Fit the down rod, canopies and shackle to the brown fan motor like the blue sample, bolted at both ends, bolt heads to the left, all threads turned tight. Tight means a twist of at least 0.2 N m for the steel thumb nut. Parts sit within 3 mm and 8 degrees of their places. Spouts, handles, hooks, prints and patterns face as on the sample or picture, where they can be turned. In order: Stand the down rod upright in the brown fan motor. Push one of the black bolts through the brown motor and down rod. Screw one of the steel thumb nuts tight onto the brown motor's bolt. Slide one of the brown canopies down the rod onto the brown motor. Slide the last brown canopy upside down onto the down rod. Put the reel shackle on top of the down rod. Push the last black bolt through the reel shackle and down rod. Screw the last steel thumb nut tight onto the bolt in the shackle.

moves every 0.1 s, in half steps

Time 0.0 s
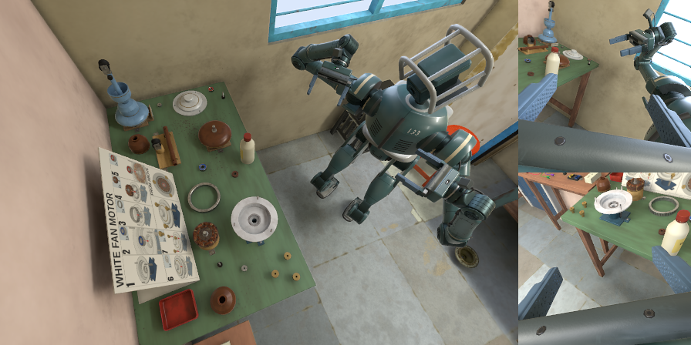C561 R569676423462550422410497543110e561699514 L626669351430506571570489571110e695734311

hold
R500496500e500496500 L500496500
R500486500e500486500 L500486500e500486500
R500472500e500472500 L500472500e500472500
R500460500e496462495 L500460500e500460500
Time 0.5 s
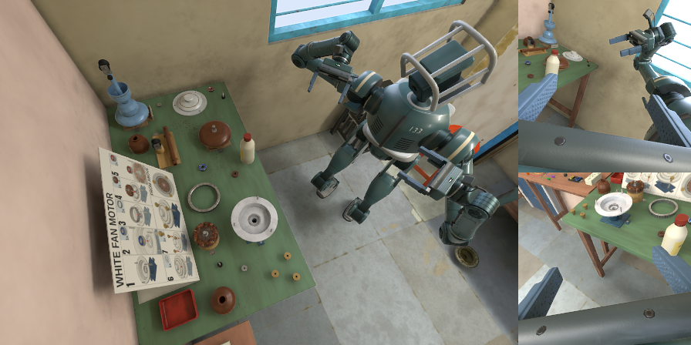C561 R569671423462550422410497543110e561696513 L626664351430506571570489571110e695731311

R500450500e489456485 L500450500e498452499
R500446500e485452480 L500446500e497446498
R501448498e492452487 L500450500e497450498
R500458500e500456500 L500458500e500458500
R500460500e502458501 L500460500e502460501
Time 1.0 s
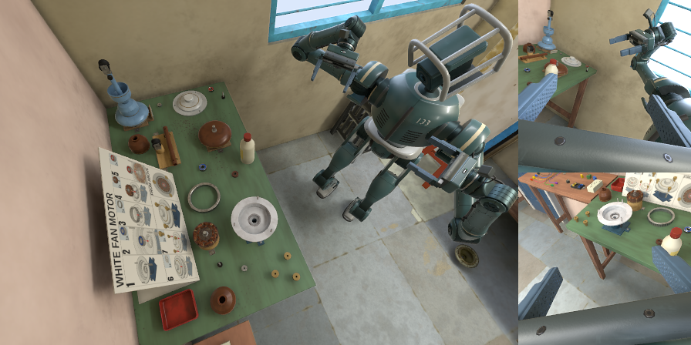C561 R569658424462550422410497543110e559684510 L626651351430506571570489571110e694718311

R500456500e500456500 L500456500e500456500
R500456500e502456501 L500458500e500458500
R500460500e502458504 L500460500e500460500
R500460500e500460500 L500460500e500460500
R500460500e502460501 L500460500e502460501
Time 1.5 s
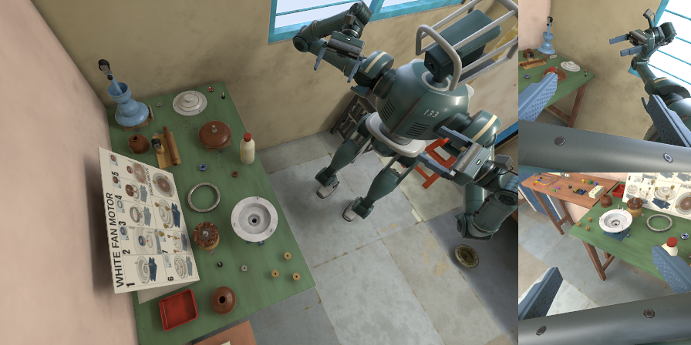C561 R569646424462550422410497543110e559672510 L626639351430506571570489571110e694706311

R500464500e509458511 L500464500e503462502
R500474500e520460527 L500472500e505472503
R500486500e515476520 L500486500e503484502
L500496500
hold
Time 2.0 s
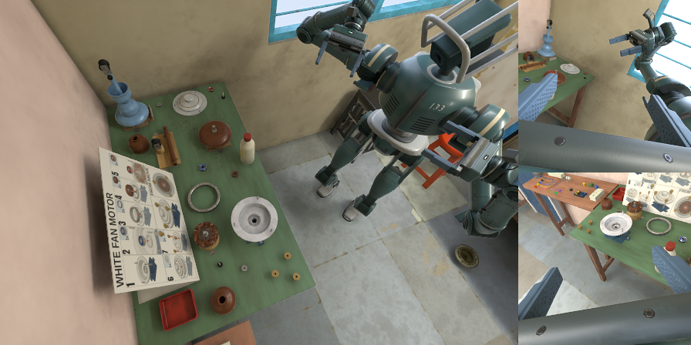C561 R569642423462550422410497543110e562665514 L626635351430506571570489571110e695700311

R500498500
hold
hold
R496508495504498498500
R485534480516492494500
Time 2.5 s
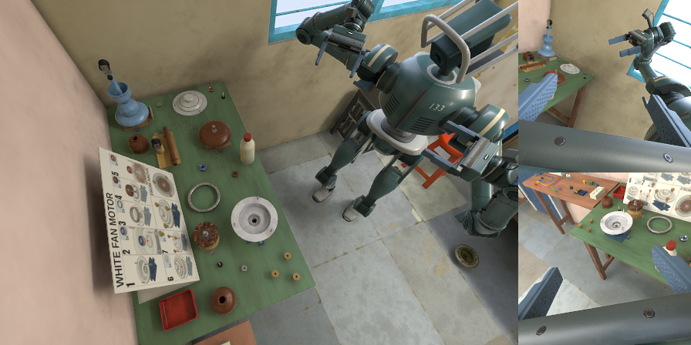C561 R569643423463552423409497542110e561665513 L626635351430506571570489571110e695700311

R470574459533484491500
R464602450542476488500
R475594458537478489500
R491554479522488493500
R499518494
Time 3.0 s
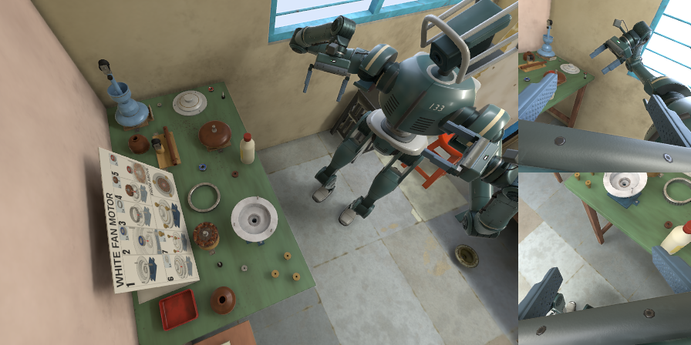C561 R563662413480574436403496526110e554669503 L626635351430506571570489571110e695700311

hold
hold
hold
B502499499
B509495495
B520489488
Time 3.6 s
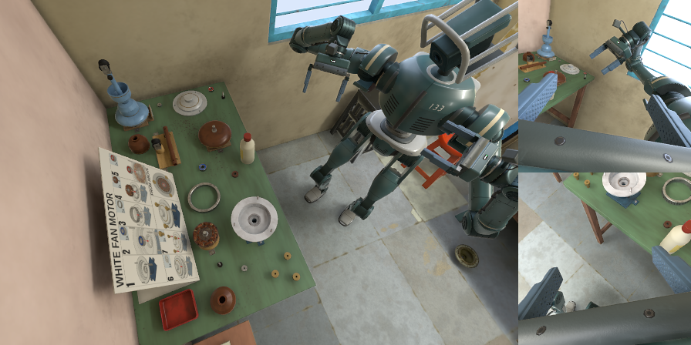C561 R562662414479574436404495527110e553669503 L624634351430506571570490570110e693700311

B530484482
B539479477
B546475473
B551471470
B555469468
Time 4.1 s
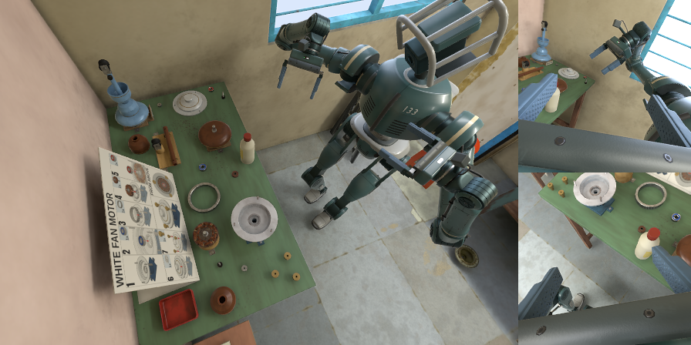C561 R536662417473574439406495535110e536669507 L593635350437506577576489564110e658700303

B557468466
B557468466
B555469467
B552471469
B546474472
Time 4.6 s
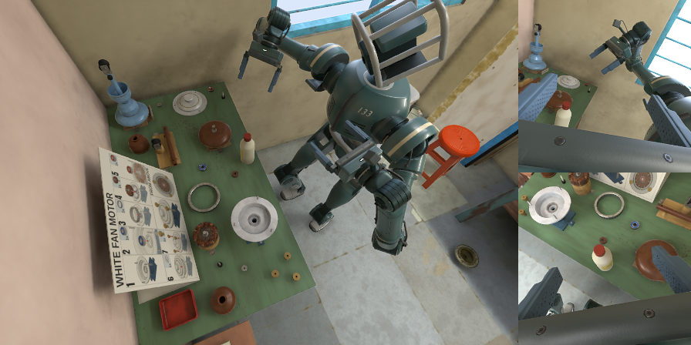C561 R501663427466574442412496547110e512669516 L548635353447506585584489553110e608700298

B539478477
B531483482
B521489487
B511494493
hold
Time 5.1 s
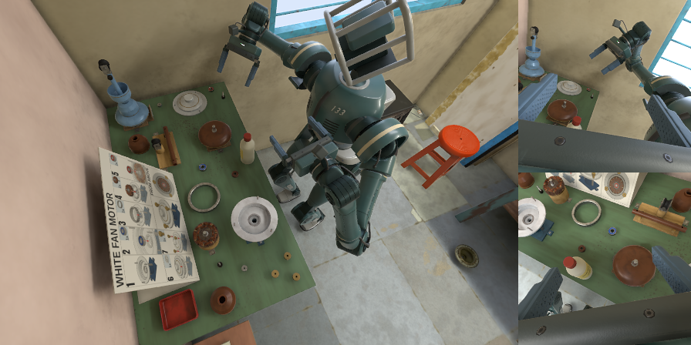C561 R484663433463574445415496552110e501669522 L527635356452506588587489548110e583700298

hold
hold
hold
hold
hold
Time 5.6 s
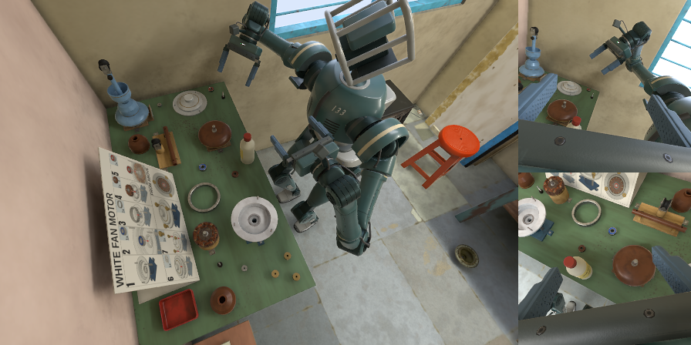C561 R485662433462574445415496552110e501669522 L528635356452506588587489548110e583700298

hold
R489512505506498499460
R479528509508494499460
R466548517517490497460
R453562526522488496460
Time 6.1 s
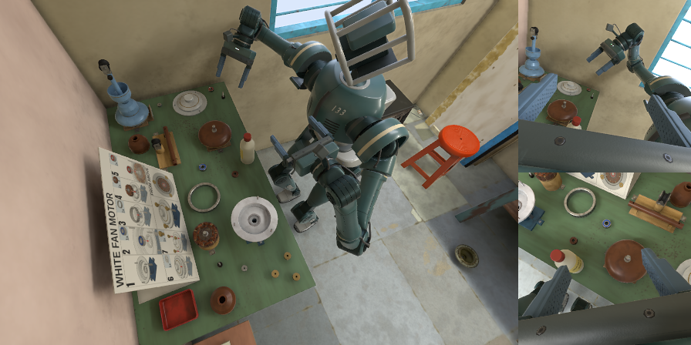C561 R480668435465578448412493548087e503670523 L528635356452506588587489548110e583700298

R442574527525484496460
R438580530528484495461
R436582528529482496500
R435580523531482497500
R434576514531482497500
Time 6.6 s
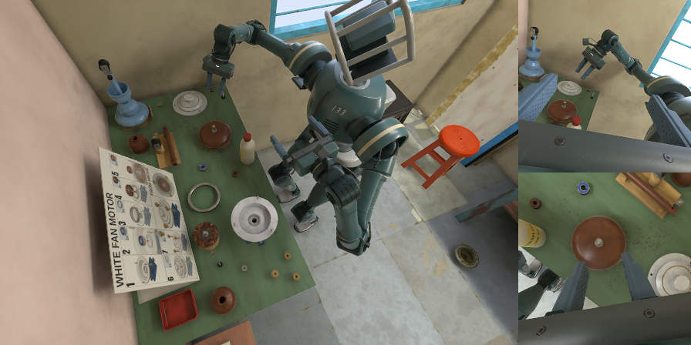C561 R461691443477592468405486528039e502675522 L528635356452506588587489548110e583700298

R432570506532482500500
R432566496530482502500
R430560488530480502500
R429556479531480505500
R429550472530480506500
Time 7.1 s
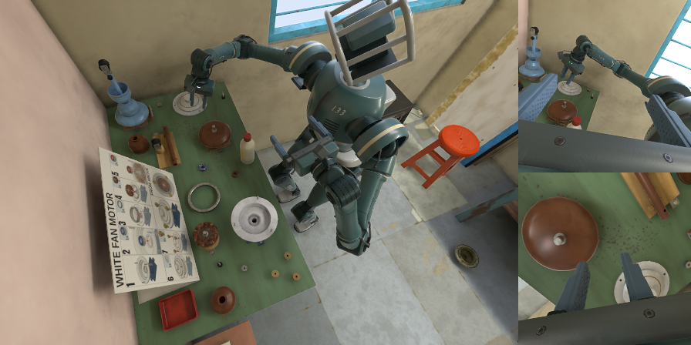C561 R443709440479597491402480505039e491683507 L528635356452506588587489548110e583700298

R430546463530480506500
R429542458529480508500
R427542454529478508500
R426540453529478511500
R426542453529478511500
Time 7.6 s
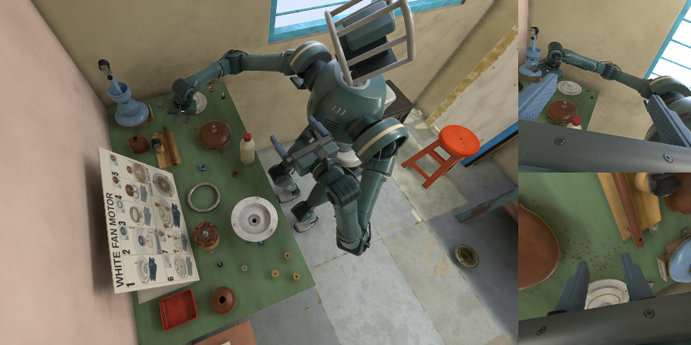C561 R423722429473595514405476480039e481685484 L528635356452506588587489548110e583700298

R427544454528480510500
R432550462523482509500
R440552475517486507500
R458544490509492504500
R478530499
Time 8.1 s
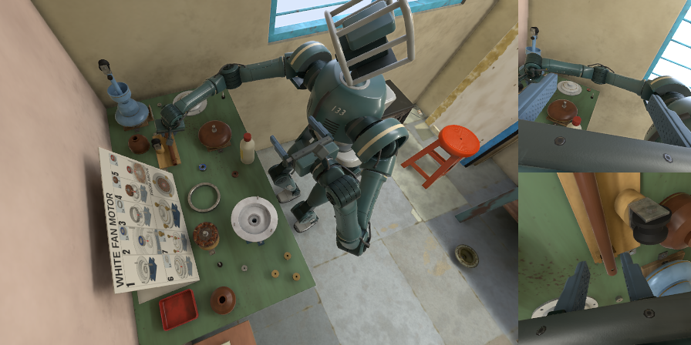C561 R409735423467591526409477464039e479685463 L528635356452506588587489548110e583700298

R492516501
hold
hold
hold
hold
R495512504
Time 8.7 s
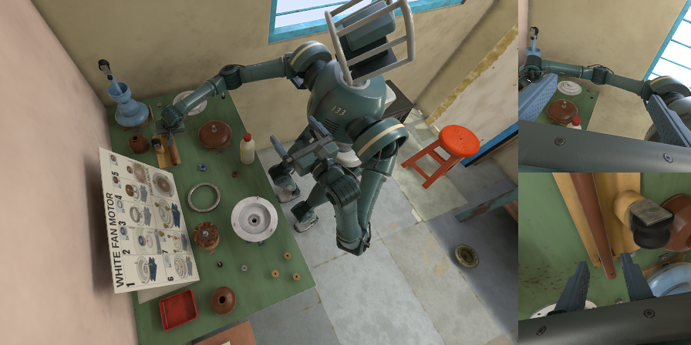C561 R408737423466591525410476464039e480686463 L528635356452506588587489548110e583700298

R490526508498502499500
R487536508
R486538510
R489534509
R490526508
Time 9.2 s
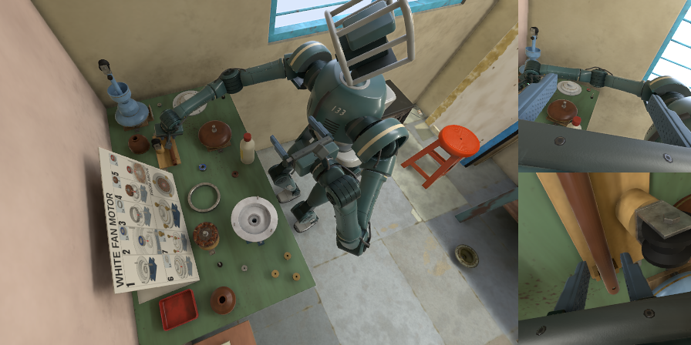C561 R405746426467591525409477466039e480689460 L528635356452506588587489548110e583700298

R493514503
hold
hold
hold
R502500501500500500461
hold
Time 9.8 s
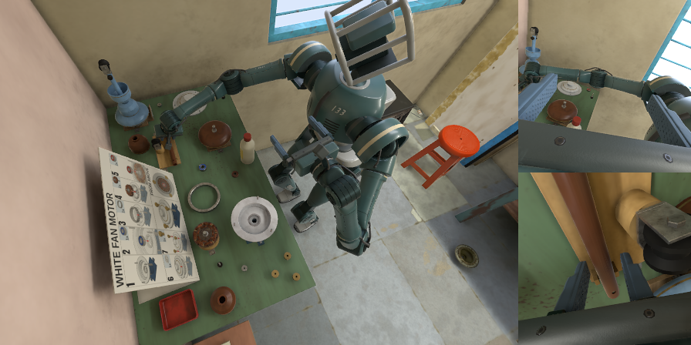C561 R404747426467591525409477465036e481689459 L528635356452506588587489548110e583700298

R500500500
hold
hold
hold
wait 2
R498482499
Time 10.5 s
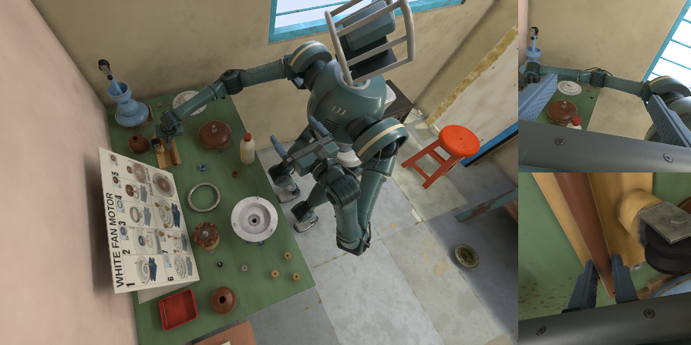C561 R404747426467591525409477465019e481689459 L528635356452506588587489548110e583700298

R500464500497500500500
R509450501488502496500
R518446503480504491500
R527448504472504488500
R530456502466506486500
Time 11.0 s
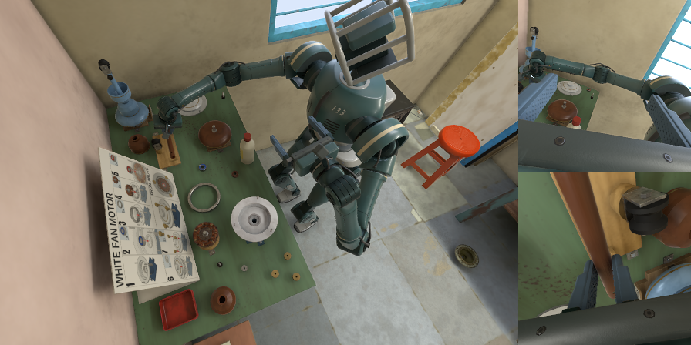C561 R408735426472595513407477470019e479685469 L528635356452506588587489548110e583700298

R532460503464506485500
R532464503464506485500
R532464503464506485500
R532466503464504485500
R535466503464504485500
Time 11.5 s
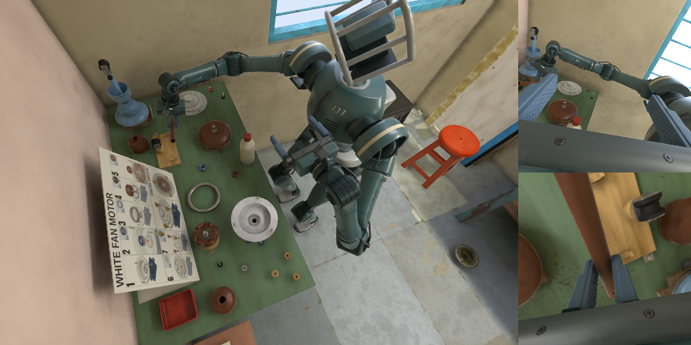C561 R416725427486597481403482482019e482686484 L528635356452506588587489548110e583700298

R537466504464504485500
R539468503463504486500
R543470501463504486500
R546472501463502486500
R549474503464502489500
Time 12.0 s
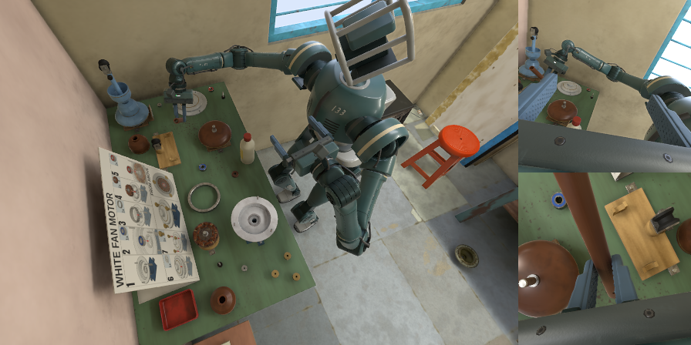C561 R427716428497586450401490490019e488689498 L528635356452506588587489548110e583700298

R554476504464502489500
R557476503462500491500e544518560
R559478503462500491500e548514561
R564480503462500491500e553504564
R565482504461500492500e557496565
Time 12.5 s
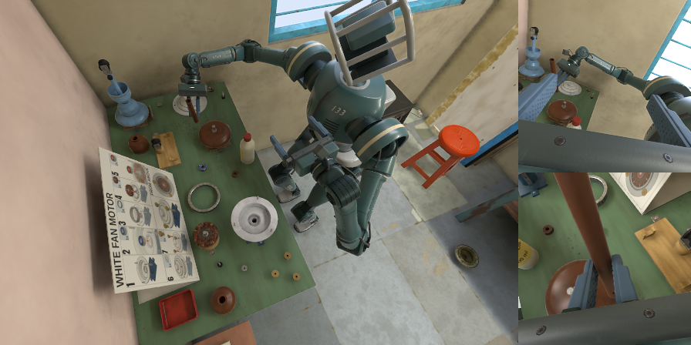C561 R443710429502564423400496494019e500692515 L528635356452506588587489548110e583700298

R567484505461500492500
R565486504464500492500
R558490504467498491500
R539504503477498494500
R520516502488500496500
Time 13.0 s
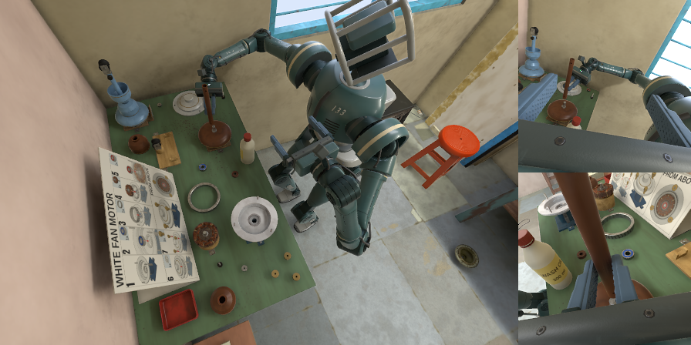C561 R458707430505538408400500495019e513688529 L528635356452506588587489548110e583700298

R510514500
hold
hold
hold
R497506505500496500500
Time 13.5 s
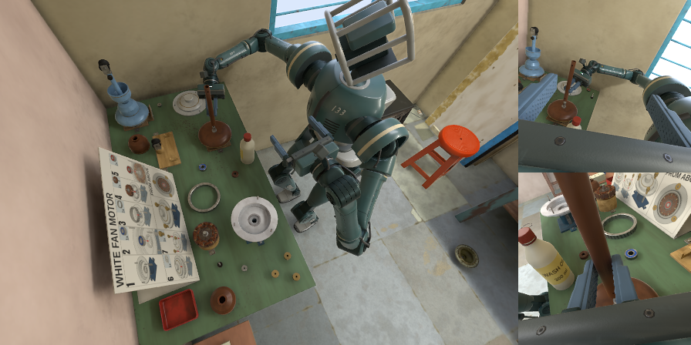C561 R459709430506536407400501494019e515688529 L528635356452506588587489548110e583700298

R497514508500492500500
R498518506
R499516502
R500512500
R500510500
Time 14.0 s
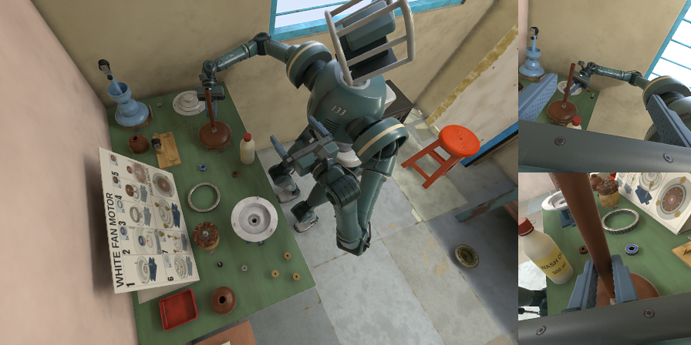C561 R459713431508536407400501491019e514692528 L528635356452506588587489548110e583700298

R500510500
R500508500
hold
hold
hold
R502508501
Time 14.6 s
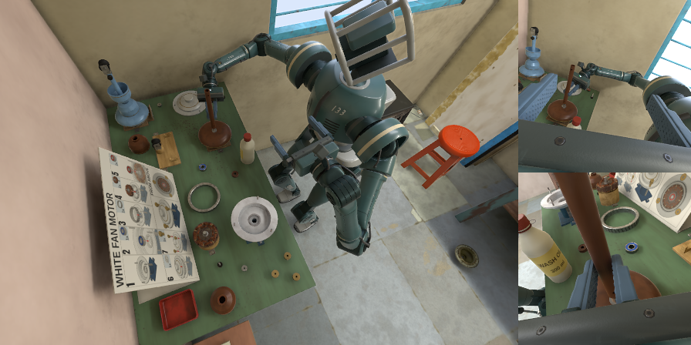C561 R459715431508536407400501491019e514693528 L528635356452506588587489548110e583700298

R502516501500498500500
R500520500
R498520499
R500516500
R500512500
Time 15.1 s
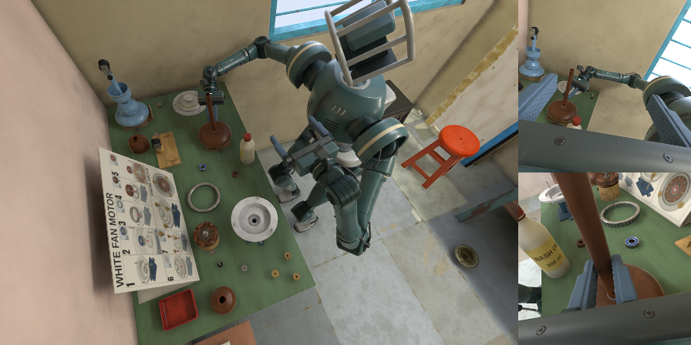C561 R459720431509536407400501490019e514695527 L528635356452506588587489548110e583700298

R500508500
hold
hold
R500502500500500500514
hold
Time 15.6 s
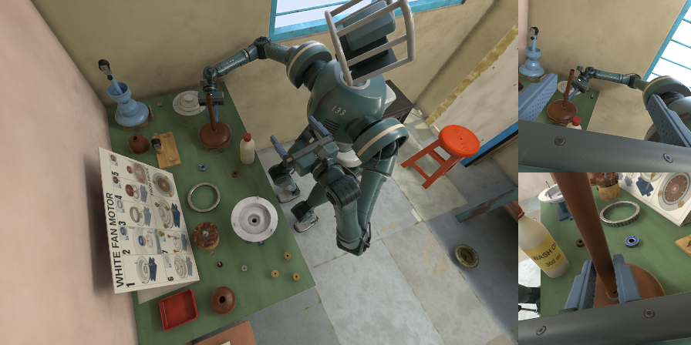C561 R459721431509536407400501490028e515696526 L528635356452506588587489548110e583700298

hold
hold
hold
hold
hold
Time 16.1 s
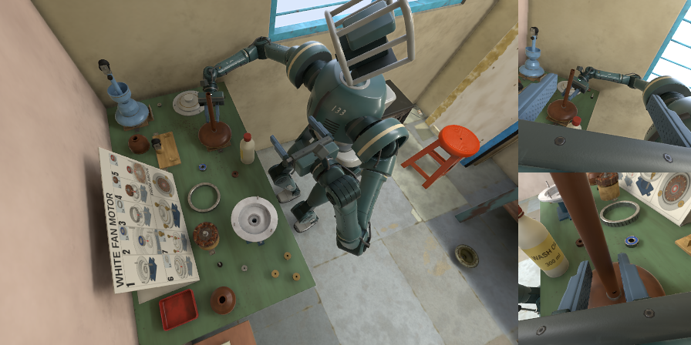C561 R459721431509536407400501490033e515696526 L528635356452506588587489548110e583700298

hold
R499496509
R497492522
R492488536503504500500
R486486548508510499500
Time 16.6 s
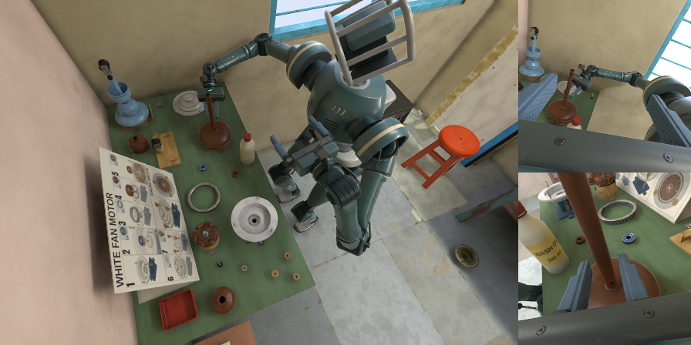C561 R457719437507537408400501493033e516693528 L528635356452506588587489548110e583700298

R478488556513516495500
R472492554517522493500e513436524
R468494546520526492500e515458518
R467498543522528493500
R466498545522528493500
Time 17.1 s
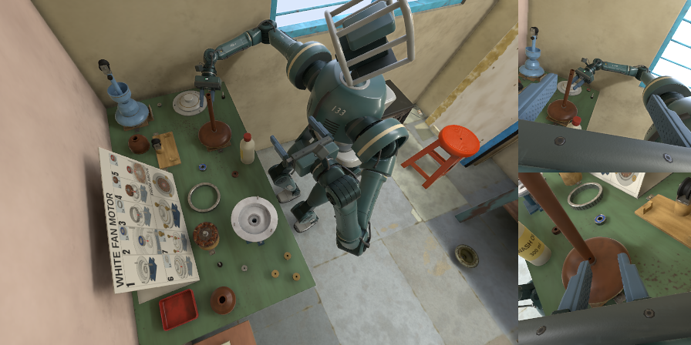C561 R450717451490553416402507516033e519680534 L528635356452506588587489548110e583700298

R467498543522528493500
R470500543522530493500
R475502543522530493500
R479502544520530492500
R485504546517530493500
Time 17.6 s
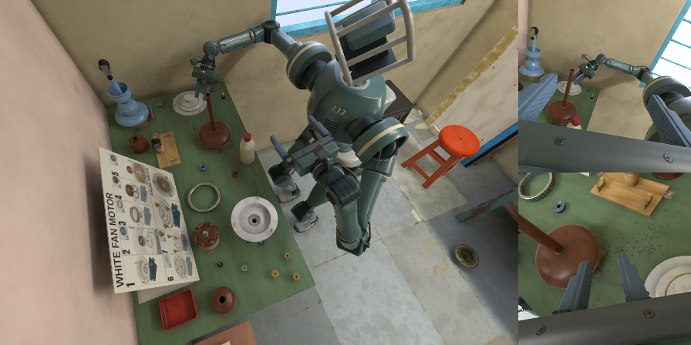C561 R443717463473570433410508544033e522681535 L528635356452506588587489548110e583700298

R494508547517530493500
R502510550517532493500
R509512550516532491500
R518516551513532492500
R528518554513534492500e543524508
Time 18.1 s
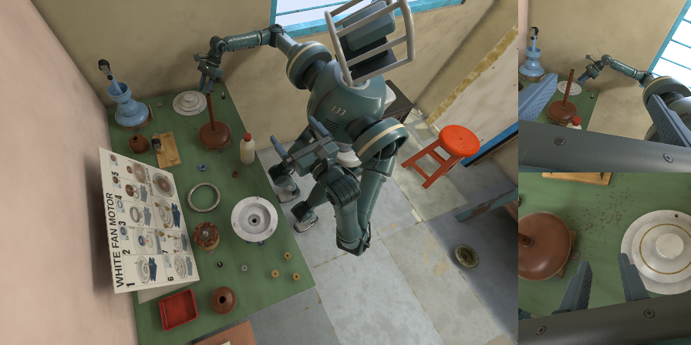C561 R445721477462580454428506569033e530687537 L528635356452506588587489548110e583700298

R537520555511534491500
R546524557510534492500
R553528557507534493500
R559530556507534493500
R559532556509534491500e566546490
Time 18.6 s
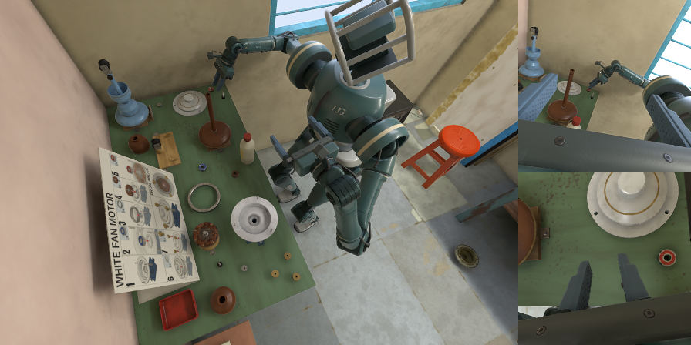C561 R459728492456586474454503589033e547696538 L528635356452506588587489548110e583700298

R555536553509534491500
R549538549507532493500
R532540537505522493500e540536482
R507538515502510497500e514536480
R493528500e498520489
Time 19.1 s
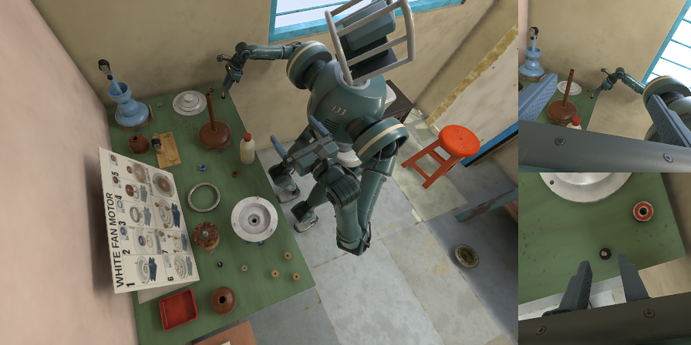C561 R467738501457589487473501596033e559707534 L528635356452506588587489548110e583700298

R494512498e497504498
R500502500500500500500
hold
hold
R495508497500500500495
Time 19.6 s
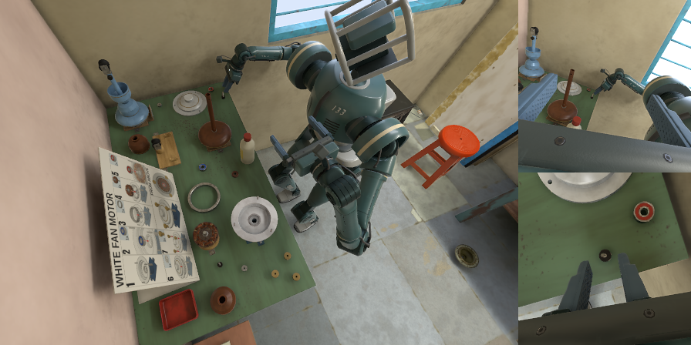C561 R467739501457589487473501596033e559707533 L528635356452506588587489548110e583700298

R489516495502500501500
R486522495
R486526495
R488524496
R491518496
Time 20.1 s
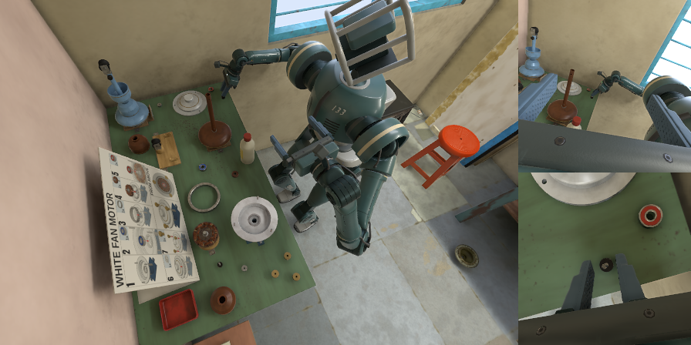C561 R463745500456589488473500596028e556708533 L528635356452506588587489548110e583700298

R496510499
R498504499
hold
hold
R500498500500500500472
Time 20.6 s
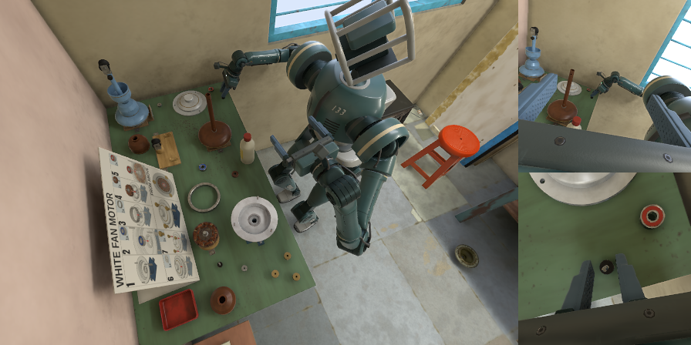C561 R463746500456589488473500596027e556708533 L528635356452506588587489548110e583700298

hold
R500500500
hold
hold
hold
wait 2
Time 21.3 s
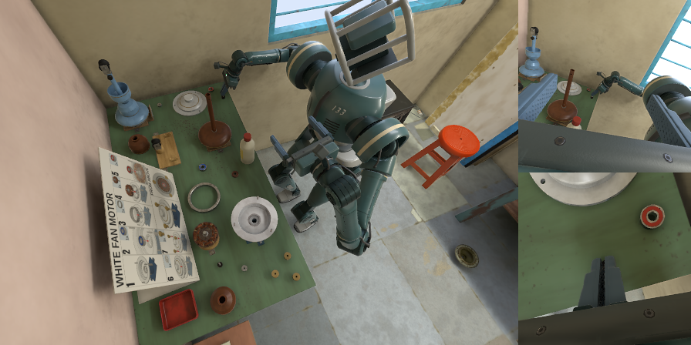C561 R463746500456589488473500596004e556708533 L528635356452506588587489548110e583700298

R501486498 L494504513501500498460
R502472494498500499500 L483508527501500498460
R506466470490500493500 L472514546502498497460
R513470443480500486500 L464518562503498495460
R516474425474502482500 L457522572506498495460
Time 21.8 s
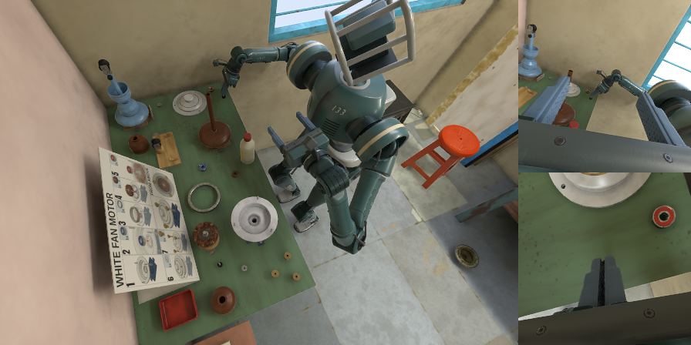C561 R464739493461590481474509596004e552708533 L522637366452506587586486549078e579701300

R517478419469502481500 L452526579507498493460
R519480418469502481500e467498499 L451526583506498492464
R520482419469502481500 L451526583505498493500
R520480419471502479500 L453526582506498495500
R516476421469500481500 L451526580507498493500e452512544
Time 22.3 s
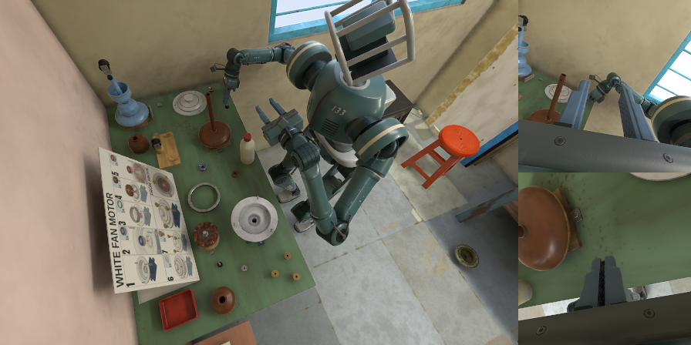C561 R469734471477587457480539590004e543708532 L509645388451504587584478549033e567702308

R514472424469500481500 L451528580505498493500
R513468429468500483500 L450532582505498493500
R510462434468498483500 L450538578503496495500
R509458438468496483500 L450542575502496497500
R506452443467496484500 L451550570500498497500
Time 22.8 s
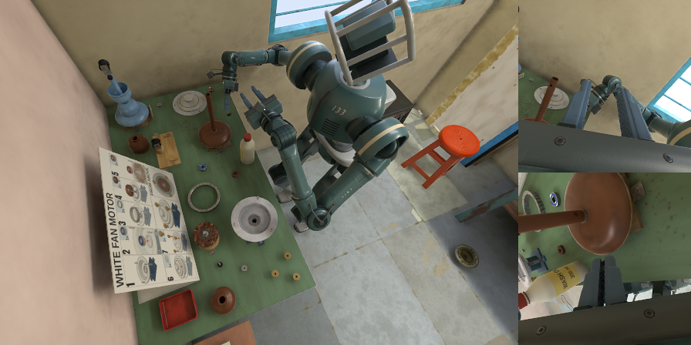C561 R472725453490576435487563576004e535709529 L497653408450504586582472549033e556706321

R504444449466496486500 L452558564497498498500
R501438454466494486500 L456570552493496500500
R499434460468494487500 L461582538489496505500
R496430463468494487500 L470592518484498509500
R497428466466492489500 L478596504480498511500
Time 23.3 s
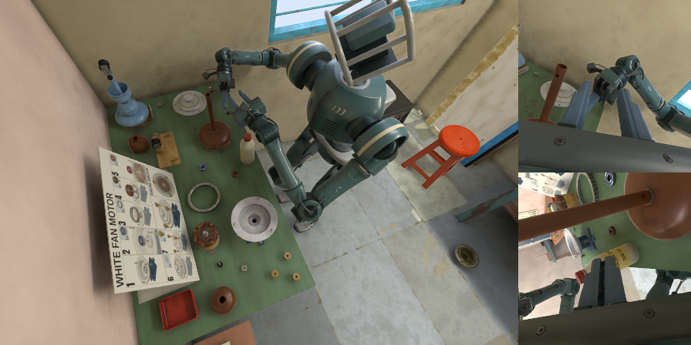C561 R473707440504550414495586550004e527711525 L484674422447509585582478553033e554712330

R496430471468492490500 L482594497480498511500
R497438473472494490500 L483584500484500509500
R497454480480494493500 L484556509489500505500
R496468488486496495500 L484528516
R499484494 L491508513497500500500
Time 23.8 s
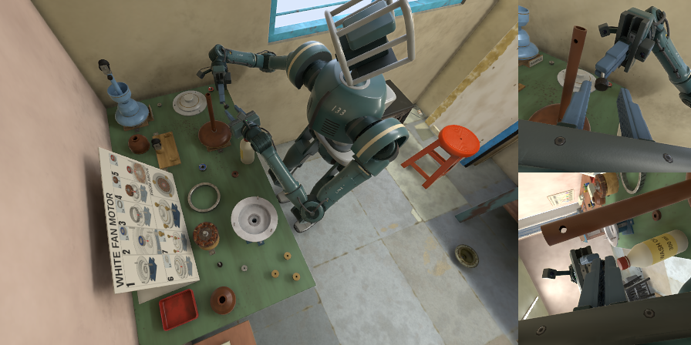C561 R472692434513529405499596529004e521712521 L479692424446516583582490556033e557716331

hold
hold
hold
L494504505502498501500
R500500500 L488506511503498500500
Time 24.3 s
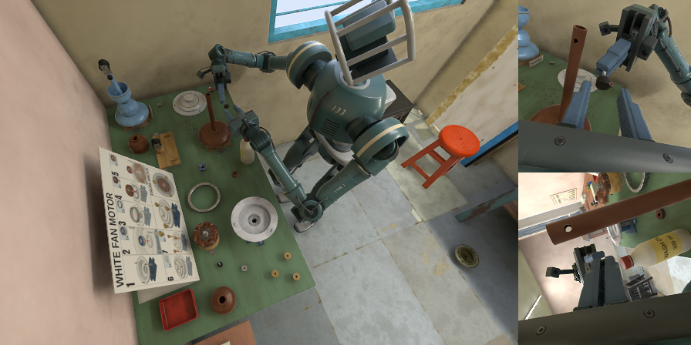C561 R472692433513528405500596529004e521712520 L479693425445516582582491556033e557716332

L486508517
L486506520
L487504518
L491502513
R500500500498500499500 L495500507
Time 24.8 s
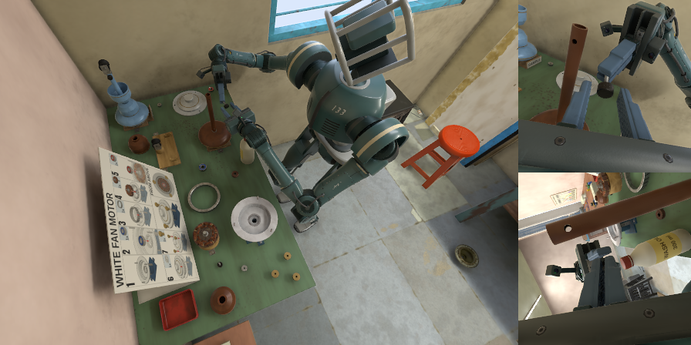C561 R472692433513529405500596529004e521712520 L475694429445516582582490556033e554716336

hold
hold
hold
L500500500500500500467
hold
hold
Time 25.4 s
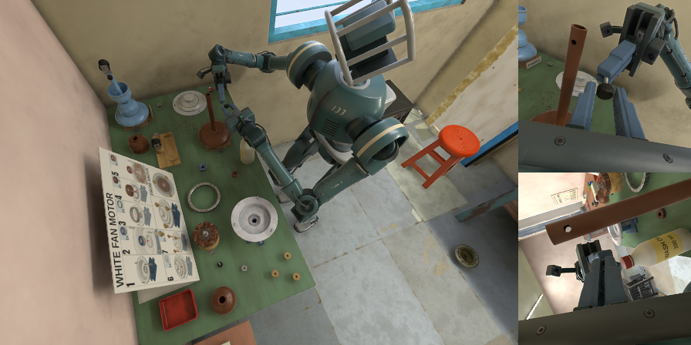C561 R472692433513528405500596528004e521712520 L475694429445516582582490557023e554716336

hold
hold
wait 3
R500500500500500500531
hold
hold
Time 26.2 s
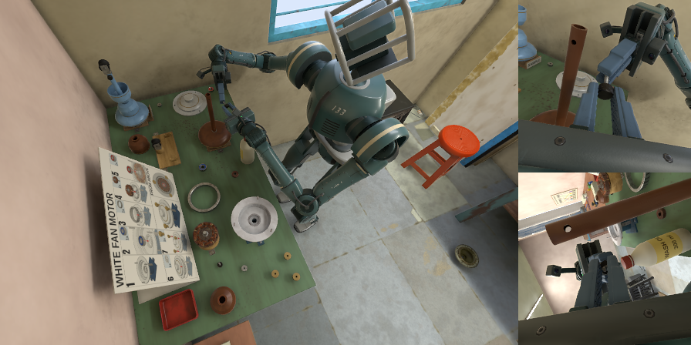C561 R472692433513528405500596528009e521712520 L475694429445516582582490557017e554716336

hold
hold
hold
hold
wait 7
R499498509
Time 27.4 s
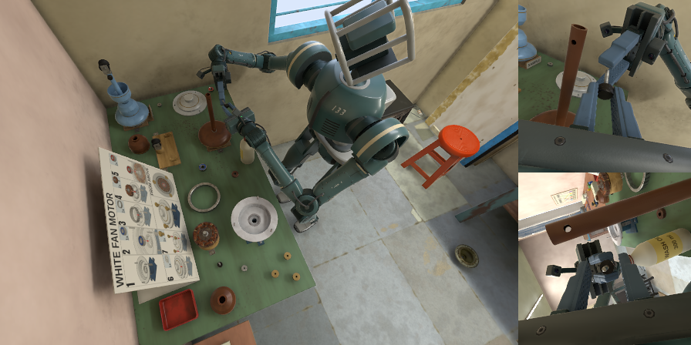C561 R472692433513528405500596528035e521712520 L475694429445516582582490556017e554716336

R497492522
R485490536503502502500
R466492545511504505500
R442498545520508507500
R421506535527510507500
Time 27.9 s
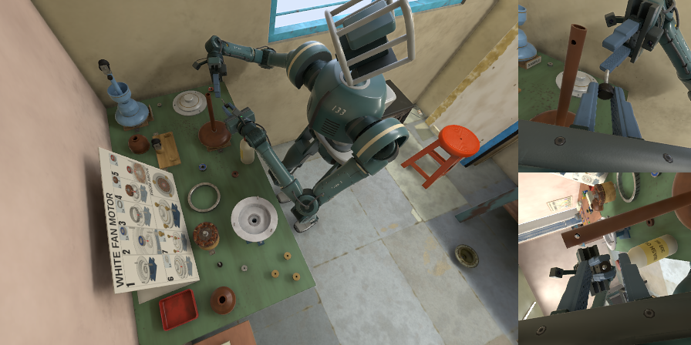C561 R465690443509535407498593535035e519706523 L475694429445516582582490557017e554716336

R410512527533512509500e451430507
R408514523535516510500e451432500
R409516522535516510500e452444488
R409518522534516511500e449466472
R409520522535516512500
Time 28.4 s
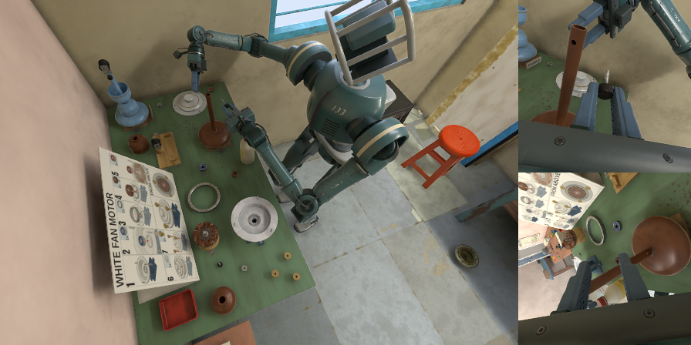C561 R440694449494562422497578563035e505691521 L475694429445516582582490557017e554716336

R413524522535516512500
R420528524534514511500
R423534526532514513500
R425540530534514514500
R430546534536514515500
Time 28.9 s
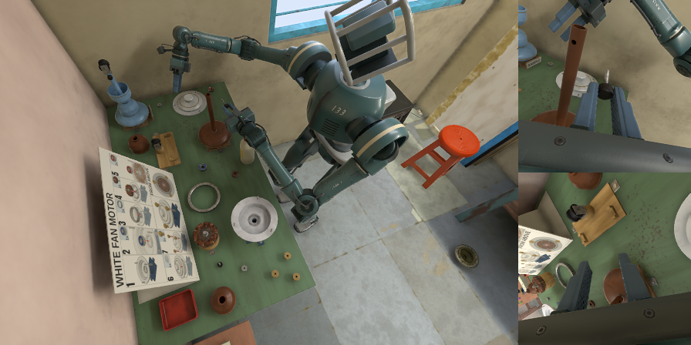C561 R419702457477582447500554584035e495688511 L475694429445516582582490557017e554716336

R436552536535512517500
R441558539533512519500
R446566543532512517500
R449570545532512517500
R451574549532512520500
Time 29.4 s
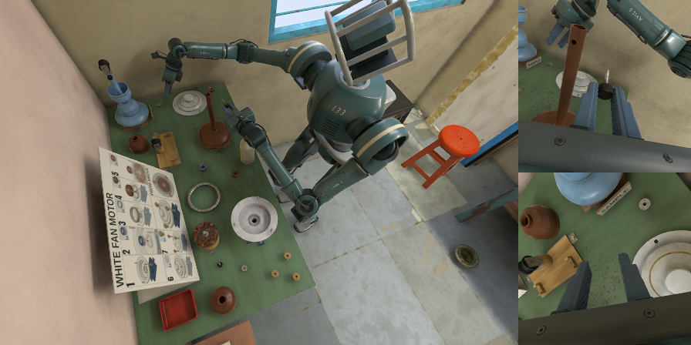C561 R403719468460589477505527596035e493690507 L475694429445516582582490557017e554716336

R451578549532510520500
R453578545531510519500
R451578542527510517500
R458568529519506511500
R469550513
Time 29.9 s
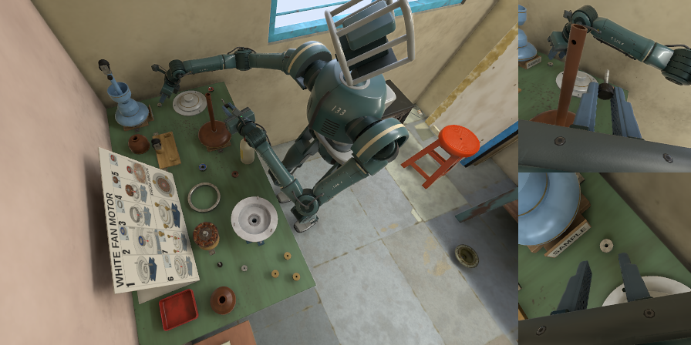C561 R390739480446584504511503599035e491695502 L475694429445516582582490557017e554716336

R482530502503500502500
L500500500
hold
hold
hold
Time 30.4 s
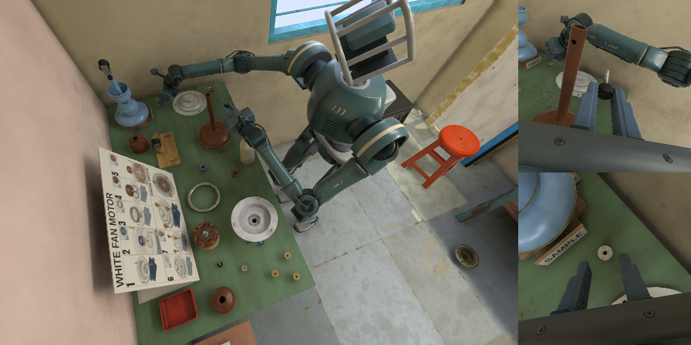C561 R388743481445584505511501599035e490696499 L475694429445516582582490557017e554716336

R493510500
R486522502
R482528502
R480530501
R483526500
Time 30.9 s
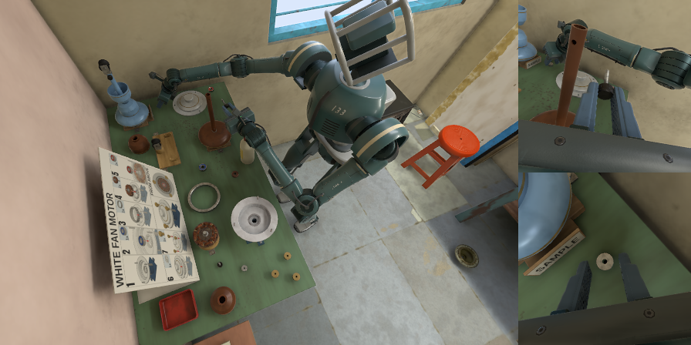C561 R384749481445584505511502599035e488697493 L475694429445516582582490557017e554716336

R487520501
R492512501
hold
hold
R502500501
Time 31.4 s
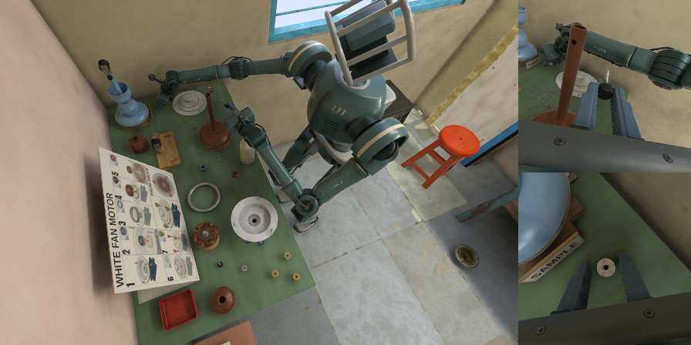C561 R382751481445584505511502599035e486696488 L475694429445516582582490556017e554716336

hold
R500500500500500500465
hold
hold
hold
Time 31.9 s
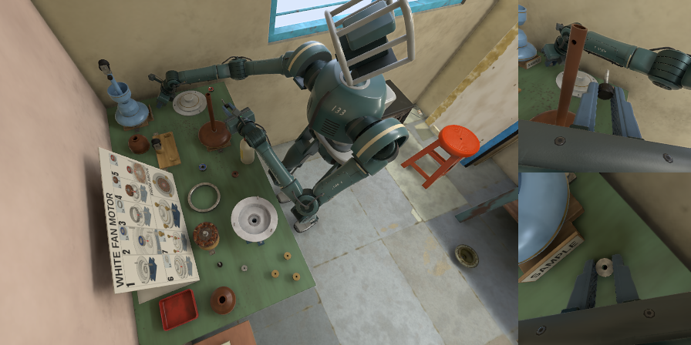C561 R382751481445584505511501599020e486696489 L475694429445516582582490556017e554716336

hold
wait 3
R503484500 L498502496
R510468500498502496500 L495502494500502500500
R534458497491506489500 L492504490
R561456494483510483500 L490506486497502500500
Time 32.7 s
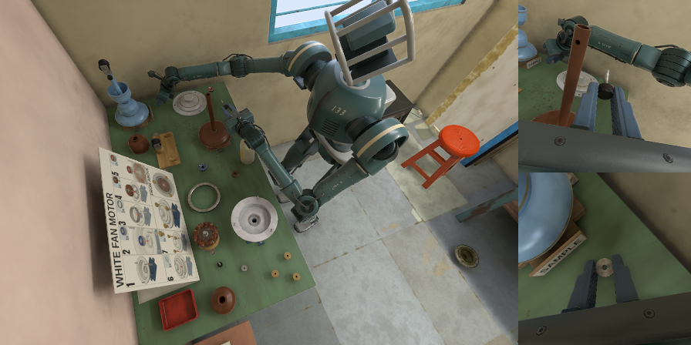C561 R384747481447585504512503599020e488695493 L474694428446516583582490556017e554716335

R581458493479512478500 L488510482497504500500
R587460490477514474500 L487512481497506500500
R590462487475514473500 L483514476497506500500
R590464487475514473500 L479514471497506500500
R587468488475516473500 L479516468497506500500
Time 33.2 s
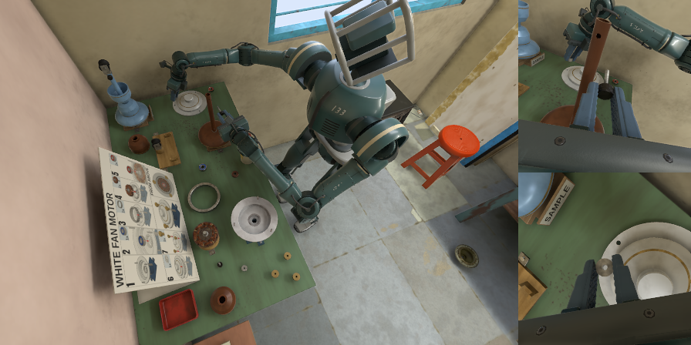C561 R406736478466594492526518595020e496693510 L470698423450518584585492552017e553713333

R582470487475516473500 L479518468496508502500
R578474484475514473500 L477518467494508501500
R571478482476516471500e520496524 L479520468496508499500
R564482479476516471500 L479526471496508499500
R558486477476516471500 L480530473493508500500
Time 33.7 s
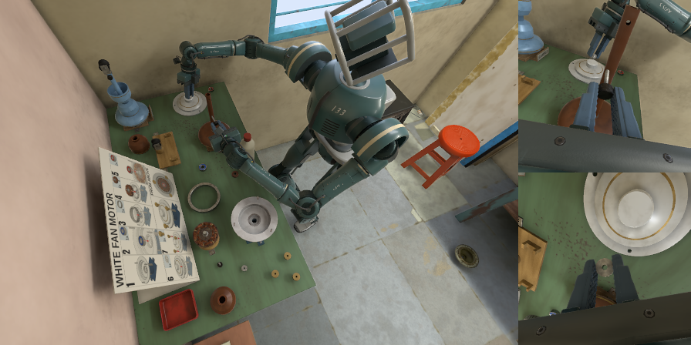C561 R428728474489595472547530583020e502690519 L464704413456521588589494546017e553713333

R553490476478516472500 L484536477491506499500
R549494476480516473500 L490540483491506499500
R543498474481516472500 L494544491491506499500
R537502472479518471500 L498546499492506497500
R531506470481518472500 L502548504491506496500
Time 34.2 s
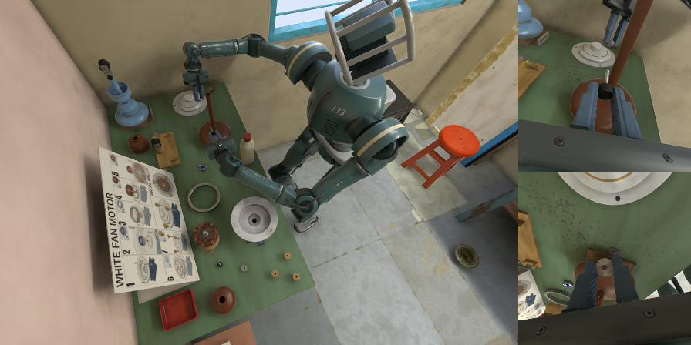C561 R441726467508589454567529568020e505690521 L461715409462528588591496540017e551712335

R528506471481516472500 L506548509491504496500
R525508468481516472500 L508544513491502499500
R520512468482518473500 L508544513492502497500
R519514467482518473500 L509542516492504497500
R519514467481516472500 L509540516492504497500
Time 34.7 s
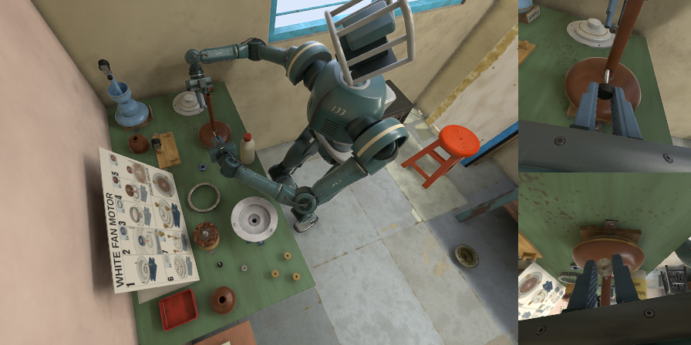C561 R447729458521575438583520551020e506695520 L463727413466536587593497537017e551714337

R520512465481516472500 L507534515492502497500
R520512465482518473500 L502528514494502498500
R519510467484516474500 L499516516
R517510465486514475500 L497508518498500499500
R514506466490510483500 L496504512
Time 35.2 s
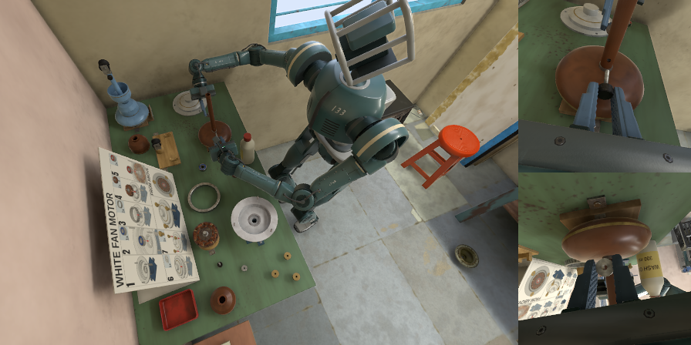C561 R452732449527558423593504536020e507701518 L464733417468541586593497536017e550714341

R513502470494506491500 L497500508
R507500483
L499500502
R500500500
hold
hold
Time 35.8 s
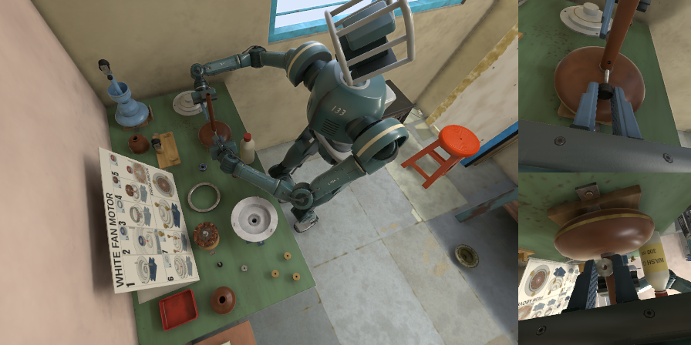C561 R454732445527555421594501534020e508702518 L463733418468541585593497536017e550714341

L498498506504498501500
L495498514508498503500
L494500515506498502500
L495500514
L496500512
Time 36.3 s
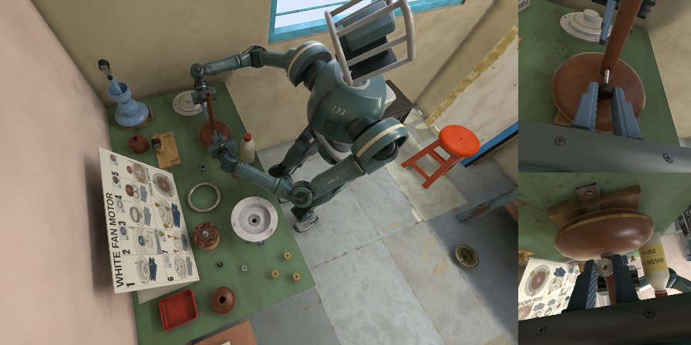C561 R454732445527555421594501534020e508702518 L462733421467537587593496538017e550715344

L496500509
L497500508
L497500508
hold
hold
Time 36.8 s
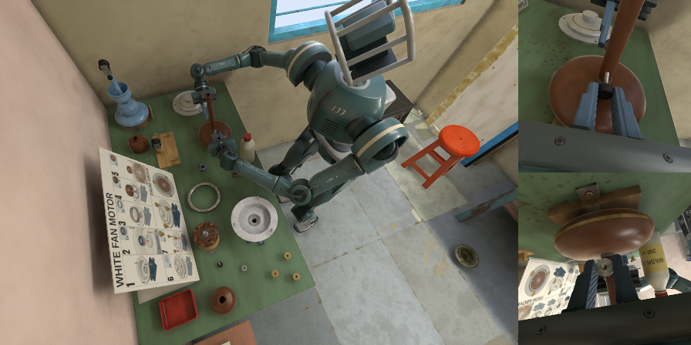C561 R454732445527555421594501534020e508702518 L461733423467537586593496537017e549715346

hold
R501502496 L497500508
R501502491 L494500515
R502502490 L492498521502500501500
R504502488 L493500520
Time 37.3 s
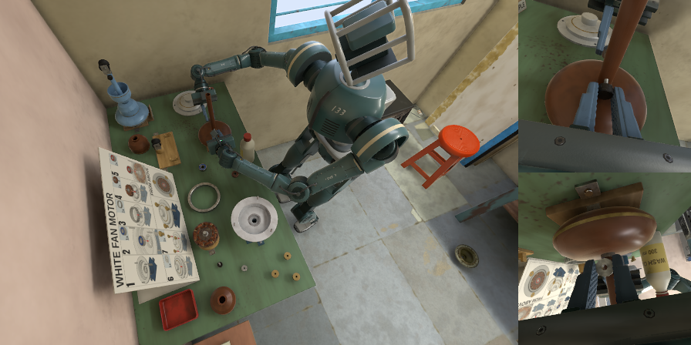C561 R454733443527555421594501533020e508703517 L460733427466537587593496537017e547714348

R504502488497498500500 L493500520
R502502490 L493500517
L495500511
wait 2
R500500500
hold
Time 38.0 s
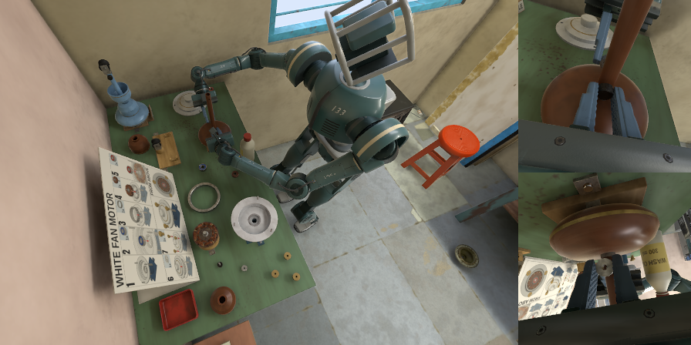C561 R455733441528554421594502534020e508704517 L459733429466537587593496538017e546713351

R503500495497498500500
R505498489494494498500e498512489
R506498487e498514489
R505500489
R504502491
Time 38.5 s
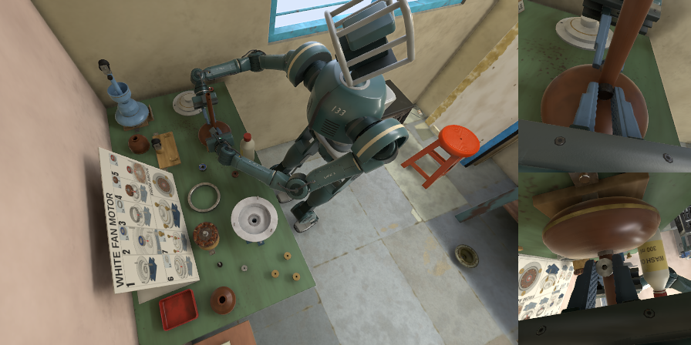C561 R456733439530552420593502537020e507706515 L459733429466537587593496538017e546714351

R503500492
hold
hold
R500500500
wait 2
R502500497
R504500491 L499498504
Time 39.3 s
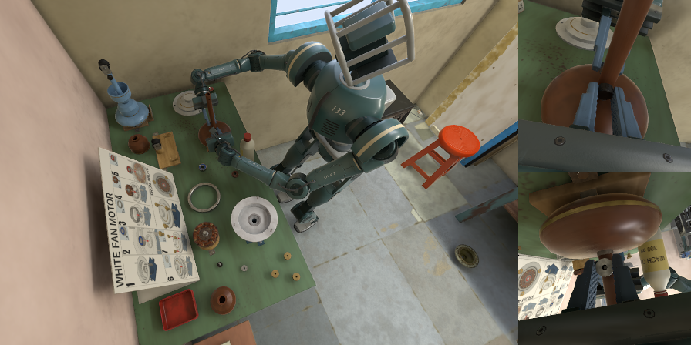C561 R457733438530552420593502537020e507706515 L459733429466537587593496538017e546713351

R503500492498500499500
hold
hold
R502500497498498499510
R502500497498498499505
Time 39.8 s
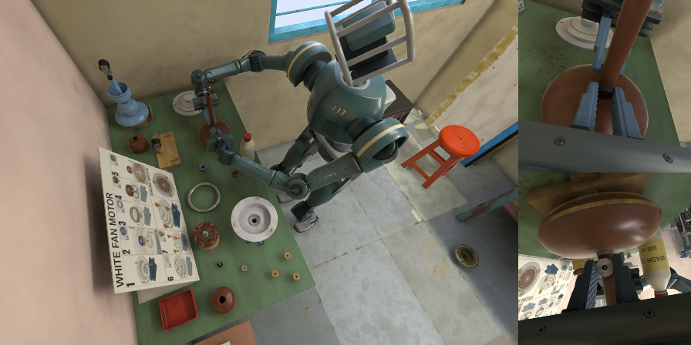C561 R457733437531551420593502537020e507706515 L459733429466537586593496538017e546713351

hold
L499500504
R500500500
hold
R503500502
R510500507
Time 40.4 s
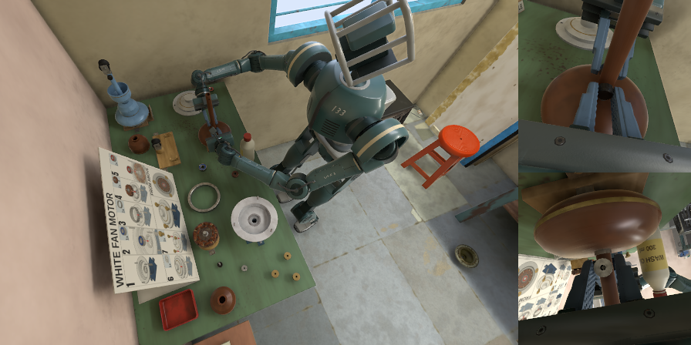C561 R458733437531551420593502537025e507707514 L459733429467537587593496537017e546713351

R513504509
R511514508
R500518503
R482512495
R476492493
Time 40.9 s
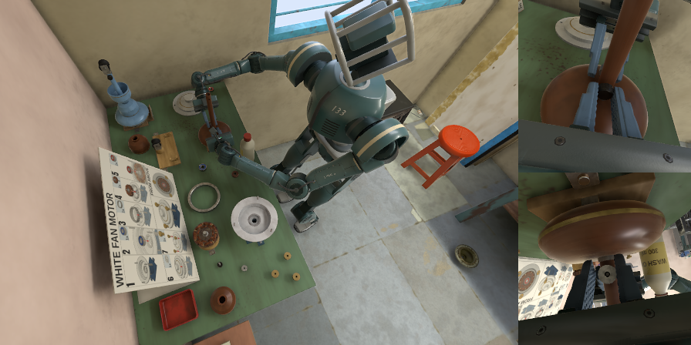C561 R456735436532551420593502538026e507707514 L459733429466537587593496538017e546713351

R483460496
R497452500
R510470507
R519506508
R517538507
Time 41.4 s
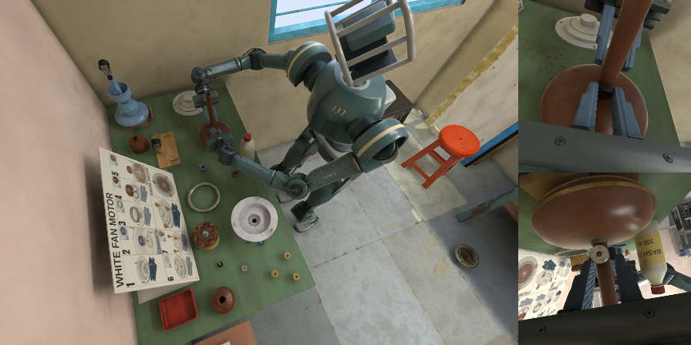C561 R458730437531551419593503537026e508704516 L459734429467537587593496537017e546713351

R502546501
R483532493
R477496491
R485462494
R497454498
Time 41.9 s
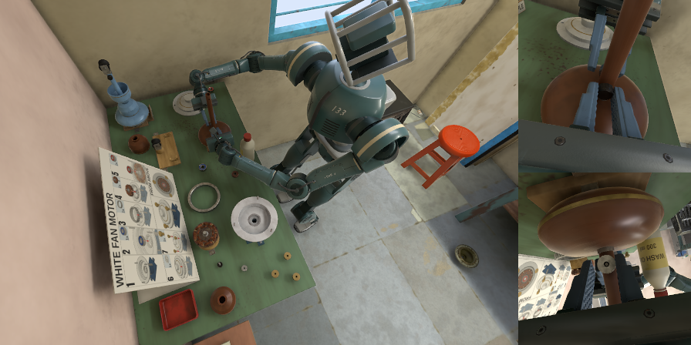C561 R456731436533551420592501539026e506706513 L459733429466537586592496538017e546714351

R511468505e513490519
R519504508
R517540507
R500546500
R484532491
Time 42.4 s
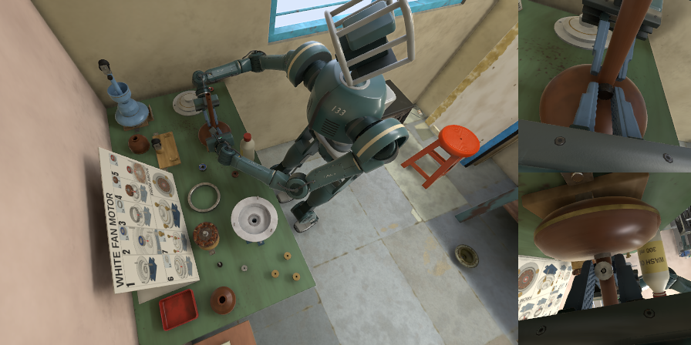C561 R458734437531551419593502537025e508707515 L459734429467537587593496537017e546713351

R478494489
R486460495
R497452500
R511470505
R519506508
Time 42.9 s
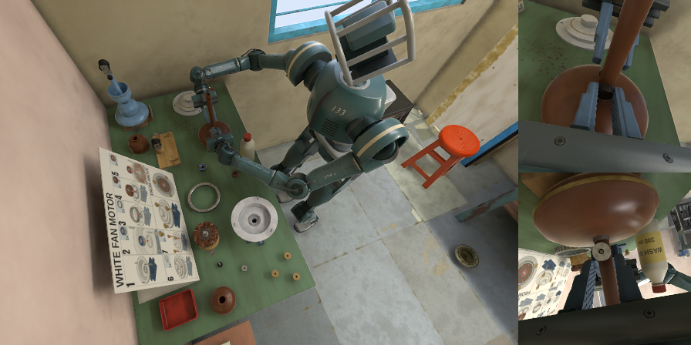C561 R458728437532551420593502538025e507705515 L459733429466537587593496537017e546713351

R517540507
R500546500
R484530491
R478494489
R485462494
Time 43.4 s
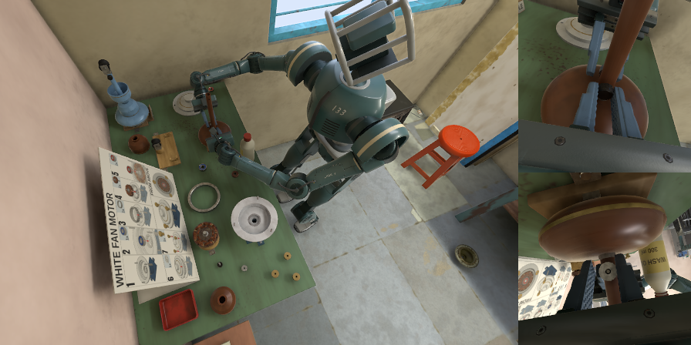C561 R456734436533551420592501538026e506707513 L459733429466537586592496538017e546713351

R497454500
R511470505
R519504508
R515538506e519514508
R500546500e507522490
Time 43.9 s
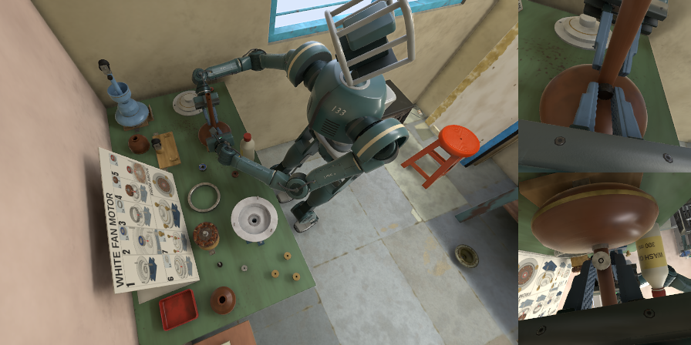C561 R458733437530551419593503536026e508705516 L459734429467537587593496537017e546713351

R483532493e488518475
R477496491e480504476
R487462494e486490492
R497450498e499484509
R511468505499504502500
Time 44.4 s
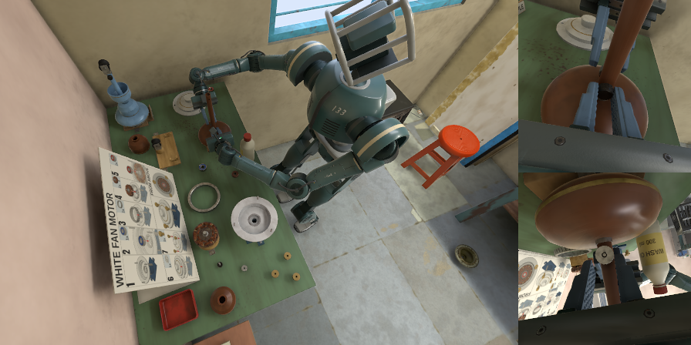C561 R457728436532551420593502538025e506706513 L459733429466537587592496538017e546713351

R519506508
R517540507
R502546501
R485536494
R478500489
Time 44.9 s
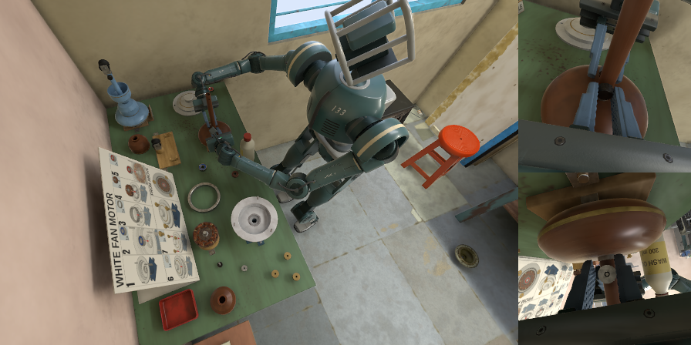C561 R456735436531551420593502537026e508707514 L459733429466537587593496537017e546713351

R486462492
R497450498
R511464505
R518500510
R516538509
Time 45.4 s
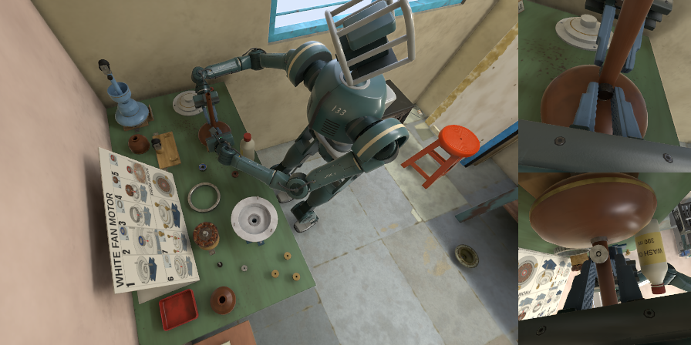C561 R458729437530550419593503536026e508704516 L459733429467537587593496537017e546713351

R502548501
R486536492
R478500489
R485462494
R497450500497502508500
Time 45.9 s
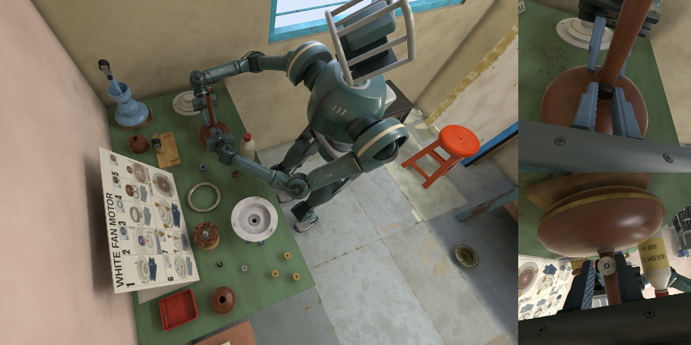C561 R457731436532551420593502538026e506706513 L459733429466537587592496538017e546713351

R511468508491502520500e527490534
R519502508488502528500
R514532505488500528500
R500534500490498528500
R495522497492498526500
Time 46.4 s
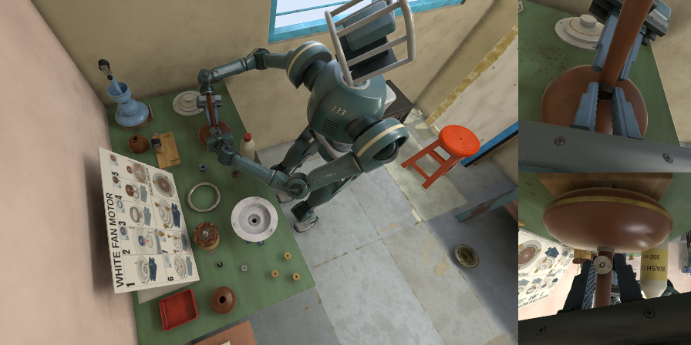C561 R458733436517549415589529535025e513707520 L459733429467537587593496537017e546713351

R493504495490498528500
R495500497489498529500
R497500500491500523500
hold
hold
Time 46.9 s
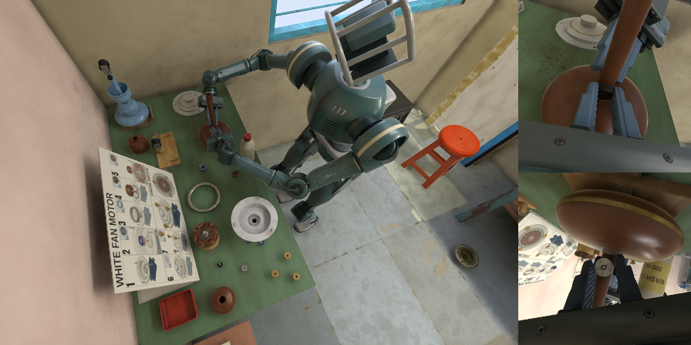C561 R457733436509545411582547532025e518709521 L459733429466537587593496537017e546713351

hold
R500500500500500500485
hold
hold
hold
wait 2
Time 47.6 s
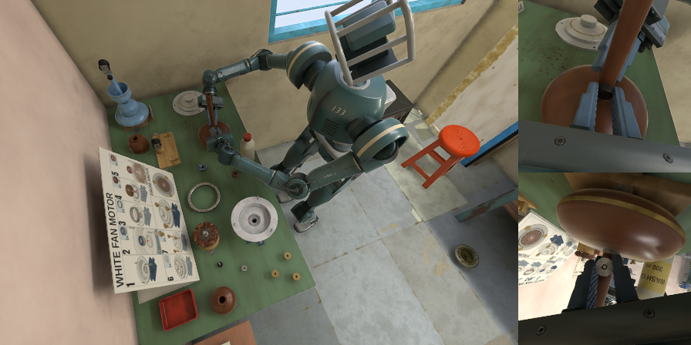C561 R457733436509545411582547532019e518709521 L459733429466537587593496537017e546713351

R500500500503500492500
R500500500508500479500
R502500501512500469500
R502500501514500466500
R502500501514500463500 L499500504499500502500
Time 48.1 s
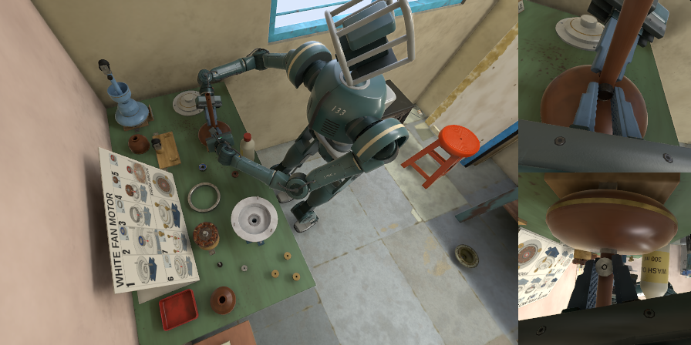C561 R457733436520550416590525536019e513707519 L459733429467537587593496538017e546713351

R502500501514500463500
R502500501514500466500
R502500501514500466500
R502500501514502466500
R502500501514502466500
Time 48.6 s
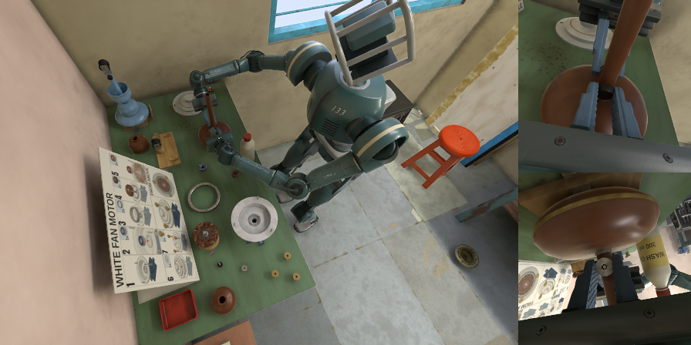C561 R457733436536551422593492537019e506705513 L459733429467537587593495538017e546713351

R502500501514500463500
R502502501514500463500
R500502503515500464500
R500502503515500464500
R500500503512500472500
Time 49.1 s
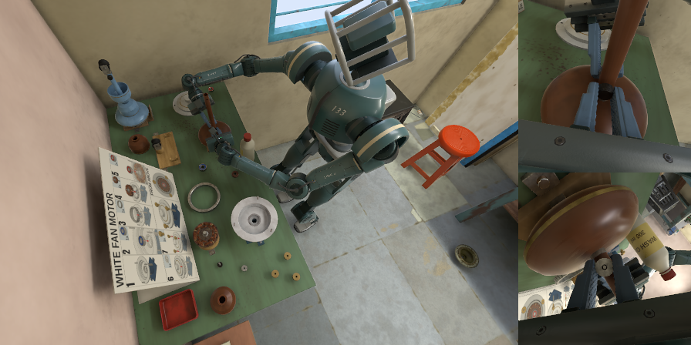C561 R458733436550547428586462535020e499705505 L459733429466537587593496538017e546713351

hold
hold
R500500503500502497510 L499502504499500502527
hold
R500500500500500500500
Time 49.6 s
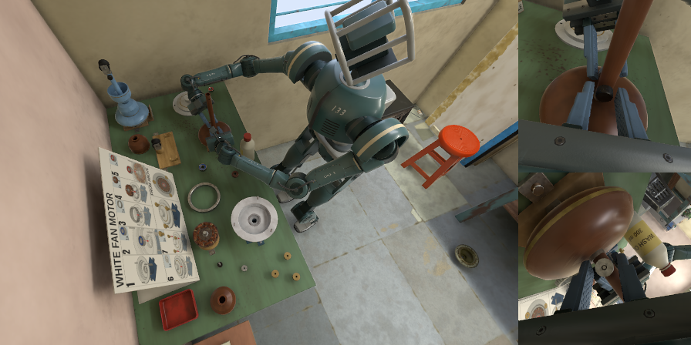C561 R458733437553546428583456534030e498705504 L459733430466537587593497537031e546713352

hold
L501500498
hold
hold
hold
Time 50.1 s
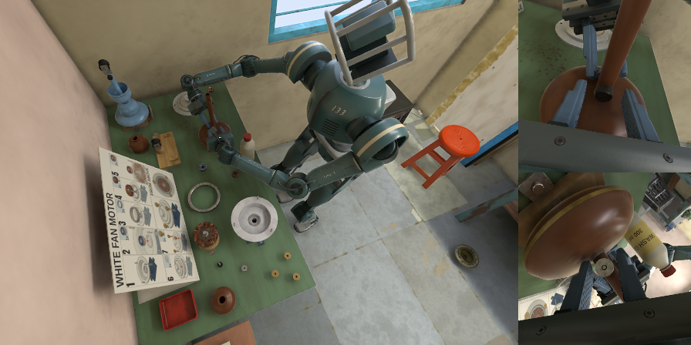C561 R458733436553546429583456534030e498705504 L459733430466537587593497538044e546713351

hold
hold
R499498502 L500498497
R492492511 L505494486
R481484523502502501500 L509488470500498500500
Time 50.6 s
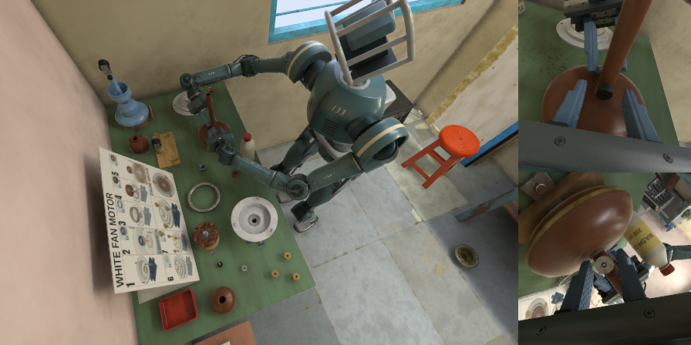C561 R457731438553546429583456534030e498705504 L460732428466537586592497538044e546713350

R474476530504506508500 L506484446497494493500
R471470534510510517500 L498480423495488487500
R475468532513514524500 L489476407491482481500
R478470528515516528500e521474544 L484476398491478479500
R479474529519516528500 L481476394490476476500
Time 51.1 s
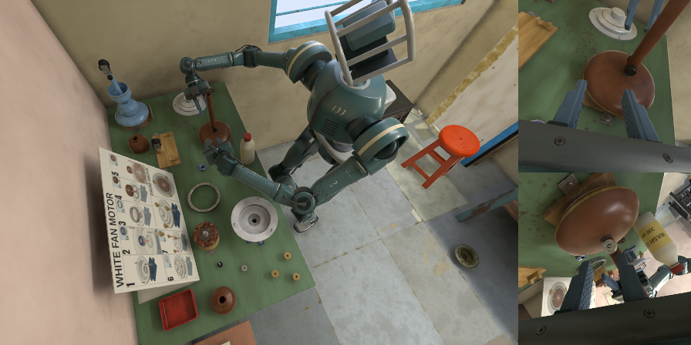C561 R450724446534562430594471519030e500698512 L458726404460548578584486552044e549708335

R480478532520516527500 L480478393488476475500
R481480533520516524500 L480480393488476475500
R483482535519514521500 L483480392490474476500
R488488528516510516500 L488482392489472480500
R492492519511506512500 L495484389490472483500e519474459
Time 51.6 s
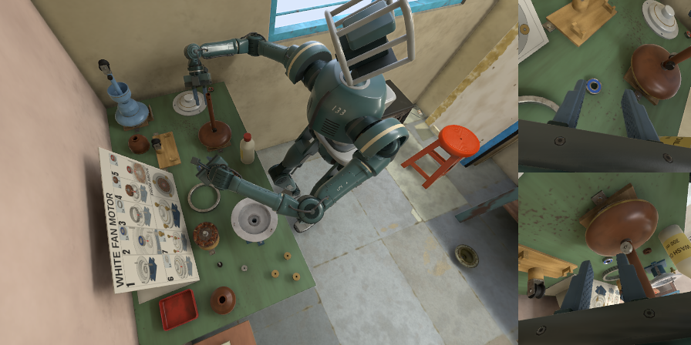C561 R446719454513578438599486504030e505689522 L454721378455563564567476570044e550697322

R496496509 L505488389490470486500
R498498503502502501500 L510490388490470490500
L515492388490470493500
L520494392491468496500
L524496392491466499500
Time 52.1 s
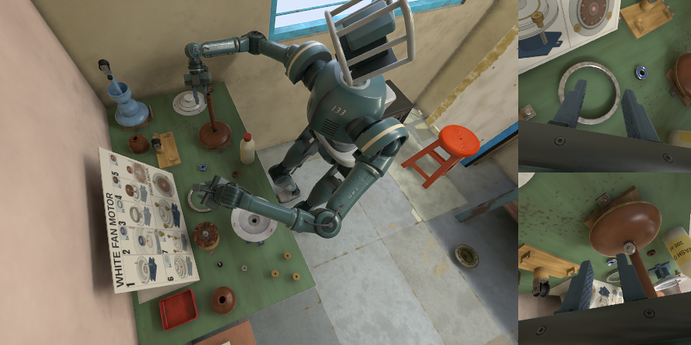C561 R445719455510579440599489502030e505688523 L458718345444572541539479590044e559692309

L530496391492468501500
L534498392492468504500
L536500393491468506500
L539502396491468506500
L542502395491466509500
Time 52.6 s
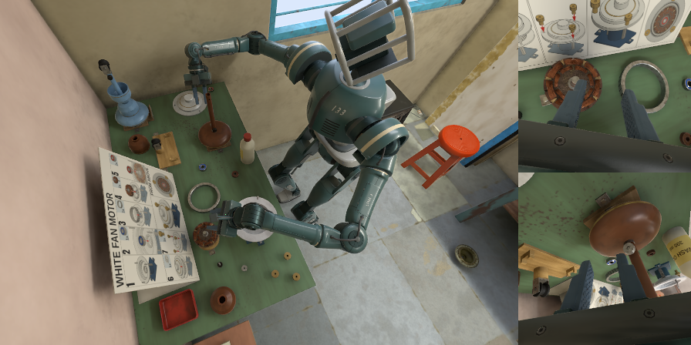C561 R445719455510579440599489502030e505688523 L468718315432571516510488599044e577691297

L544502396491466509500
L545504397491468509500
L545504397490468510500
L546506396490468510500
L545506395490468510500
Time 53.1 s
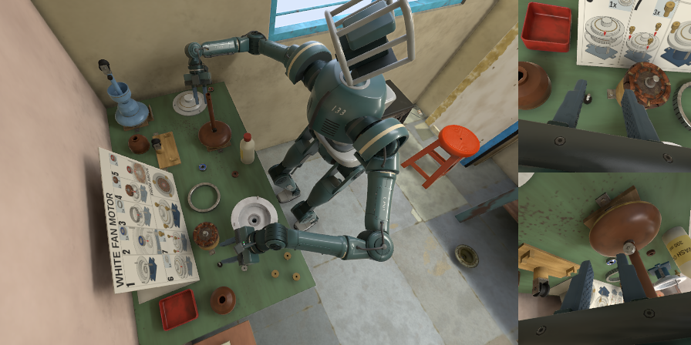C561 R445719455510579440599489502030e505688523 L480719287425565488480496598044e595690291

L543510393490468510500
L539516396490468510500
L536522400491470509500
L516536421495478507500
L496548446497486505500
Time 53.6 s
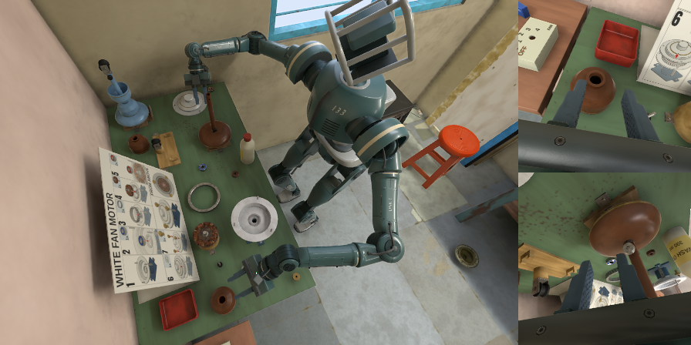C561 R445719455510579440599489502030e505688523 L488726262426557465456499590044e604693291

L485548472e478516507
L485536487
L489518495
hold
hold
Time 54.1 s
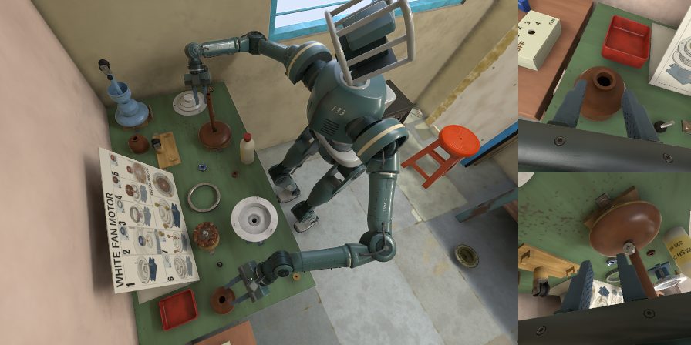C561 R445719455510579440599489502030e505688523 L485732259426557463455500589044e600695292

hold
L502500501500498500540
L500500500500500500540
L500500500500500500540
L500498500500500500540
L500500500500500500540
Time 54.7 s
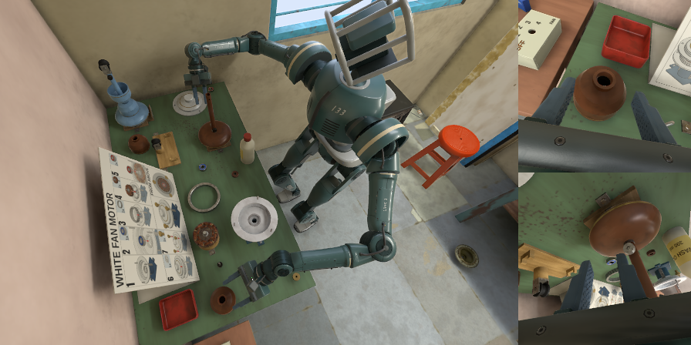C561 R445719455510579440599489502030e505688523 L485732259426557463454500589070e600696292

L500500500500500500533
L500500500
hold
hold
hold
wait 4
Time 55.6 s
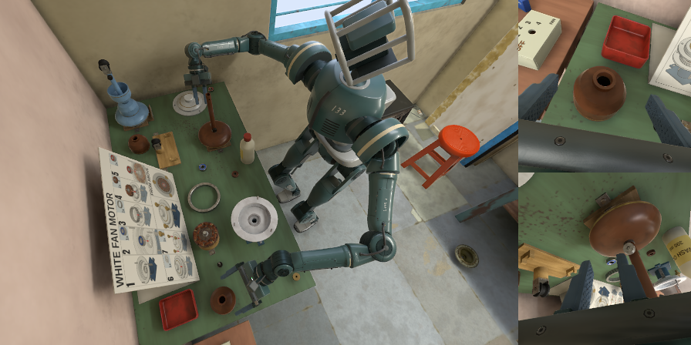C561 R445719455510579440599489502030e505688523 L485732259426557463455499589107e600696292

L497506498
L491516496
L486528492
L482536490
L480540491499500502500
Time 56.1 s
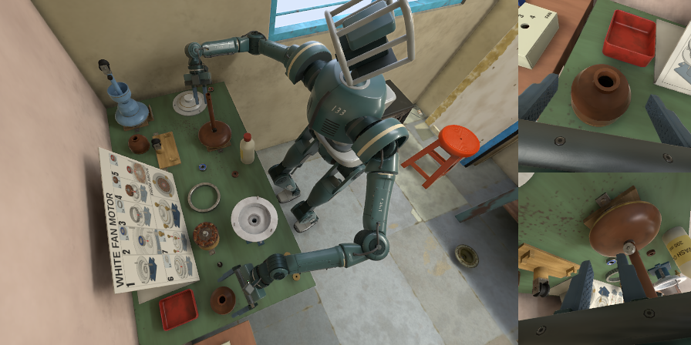C561 R445719455510579440599489502030e505688523 L482739257426557463455499589107e596698294

L481538492
L484534491
L486528492
L487526494
L489522495
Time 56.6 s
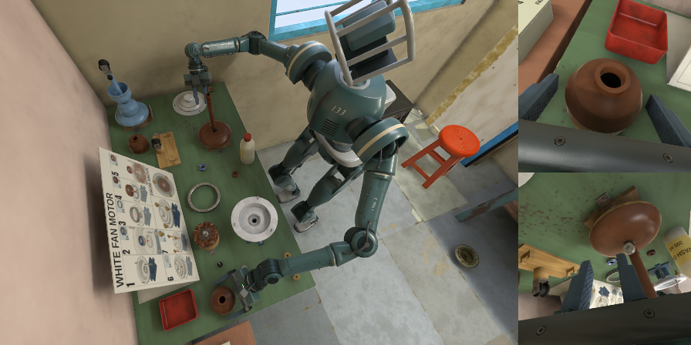C561 R445719455510579440599489502030e505688523 L478747255426556463455500589107e590702297

L492516497
L497508498
hold
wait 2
L500498500500498500496
hold
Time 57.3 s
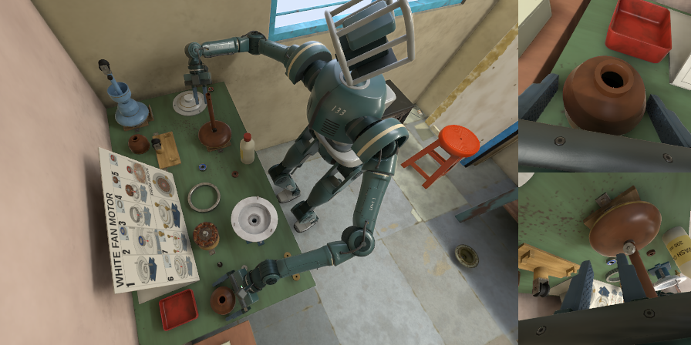C561 R445719455510579440599489502030e505688523 L477749254426556462454500589103e588703298

L500500500500500500496
hold
L500500500500500500496
hold
L500500500500500500496
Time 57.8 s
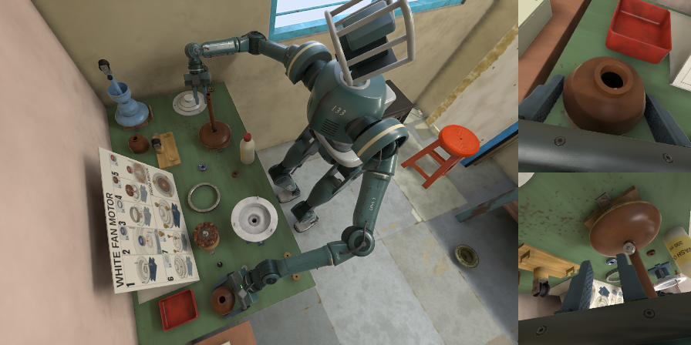C561 R445719455510579440599489502030e505688523 L477748255426556462454500589095e588703298

hold
L500500500500500500496
hold
L500500500500500500496
hold
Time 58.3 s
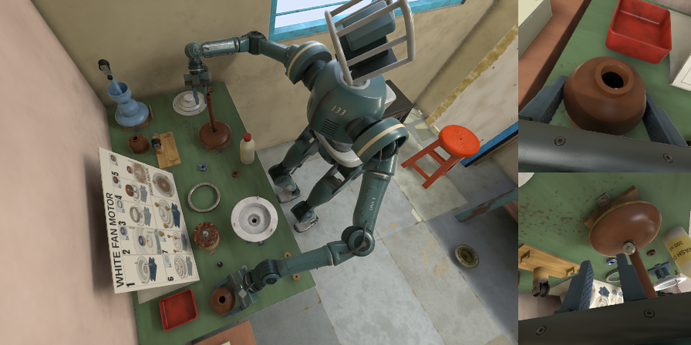C561 R445719455510579440599489502030e505688523 L477749255426556462454500589086e588703298

hold
L500500500500500500496
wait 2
L499484502500502500500
L498466510500504500500
L494450537498512506500
L488440565498520510500e529482483
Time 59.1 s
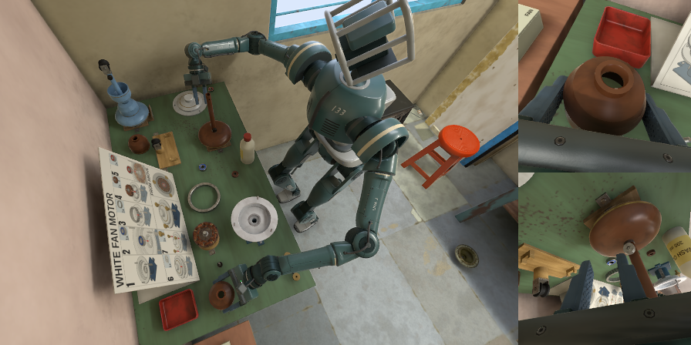C561 R445719455510579440599489502030e505688523 L476742258424554465458499591086e590701296

L485436585498528513500
L482432592497532515500
L482434595497532515500
L483434598497532515500
L482434599499532516500
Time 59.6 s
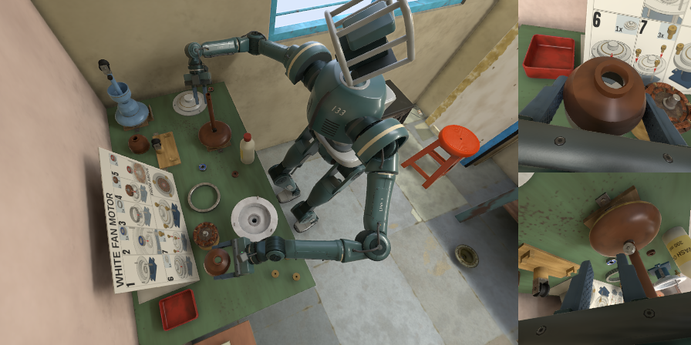C561 R445719455510579440599489502030e505688523 L471722286410541489488499599086e596696293

L484436599499532516500e501474491
L485438597497534515500
L485436597496534517500
L486438600497532515500
L486440603496532512500
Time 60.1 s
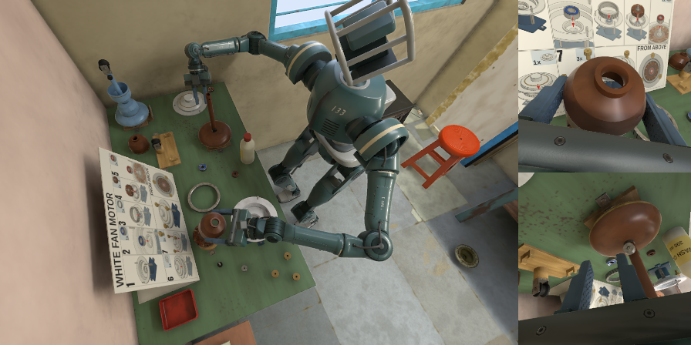C561 R445719455510579440599489502030e505688523 L467705312405528516518502598086e594690291

L486440603496532512500
L488442601498532510500e466468500
L489446602497530508500e461472504
L491448604495530507500
L490450605495530507500
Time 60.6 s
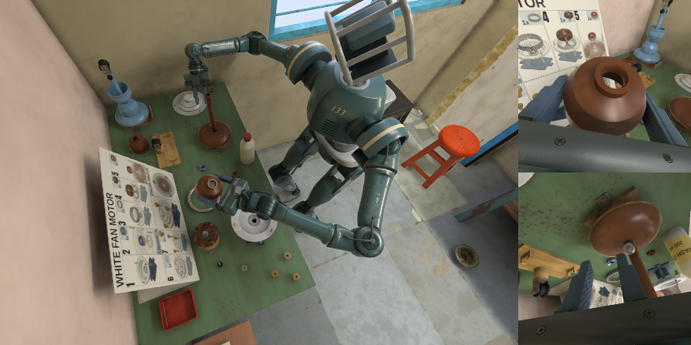C561 R445719455510579440599489502030e505688523 L464690341412522542545508589086e584683292

L488452604495530504500
L490456605494530501500
L491456606494528501500
L491462606494526498500
L492464605492526494500
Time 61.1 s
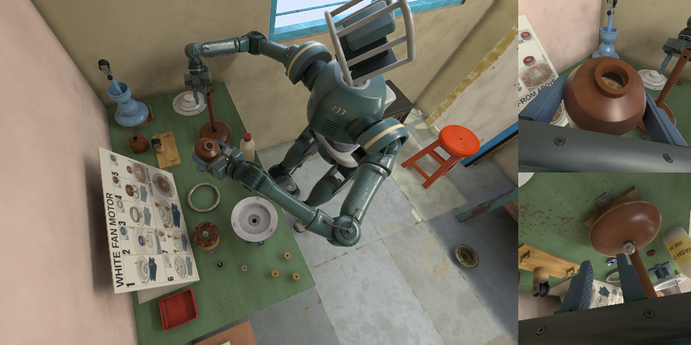C561 R445719455510579440599489502030e505688523 L461679370426525563567513573086e568681299

L494468606491526491500
L493470607492524490500
L491474606491524489500
L493478607489524488500
L493480607488522486500
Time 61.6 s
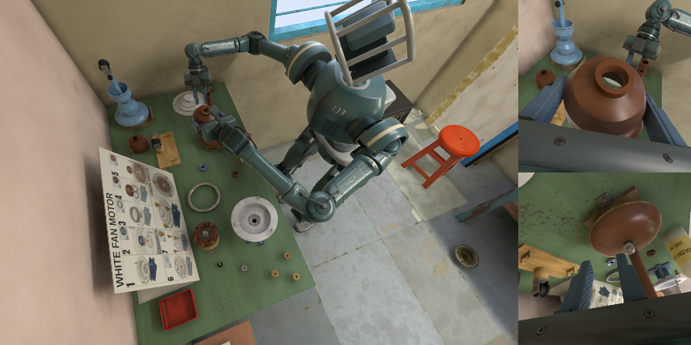C561 R445719455510579440599489502030e505688523 L459672399446538575583510554086e549673314

L493484607487522484500
L495488609487522484500
L495494609489522485500
L494506606489520485500
L494520596489518488500
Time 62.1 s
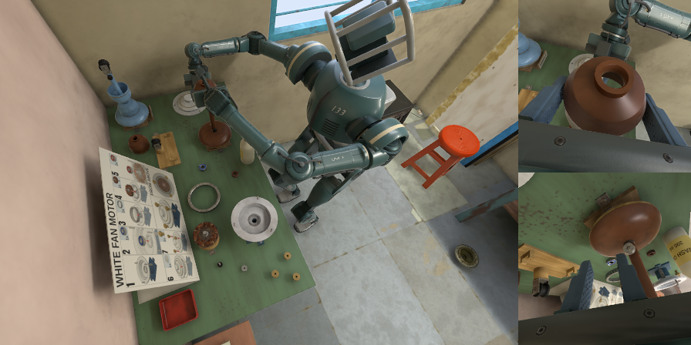C561 R445719455510579440599489502030e505688523 L458671429470553579594502535086e535664341

L495536563493512493500
L498548528498506496500
L500552507
L500550503
L500544500
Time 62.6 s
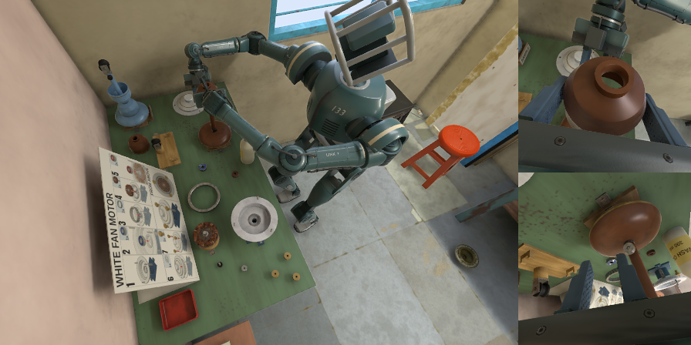C561 R445719455510579440599489502030e505688523 L457684435475556579595500531086e532668351

L500536497
L498520499
L500506500
hold
hold
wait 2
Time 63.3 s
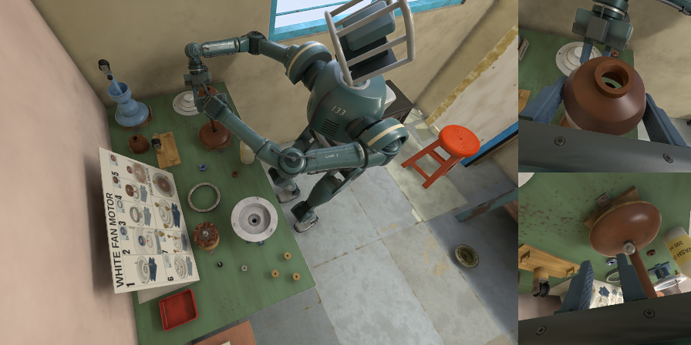C561 R445719455510579440599489502030e505688523 L457687435474556579595500531086e532671350

L501508498
L501516498
L498518499
L498516499
L500512500
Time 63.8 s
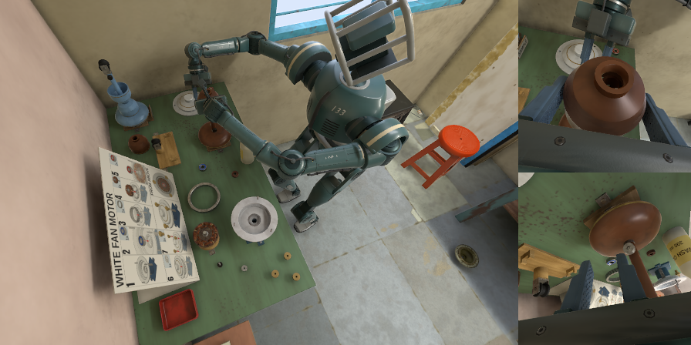C561 R445719455510579440599489502030e505688523 L457690435474556579595500531086e532673350

L500508500
L500508500
L500508500
L500506500
hold
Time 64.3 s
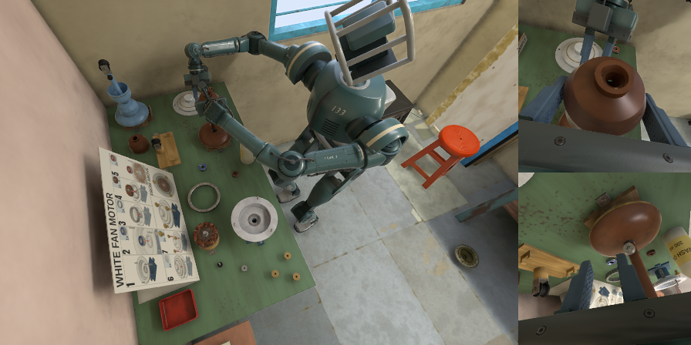C561 R445719455510579440599489502030e505688523 L457693435474556579595500531086e532674349

hold
hold
L502516501
L502534501
L500554500
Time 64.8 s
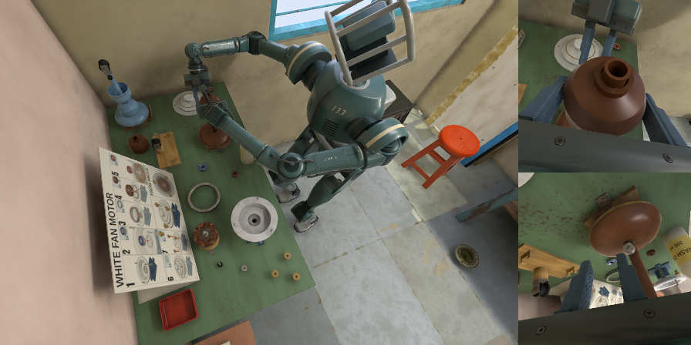C561 R445719455510579440599489502030e505688523 L457698435474556579595500531086e533676349

L498564499
L500572500
L501574498
L500574500
L500572500
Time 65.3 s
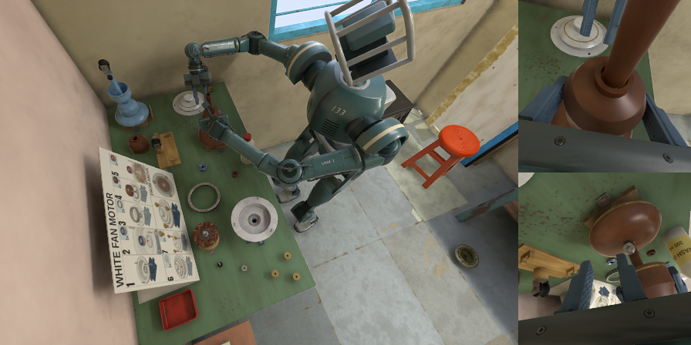C561 R445719455510579440599489502030e505688523 L457718435474556579595500531086e534687350

L500572500
L498568499
L500552500
L500536500
L500526500
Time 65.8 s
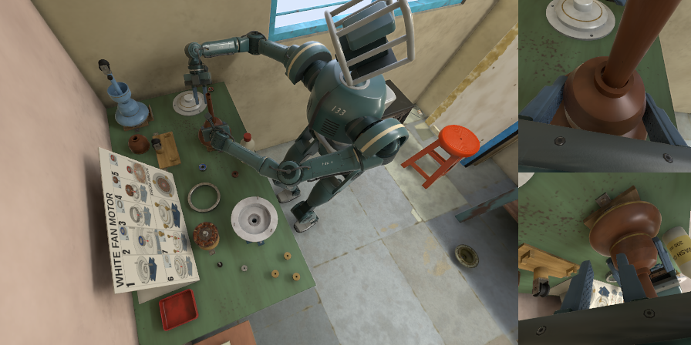C561 R445719455510579440599489502030e505688523 L457733435474556579595500531086e536695354

L500520500
hold
hold
hold
R493502500502502501500 L500504500500500500519
R482502497503504502500
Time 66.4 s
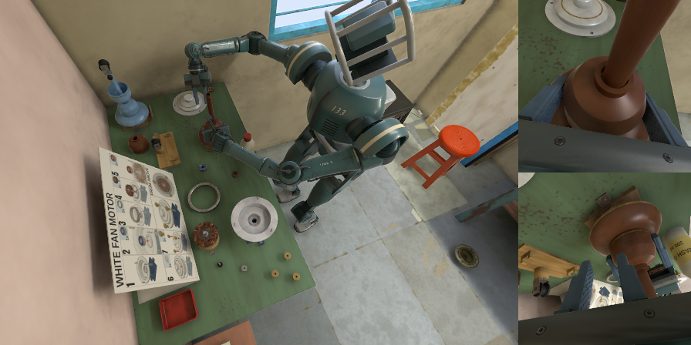C561 R445719455510580440599489502030e505688522 L457734435474556579595500531091e536696355

R471502497508506503500 L500502500
R461502497509508504500
R449504493511510505500
R438504491514512508500 L501498498
R435502488516514509500 L502492490
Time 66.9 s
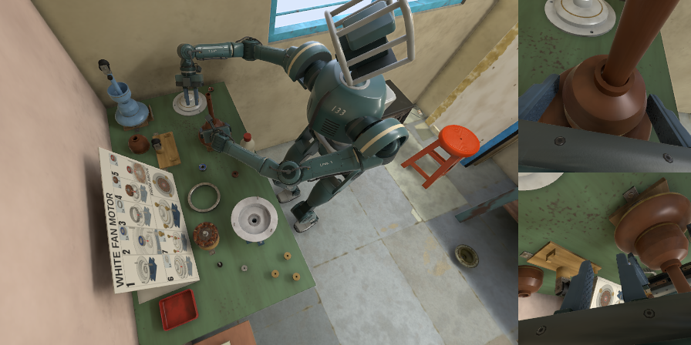C561 R433720454502585447600494493030e498691514 L457735435474556579595500531105e537697354

R437498485516512511500 L506484477
R454490478516506516500 L510476465
R477480469515500518500 L512470455
R505472465510492517500 L511462439500502503500
R525470464505486513500 L507460427502502504500
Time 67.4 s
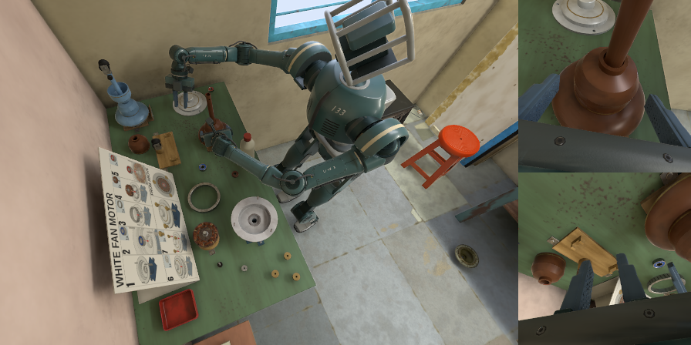C561 R424716447489590459599508490030e492690506 L460728424474556579595501531105e539695342

R532474469504486512500 L504476422502504501500
R528478473502488511500 L500496427501508498500
R520486482501492506500 L498508447502508497500
R514490488500494503500 L499514467502506497500
L499510484
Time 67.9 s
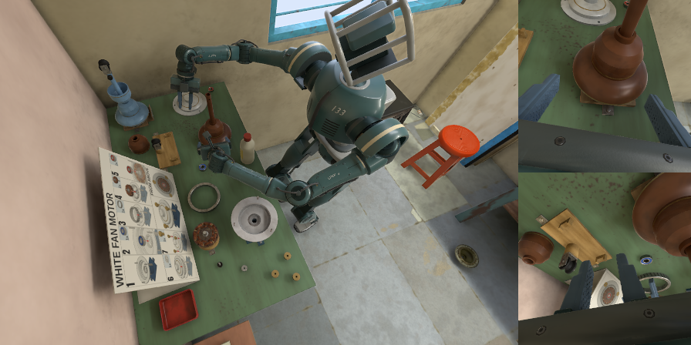C561 R430711441485590460599516499030e492689507 L460725408478554581596500526105e541695335

hold
L499500502
R500500500
hold
B508495501
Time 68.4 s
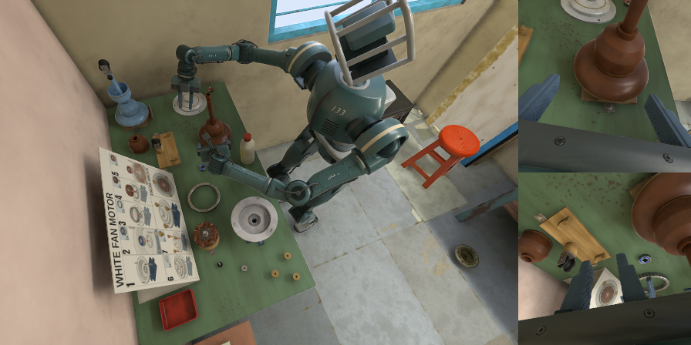C561 R430711440485590460599517500030e492689507 L460726407479554581597499526105e541695335

B521487503
L496504499498500499500 B533479505
B539476506
B538477506
B528483505
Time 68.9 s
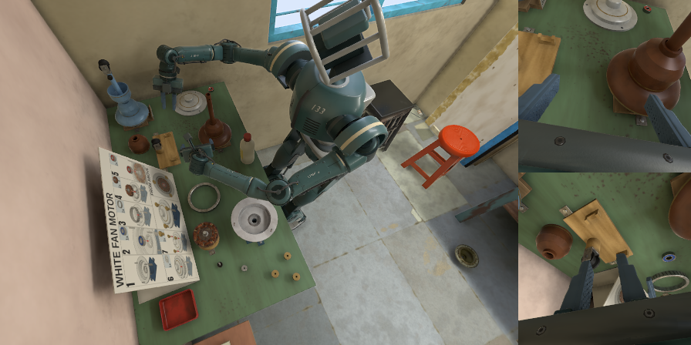C561 R411711439486590459599516502030e472689507 L441727406478555580596499527105e524695336

R503498500 B513492502
hold
hold
hold
hold
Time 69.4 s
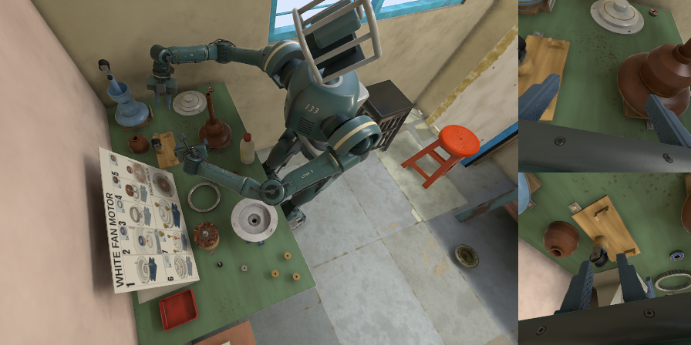C561 R407711438486590459599517503030e468689507 L437726406477555580596500528105e520695336

hold
hold
R502498497502494501540
R506496492506488502540
R511490488511480505540
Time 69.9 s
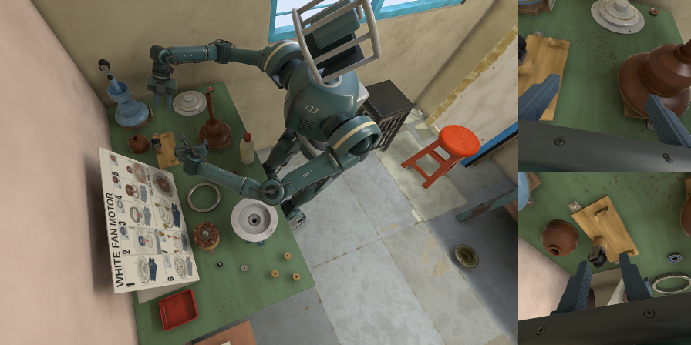C561 R408710438487591460598517507039e467689506 L437726406477555580596499528105e520695336

R514488483514474508540
R515486482514470508540
R515486479517468507540
R509488480518466510540
R505492482516466511500
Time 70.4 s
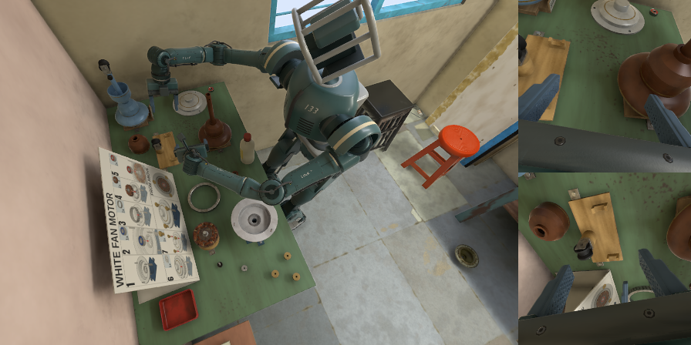C561 R411707433489595471590522537084e463687499 L437726406477555580596499528105e520695336

R498496486516468511500
R492500487516468511500
R488504486515468513500
R485506487514468515500
R479508488514468515500
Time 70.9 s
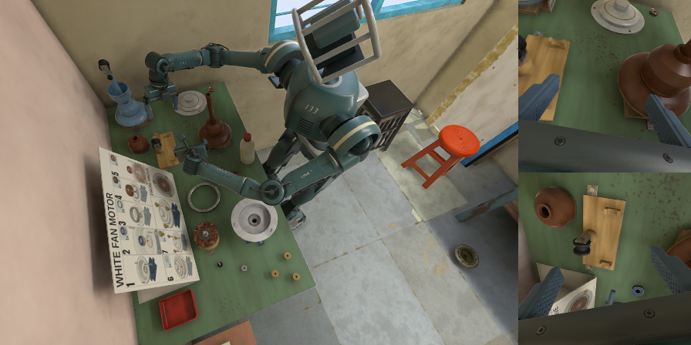C561 R409707429485597481571524566106e460685493 L437726406477555580596499528105e520695336

R476510488516468516500
R475512490516470516500
R472512490515470518500
R470514491515468518500
R470516491513468516500
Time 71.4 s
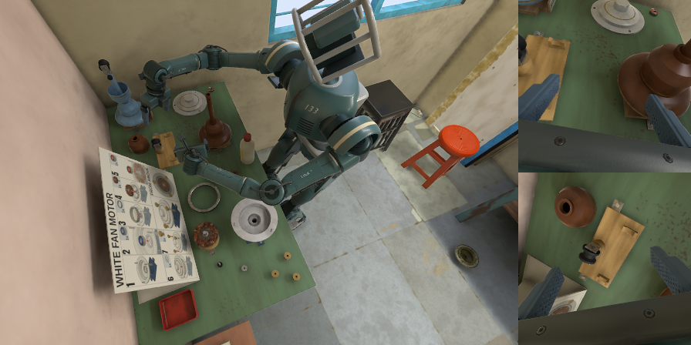C561 R402710426474596489545522587106e458684489 L437726406477555580596499528105e520695336

R468516490513470516500
R467516491515470518500
R465516490513470519500
R466518489513468519500
R465520490515468518500
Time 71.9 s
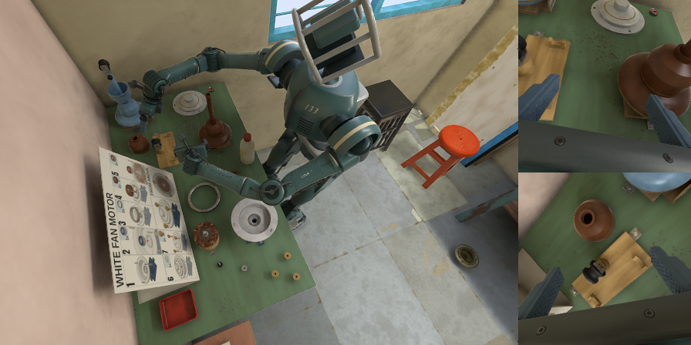C561 R393715423461592492514515598106e458685486 L437726406477555580596499528105e520695336

R465522490513470516500
R464526489513470516500
R460534487513470516500
R460546487510476514500
R462556491508484510500
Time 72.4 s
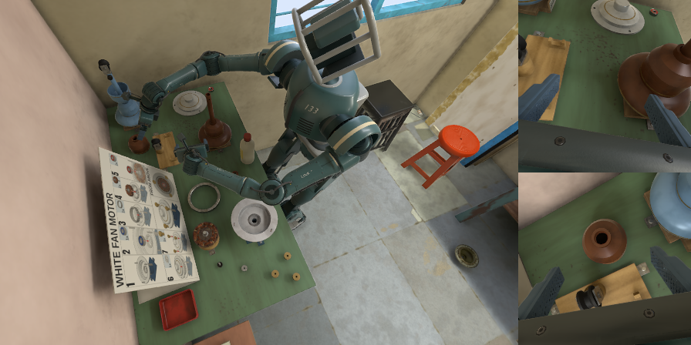C561 R383724420450586490486503599106e458687483 L437726406477555580596499528105e520695336

R472552495504492505500
R481538496
R492520497
R498508499
hold
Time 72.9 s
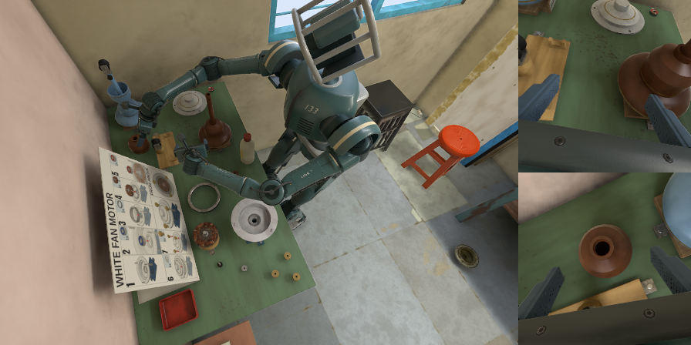C561 R378732419449585490482501598106e458690480 L437726406477555580596499528105e520695336

hold
R496510499502500501500
R492522497
R488536496
R485542494501500498500
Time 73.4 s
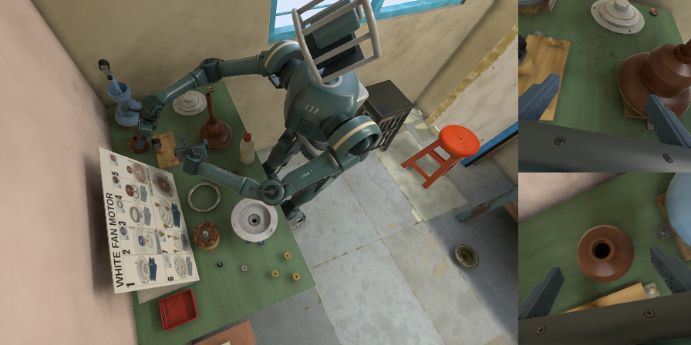C561 R377736419448585490482500598106e458691477 L437726406477555580596499528105e520695336

R483542496
R483538496
R485532497
R488528496
R490524498
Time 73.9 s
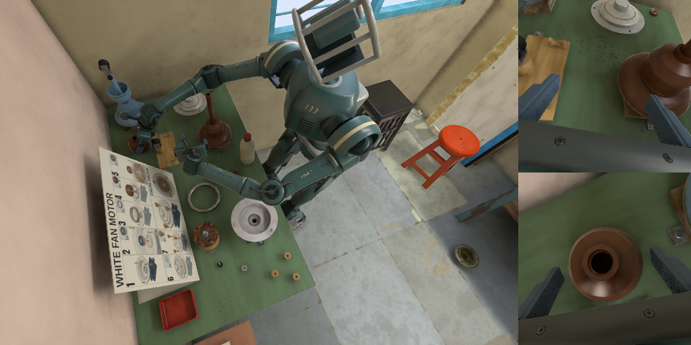C561 R372747417449586491482500598106e458694471 L437726406477555580596499528105e520695336

R491522499
R496512499
hold
hold
R499500502502502501496
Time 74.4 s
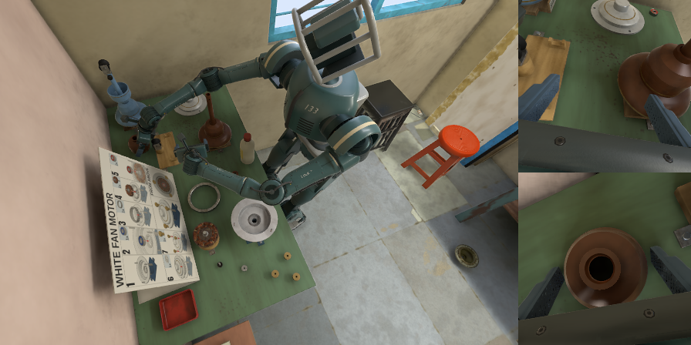C561 R371750417449585491483500598106e458695468 L437726406477555580596499528105e520695336

hold
R500500500500500500496
hold
R500500500500500500496
R500500500
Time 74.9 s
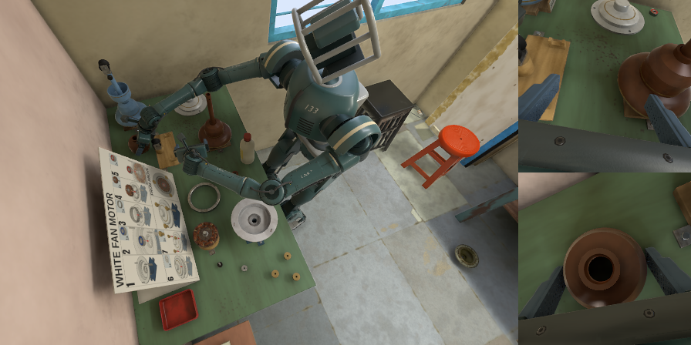C561 R371750417449585492483500599095e458695468 L437726406477555580596499528105e520695336

R500500500500500500496
hold
R500500500500500500496
hold
R500500500500500500496
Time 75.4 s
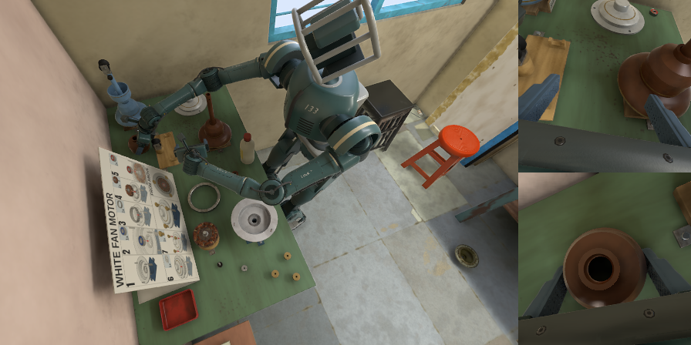C561 R371750417449585492483500599087e458695468 L437726406477555580596499528105e520695336

hold
R500500500500500500496
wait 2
R500482500 L502490497499504504503
R503462500497500498500 L506478492499508509500
R511438498491498489500 L509462484499512516500
R522422496485496480500 L512450479498518523500
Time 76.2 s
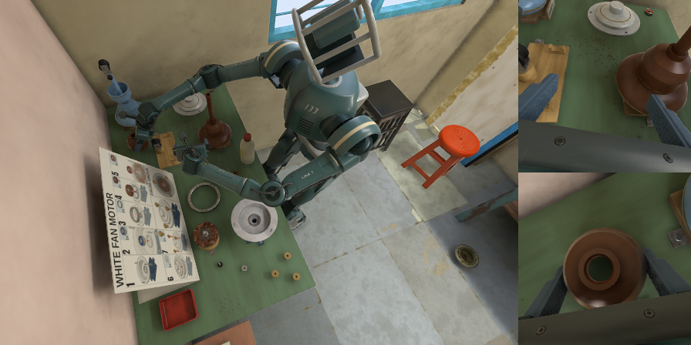C561 R372743417452587489483503598086e457692471 L438722404478554581597506522108e521693333

R529412493480494473500 L516442474499522526500
R535416493476494471500 L517436475499522529500
R542424488477496469500 L517436475499522529500
R552434485481496467500 L518440474498524528500
R561448482483496466500 L518446474498522530500
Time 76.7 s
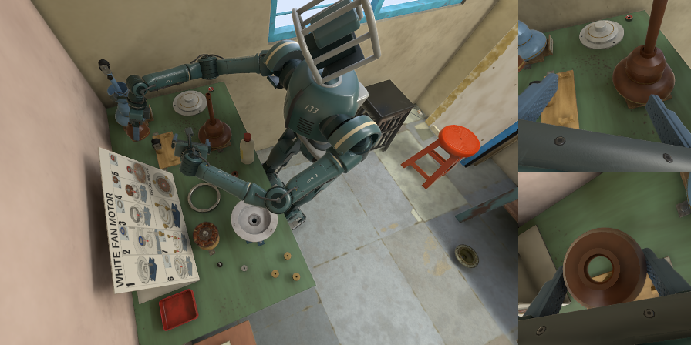C561 R381722415474592471482525595086e455684475 L442707398481550584595530504108e523689326

R567456481483498466500 L520452472500520532500
R572460477485500465500 L522458472500518532500
R576464475486500464500 L522462472500518532500
R580468473486498464500 L523468470500518532500
R582472474486498464500 L525472471500516532500
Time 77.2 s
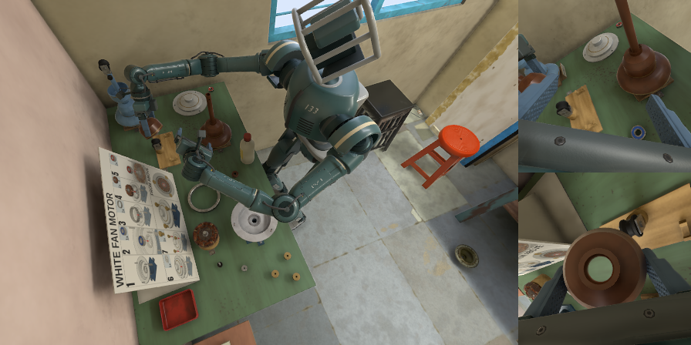C561 R400711409504590457491543590086e456683476 L448695390482546587581557487108e528688319

R583474475489500463500 L525476471501516533500
R584474474489500463500 L526478470501516533500
R584476471489500463500 L528482471501514533500
R586478472489500463500 L528484471503512534500
R587476473489500463500 L528488471503512534500
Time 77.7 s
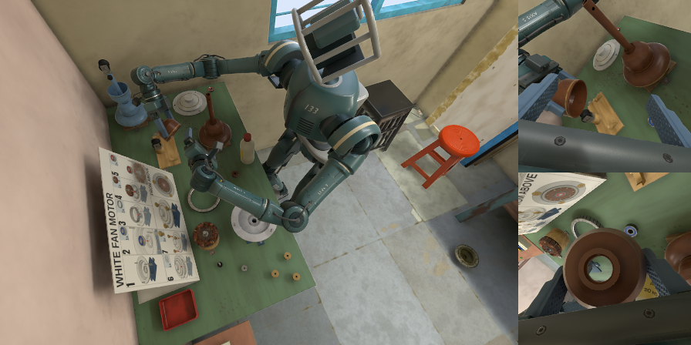C561 R426703401536577447509553584086e457688478 L456688381480538590554581478108e535693313

R586476472489500463500 L528490471501514533500
R584476471489500460500 L530490472501514533500
R584476471488500462500 L528490473503512534500
R586476472489500463500 L529490476503512534500
R584474474491498464500 L528492481503514534500
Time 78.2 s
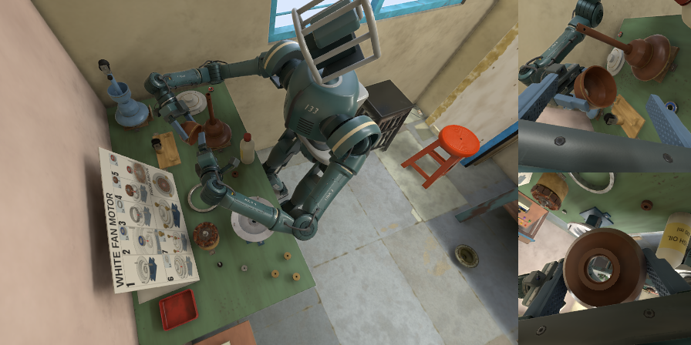C561 R449696394559554441528555579086e460697480 L464685373480530593523594475108e543698309

R579474475490498466500e517540497 L523496492503512531500
R570476476490500469500 L517500507502510526500
R554482482493500475500 L507504522501506516500
R535488488494500484500 L498506530
R516494494497500490500 L495506521
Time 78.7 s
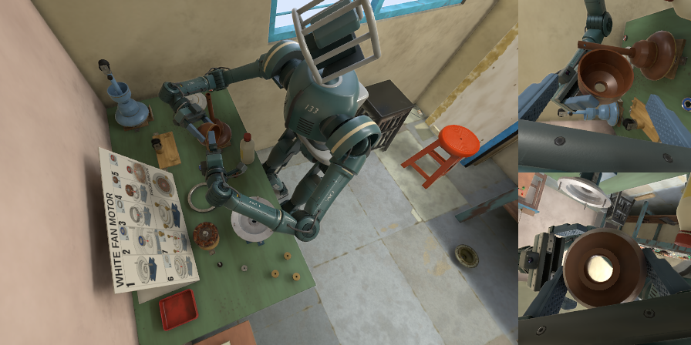C561 R466690389571533438541552575086e464705479 L467686376481525595502597475108e545703310

hold
R500500500 L500502500
hold
L500500500
hold
L498500506
L497504518
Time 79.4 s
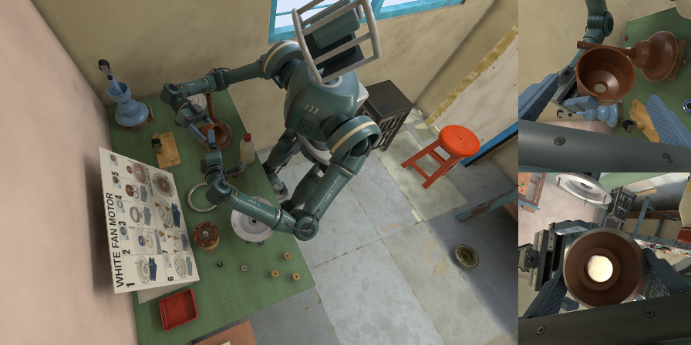C561 R466690389572532438542552575086e464706479 L467686377481525595502597475108e544703311

L497508529
L495510538497498500500
L494510540
L493508534500500500500
L495508528
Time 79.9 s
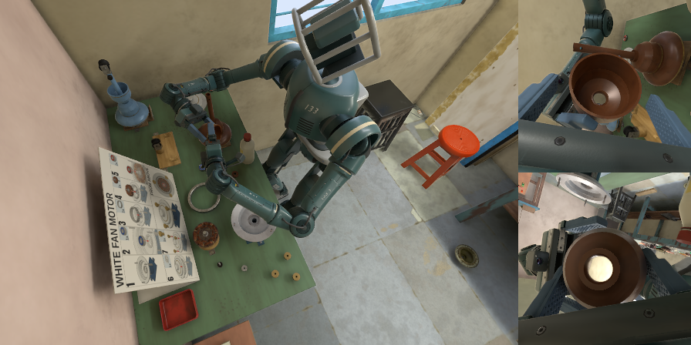C561 R466690389572532438542552575086e464706479 L465688387481526595502597474108e542704314

L496506524
L495506521
L496506519
L497504515
hold
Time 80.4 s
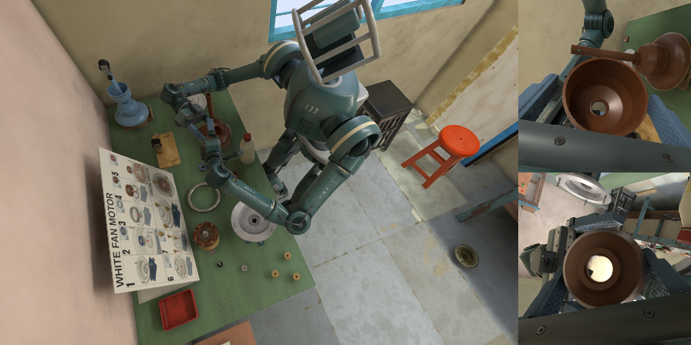C561 R466690389572532438542552575086e464706479 L464690392481526595503597474108e540705316

hold
hold
hold
L500500500500500500496
hold
L500500500500500500496
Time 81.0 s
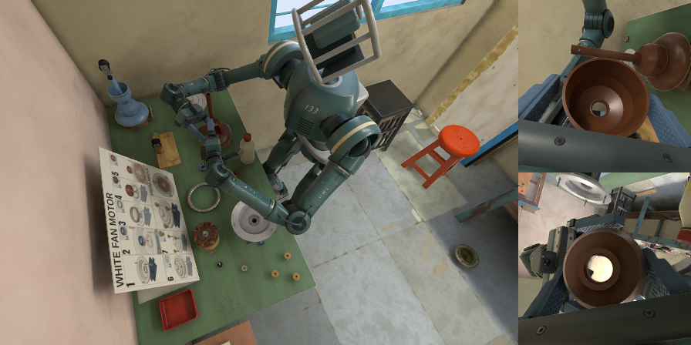C561 R466690389572532438542552575086e464706479 L464690392481526595503597474101e540705316

L500500500500500500496
L500500500500500500496
L500500500500500500496
L500500500500500500496
L500500500500500500496
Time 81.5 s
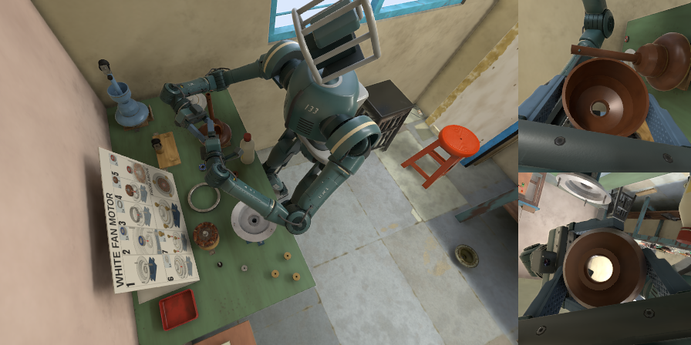C561 R466690389572532438542552575086e464706479 L464690392481526595503597474092e540705316

L500500500500500500496
L500500500500500500496
L500500500500500500496
L500500500500500500496
L500500500500500500496
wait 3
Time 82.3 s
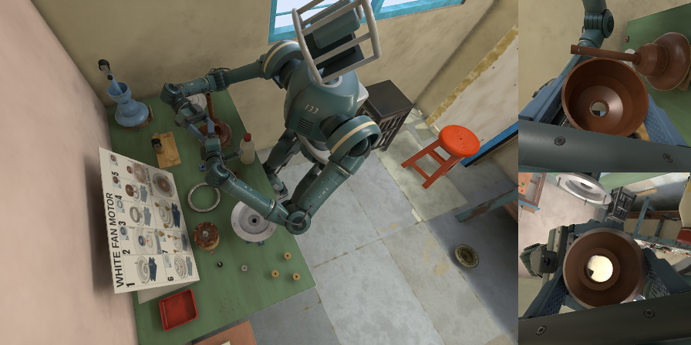C561 R466690389572532438542552575086e464706479 L464690392481526595503597474086e540705316

R500500500500500500519
hold
hold
hold
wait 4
R495498504
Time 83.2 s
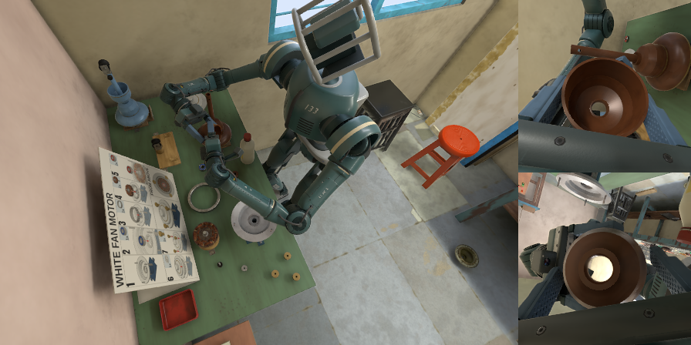C561 R466690389572532438542552575105e464706479 L464690392481526595503597474086e540705316

R485494514
R474488523
R467484530
R461482534
R461480534
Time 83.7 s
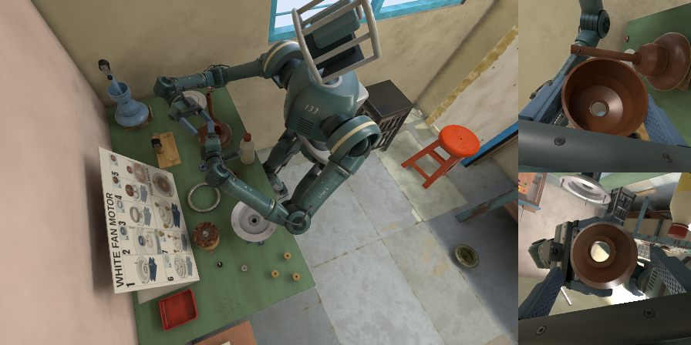C561 R459687395572532438542552575105e463702482 L464690392481526595503597474086e540705316

R455474537498500503500 L502496501500498497500
R444464541492502504500 L504488505499494494500
R441452535487508505500 L508476510499490487500
R447442519479512509500 L510464517499486480500e499468480
R459438506474514513500 L512456521500482476500
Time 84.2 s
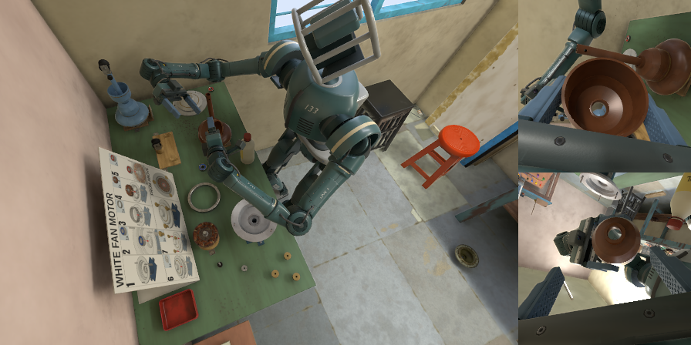C561 R445676404567529431543561567105e460695483 L466685395477528593514596474086e540701314

R466442496474518516500 L515452520500478473500
R467450499483520517500 L517450521501478471500
R462460512495524518500 L516448523499478470500
R458474525506526516500 L516450523499478470500
R460488533518526513500 L516452523499478470500
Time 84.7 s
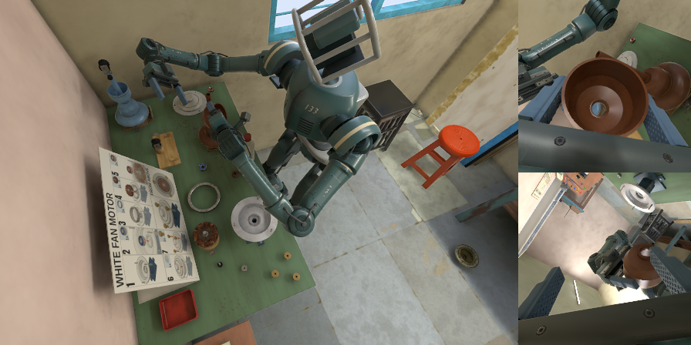C561 R435664406547530417543574551105e459690487 L470672401467537587543588479086e537687309

R464500534525524510500 L514452522499478470500
R468502531523520509500 L513454524501478471500
R473504528519516508500 L509460526501480471500
R481502521514512505500 L506464526502480470500
R489502512508506503500 L503468527502480470500
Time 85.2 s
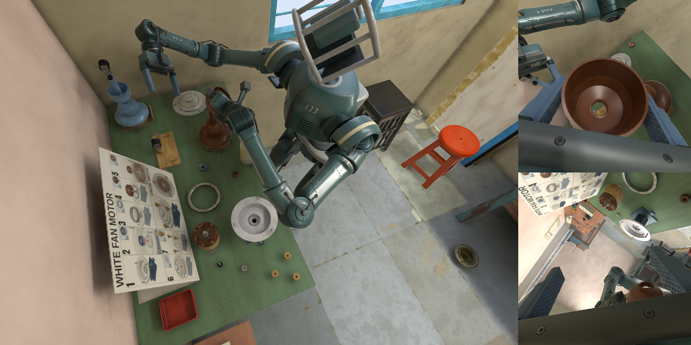C561 R427664414530548418547568557105e460683493 L473660407462547580569572491086e533670310

L500472527503480468500
R500500500502502501500 L495478531503480468500
L491484533505480469500
R500500500500500500500 L488490535505480469500
L482498536507482469500
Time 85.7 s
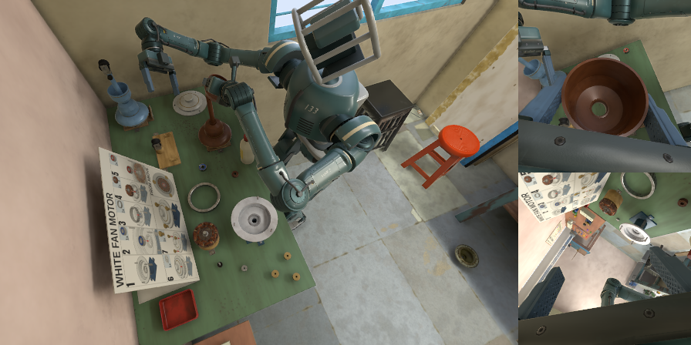C561 R426664415528550418547567557105e460683494 L471655416464555575587548507086e527658318

L475506539509484470500
L470516543509484470500
L466520545510484468500
L463522545510484468500
L465524544511484471500
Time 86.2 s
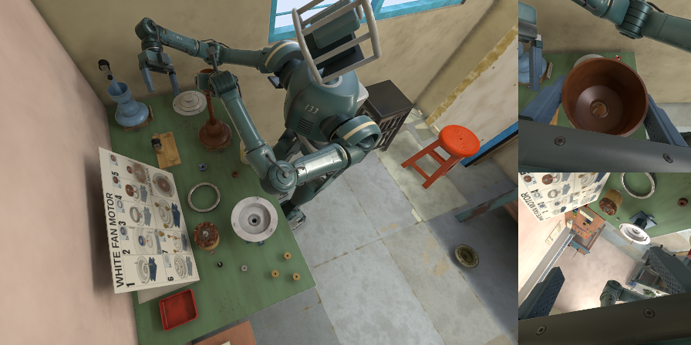C561 R426664414528550418547567557105e460683494 L464658427469559575595521522086e519656330

L468526541510486472500
L475528532508488479500
L485528518505492489500
L493522507503496495500
L499510502
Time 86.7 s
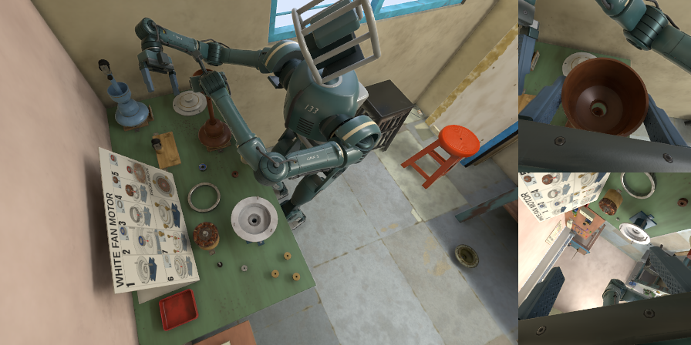C561 R426664414528550418547567557105e460683494 L457666435473559576594500533086e515659337

hold
hold
hold
L500508500498500499500
L500516500
L500518500
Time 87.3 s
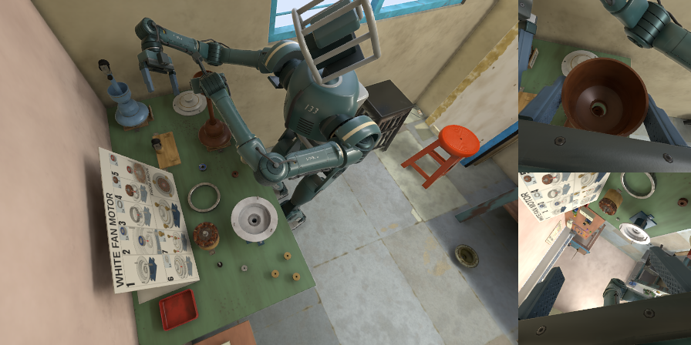C561 R426664414528550418547567557105e460683494 L457668435473560576594500533086e515660337

L500514500
L500512500
L500510500
L500508500
L500508500
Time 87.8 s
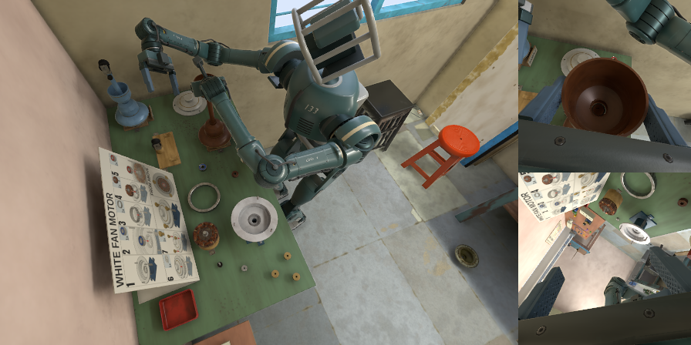C561 R426664414528550418547567557105e460683494 L457671435473560576594500533086e515661337

hold
hold
hold
L500514500
L500530500
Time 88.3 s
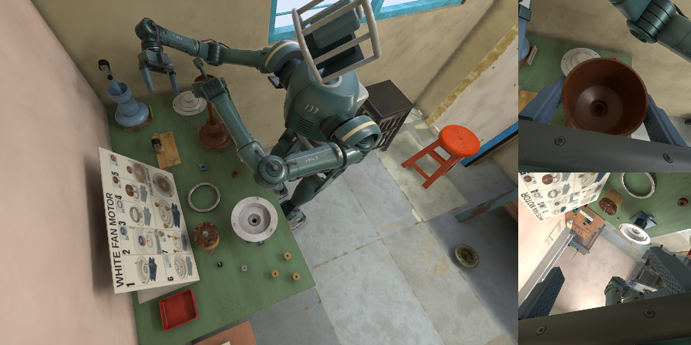C561 R426664415528550418547567557105e460683494 L457673435473560576594500533086e515662337

L500550500
L500562500
L500568500
L501570498
L501570498
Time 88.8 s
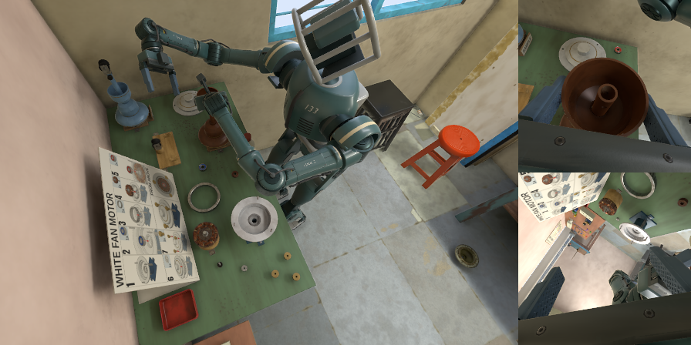C561 R426664414528550418547567557105e460683494 L457689435473560576594500533086e516671335

L498570499
L500568500e504532498
Re499506494 L500562500e504526498
L500548500
L500534500
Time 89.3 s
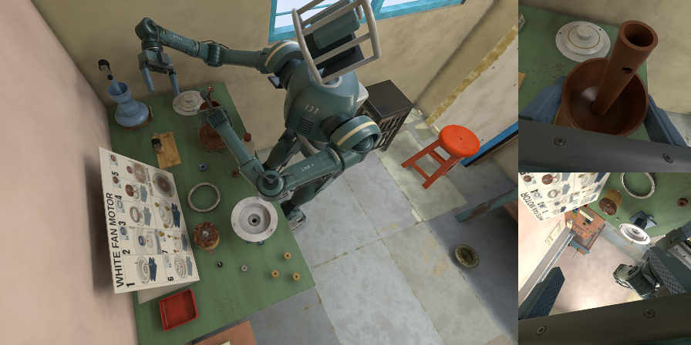C561 R426664415528550418547567557105e460683493 L457706435473560576594500533086e517680334

L500522500
L501518498
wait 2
L500504500
hold
R501500498500500500496 L500506500499500502519
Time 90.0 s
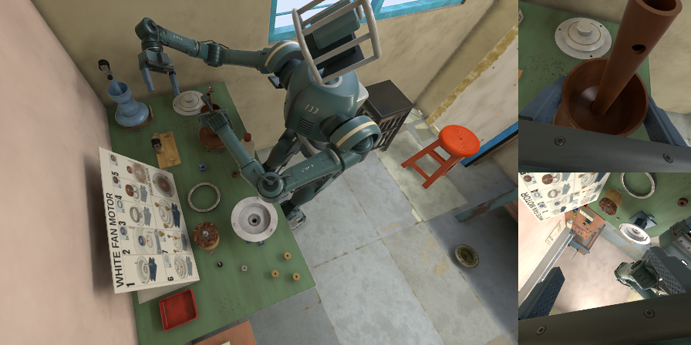C561 R426664414528550418547567557105e460683493 L457710435473559576594500534086e517682334

R505502489503502502500
R510506475510506507496
R517510458515512513500 L500498500
R523512443519516518496
R527514434521520519500
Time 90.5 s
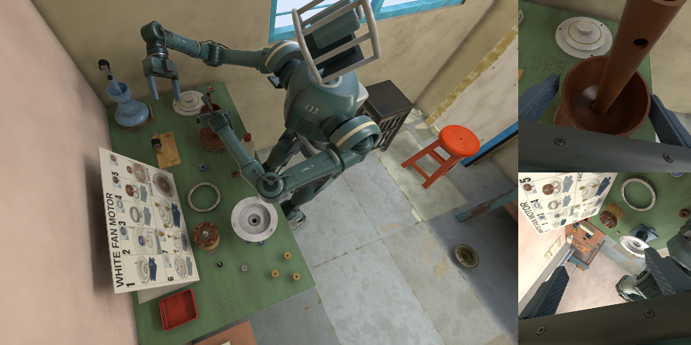C561 R430666406517560422546565560093e459682491 L457711435472560575594501534105e517682334

R529514430522520521496 L500496500
R529514430524520522500 L500486500
R529512430524520522496 L500472500
R531512431524522522500 L502456497
R531512431524522522496 L510446492500502500500
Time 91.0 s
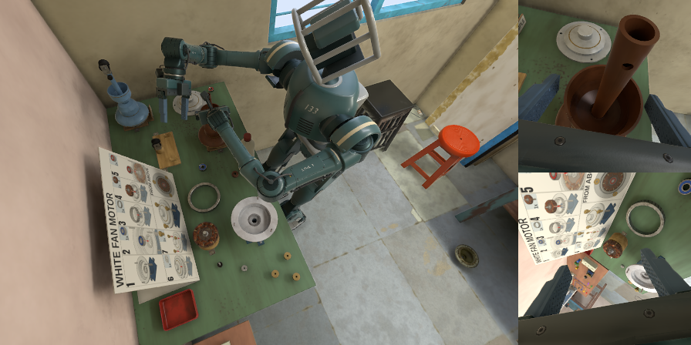C561 R438670387489577437546560565085e455675479 L457705435473560575594501533105e517679333

R530512433524520522500 L531446477504502505500
R529514435524518522496 L552450461506502509500
R526516438526518523500 L571460452506504509500
R522518444526516523496 L580472456506506509500
R515522454527512524500 L584488471505506506500
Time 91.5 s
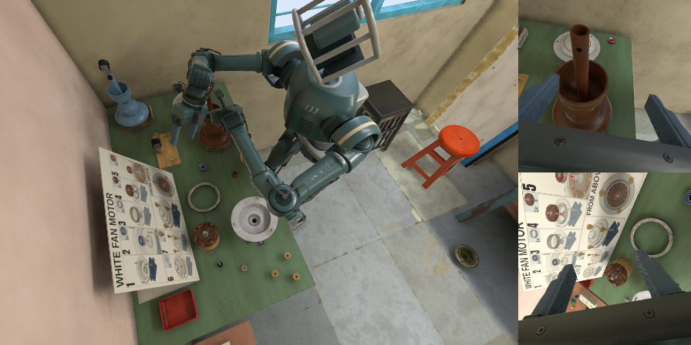C561 R446674369463584460546554571073e455665456 L472693425471554579595507531105e526675318

R508526464528508522496e515458440 L581496486502506504500
R499534480530502523500e513464460 L562500495502504501500
R488538496529494521496e510480472 L540502499
R477546516529486518500 L519504501500502500500
R463550535528480515496
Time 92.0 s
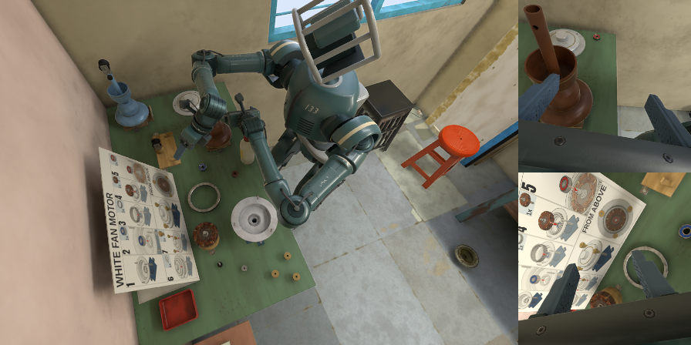C561 R444684366445582483534541585065e457659446 L486692423472552580596508528105e532675311

R455554554526476511500
R447554565521472508500
R444554573519468504500
R443552577519468501500
R445552579517468500500
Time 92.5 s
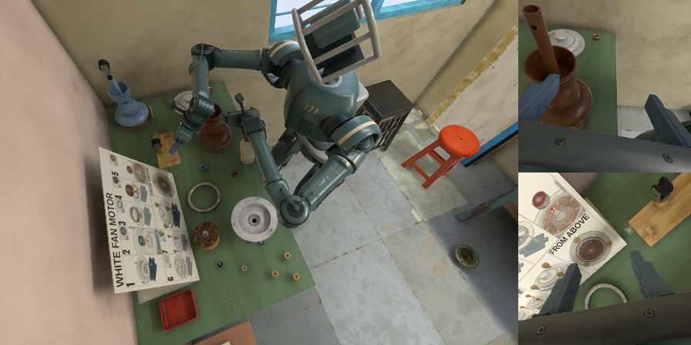C561 R430698383444581485507523597061e454665466 L486692423472552580596508528105e532675311

R443550577517468500500
R442552579517470500500
R440552578517470500500
R440554575517470500500
R441556571516470499500
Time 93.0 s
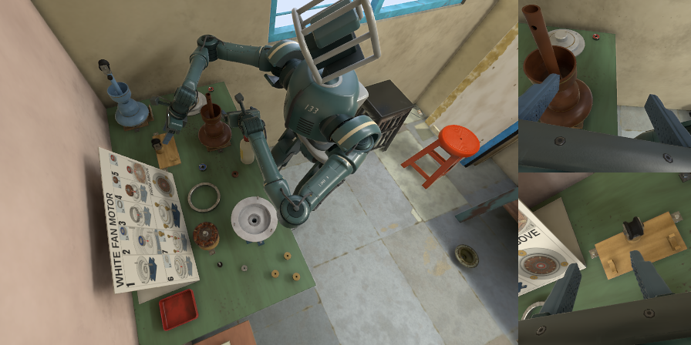C561 R414712404449584482479508597061e457671488 L486692423472552580596508528105e532675311

R445560557513474499500
R450560540510480500500
R463550518506490502500
R476538503
R489520495
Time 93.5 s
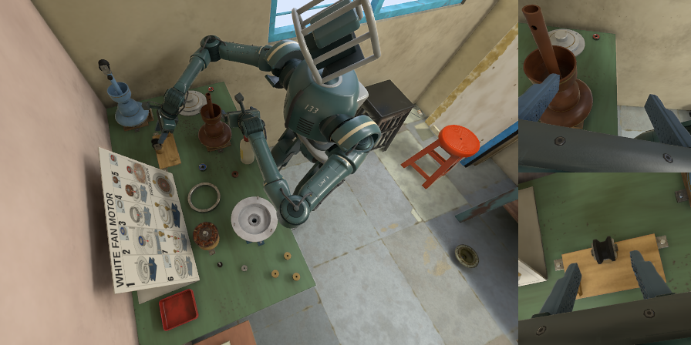C561 R402727413452585481464501593061e458676493 L486693423472552580596508528105e532675311

R497506498500500500500
hold
hold
R495510497
R489520495502500501500
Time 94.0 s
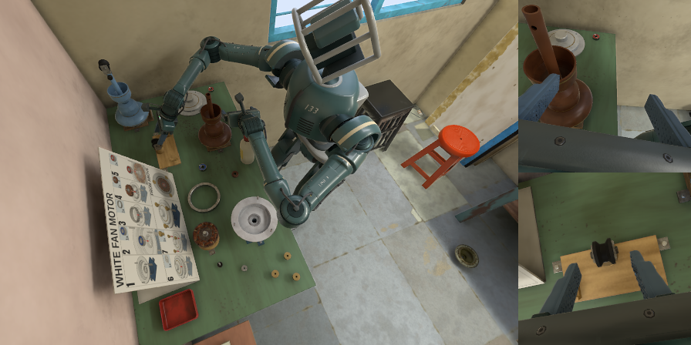C561 R401728413452585481464501593061e458676492 L486692423472552580596508528105e532675311

R485530494
R480536493
R481534492500498500500
R485528494
R487522494
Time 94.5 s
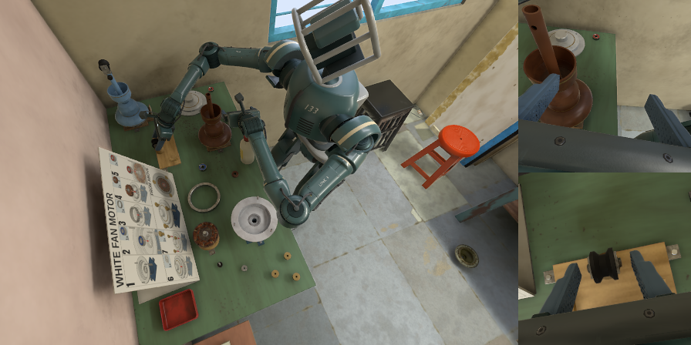C561 R397737411452585481464500593061e457680488 L486692423472553580596508528105e532675311

R488518496
R494510498
hold
hold
R500500500
R500500500500500500460
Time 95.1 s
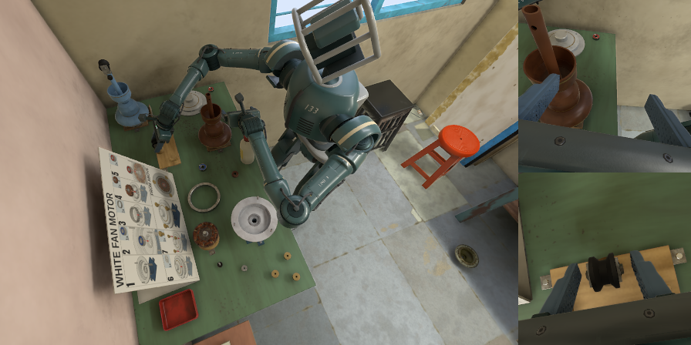C561 R395739410451585481464500593061e457681486 L486692423472552580596508528105e532675311

R500500500500500500460
R500500500500500500460
R500500500500500500460
R500500500500500500460
hold
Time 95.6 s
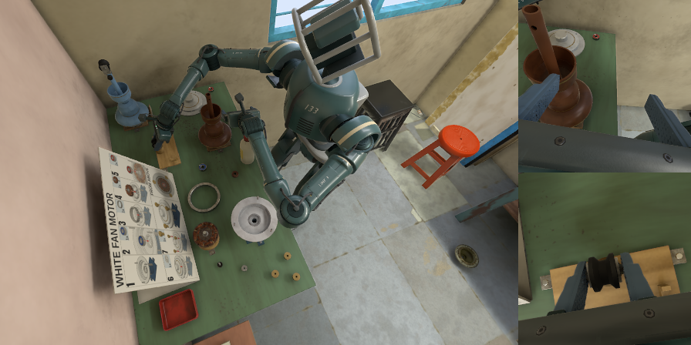C561 R395739410451585481464500593039e457681486 L486692423472552580596508528105e532675311

hold
hold
R500486500
R500468500
R500452500
R504440501500498500500
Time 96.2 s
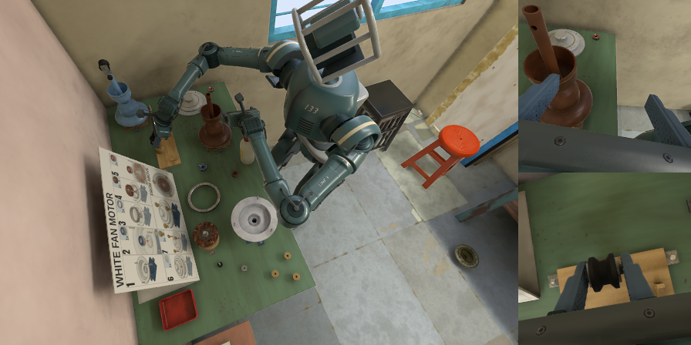C561 R395732410451585481463500593039e457679487 L486692423472552580596508528105e532675311

R517426507501492498500
R530416513504486498500
R542412517505480496500
R549412517505476496500e511460540
R554410521505472496500
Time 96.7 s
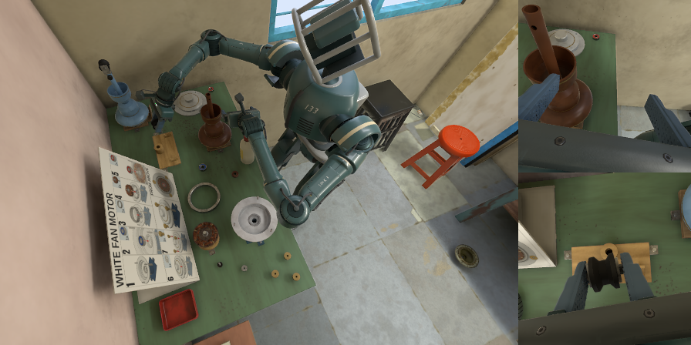C561 R405709414457587476448498585039e459670495 L486693423472552580596508528105e532675311

R557412523506472495500
R560416523503474495500
R564418523503476495500
R568422525505482496500
R570426525504488498500
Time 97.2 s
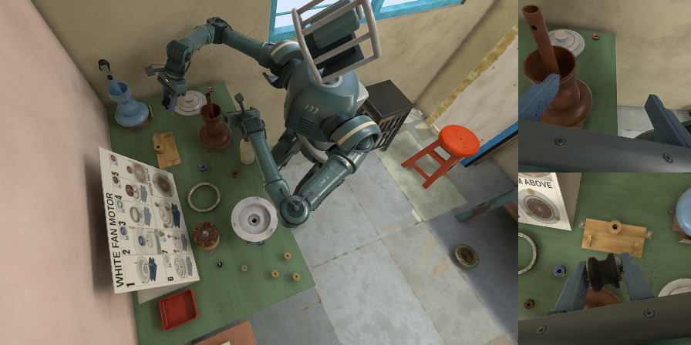C561 R423686421465589471431496572039e463663504 L486692423472552580596508528105e532675311

R575432526501498498500
R582436526498506499500
R586444526497514500500
R588452528496522502500e518474520
R590460529494530501500
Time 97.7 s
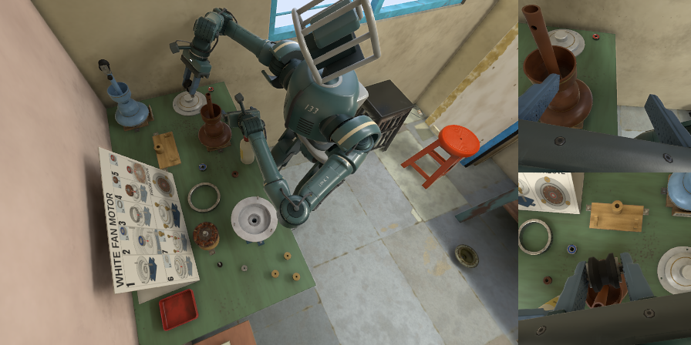C561 R445671429460588474440497580039e468657510 L486692423472552580596508528105e532675311

R591464527494534501500
R586470526493534503500
R579478524493530503500
R555496516497522500500
R529512508498512499500
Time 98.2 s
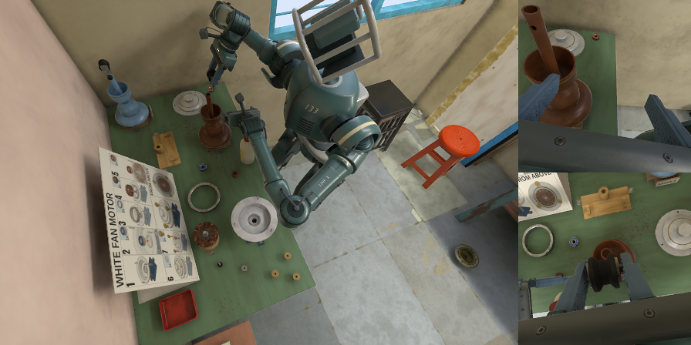C561 R465666435453586481462499592039e470651511 L486692423472552580596508528105e532675311

R510512502
hold
hold
hold
hold
R487502494
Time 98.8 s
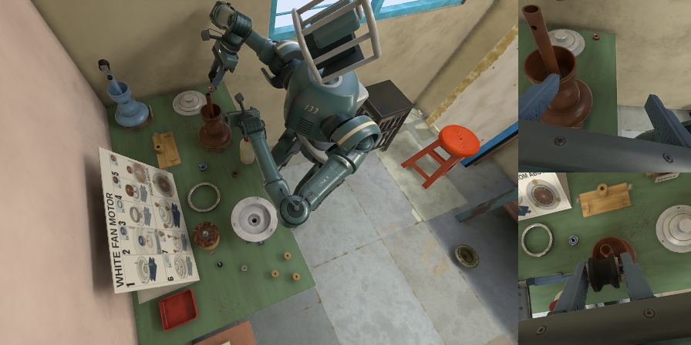C561 R465667435453586481462500593039e470651511 L486692423472552580596508528105e532675311

R475504490499500502500
R469506488
R469506488499500502500
R475512490
R485518494499500502500
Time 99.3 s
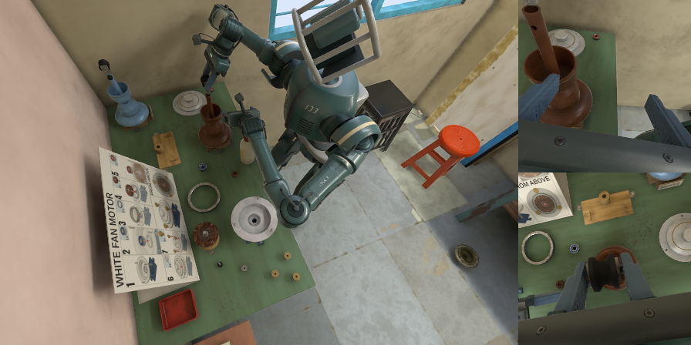C561 R458670432452586480462500593039e469653510 L486692423472552580596508528105e532675311

R492516497
R498510499
R500508500
R500508500
R500506500
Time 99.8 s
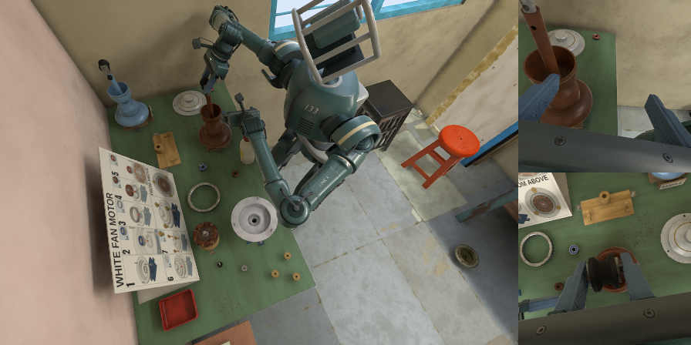C561 R457673432452585480462500593039e469655511 L486692423472552580596508528105e532675311

hold
hold
hold
R500508500e505496506
R500516500e505500506
R500518500
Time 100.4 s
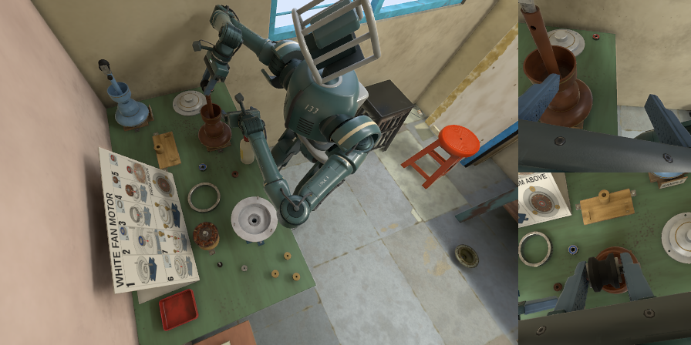C561 R457675432452585480462500593039e470655512 L486693423472552580596508528105e532675311

R500518500
R500516500
R500512500
R500508500
hold
hold
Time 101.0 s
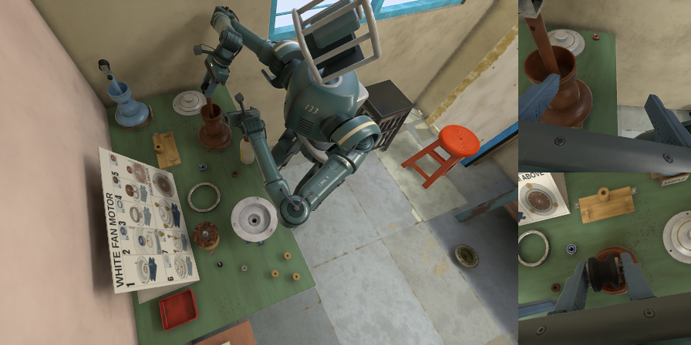C561 R457678432452585480462500593039e470656512 L486692423472552580596508528105e532675311

R500502500500500500514 L502498501
L502496501502500501500
L503494502503500502500
L505494503503498502500
L507492505505498503500
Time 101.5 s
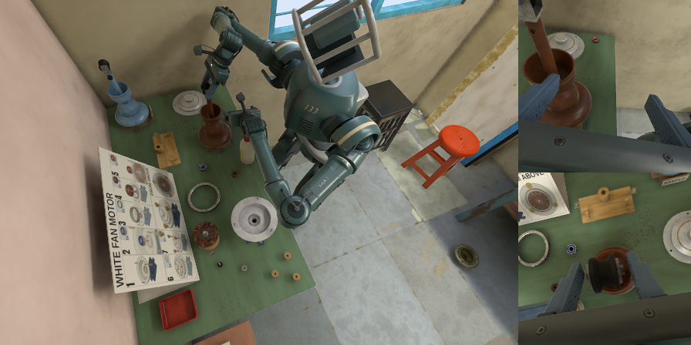C561 R457679432452585480462500593053e470656512 L487691424471551581595509528105e532675311

R500498500 L508490506505498506500
R506488502 L510488507505498506500
R512476504 L509486509505498506500
R511462505500498497500 L514482512508498506500
R502452504499494492500 L516478516509498504500
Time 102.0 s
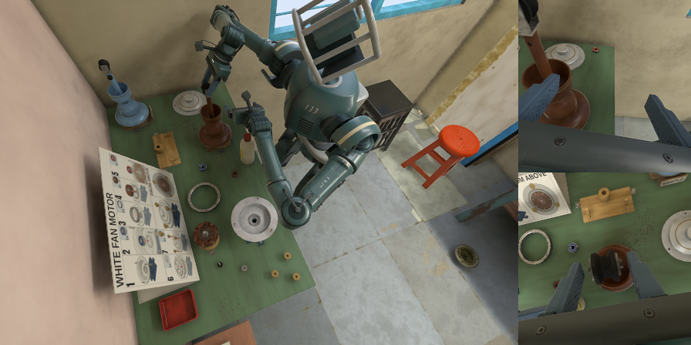C561 R459674432452586480462501592053e470655512 L490688426467544583594513531105e533676311

R475456494500488483500 L518476520507496500500e491490509
R446470486500484476500 L517478521505496493500
R425492484500482473500 L513484519501498491500
R419512487498480474500 L511488515501500491500
R421536494497482480500 L510488514501500491500
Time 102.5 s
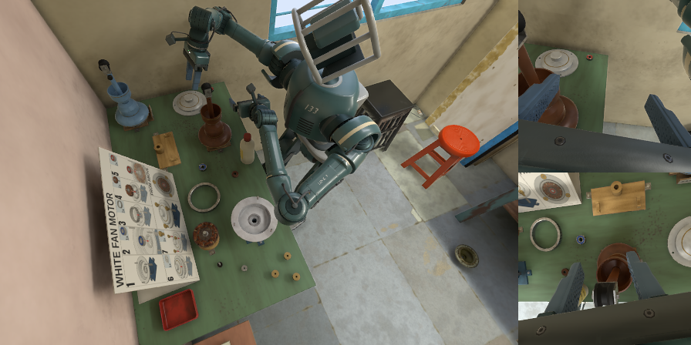C561 R444668429475593473450511586053e467655508 L494683431467543584594507533105e530673313

R427556500498484486500 L506490512501500491500
R435564506500488490500 L506492509500500493500
R447560506500490493500 L505494506499500494500
R462546505501492496500 L504496505
R475530504 L502498504501500498500
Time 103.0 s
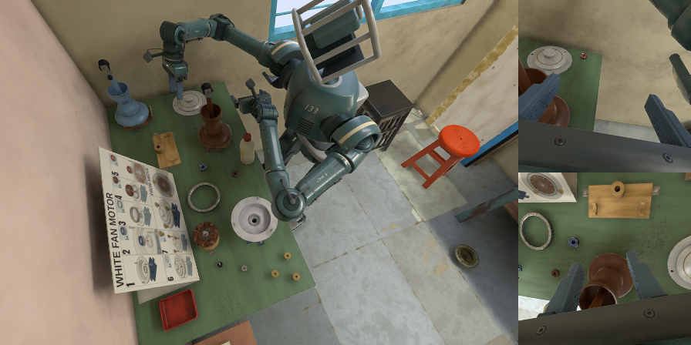C561 R429683430488595471441517579053e466662508 L495681433469544584594501533105e528671315

R487514501500498500500
L502500501
hold
hold
hold
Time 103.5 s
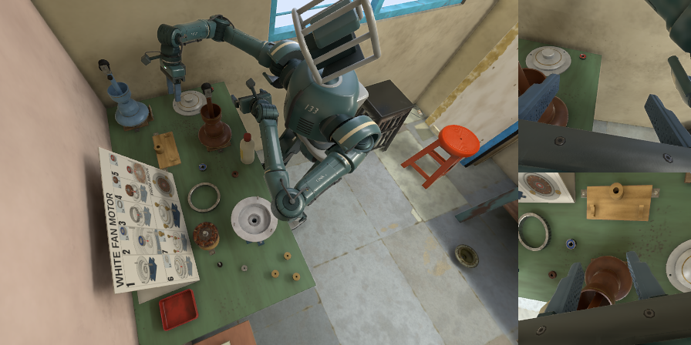C561 R427684430489595470441517579053e466662508 L496680434470544585594501533105e528672316

B500502501
B499506502
B499510503
B500514504
B500517505
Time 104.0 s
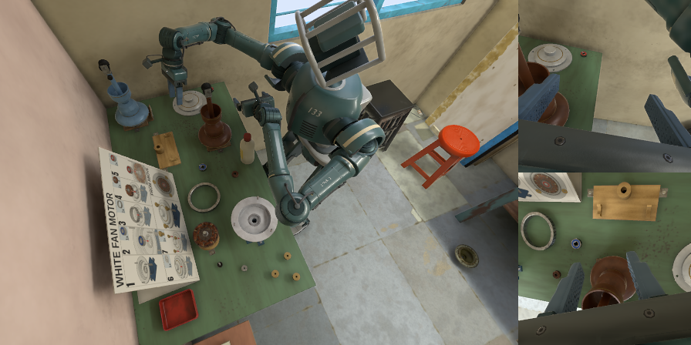C561 R429684425489595470440518578053e467662503 L498681429469544584594501534105e531672312

B499520507
B499524508
B499527509
B499530509
B499532510
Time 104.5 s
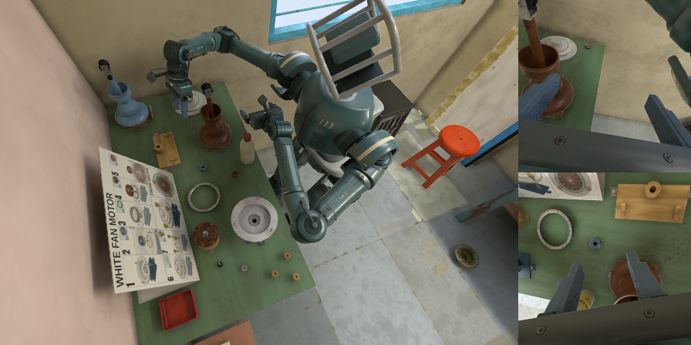C561 R437684408490595470437518576053e472662489 L505681414466544583593501537105e541672299

B498534511
B498535512
B498537512
B499538512
B499538512
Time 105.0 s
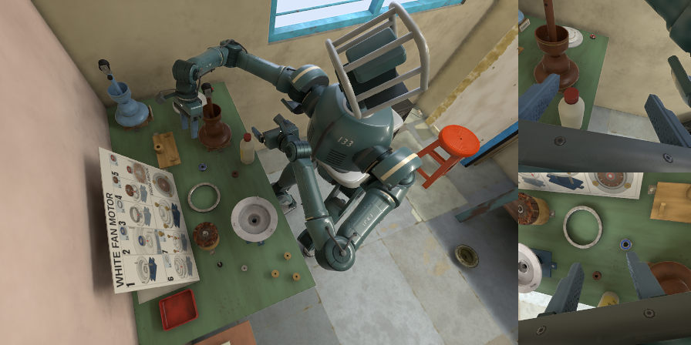C561 R448684385491595470434517573053e479662468 L516680395462544582591501542105e557672281

B499538512
B498538512
B498537512
B498536512
B499534511
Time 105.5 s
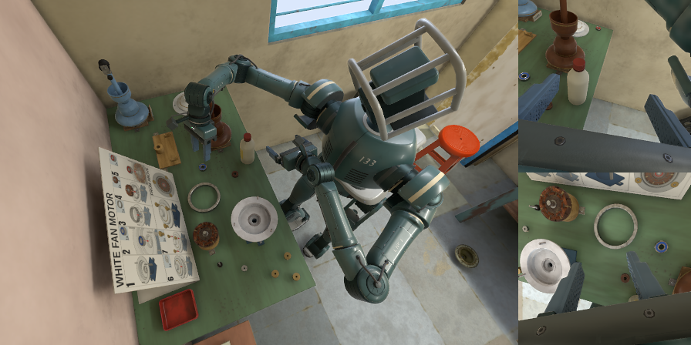C561 R461684362493595469431517570053e488662446 L529680375459544580589501546105e575672264

B499532510
B499530509
B499528509
B499525508
B499521507
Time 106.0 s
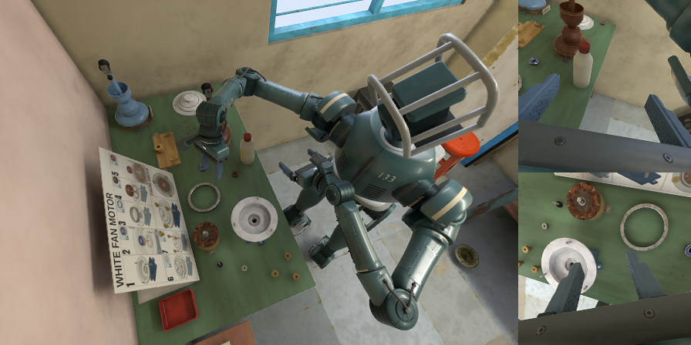C561 R471684346494595469429517568053e496662430 L538680360456544578587501549105e588672250

B499517506
B499514505
B500510503
B500506502
hold
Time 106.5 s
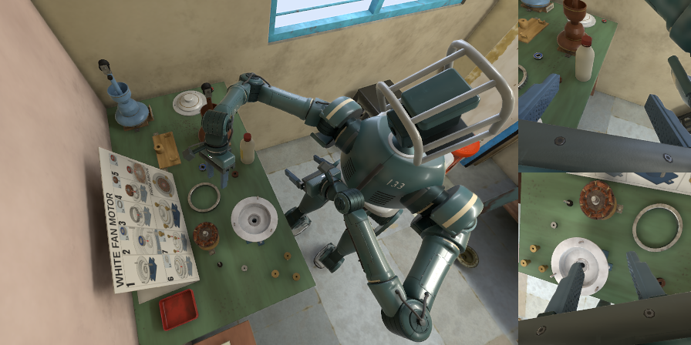C561 R475684339494595469428517567053e499662423 L542680355455544578587501550105e595672245

hold
hold
hold
hold
R500508486498498499475
R501518467496494499500
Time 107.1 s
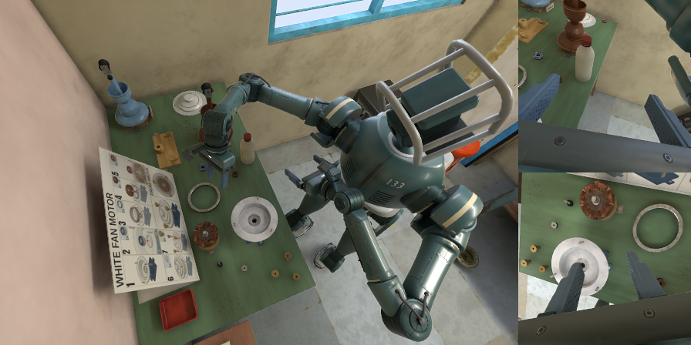C561 R475685338495595468427518566053e499663422 L542680355455544578587501550105e595672245

R500532441493490500500
R501544422491488499500
R504556415490490500500
R505564413489494505500
R507570417492500511500
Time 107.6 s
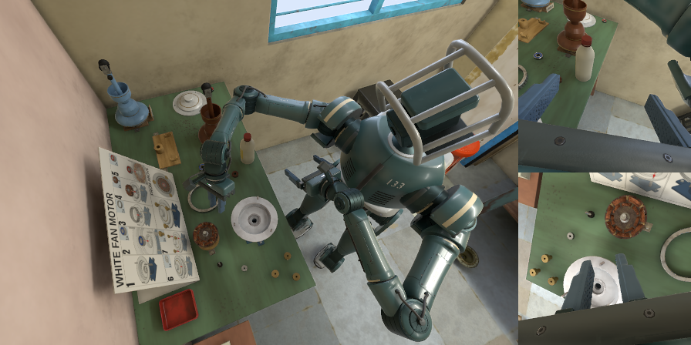C561 R476698318497592461422522558028e495667411 L542681355455544578587501550105e595672245

R508576423496504517500
R511582429496508519500
R512584435498512520500
R512586438498514523500
R509586438500514524500e501528440
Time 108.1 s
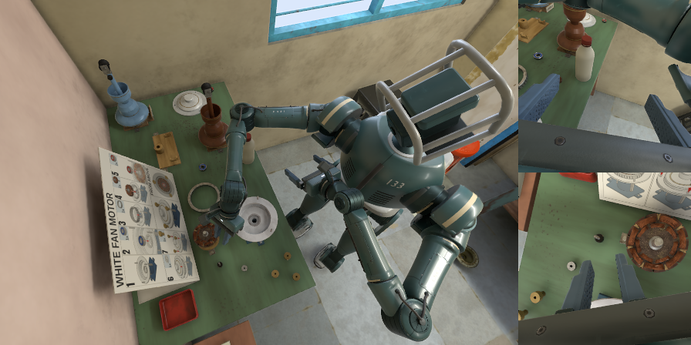C561 R478717301480589460424512563028e494675397 L542681355455544578587501550105e595672245

R506582443499512522500e504528435
R501576450500510517500e507530444
R495560465500506510500
R489540480
R491518491
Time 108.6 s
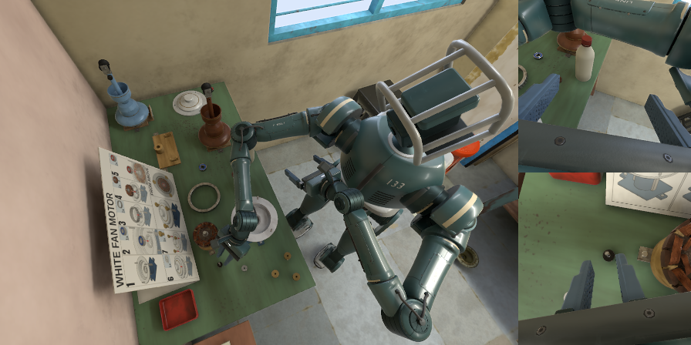C561 R478738288464585463428500570028e495682383 L542681355455544578587501550105e595672245

hold
hold
hold
R494508501
R490518498
R487524494
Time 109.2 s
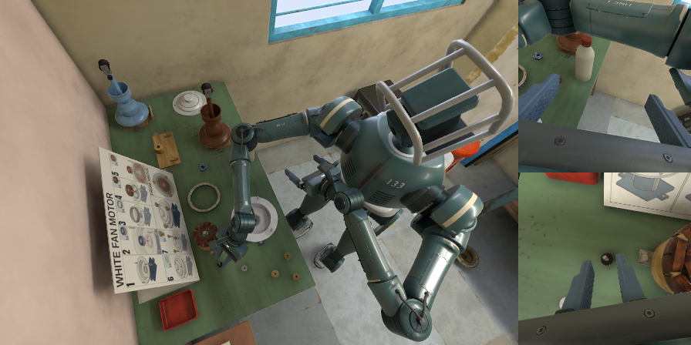C561 R476740287464585462429501570028e496683383 L542681355455544578587501550105e595672245

R490526490
R490524490
R491518491
R495510497
hold
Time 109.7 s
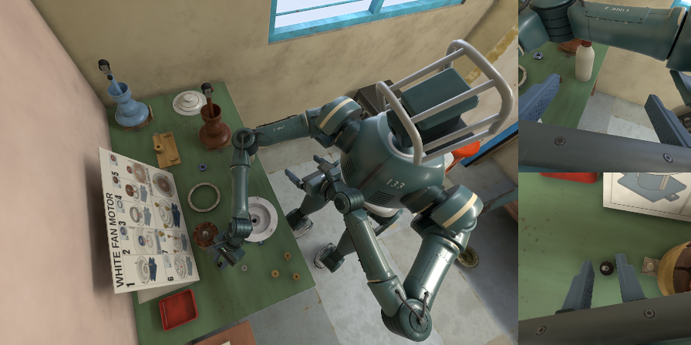C561 R474746285464585462428501570028e497686380 L542681355455544578587501550105e595672245

hold
hold
R500500500500500500472
hold
hold
hold
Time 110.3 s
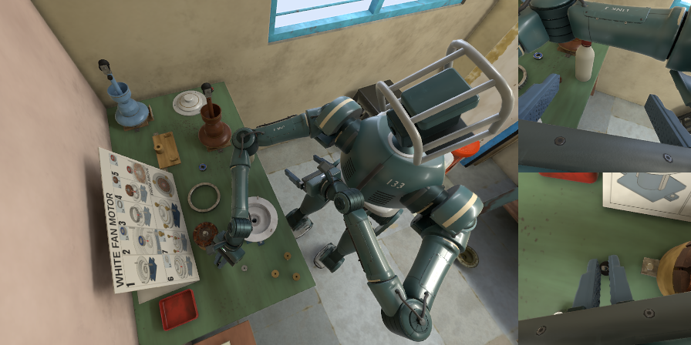C561 R474746285464585462428501570007e496686380 L542681355455544578587501550105e595672245

hold
hold
hold
hold
R503484500 L494498484502498504496
R506466499498500496500 L488496465504496505500
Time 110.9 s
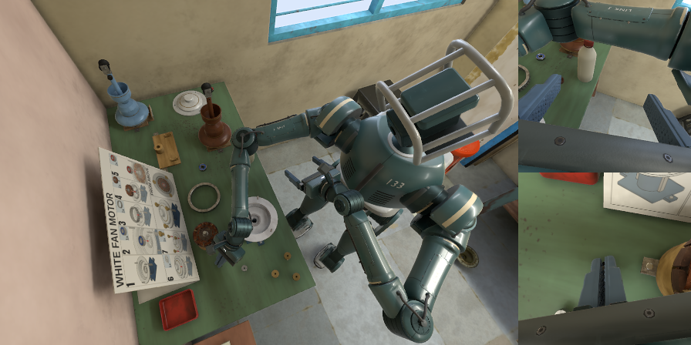C561 R474745285464585462428501570004e496686380 L541680354454543578586501550101e596672244

R520454497495504487500 L481492440508494510496
R536450494490506476500 L473490420510492514500
R547452492486508471500 L469490405513490516496
R550454491486508468500 L468488397513488516500
R552456492485508465500 L469488395513486516496
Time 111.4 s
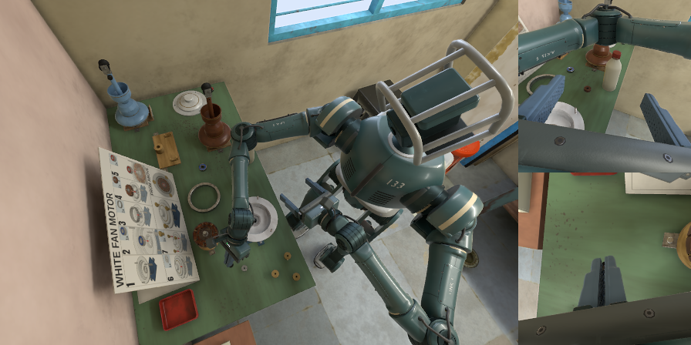C561 R485730283483587454436525573004e495683384 L533677329441528576580507559090e613680235

R552456492485508465500 L469492395515486518500
R552456492487508466500 L476498395517486517496
R554456489487508466500 L484504394518486515500
R558454487485508465500 L497514393521484512496
R558450487485506465500e498494506 L506522397525482510500
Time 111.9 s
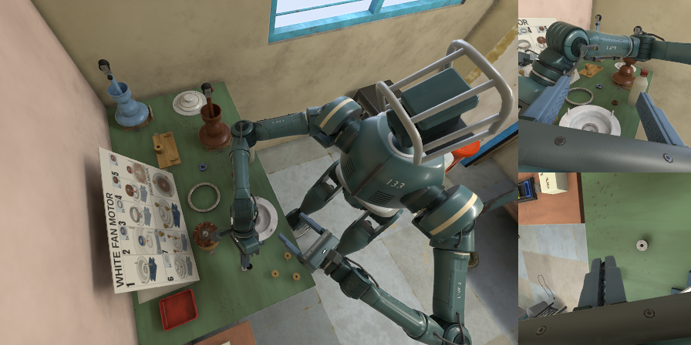C561 R500718281507582443455553572004e495683387 L530679299429506570570506571081e633696233

R562446485485504465500e499498504 L517532402529482508496
R568444484487504466500e500500500 L527540406530482506500
R576442482488504465500e501502496 L536548410531482505496
R578434479488504465500e502504487 L540550418532482503500
R579434477487502466500e503504482 L538550424532484500496
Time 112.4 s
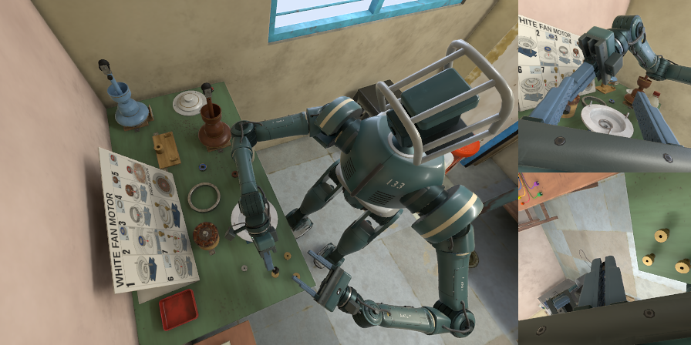C561 R520701276529569434478572565004e495683386 L539691275418485555557486581070e655715244

R577440478489500470500 L532544434529486501500
R558454484492500477500 L512528459519490501496
R539468490494500484500 L495512487510494500500
R518484495 L490502500504498501496
hold
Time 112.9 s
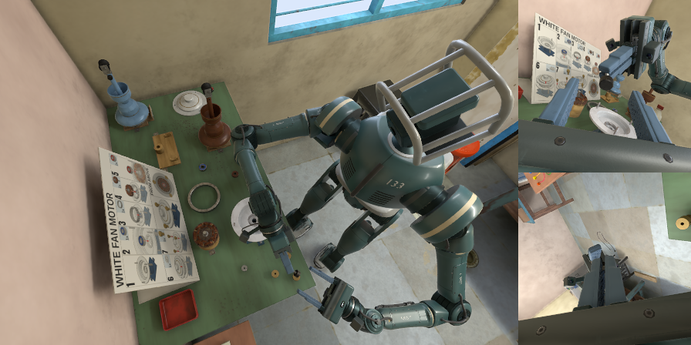C561 R531692273539560430490578561004e496683382 L540696267415478547551476582061e661722251

L499500502500500500496
hold
L500500500500500500496
L500500500
L500500500500500500496
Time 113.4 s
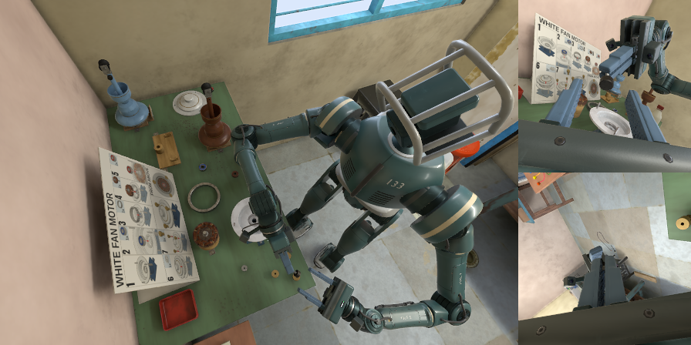C561 R531692273539560430490578561004e496683382 L540696267414478547551476582050e661722251

R498502499
L500500500500500500496
R500500500
L500500500500500500496
hold
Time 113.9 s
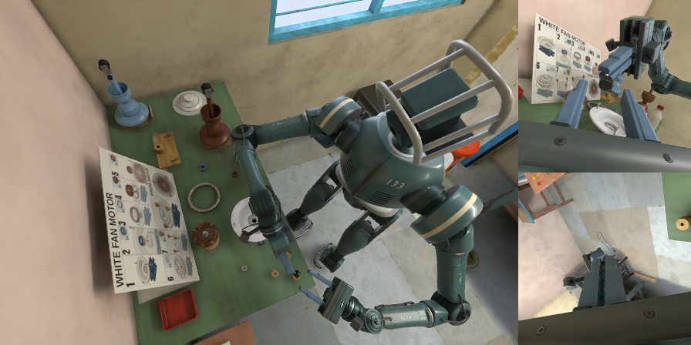C561 R531692273539560430490578561004e496683382 L540696267414478547551476582041e661722251

L500500500500500500496
hold
L499500502500502500495
L498500503500504503500
L493498507501506506500
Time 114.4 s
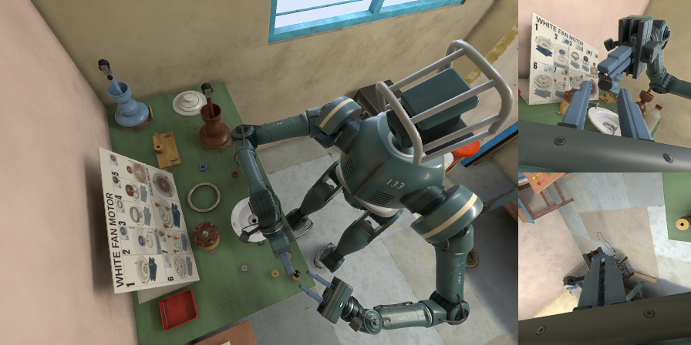C561 R531692273539560430490578561004e496683382 L540696268416477548553476581032e660722251

L485496511500508507500
L478494514500508507500
L478494514499506504500
L482494512
L490496508
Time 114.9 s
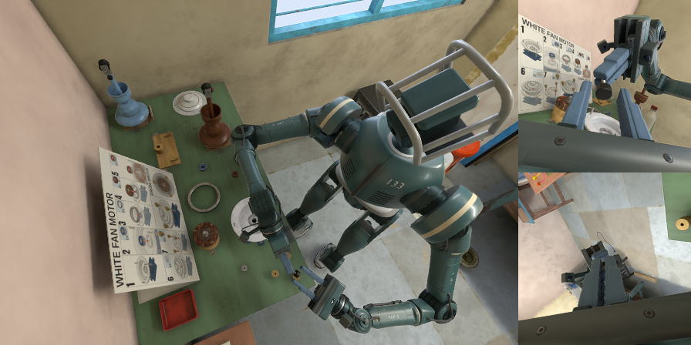C561 R531692273539560430490578561004e496683382 L535695271419473553558479578032e653725252

hold
hold
L500500500500500500468
hold
hold
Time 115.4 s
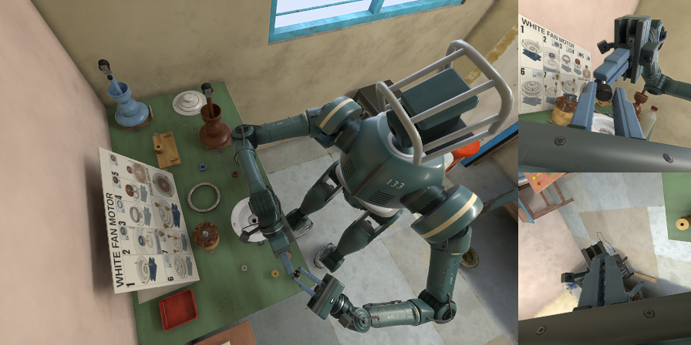C561 R531692273539560430490578561004e496683382 L535695271419473553558479579019e652725252

hold
R500500500498500499500
hold
hold
R498500499500500500531
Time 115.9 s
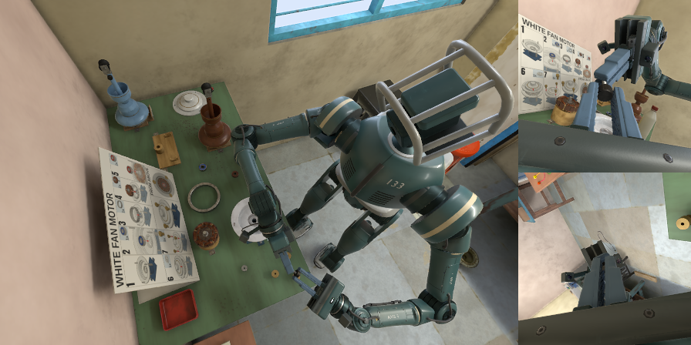C561 R531692273539559430490579561005e496683382 L535695271419474553558479579017e652725252

hold
hold
hold
hold
hold
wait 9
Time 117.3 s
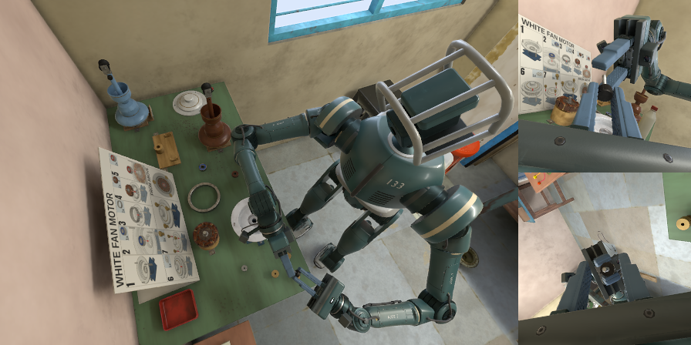C561 R531692273539559430490579561035e496683382 L535695271419473553558479579017e652725252

R496494509
R489486519
R479484529503498502500
R472490537509496509500
R465512532517494514500
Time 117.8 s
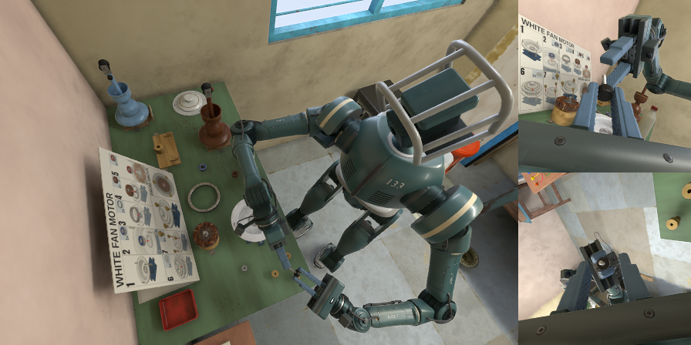C561 R527690279539563432487576563035e495681386 L535695271419473553558479579017e652725252

R463536521522490518500
R464550514525488520500
R466556510526490523500
R465558507527490524500
R464560506528490522500
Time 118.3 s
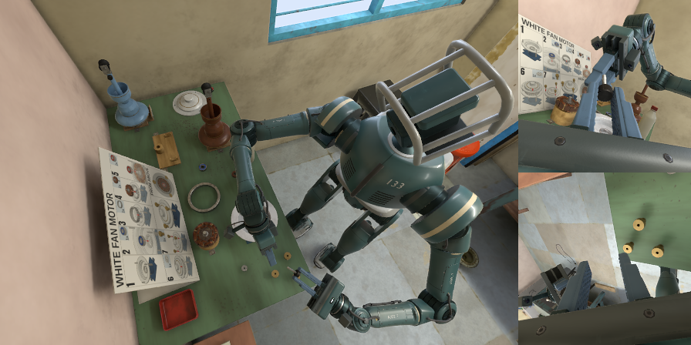C561 R517703283530583452467556576035e495677382 L535695271419473553558479579017e652725252

R463560504527492521500
R462560502527492521500
R462560502529492521500
R461562500529492521500
R461564497529494521500
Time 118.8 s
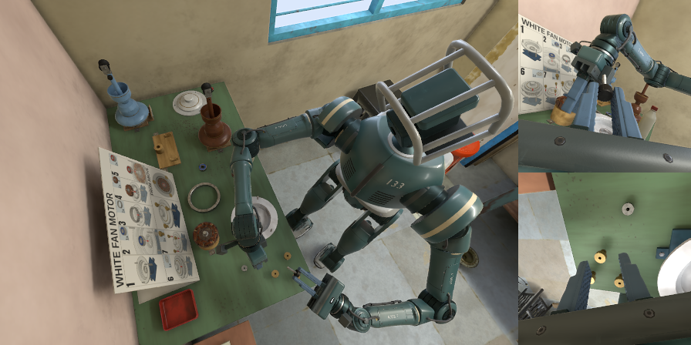C561 R507720283516596478452527584035e497676370 L535695271419473553558479579017e652725252

R460566498528494520500
R464570499526494518500
R470574498523496516500
R480564498515498510500
R493546500
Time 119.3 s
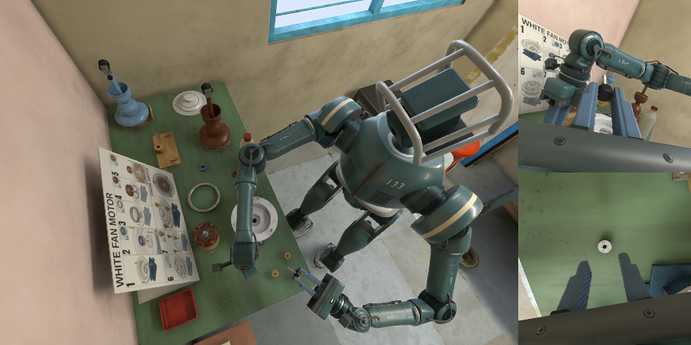C561 R498738283502600501447500585035e503679357 L535695271419473553558479579017e652725252

R500524500
R500508500
hold
hold
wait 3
R503498500
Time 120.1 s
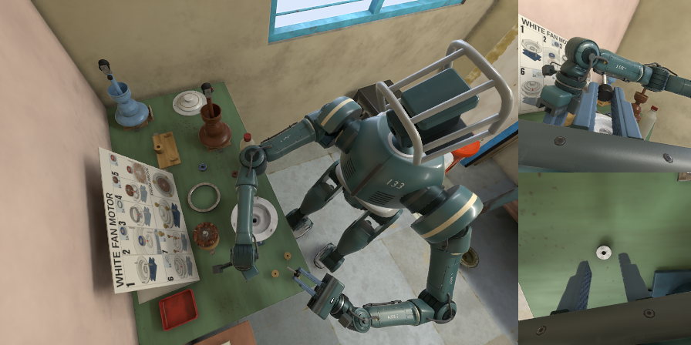C561 R498741283501600501447500585035e503680357 L535695271419473553558479579017e652725252

hold
hold
hold
R498512499
R498526499500498500500
R500536500
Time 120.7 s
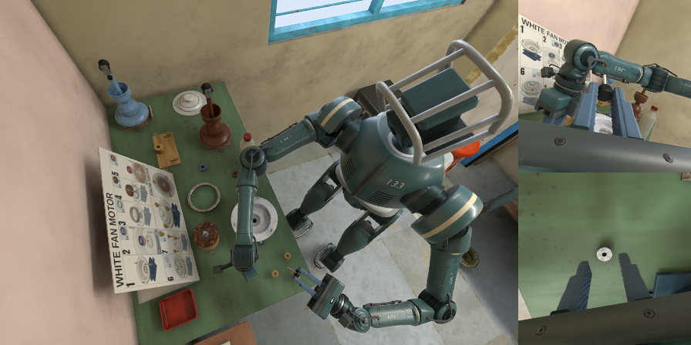C561 R498743283501600501447500585035e504682357 L535695271419473553558479579017e652725252

R500536500
R498532499
R498526499
R500514500
hold
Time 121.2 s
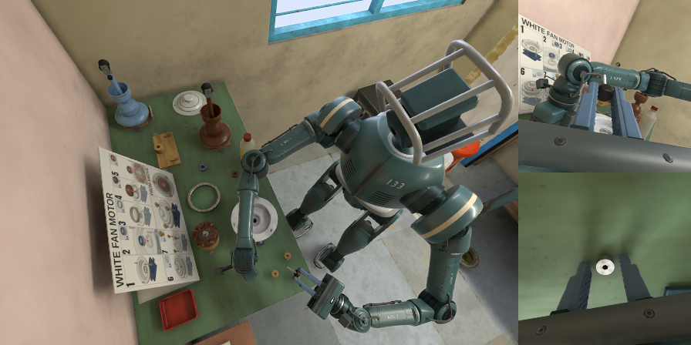C561 R498751282501600501446500584035e505685356 L535695271419473553558479579017e652725252

hold
hold
R500500500498500499465
hold
R500500500500500500500
hold
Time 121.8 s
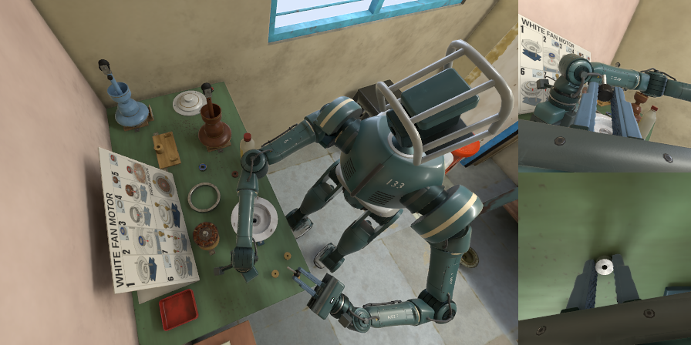C561 R498751283502600500446501584020e505685357 L535695271419473553558479579017e652725252

hold
hold
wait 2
R500482500 L496496495498498496500
R502462501499498502500 L494490488495496489500
R506434502491496506500 L489480480491494484500
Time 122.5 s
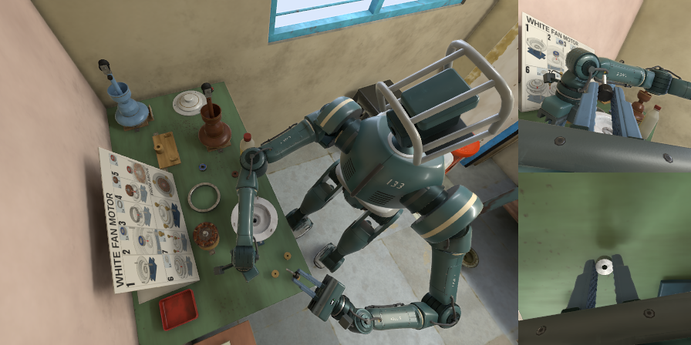C561 R498746283500600499445501584020e504683357 L534693269417479552556478580017e652722249

R510414502483492510500 L484474474489492478500
R518398503476490513500 L486472475488492472500
R527396504472488512500 L495474479490492469500
R530398502470490508500 L509478491496492468500
R533408501471494504500 L517484504499492470500
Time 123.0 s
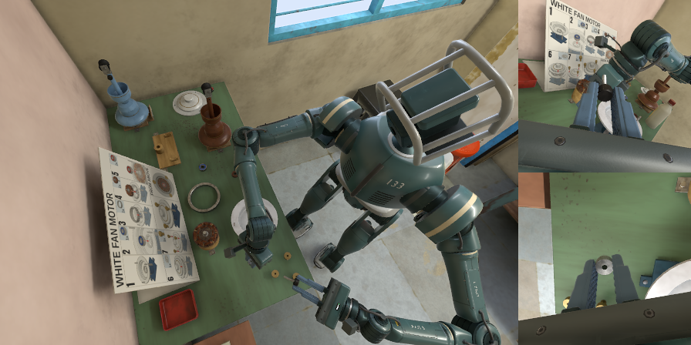C561 R505719284491596474438515577020e497673371 L533686265411506546543471586017e654698234

R527430500476496503500 L516490509502496477500
R518454498483498503500 L511494505503498485500
R508478499 L506498502
hold
hold
hold
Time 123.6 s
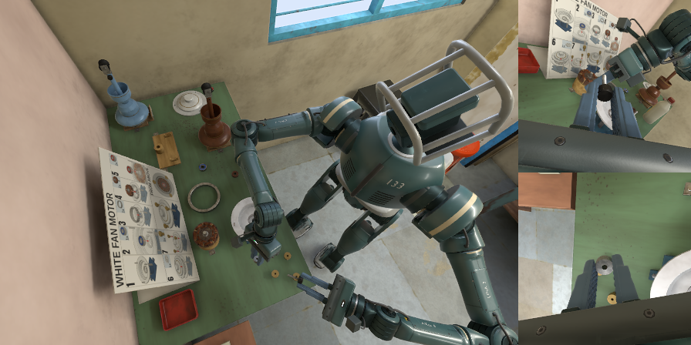C561 R508710284490593464436522574020e496670376 L535685266412513545538466586017e657688231

hold
hold
hold
R500502500
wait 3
B500499499
B499496498
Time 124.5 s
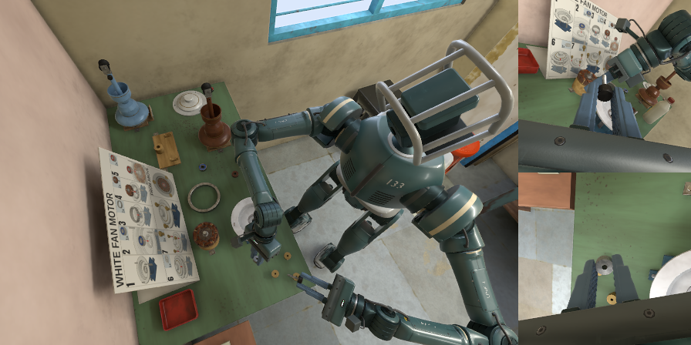C561 R508710284490593465437522574020e495670376 L535685266412513545539466586017e657688231

B498491495
B497486492
B496482490
B495478488
B494475485
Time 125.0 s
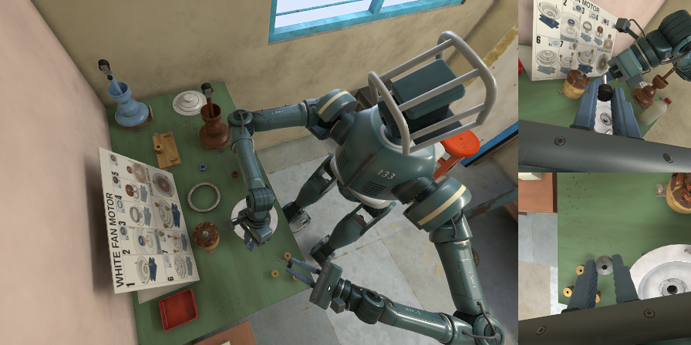C561 R501710296489593465439522576020e493670387 L527685278413513548542466584017e649688237

B494472483
R500500500 B493469482
B492466481
B492465480
B492464479
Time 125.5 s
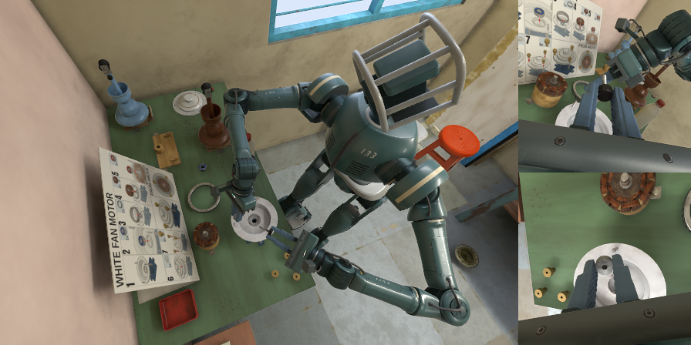C561 R489710321486593466445522581020e487670411 L514685301417513554548466581017e633688251

B491463478
B491462478
B491463479
B492465480
B492466480
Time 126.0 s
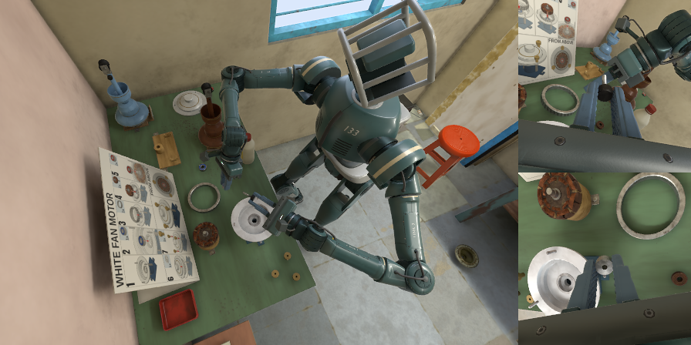C561 R478710350484593467452522585020e483670440 L501685328422513561554466577017e616688269

B493468481
B494471483
B494474485
B495478487
B496481489
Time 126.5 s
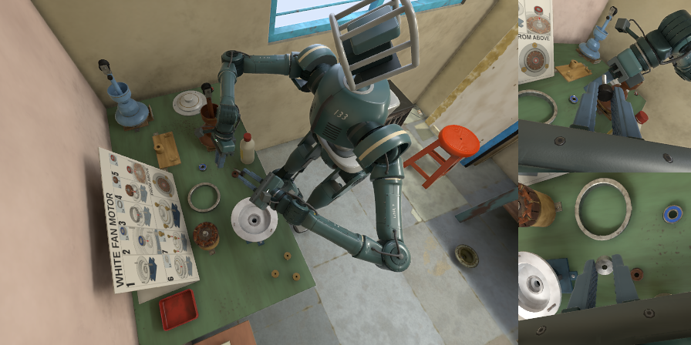C561 R471710372482593468457522587020e482670463 L493685349425513565559466574017e604688284

B497485492
B498490494
B499495497
hold
hold
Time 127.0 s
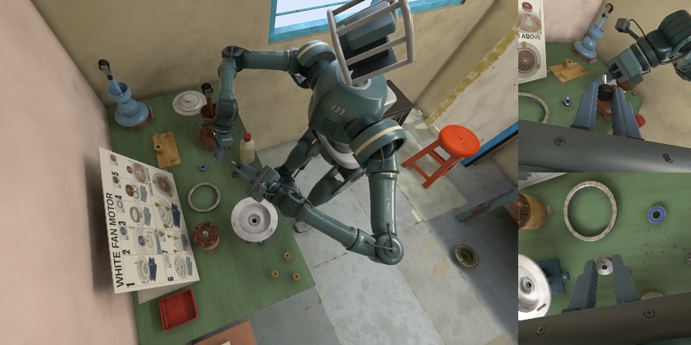C561 R470710377481593468458522588020e482670470 L491685354426513566560466573017e600688288

hold
hold
hold
R489490505496498499500 L500498507499502502500
R476480513490494500500 L500496514498506503500
R457466523484490499500 L500494527495508507500
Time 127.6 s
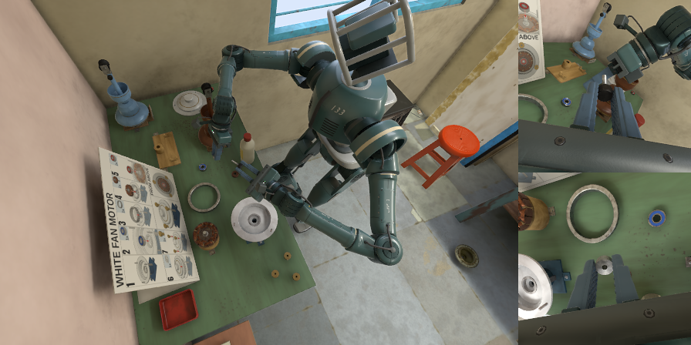C561 R467708379482592465456525586020e482670472 L491684355427513568562468572017e599689288

R444454531477486498500 L502494536493512507500
R433444536472484498500 L502492546490516510500
R429440538471482499500 L500490552489518512500
R428438540471482499500 L500490556489518512500
R431440542470482498500 L499490558489520512500
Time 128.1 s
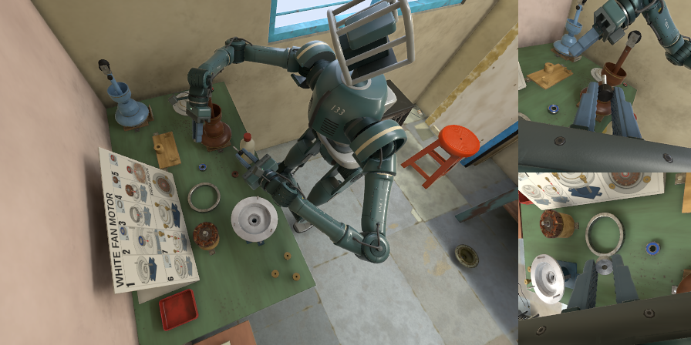C561 R450693388491580441445545570020e484672486 L491682368437513576574480565017e590691290

R436444546470482498500 L496492561489520512500
R444450549470482498500 L490492564491520513500
R458458553470482498500 L482496568490520510500
R469466559468482500500 L473500569491518509500
R481474562468482497500 L467504567493516507500
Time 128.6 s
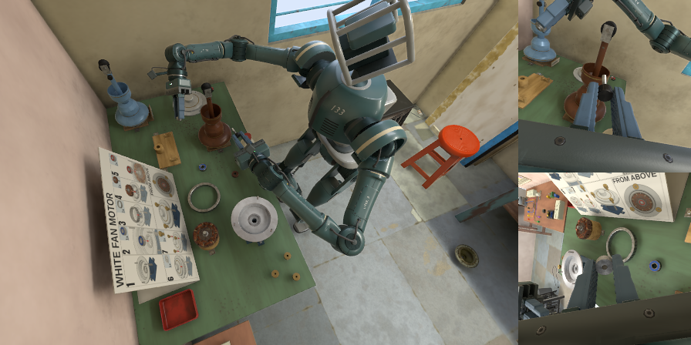C561 R436680402504559420436563544020e486675493 L487681386451514586586494551017e574694297

R493482566468482497500 L462506564494516505500
R507492571468482497500 L459508559496514502500
R518502576469482495500 L455510557497512500500
R530512580469482495500 L454512555497510500500
R539518584467482494500 L452512554497510500500
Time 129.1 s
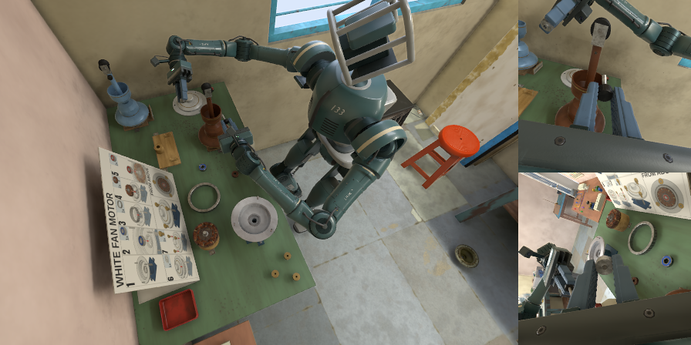C561 R439679422519532407434574512020e493684504 L476683402462517591592498539017e555696311

R545520585467482494500 L453512553497510500500
R548520585469482495500 L456510552497508500500
R548522578472484495500 L462508547497506500500
R546520567475484494500 L470506540497506500500
R536514535481488496500 L479504529
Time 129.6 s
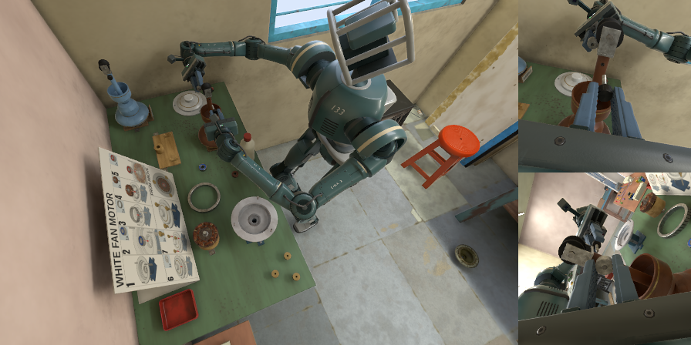C561 R451684444534505406438576481020e504691517 L465686416469519593595499531017e543695326

R523508506490494498500 L488502521
R512502494
R503500495500498500500
hold
L500500500
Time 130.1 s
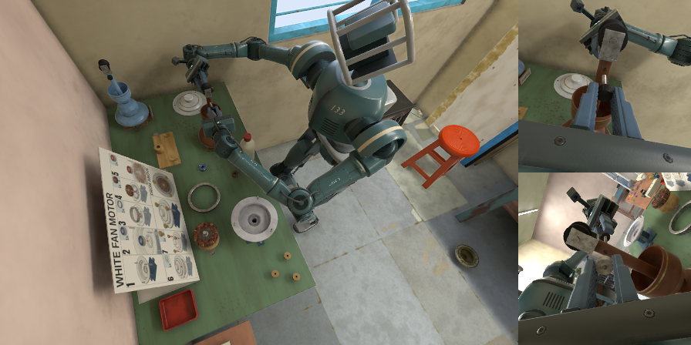C561 R454685445537500407439575475020e505692518 L463686418470519593595499531017e542694328

hold
hold
hold
R501500498
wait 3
L499500509500496500500
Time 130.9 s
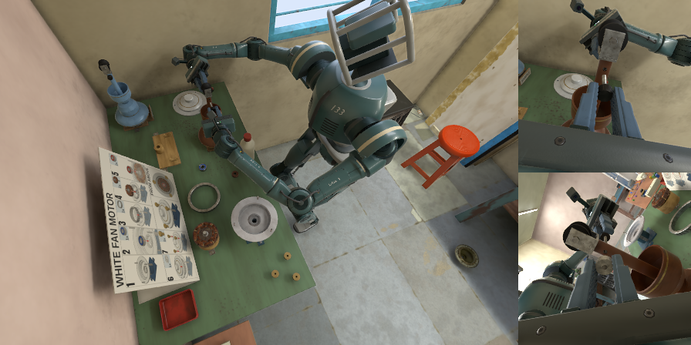C561 R454685445537500407439575476020e505692518 L463686418470519593595499531017e542695328

L499498516500494500500
L497498518
L495500514
L495500511
L494500508
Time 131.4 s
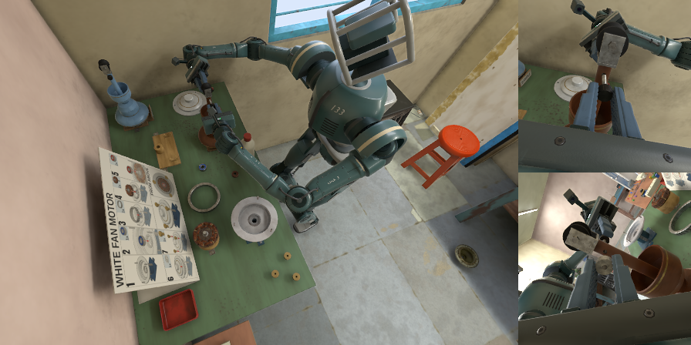C561 R454685445537500407439575476020e505692518 L462686422467519593594499534017e540694330

L497500508
L497500508
hold
L499500502
L500500500
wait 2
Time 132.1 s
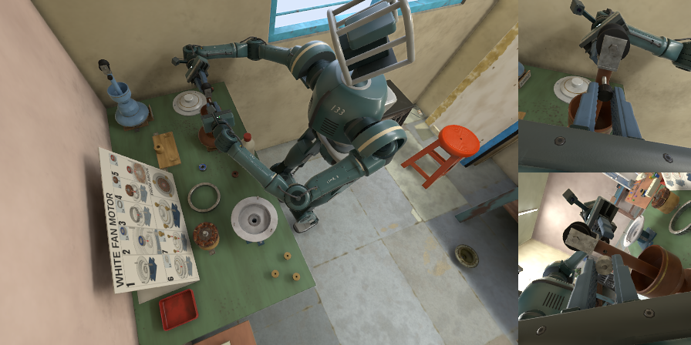C561 R454685445537500407439575476020e505692518 L462686424467519593594499534017e540694331

R501500498 L497500508503498500500
R503502495 L494500515
R505502496 L493500520503496502500
R505502496500498500500 L492500519503496502500
R505502493 L493500520504498501500
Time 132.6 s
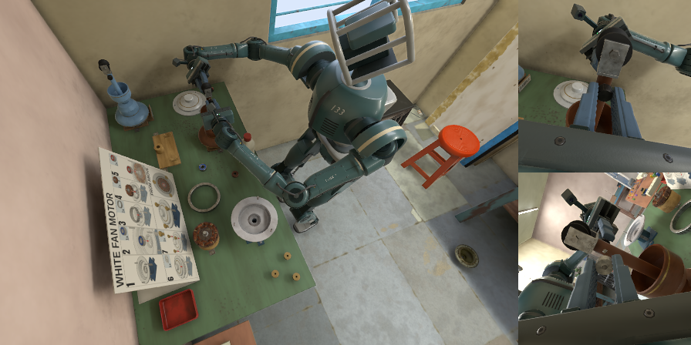C561 R455686444538500407439575475020e505692518 L460686428465516592593499536017e539694334

R505502493 L493500517
R502502497 L495500511502498501500
hold
L500500500
hold
R501500498
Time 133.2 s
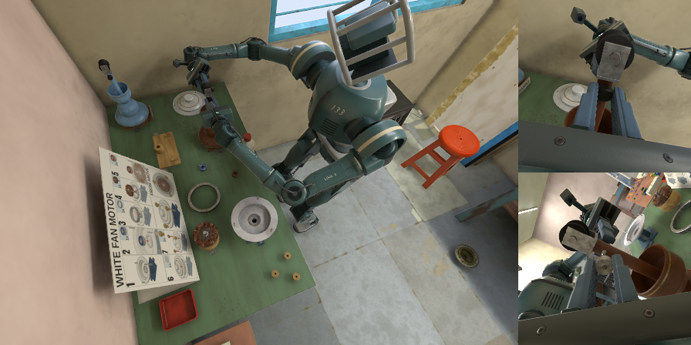C561 R455686443538500407439575475020e505693518 L459686430464515592593499537017e538695336

R504500491496502499500
R509500484494504498500
R506500485
R504498488
R504498488
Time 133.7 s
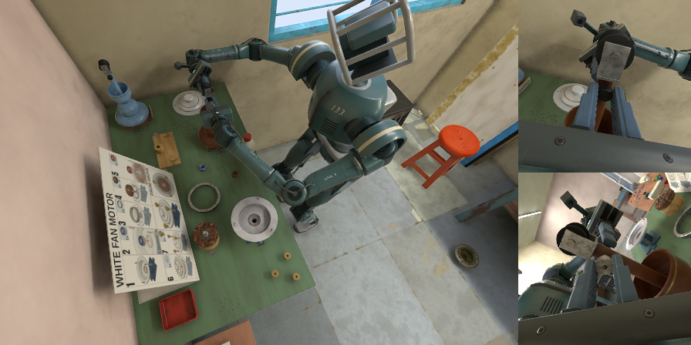C561 R456686440536497407439575474020e506694519 L459686430464515592593499537017e538695336

R504500491
R505500493
hold
hold
R502500501
R499500504
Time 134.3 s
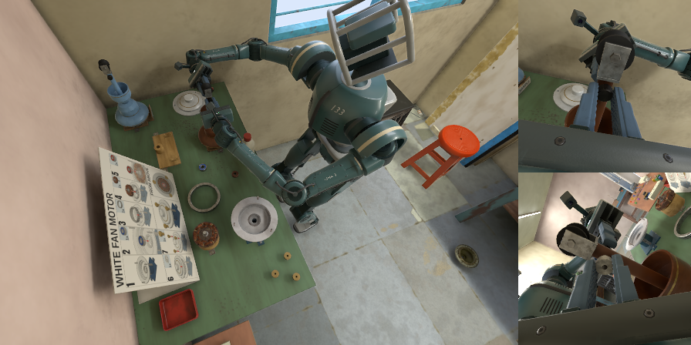C561 R457686439536497407439575474020e506694519 L459686430464515592593499537017e538695336

hold
R499500502502502501500
hold
R500500500
R501500496
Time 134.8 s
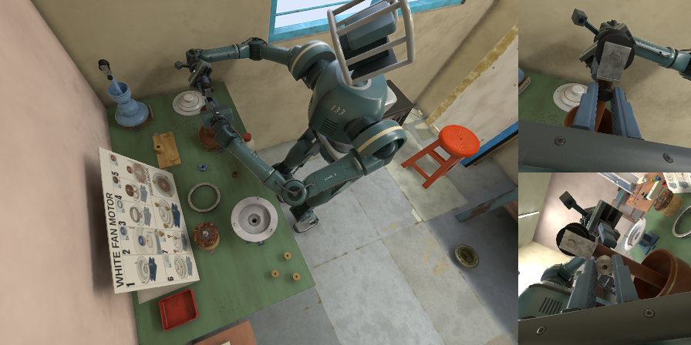C561 R457686439535498406439575475020e507693519 L459686430464515592593499537017e538695336

R502500494
R504500491
R505500489
hold
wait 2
R503500500
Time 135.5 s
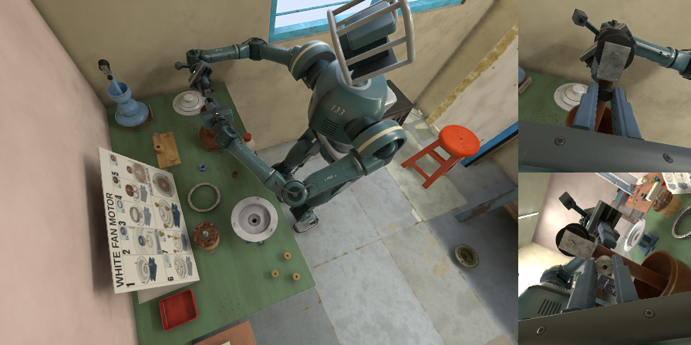C561 R457686439535498406439575476020e507693519 L459686429464515592593499537017e538695336

R499500504
R499500504501498498500
R499502502
hold
hold
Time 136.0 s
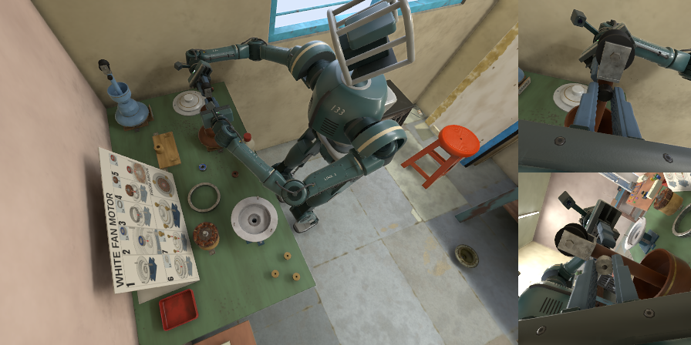C561 R456686439536498407439576475020e506693519 L459686430464515592593499537017e538695336

R502500497
R502500494
R504500491
R505500489
hold
hold
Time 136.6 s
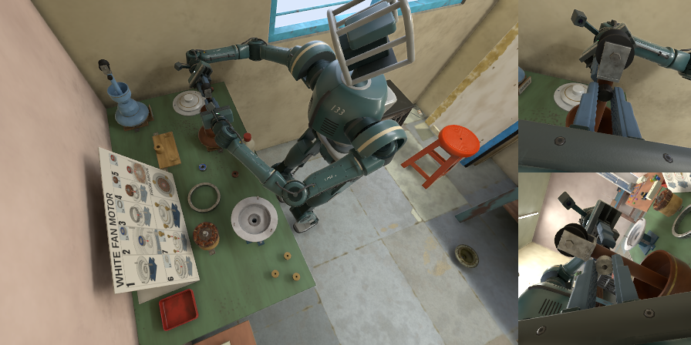C561 R457686439535498406439576476020e506694519 L459686429464515592593499537017e538695336

hold
R503500500
R499500504
R498500506502498501500
hold
hold
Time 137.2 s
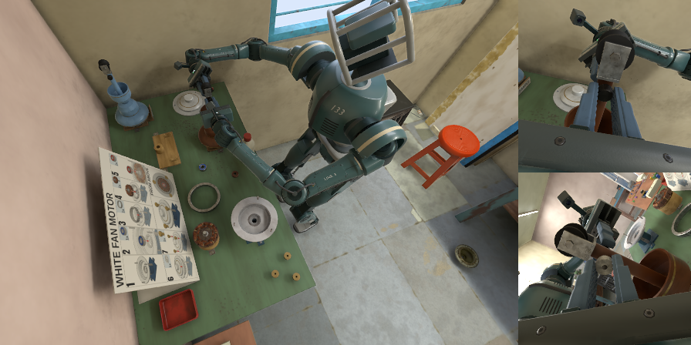C561 R456686439536499407439576476020e506693519 L459686430464515592593499537017e538695336

R501500498
R502498497
R503498492
R504500491
R505500489
hold
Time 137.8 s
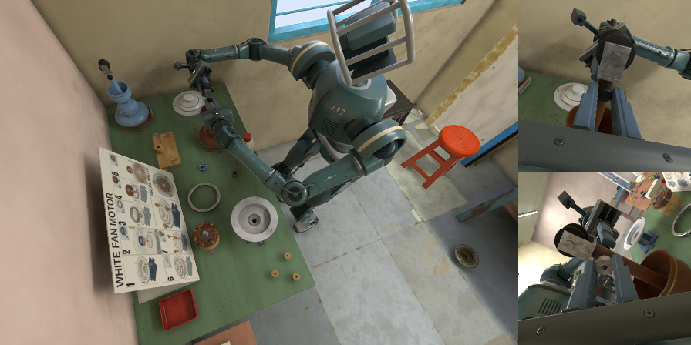C561 R457686439536499407439576476020e506693519 L459686429464515592593499537017e538695336

hold
hold
R502500501
R498500506
hold
R497500500
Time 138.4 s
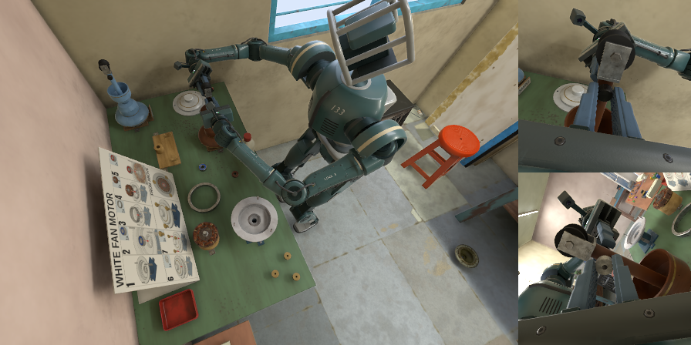C561 R456686439536499407439576476020e506693519 L459686430464515592593499537017e538695336

hold
hold
R502500497
R502500494
R504500491
R505500489
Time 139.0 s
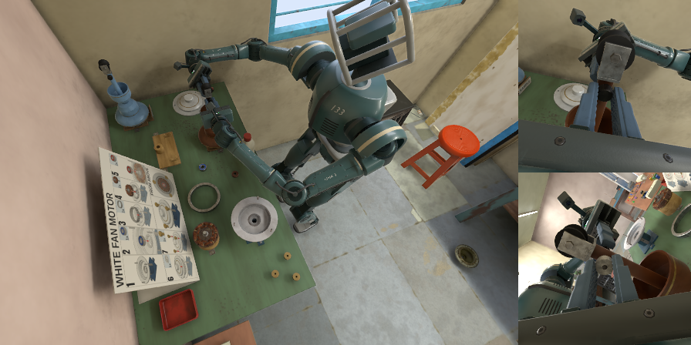C561 R456686439536499407439576476020e506693518 L459686429464515592593499537017e538695336

R504500491500498500500
hold
R505500493
hold
hold
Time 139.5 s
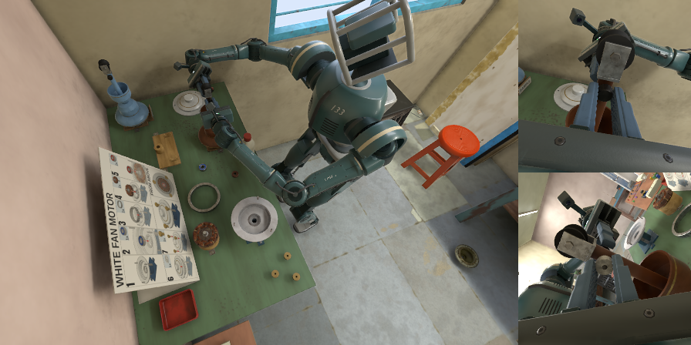C561 R456686438536499407439576476020e506694518 L459686429464515592593499537017e538695336

R500500500
R498500506
R498500506
hold
R500500500
hold
R501500496
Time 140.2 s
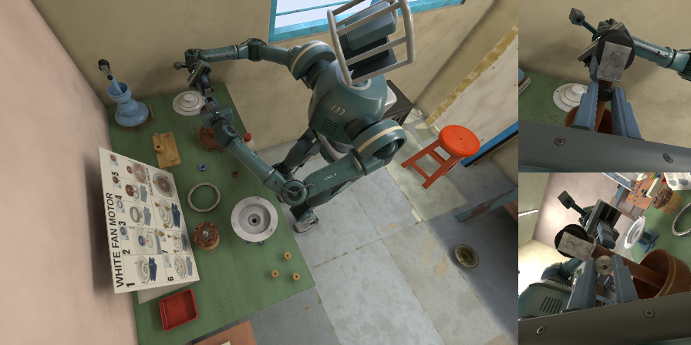C561 R456686439537499407439576475020e506694518 L459686430464515592593499537017e538695336

R502500494
R504500491
R505500489
hold
hold
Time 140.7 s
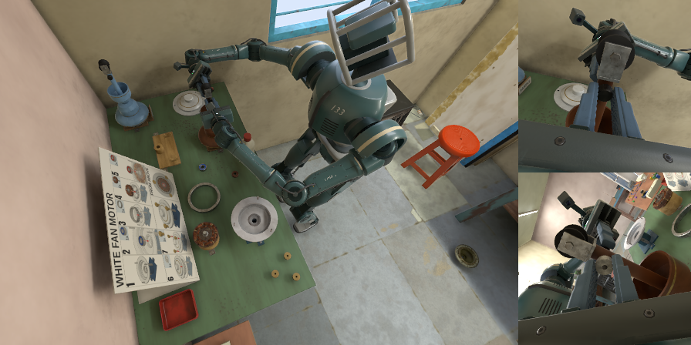C561 R456686438536499407439576476020e506694518 L459686429464515592593499537017e538695336

hold
R503500502
R499500512
R496500517
R493498520
hold
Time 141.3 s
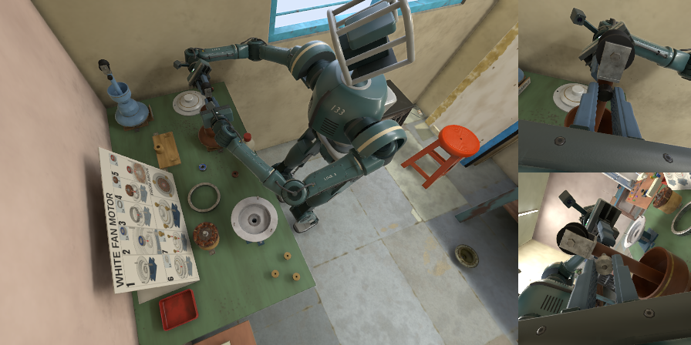C561 R455686442537499407439576475020e506693519 L459686430464515592593499537017e538695336

R499500504
hold
hold
R500498497502496501500
R500498493503494502500
R501498488
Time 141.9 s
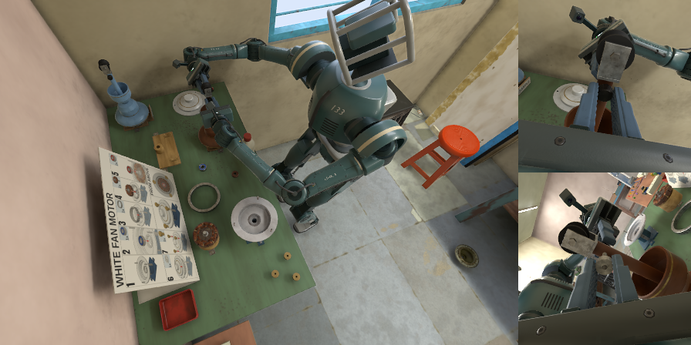C561 R455686441539501408439575475020e505693517 L459686430464515592593499537017e538695336

R504500491
R505500493
R502500494
R502500494
R502500494
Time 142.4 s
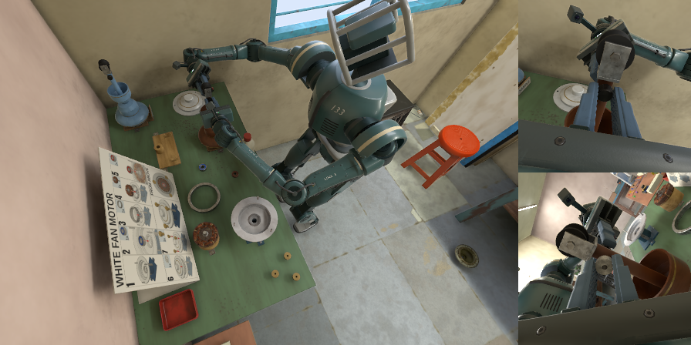C561 R456685439539501408439575475020e504693517 L459686430464515592593499537017e538695336

R503500495
R503500495
hold
hold
hold
R502500494 L499500502
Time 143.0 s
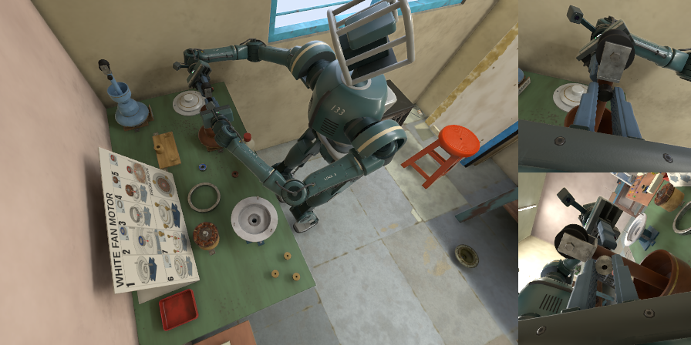C561 R457685438539501408439575475020e505694517 L459686430464515592593499537017e538695336

R504500491
hold
R502500497
hold
R501500498
R501500498502500494500
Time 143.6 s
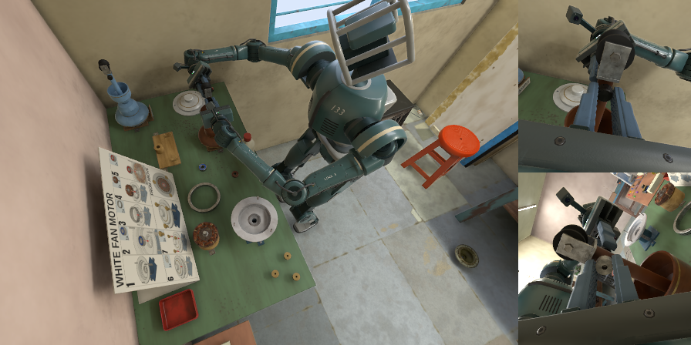C561 R457686437539501408440576475020e505694517 L459686430464515592593499537017e538695336

R501500498515500464500
R501500498528502432500e497480508
R501500498535502415500
R501500498536502418500
R501500498521500449500
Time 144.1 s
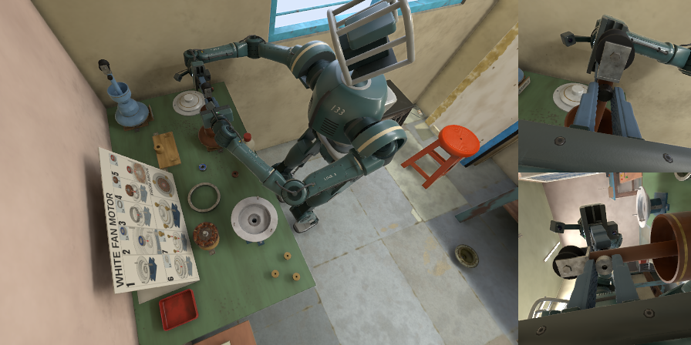C561 R457686437539501408496600499020e504690518 L459686430464515592593499537017e538695336

R501500498508500481500
hold
hold
R500500500499500502510
R500500500499500502505
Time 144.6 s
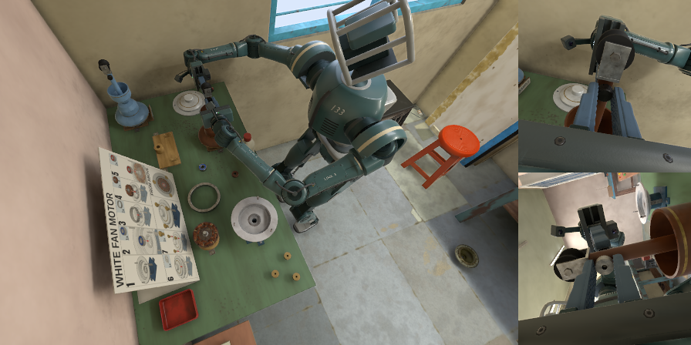C561 R457686437539501408499600501027e504690519 L459686430464515592593499537017e538695336

hold
R497500500
R488500496
R480498491
R483492493
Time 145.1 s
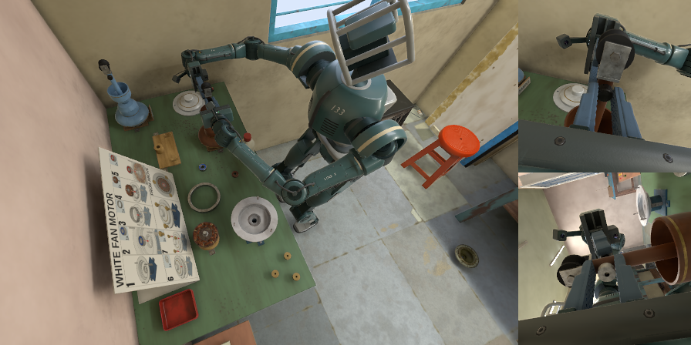C561 R454685436539501408499600500025e502690516 L459686430464515592593499537017e538695336

R497484500
R525488510
R543494518
R536506515
R511520505
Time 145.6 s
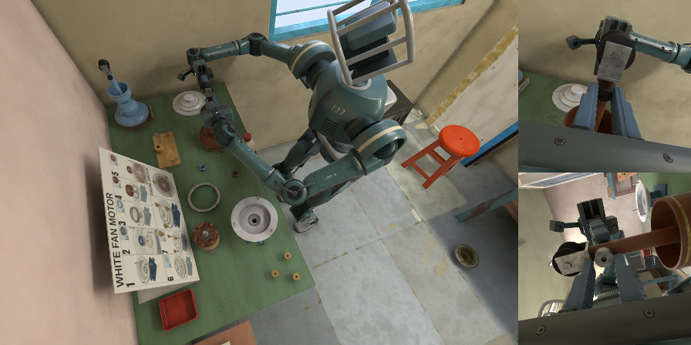C561 R460686439539501408499600501025e506688521 L459686430464515592593499537017e538695336

R480522491
R459510481
R466492486 L502500504
R488478496
R520480509
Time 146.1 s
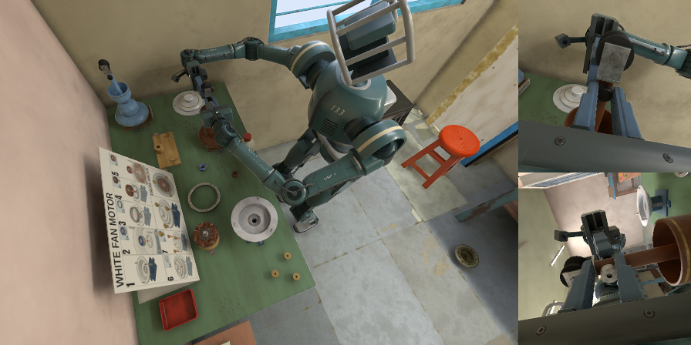C561 R454685436539501408499600501026e502690516 L459686431464515592593499536017e538695336

R543492518
R538506515
R512520504
R478522489
R457510482
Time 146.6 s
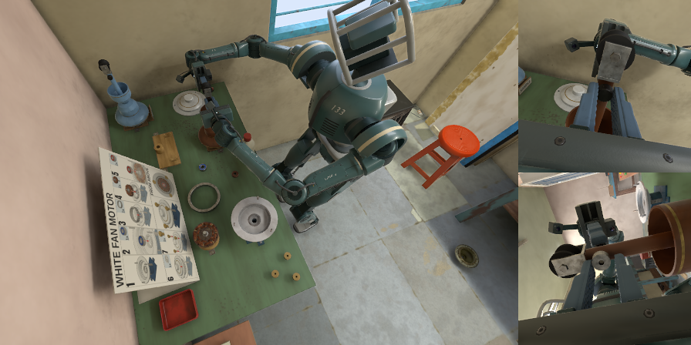C561 R457686437539500408498600499025e505690519 L459686430463515592593499538017e538695336

R466494486
R491478496
R522478511
R542490517
R537506514
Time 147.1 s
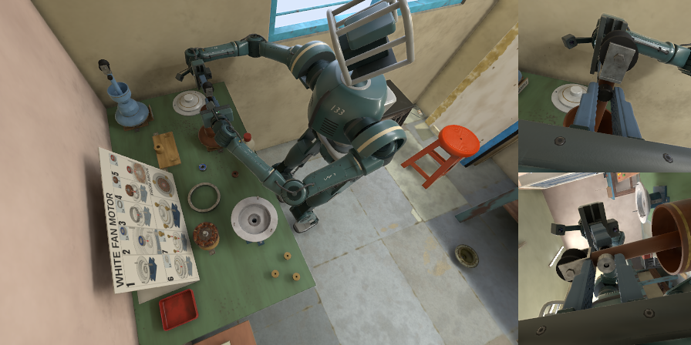C561 R459685438539502408499600501025e505689520 L459686431465515592593499536017e538695337

R511520505
R480522491
R457510482e467510460
R464492485
R489478495
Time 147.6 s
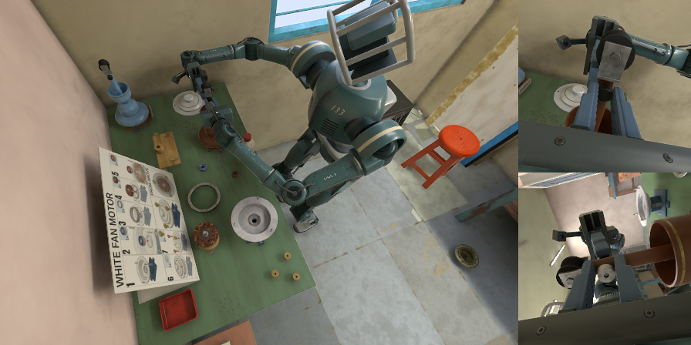C561 R454685436540500408499600500025e502690516 L459686430464515592593499537017e538695336

R523478509
R543492518
R538508515
R513520506
R477522491
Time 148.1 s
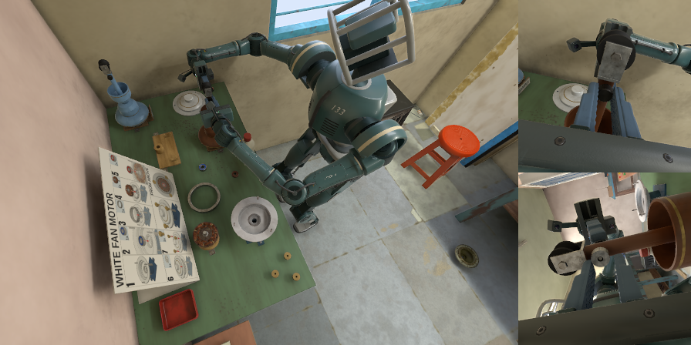C561 R459687439539500408498600500025e507689521 L459686430463515592593499537017e538695337

R457510482
R464494485
R489478495
R523478509
R543492518
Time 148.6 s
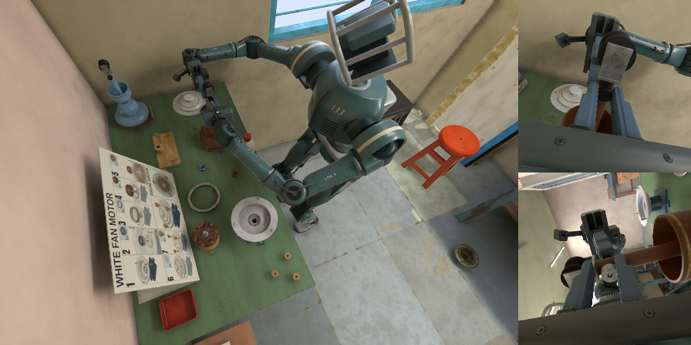C561 R457685437538502408499600501026e503690518 L460686431466515593594498535017e538695337

R538508515
R513520506
R479520492
R457508482
R464494485
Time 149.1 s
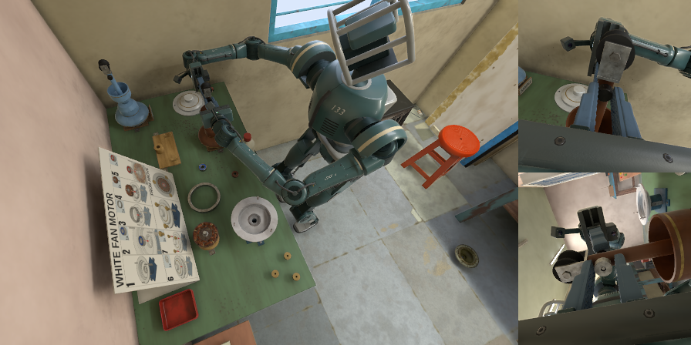C561 R456686437540500408498600499025e503691517 L459686430463515592592499538017e538695336

R489480495
R521478508
R542490517
R538504515
R521516508
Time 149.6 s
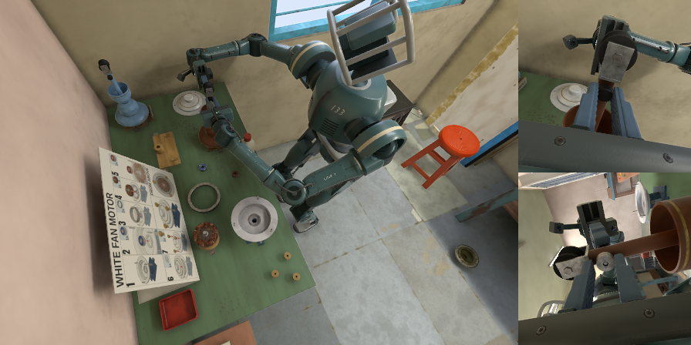C561 R460686439539501408498600501025e506689521 L460686431465515592593498536017e538695337

R483518493
R458510483
R472502488
R498496499
R511494505
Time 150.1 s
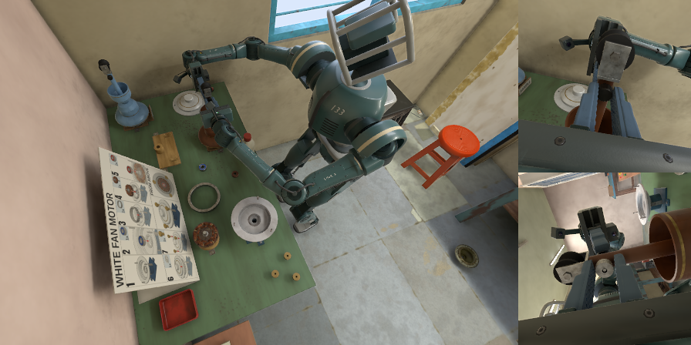C561 R456686437539501408499600500025e503691517 L459686430463515592593499537017e538695336

R509496504
hold
R502500501
hold
hold
R500500500500500500485
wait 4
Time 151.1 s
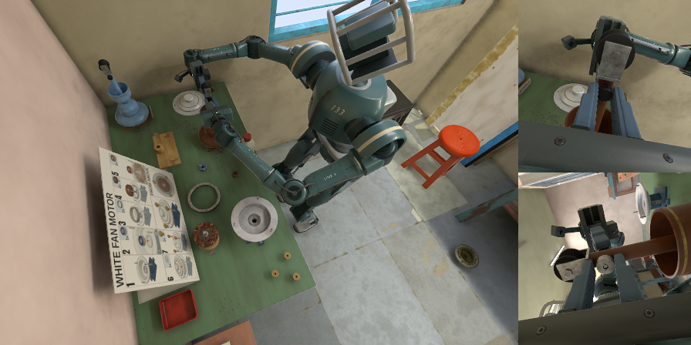C561 R457686437539501408499600500024e504690518 L459686430464515592593499537017e538695336

hold
hold
hold
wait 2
R500498500503500492500
R500498500517500458500
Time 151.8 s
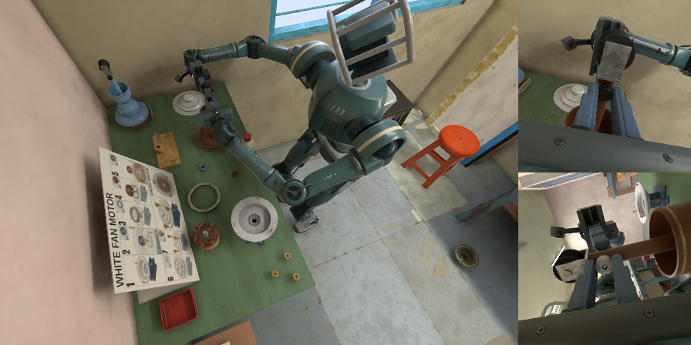C561 R457686437539501408504600503020e504690518 L459686430463515592593499537017e538695336

R500498500535502419500
R502498501543502401500
R502498501545502397500e500476507
R502498501545502397500
R500498500541502404500
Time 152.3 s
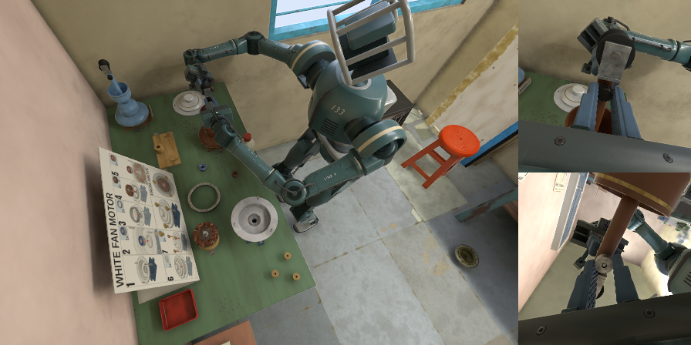C561 R457686437539501408578552534020e504685520 L459686430463515592593498538017e538695336

R500500500526502438500
hold
hold
R500500500502500497500
hold
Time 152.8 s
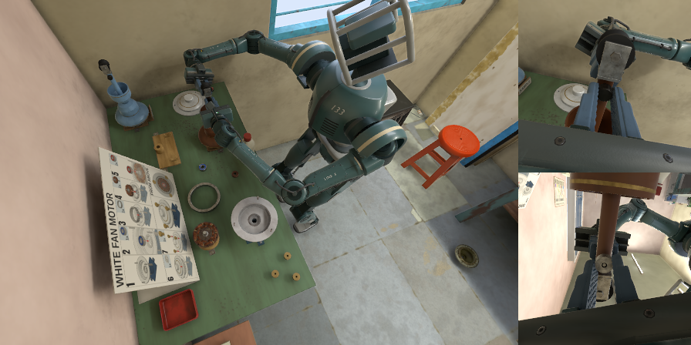C561 R457685437539501408587534537019e504685520 L459686430463515592593498538017e538695336

hold
R500500500518500457500
R500500500532502423500
R502500501527502441500
R502500501511500478500
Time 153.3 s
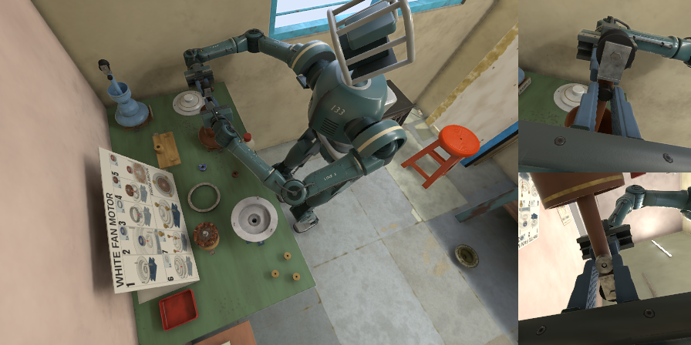C561 R457686437539501408592495539020e504683520 L459686430463515592593499537017e538695336

hold
hold
R500500500518500457500
R500500500534500421500
R500500500525500440500
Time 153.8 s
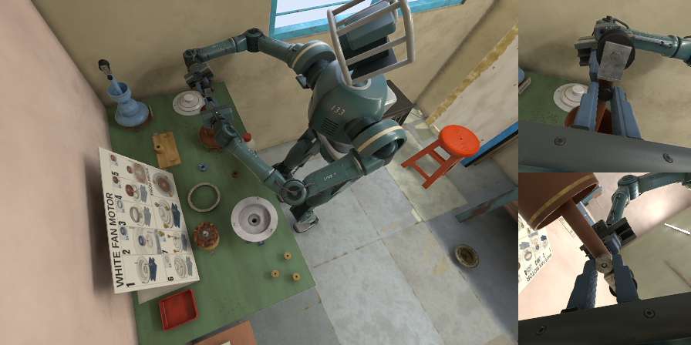C561 R457686437539501408584459535020e504682520 L459686430463515592593499537017e538695336

R502500501510500475500
hold
hold
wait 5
R500498503501500498510
hold
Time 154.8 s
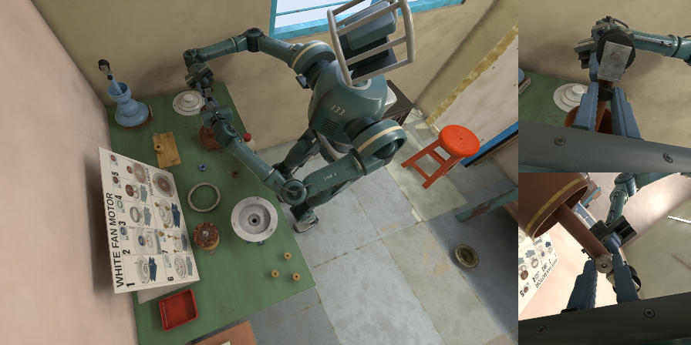C561 R457686438539501408582454534025e504682520 L459686430464515592593499537017e538695336

R500500500500500500500
hold
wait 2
L500500500500500500511
hold
hold
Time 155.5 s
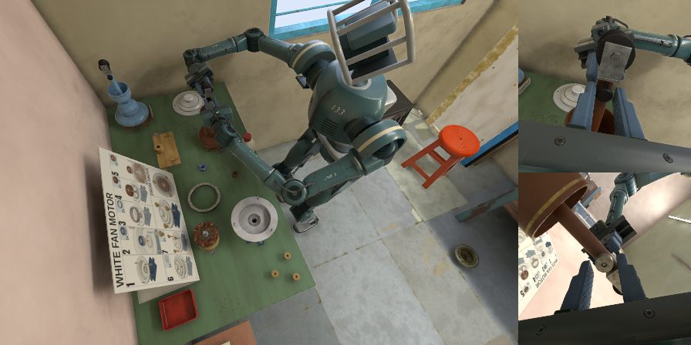C561 R457686438539501408582454534029e504682520 L459686430464515592593499537027e538695336

hold
hold
hold
hold
hold
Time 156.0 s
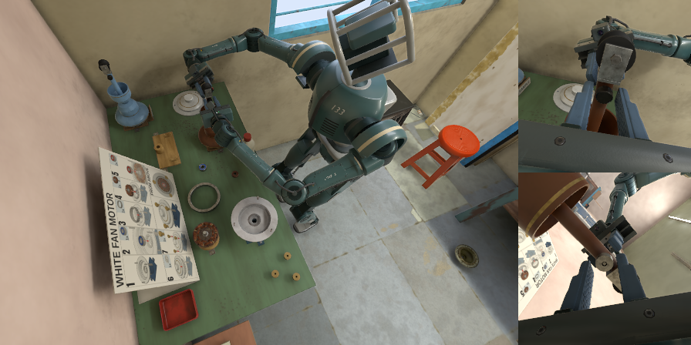C561 R457686438539501408582454534029e504682520 L459686430464515592593499537028e538695336

R497500508 L503498492
R491498520 L508496479
R482488529504504501500 L523492467497502500500
R471474531510508502500 L545484463490504500500
R466458527518514505500 L566476468483506500500
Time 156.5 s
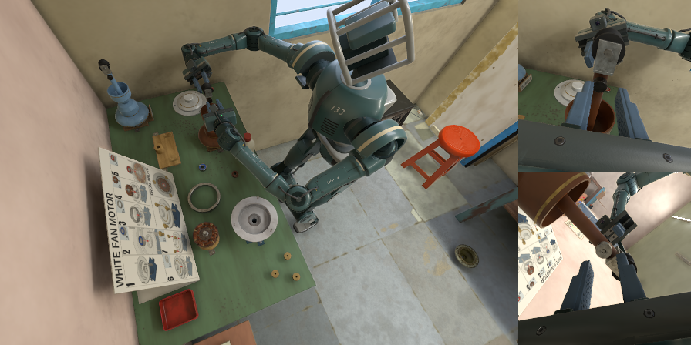C561 R453683443537505407583453530029e504680521 L464684424465518592593500536028e541693329

R463442518523518509500 L584472478478510499500e519436435
R466430517526518511500 L591472488478510499500e523436440
R470428525526516511500 L591474493484508499500e526450450
R477438530520512509500 L577480495491506499500e525466461
R484456523514508508500 L554486496496504499500
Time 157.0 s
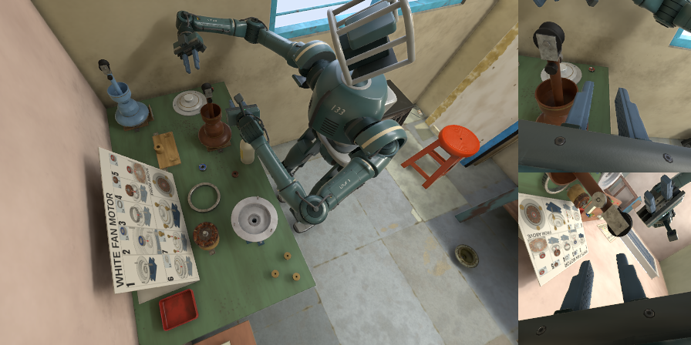C561 R445666450521528406590457508029e503671521 L487677421471532590596505529028e547679314

R489476512 L530490499497504500500
R495490504
R497498500500500500500
hold
L500500500
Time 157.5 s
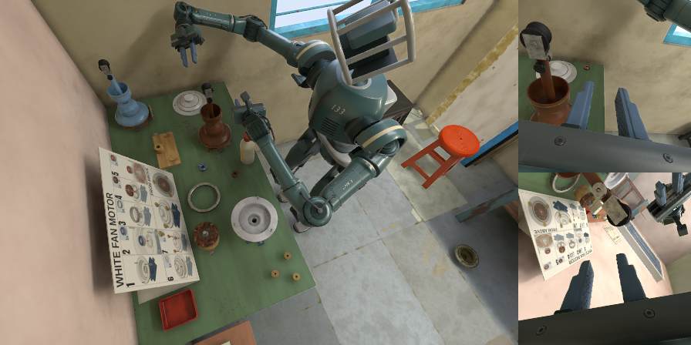C561 R443662451520532407591458505029e502669520 L491676421472533590596506527028e548677312

hold
hold
hold
hold
hold
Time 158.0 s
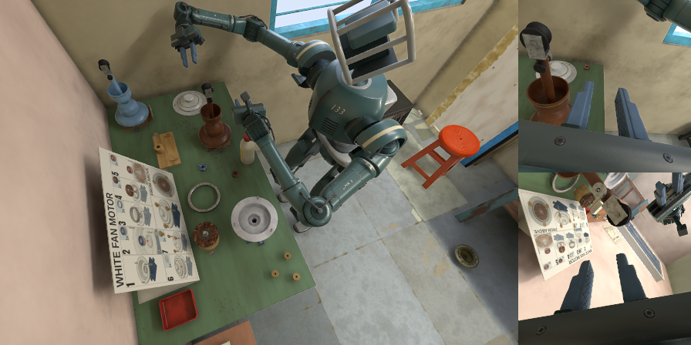C561 R443662451520532407591458505029e502669520 L491676420472533590596506527028e548678312

done
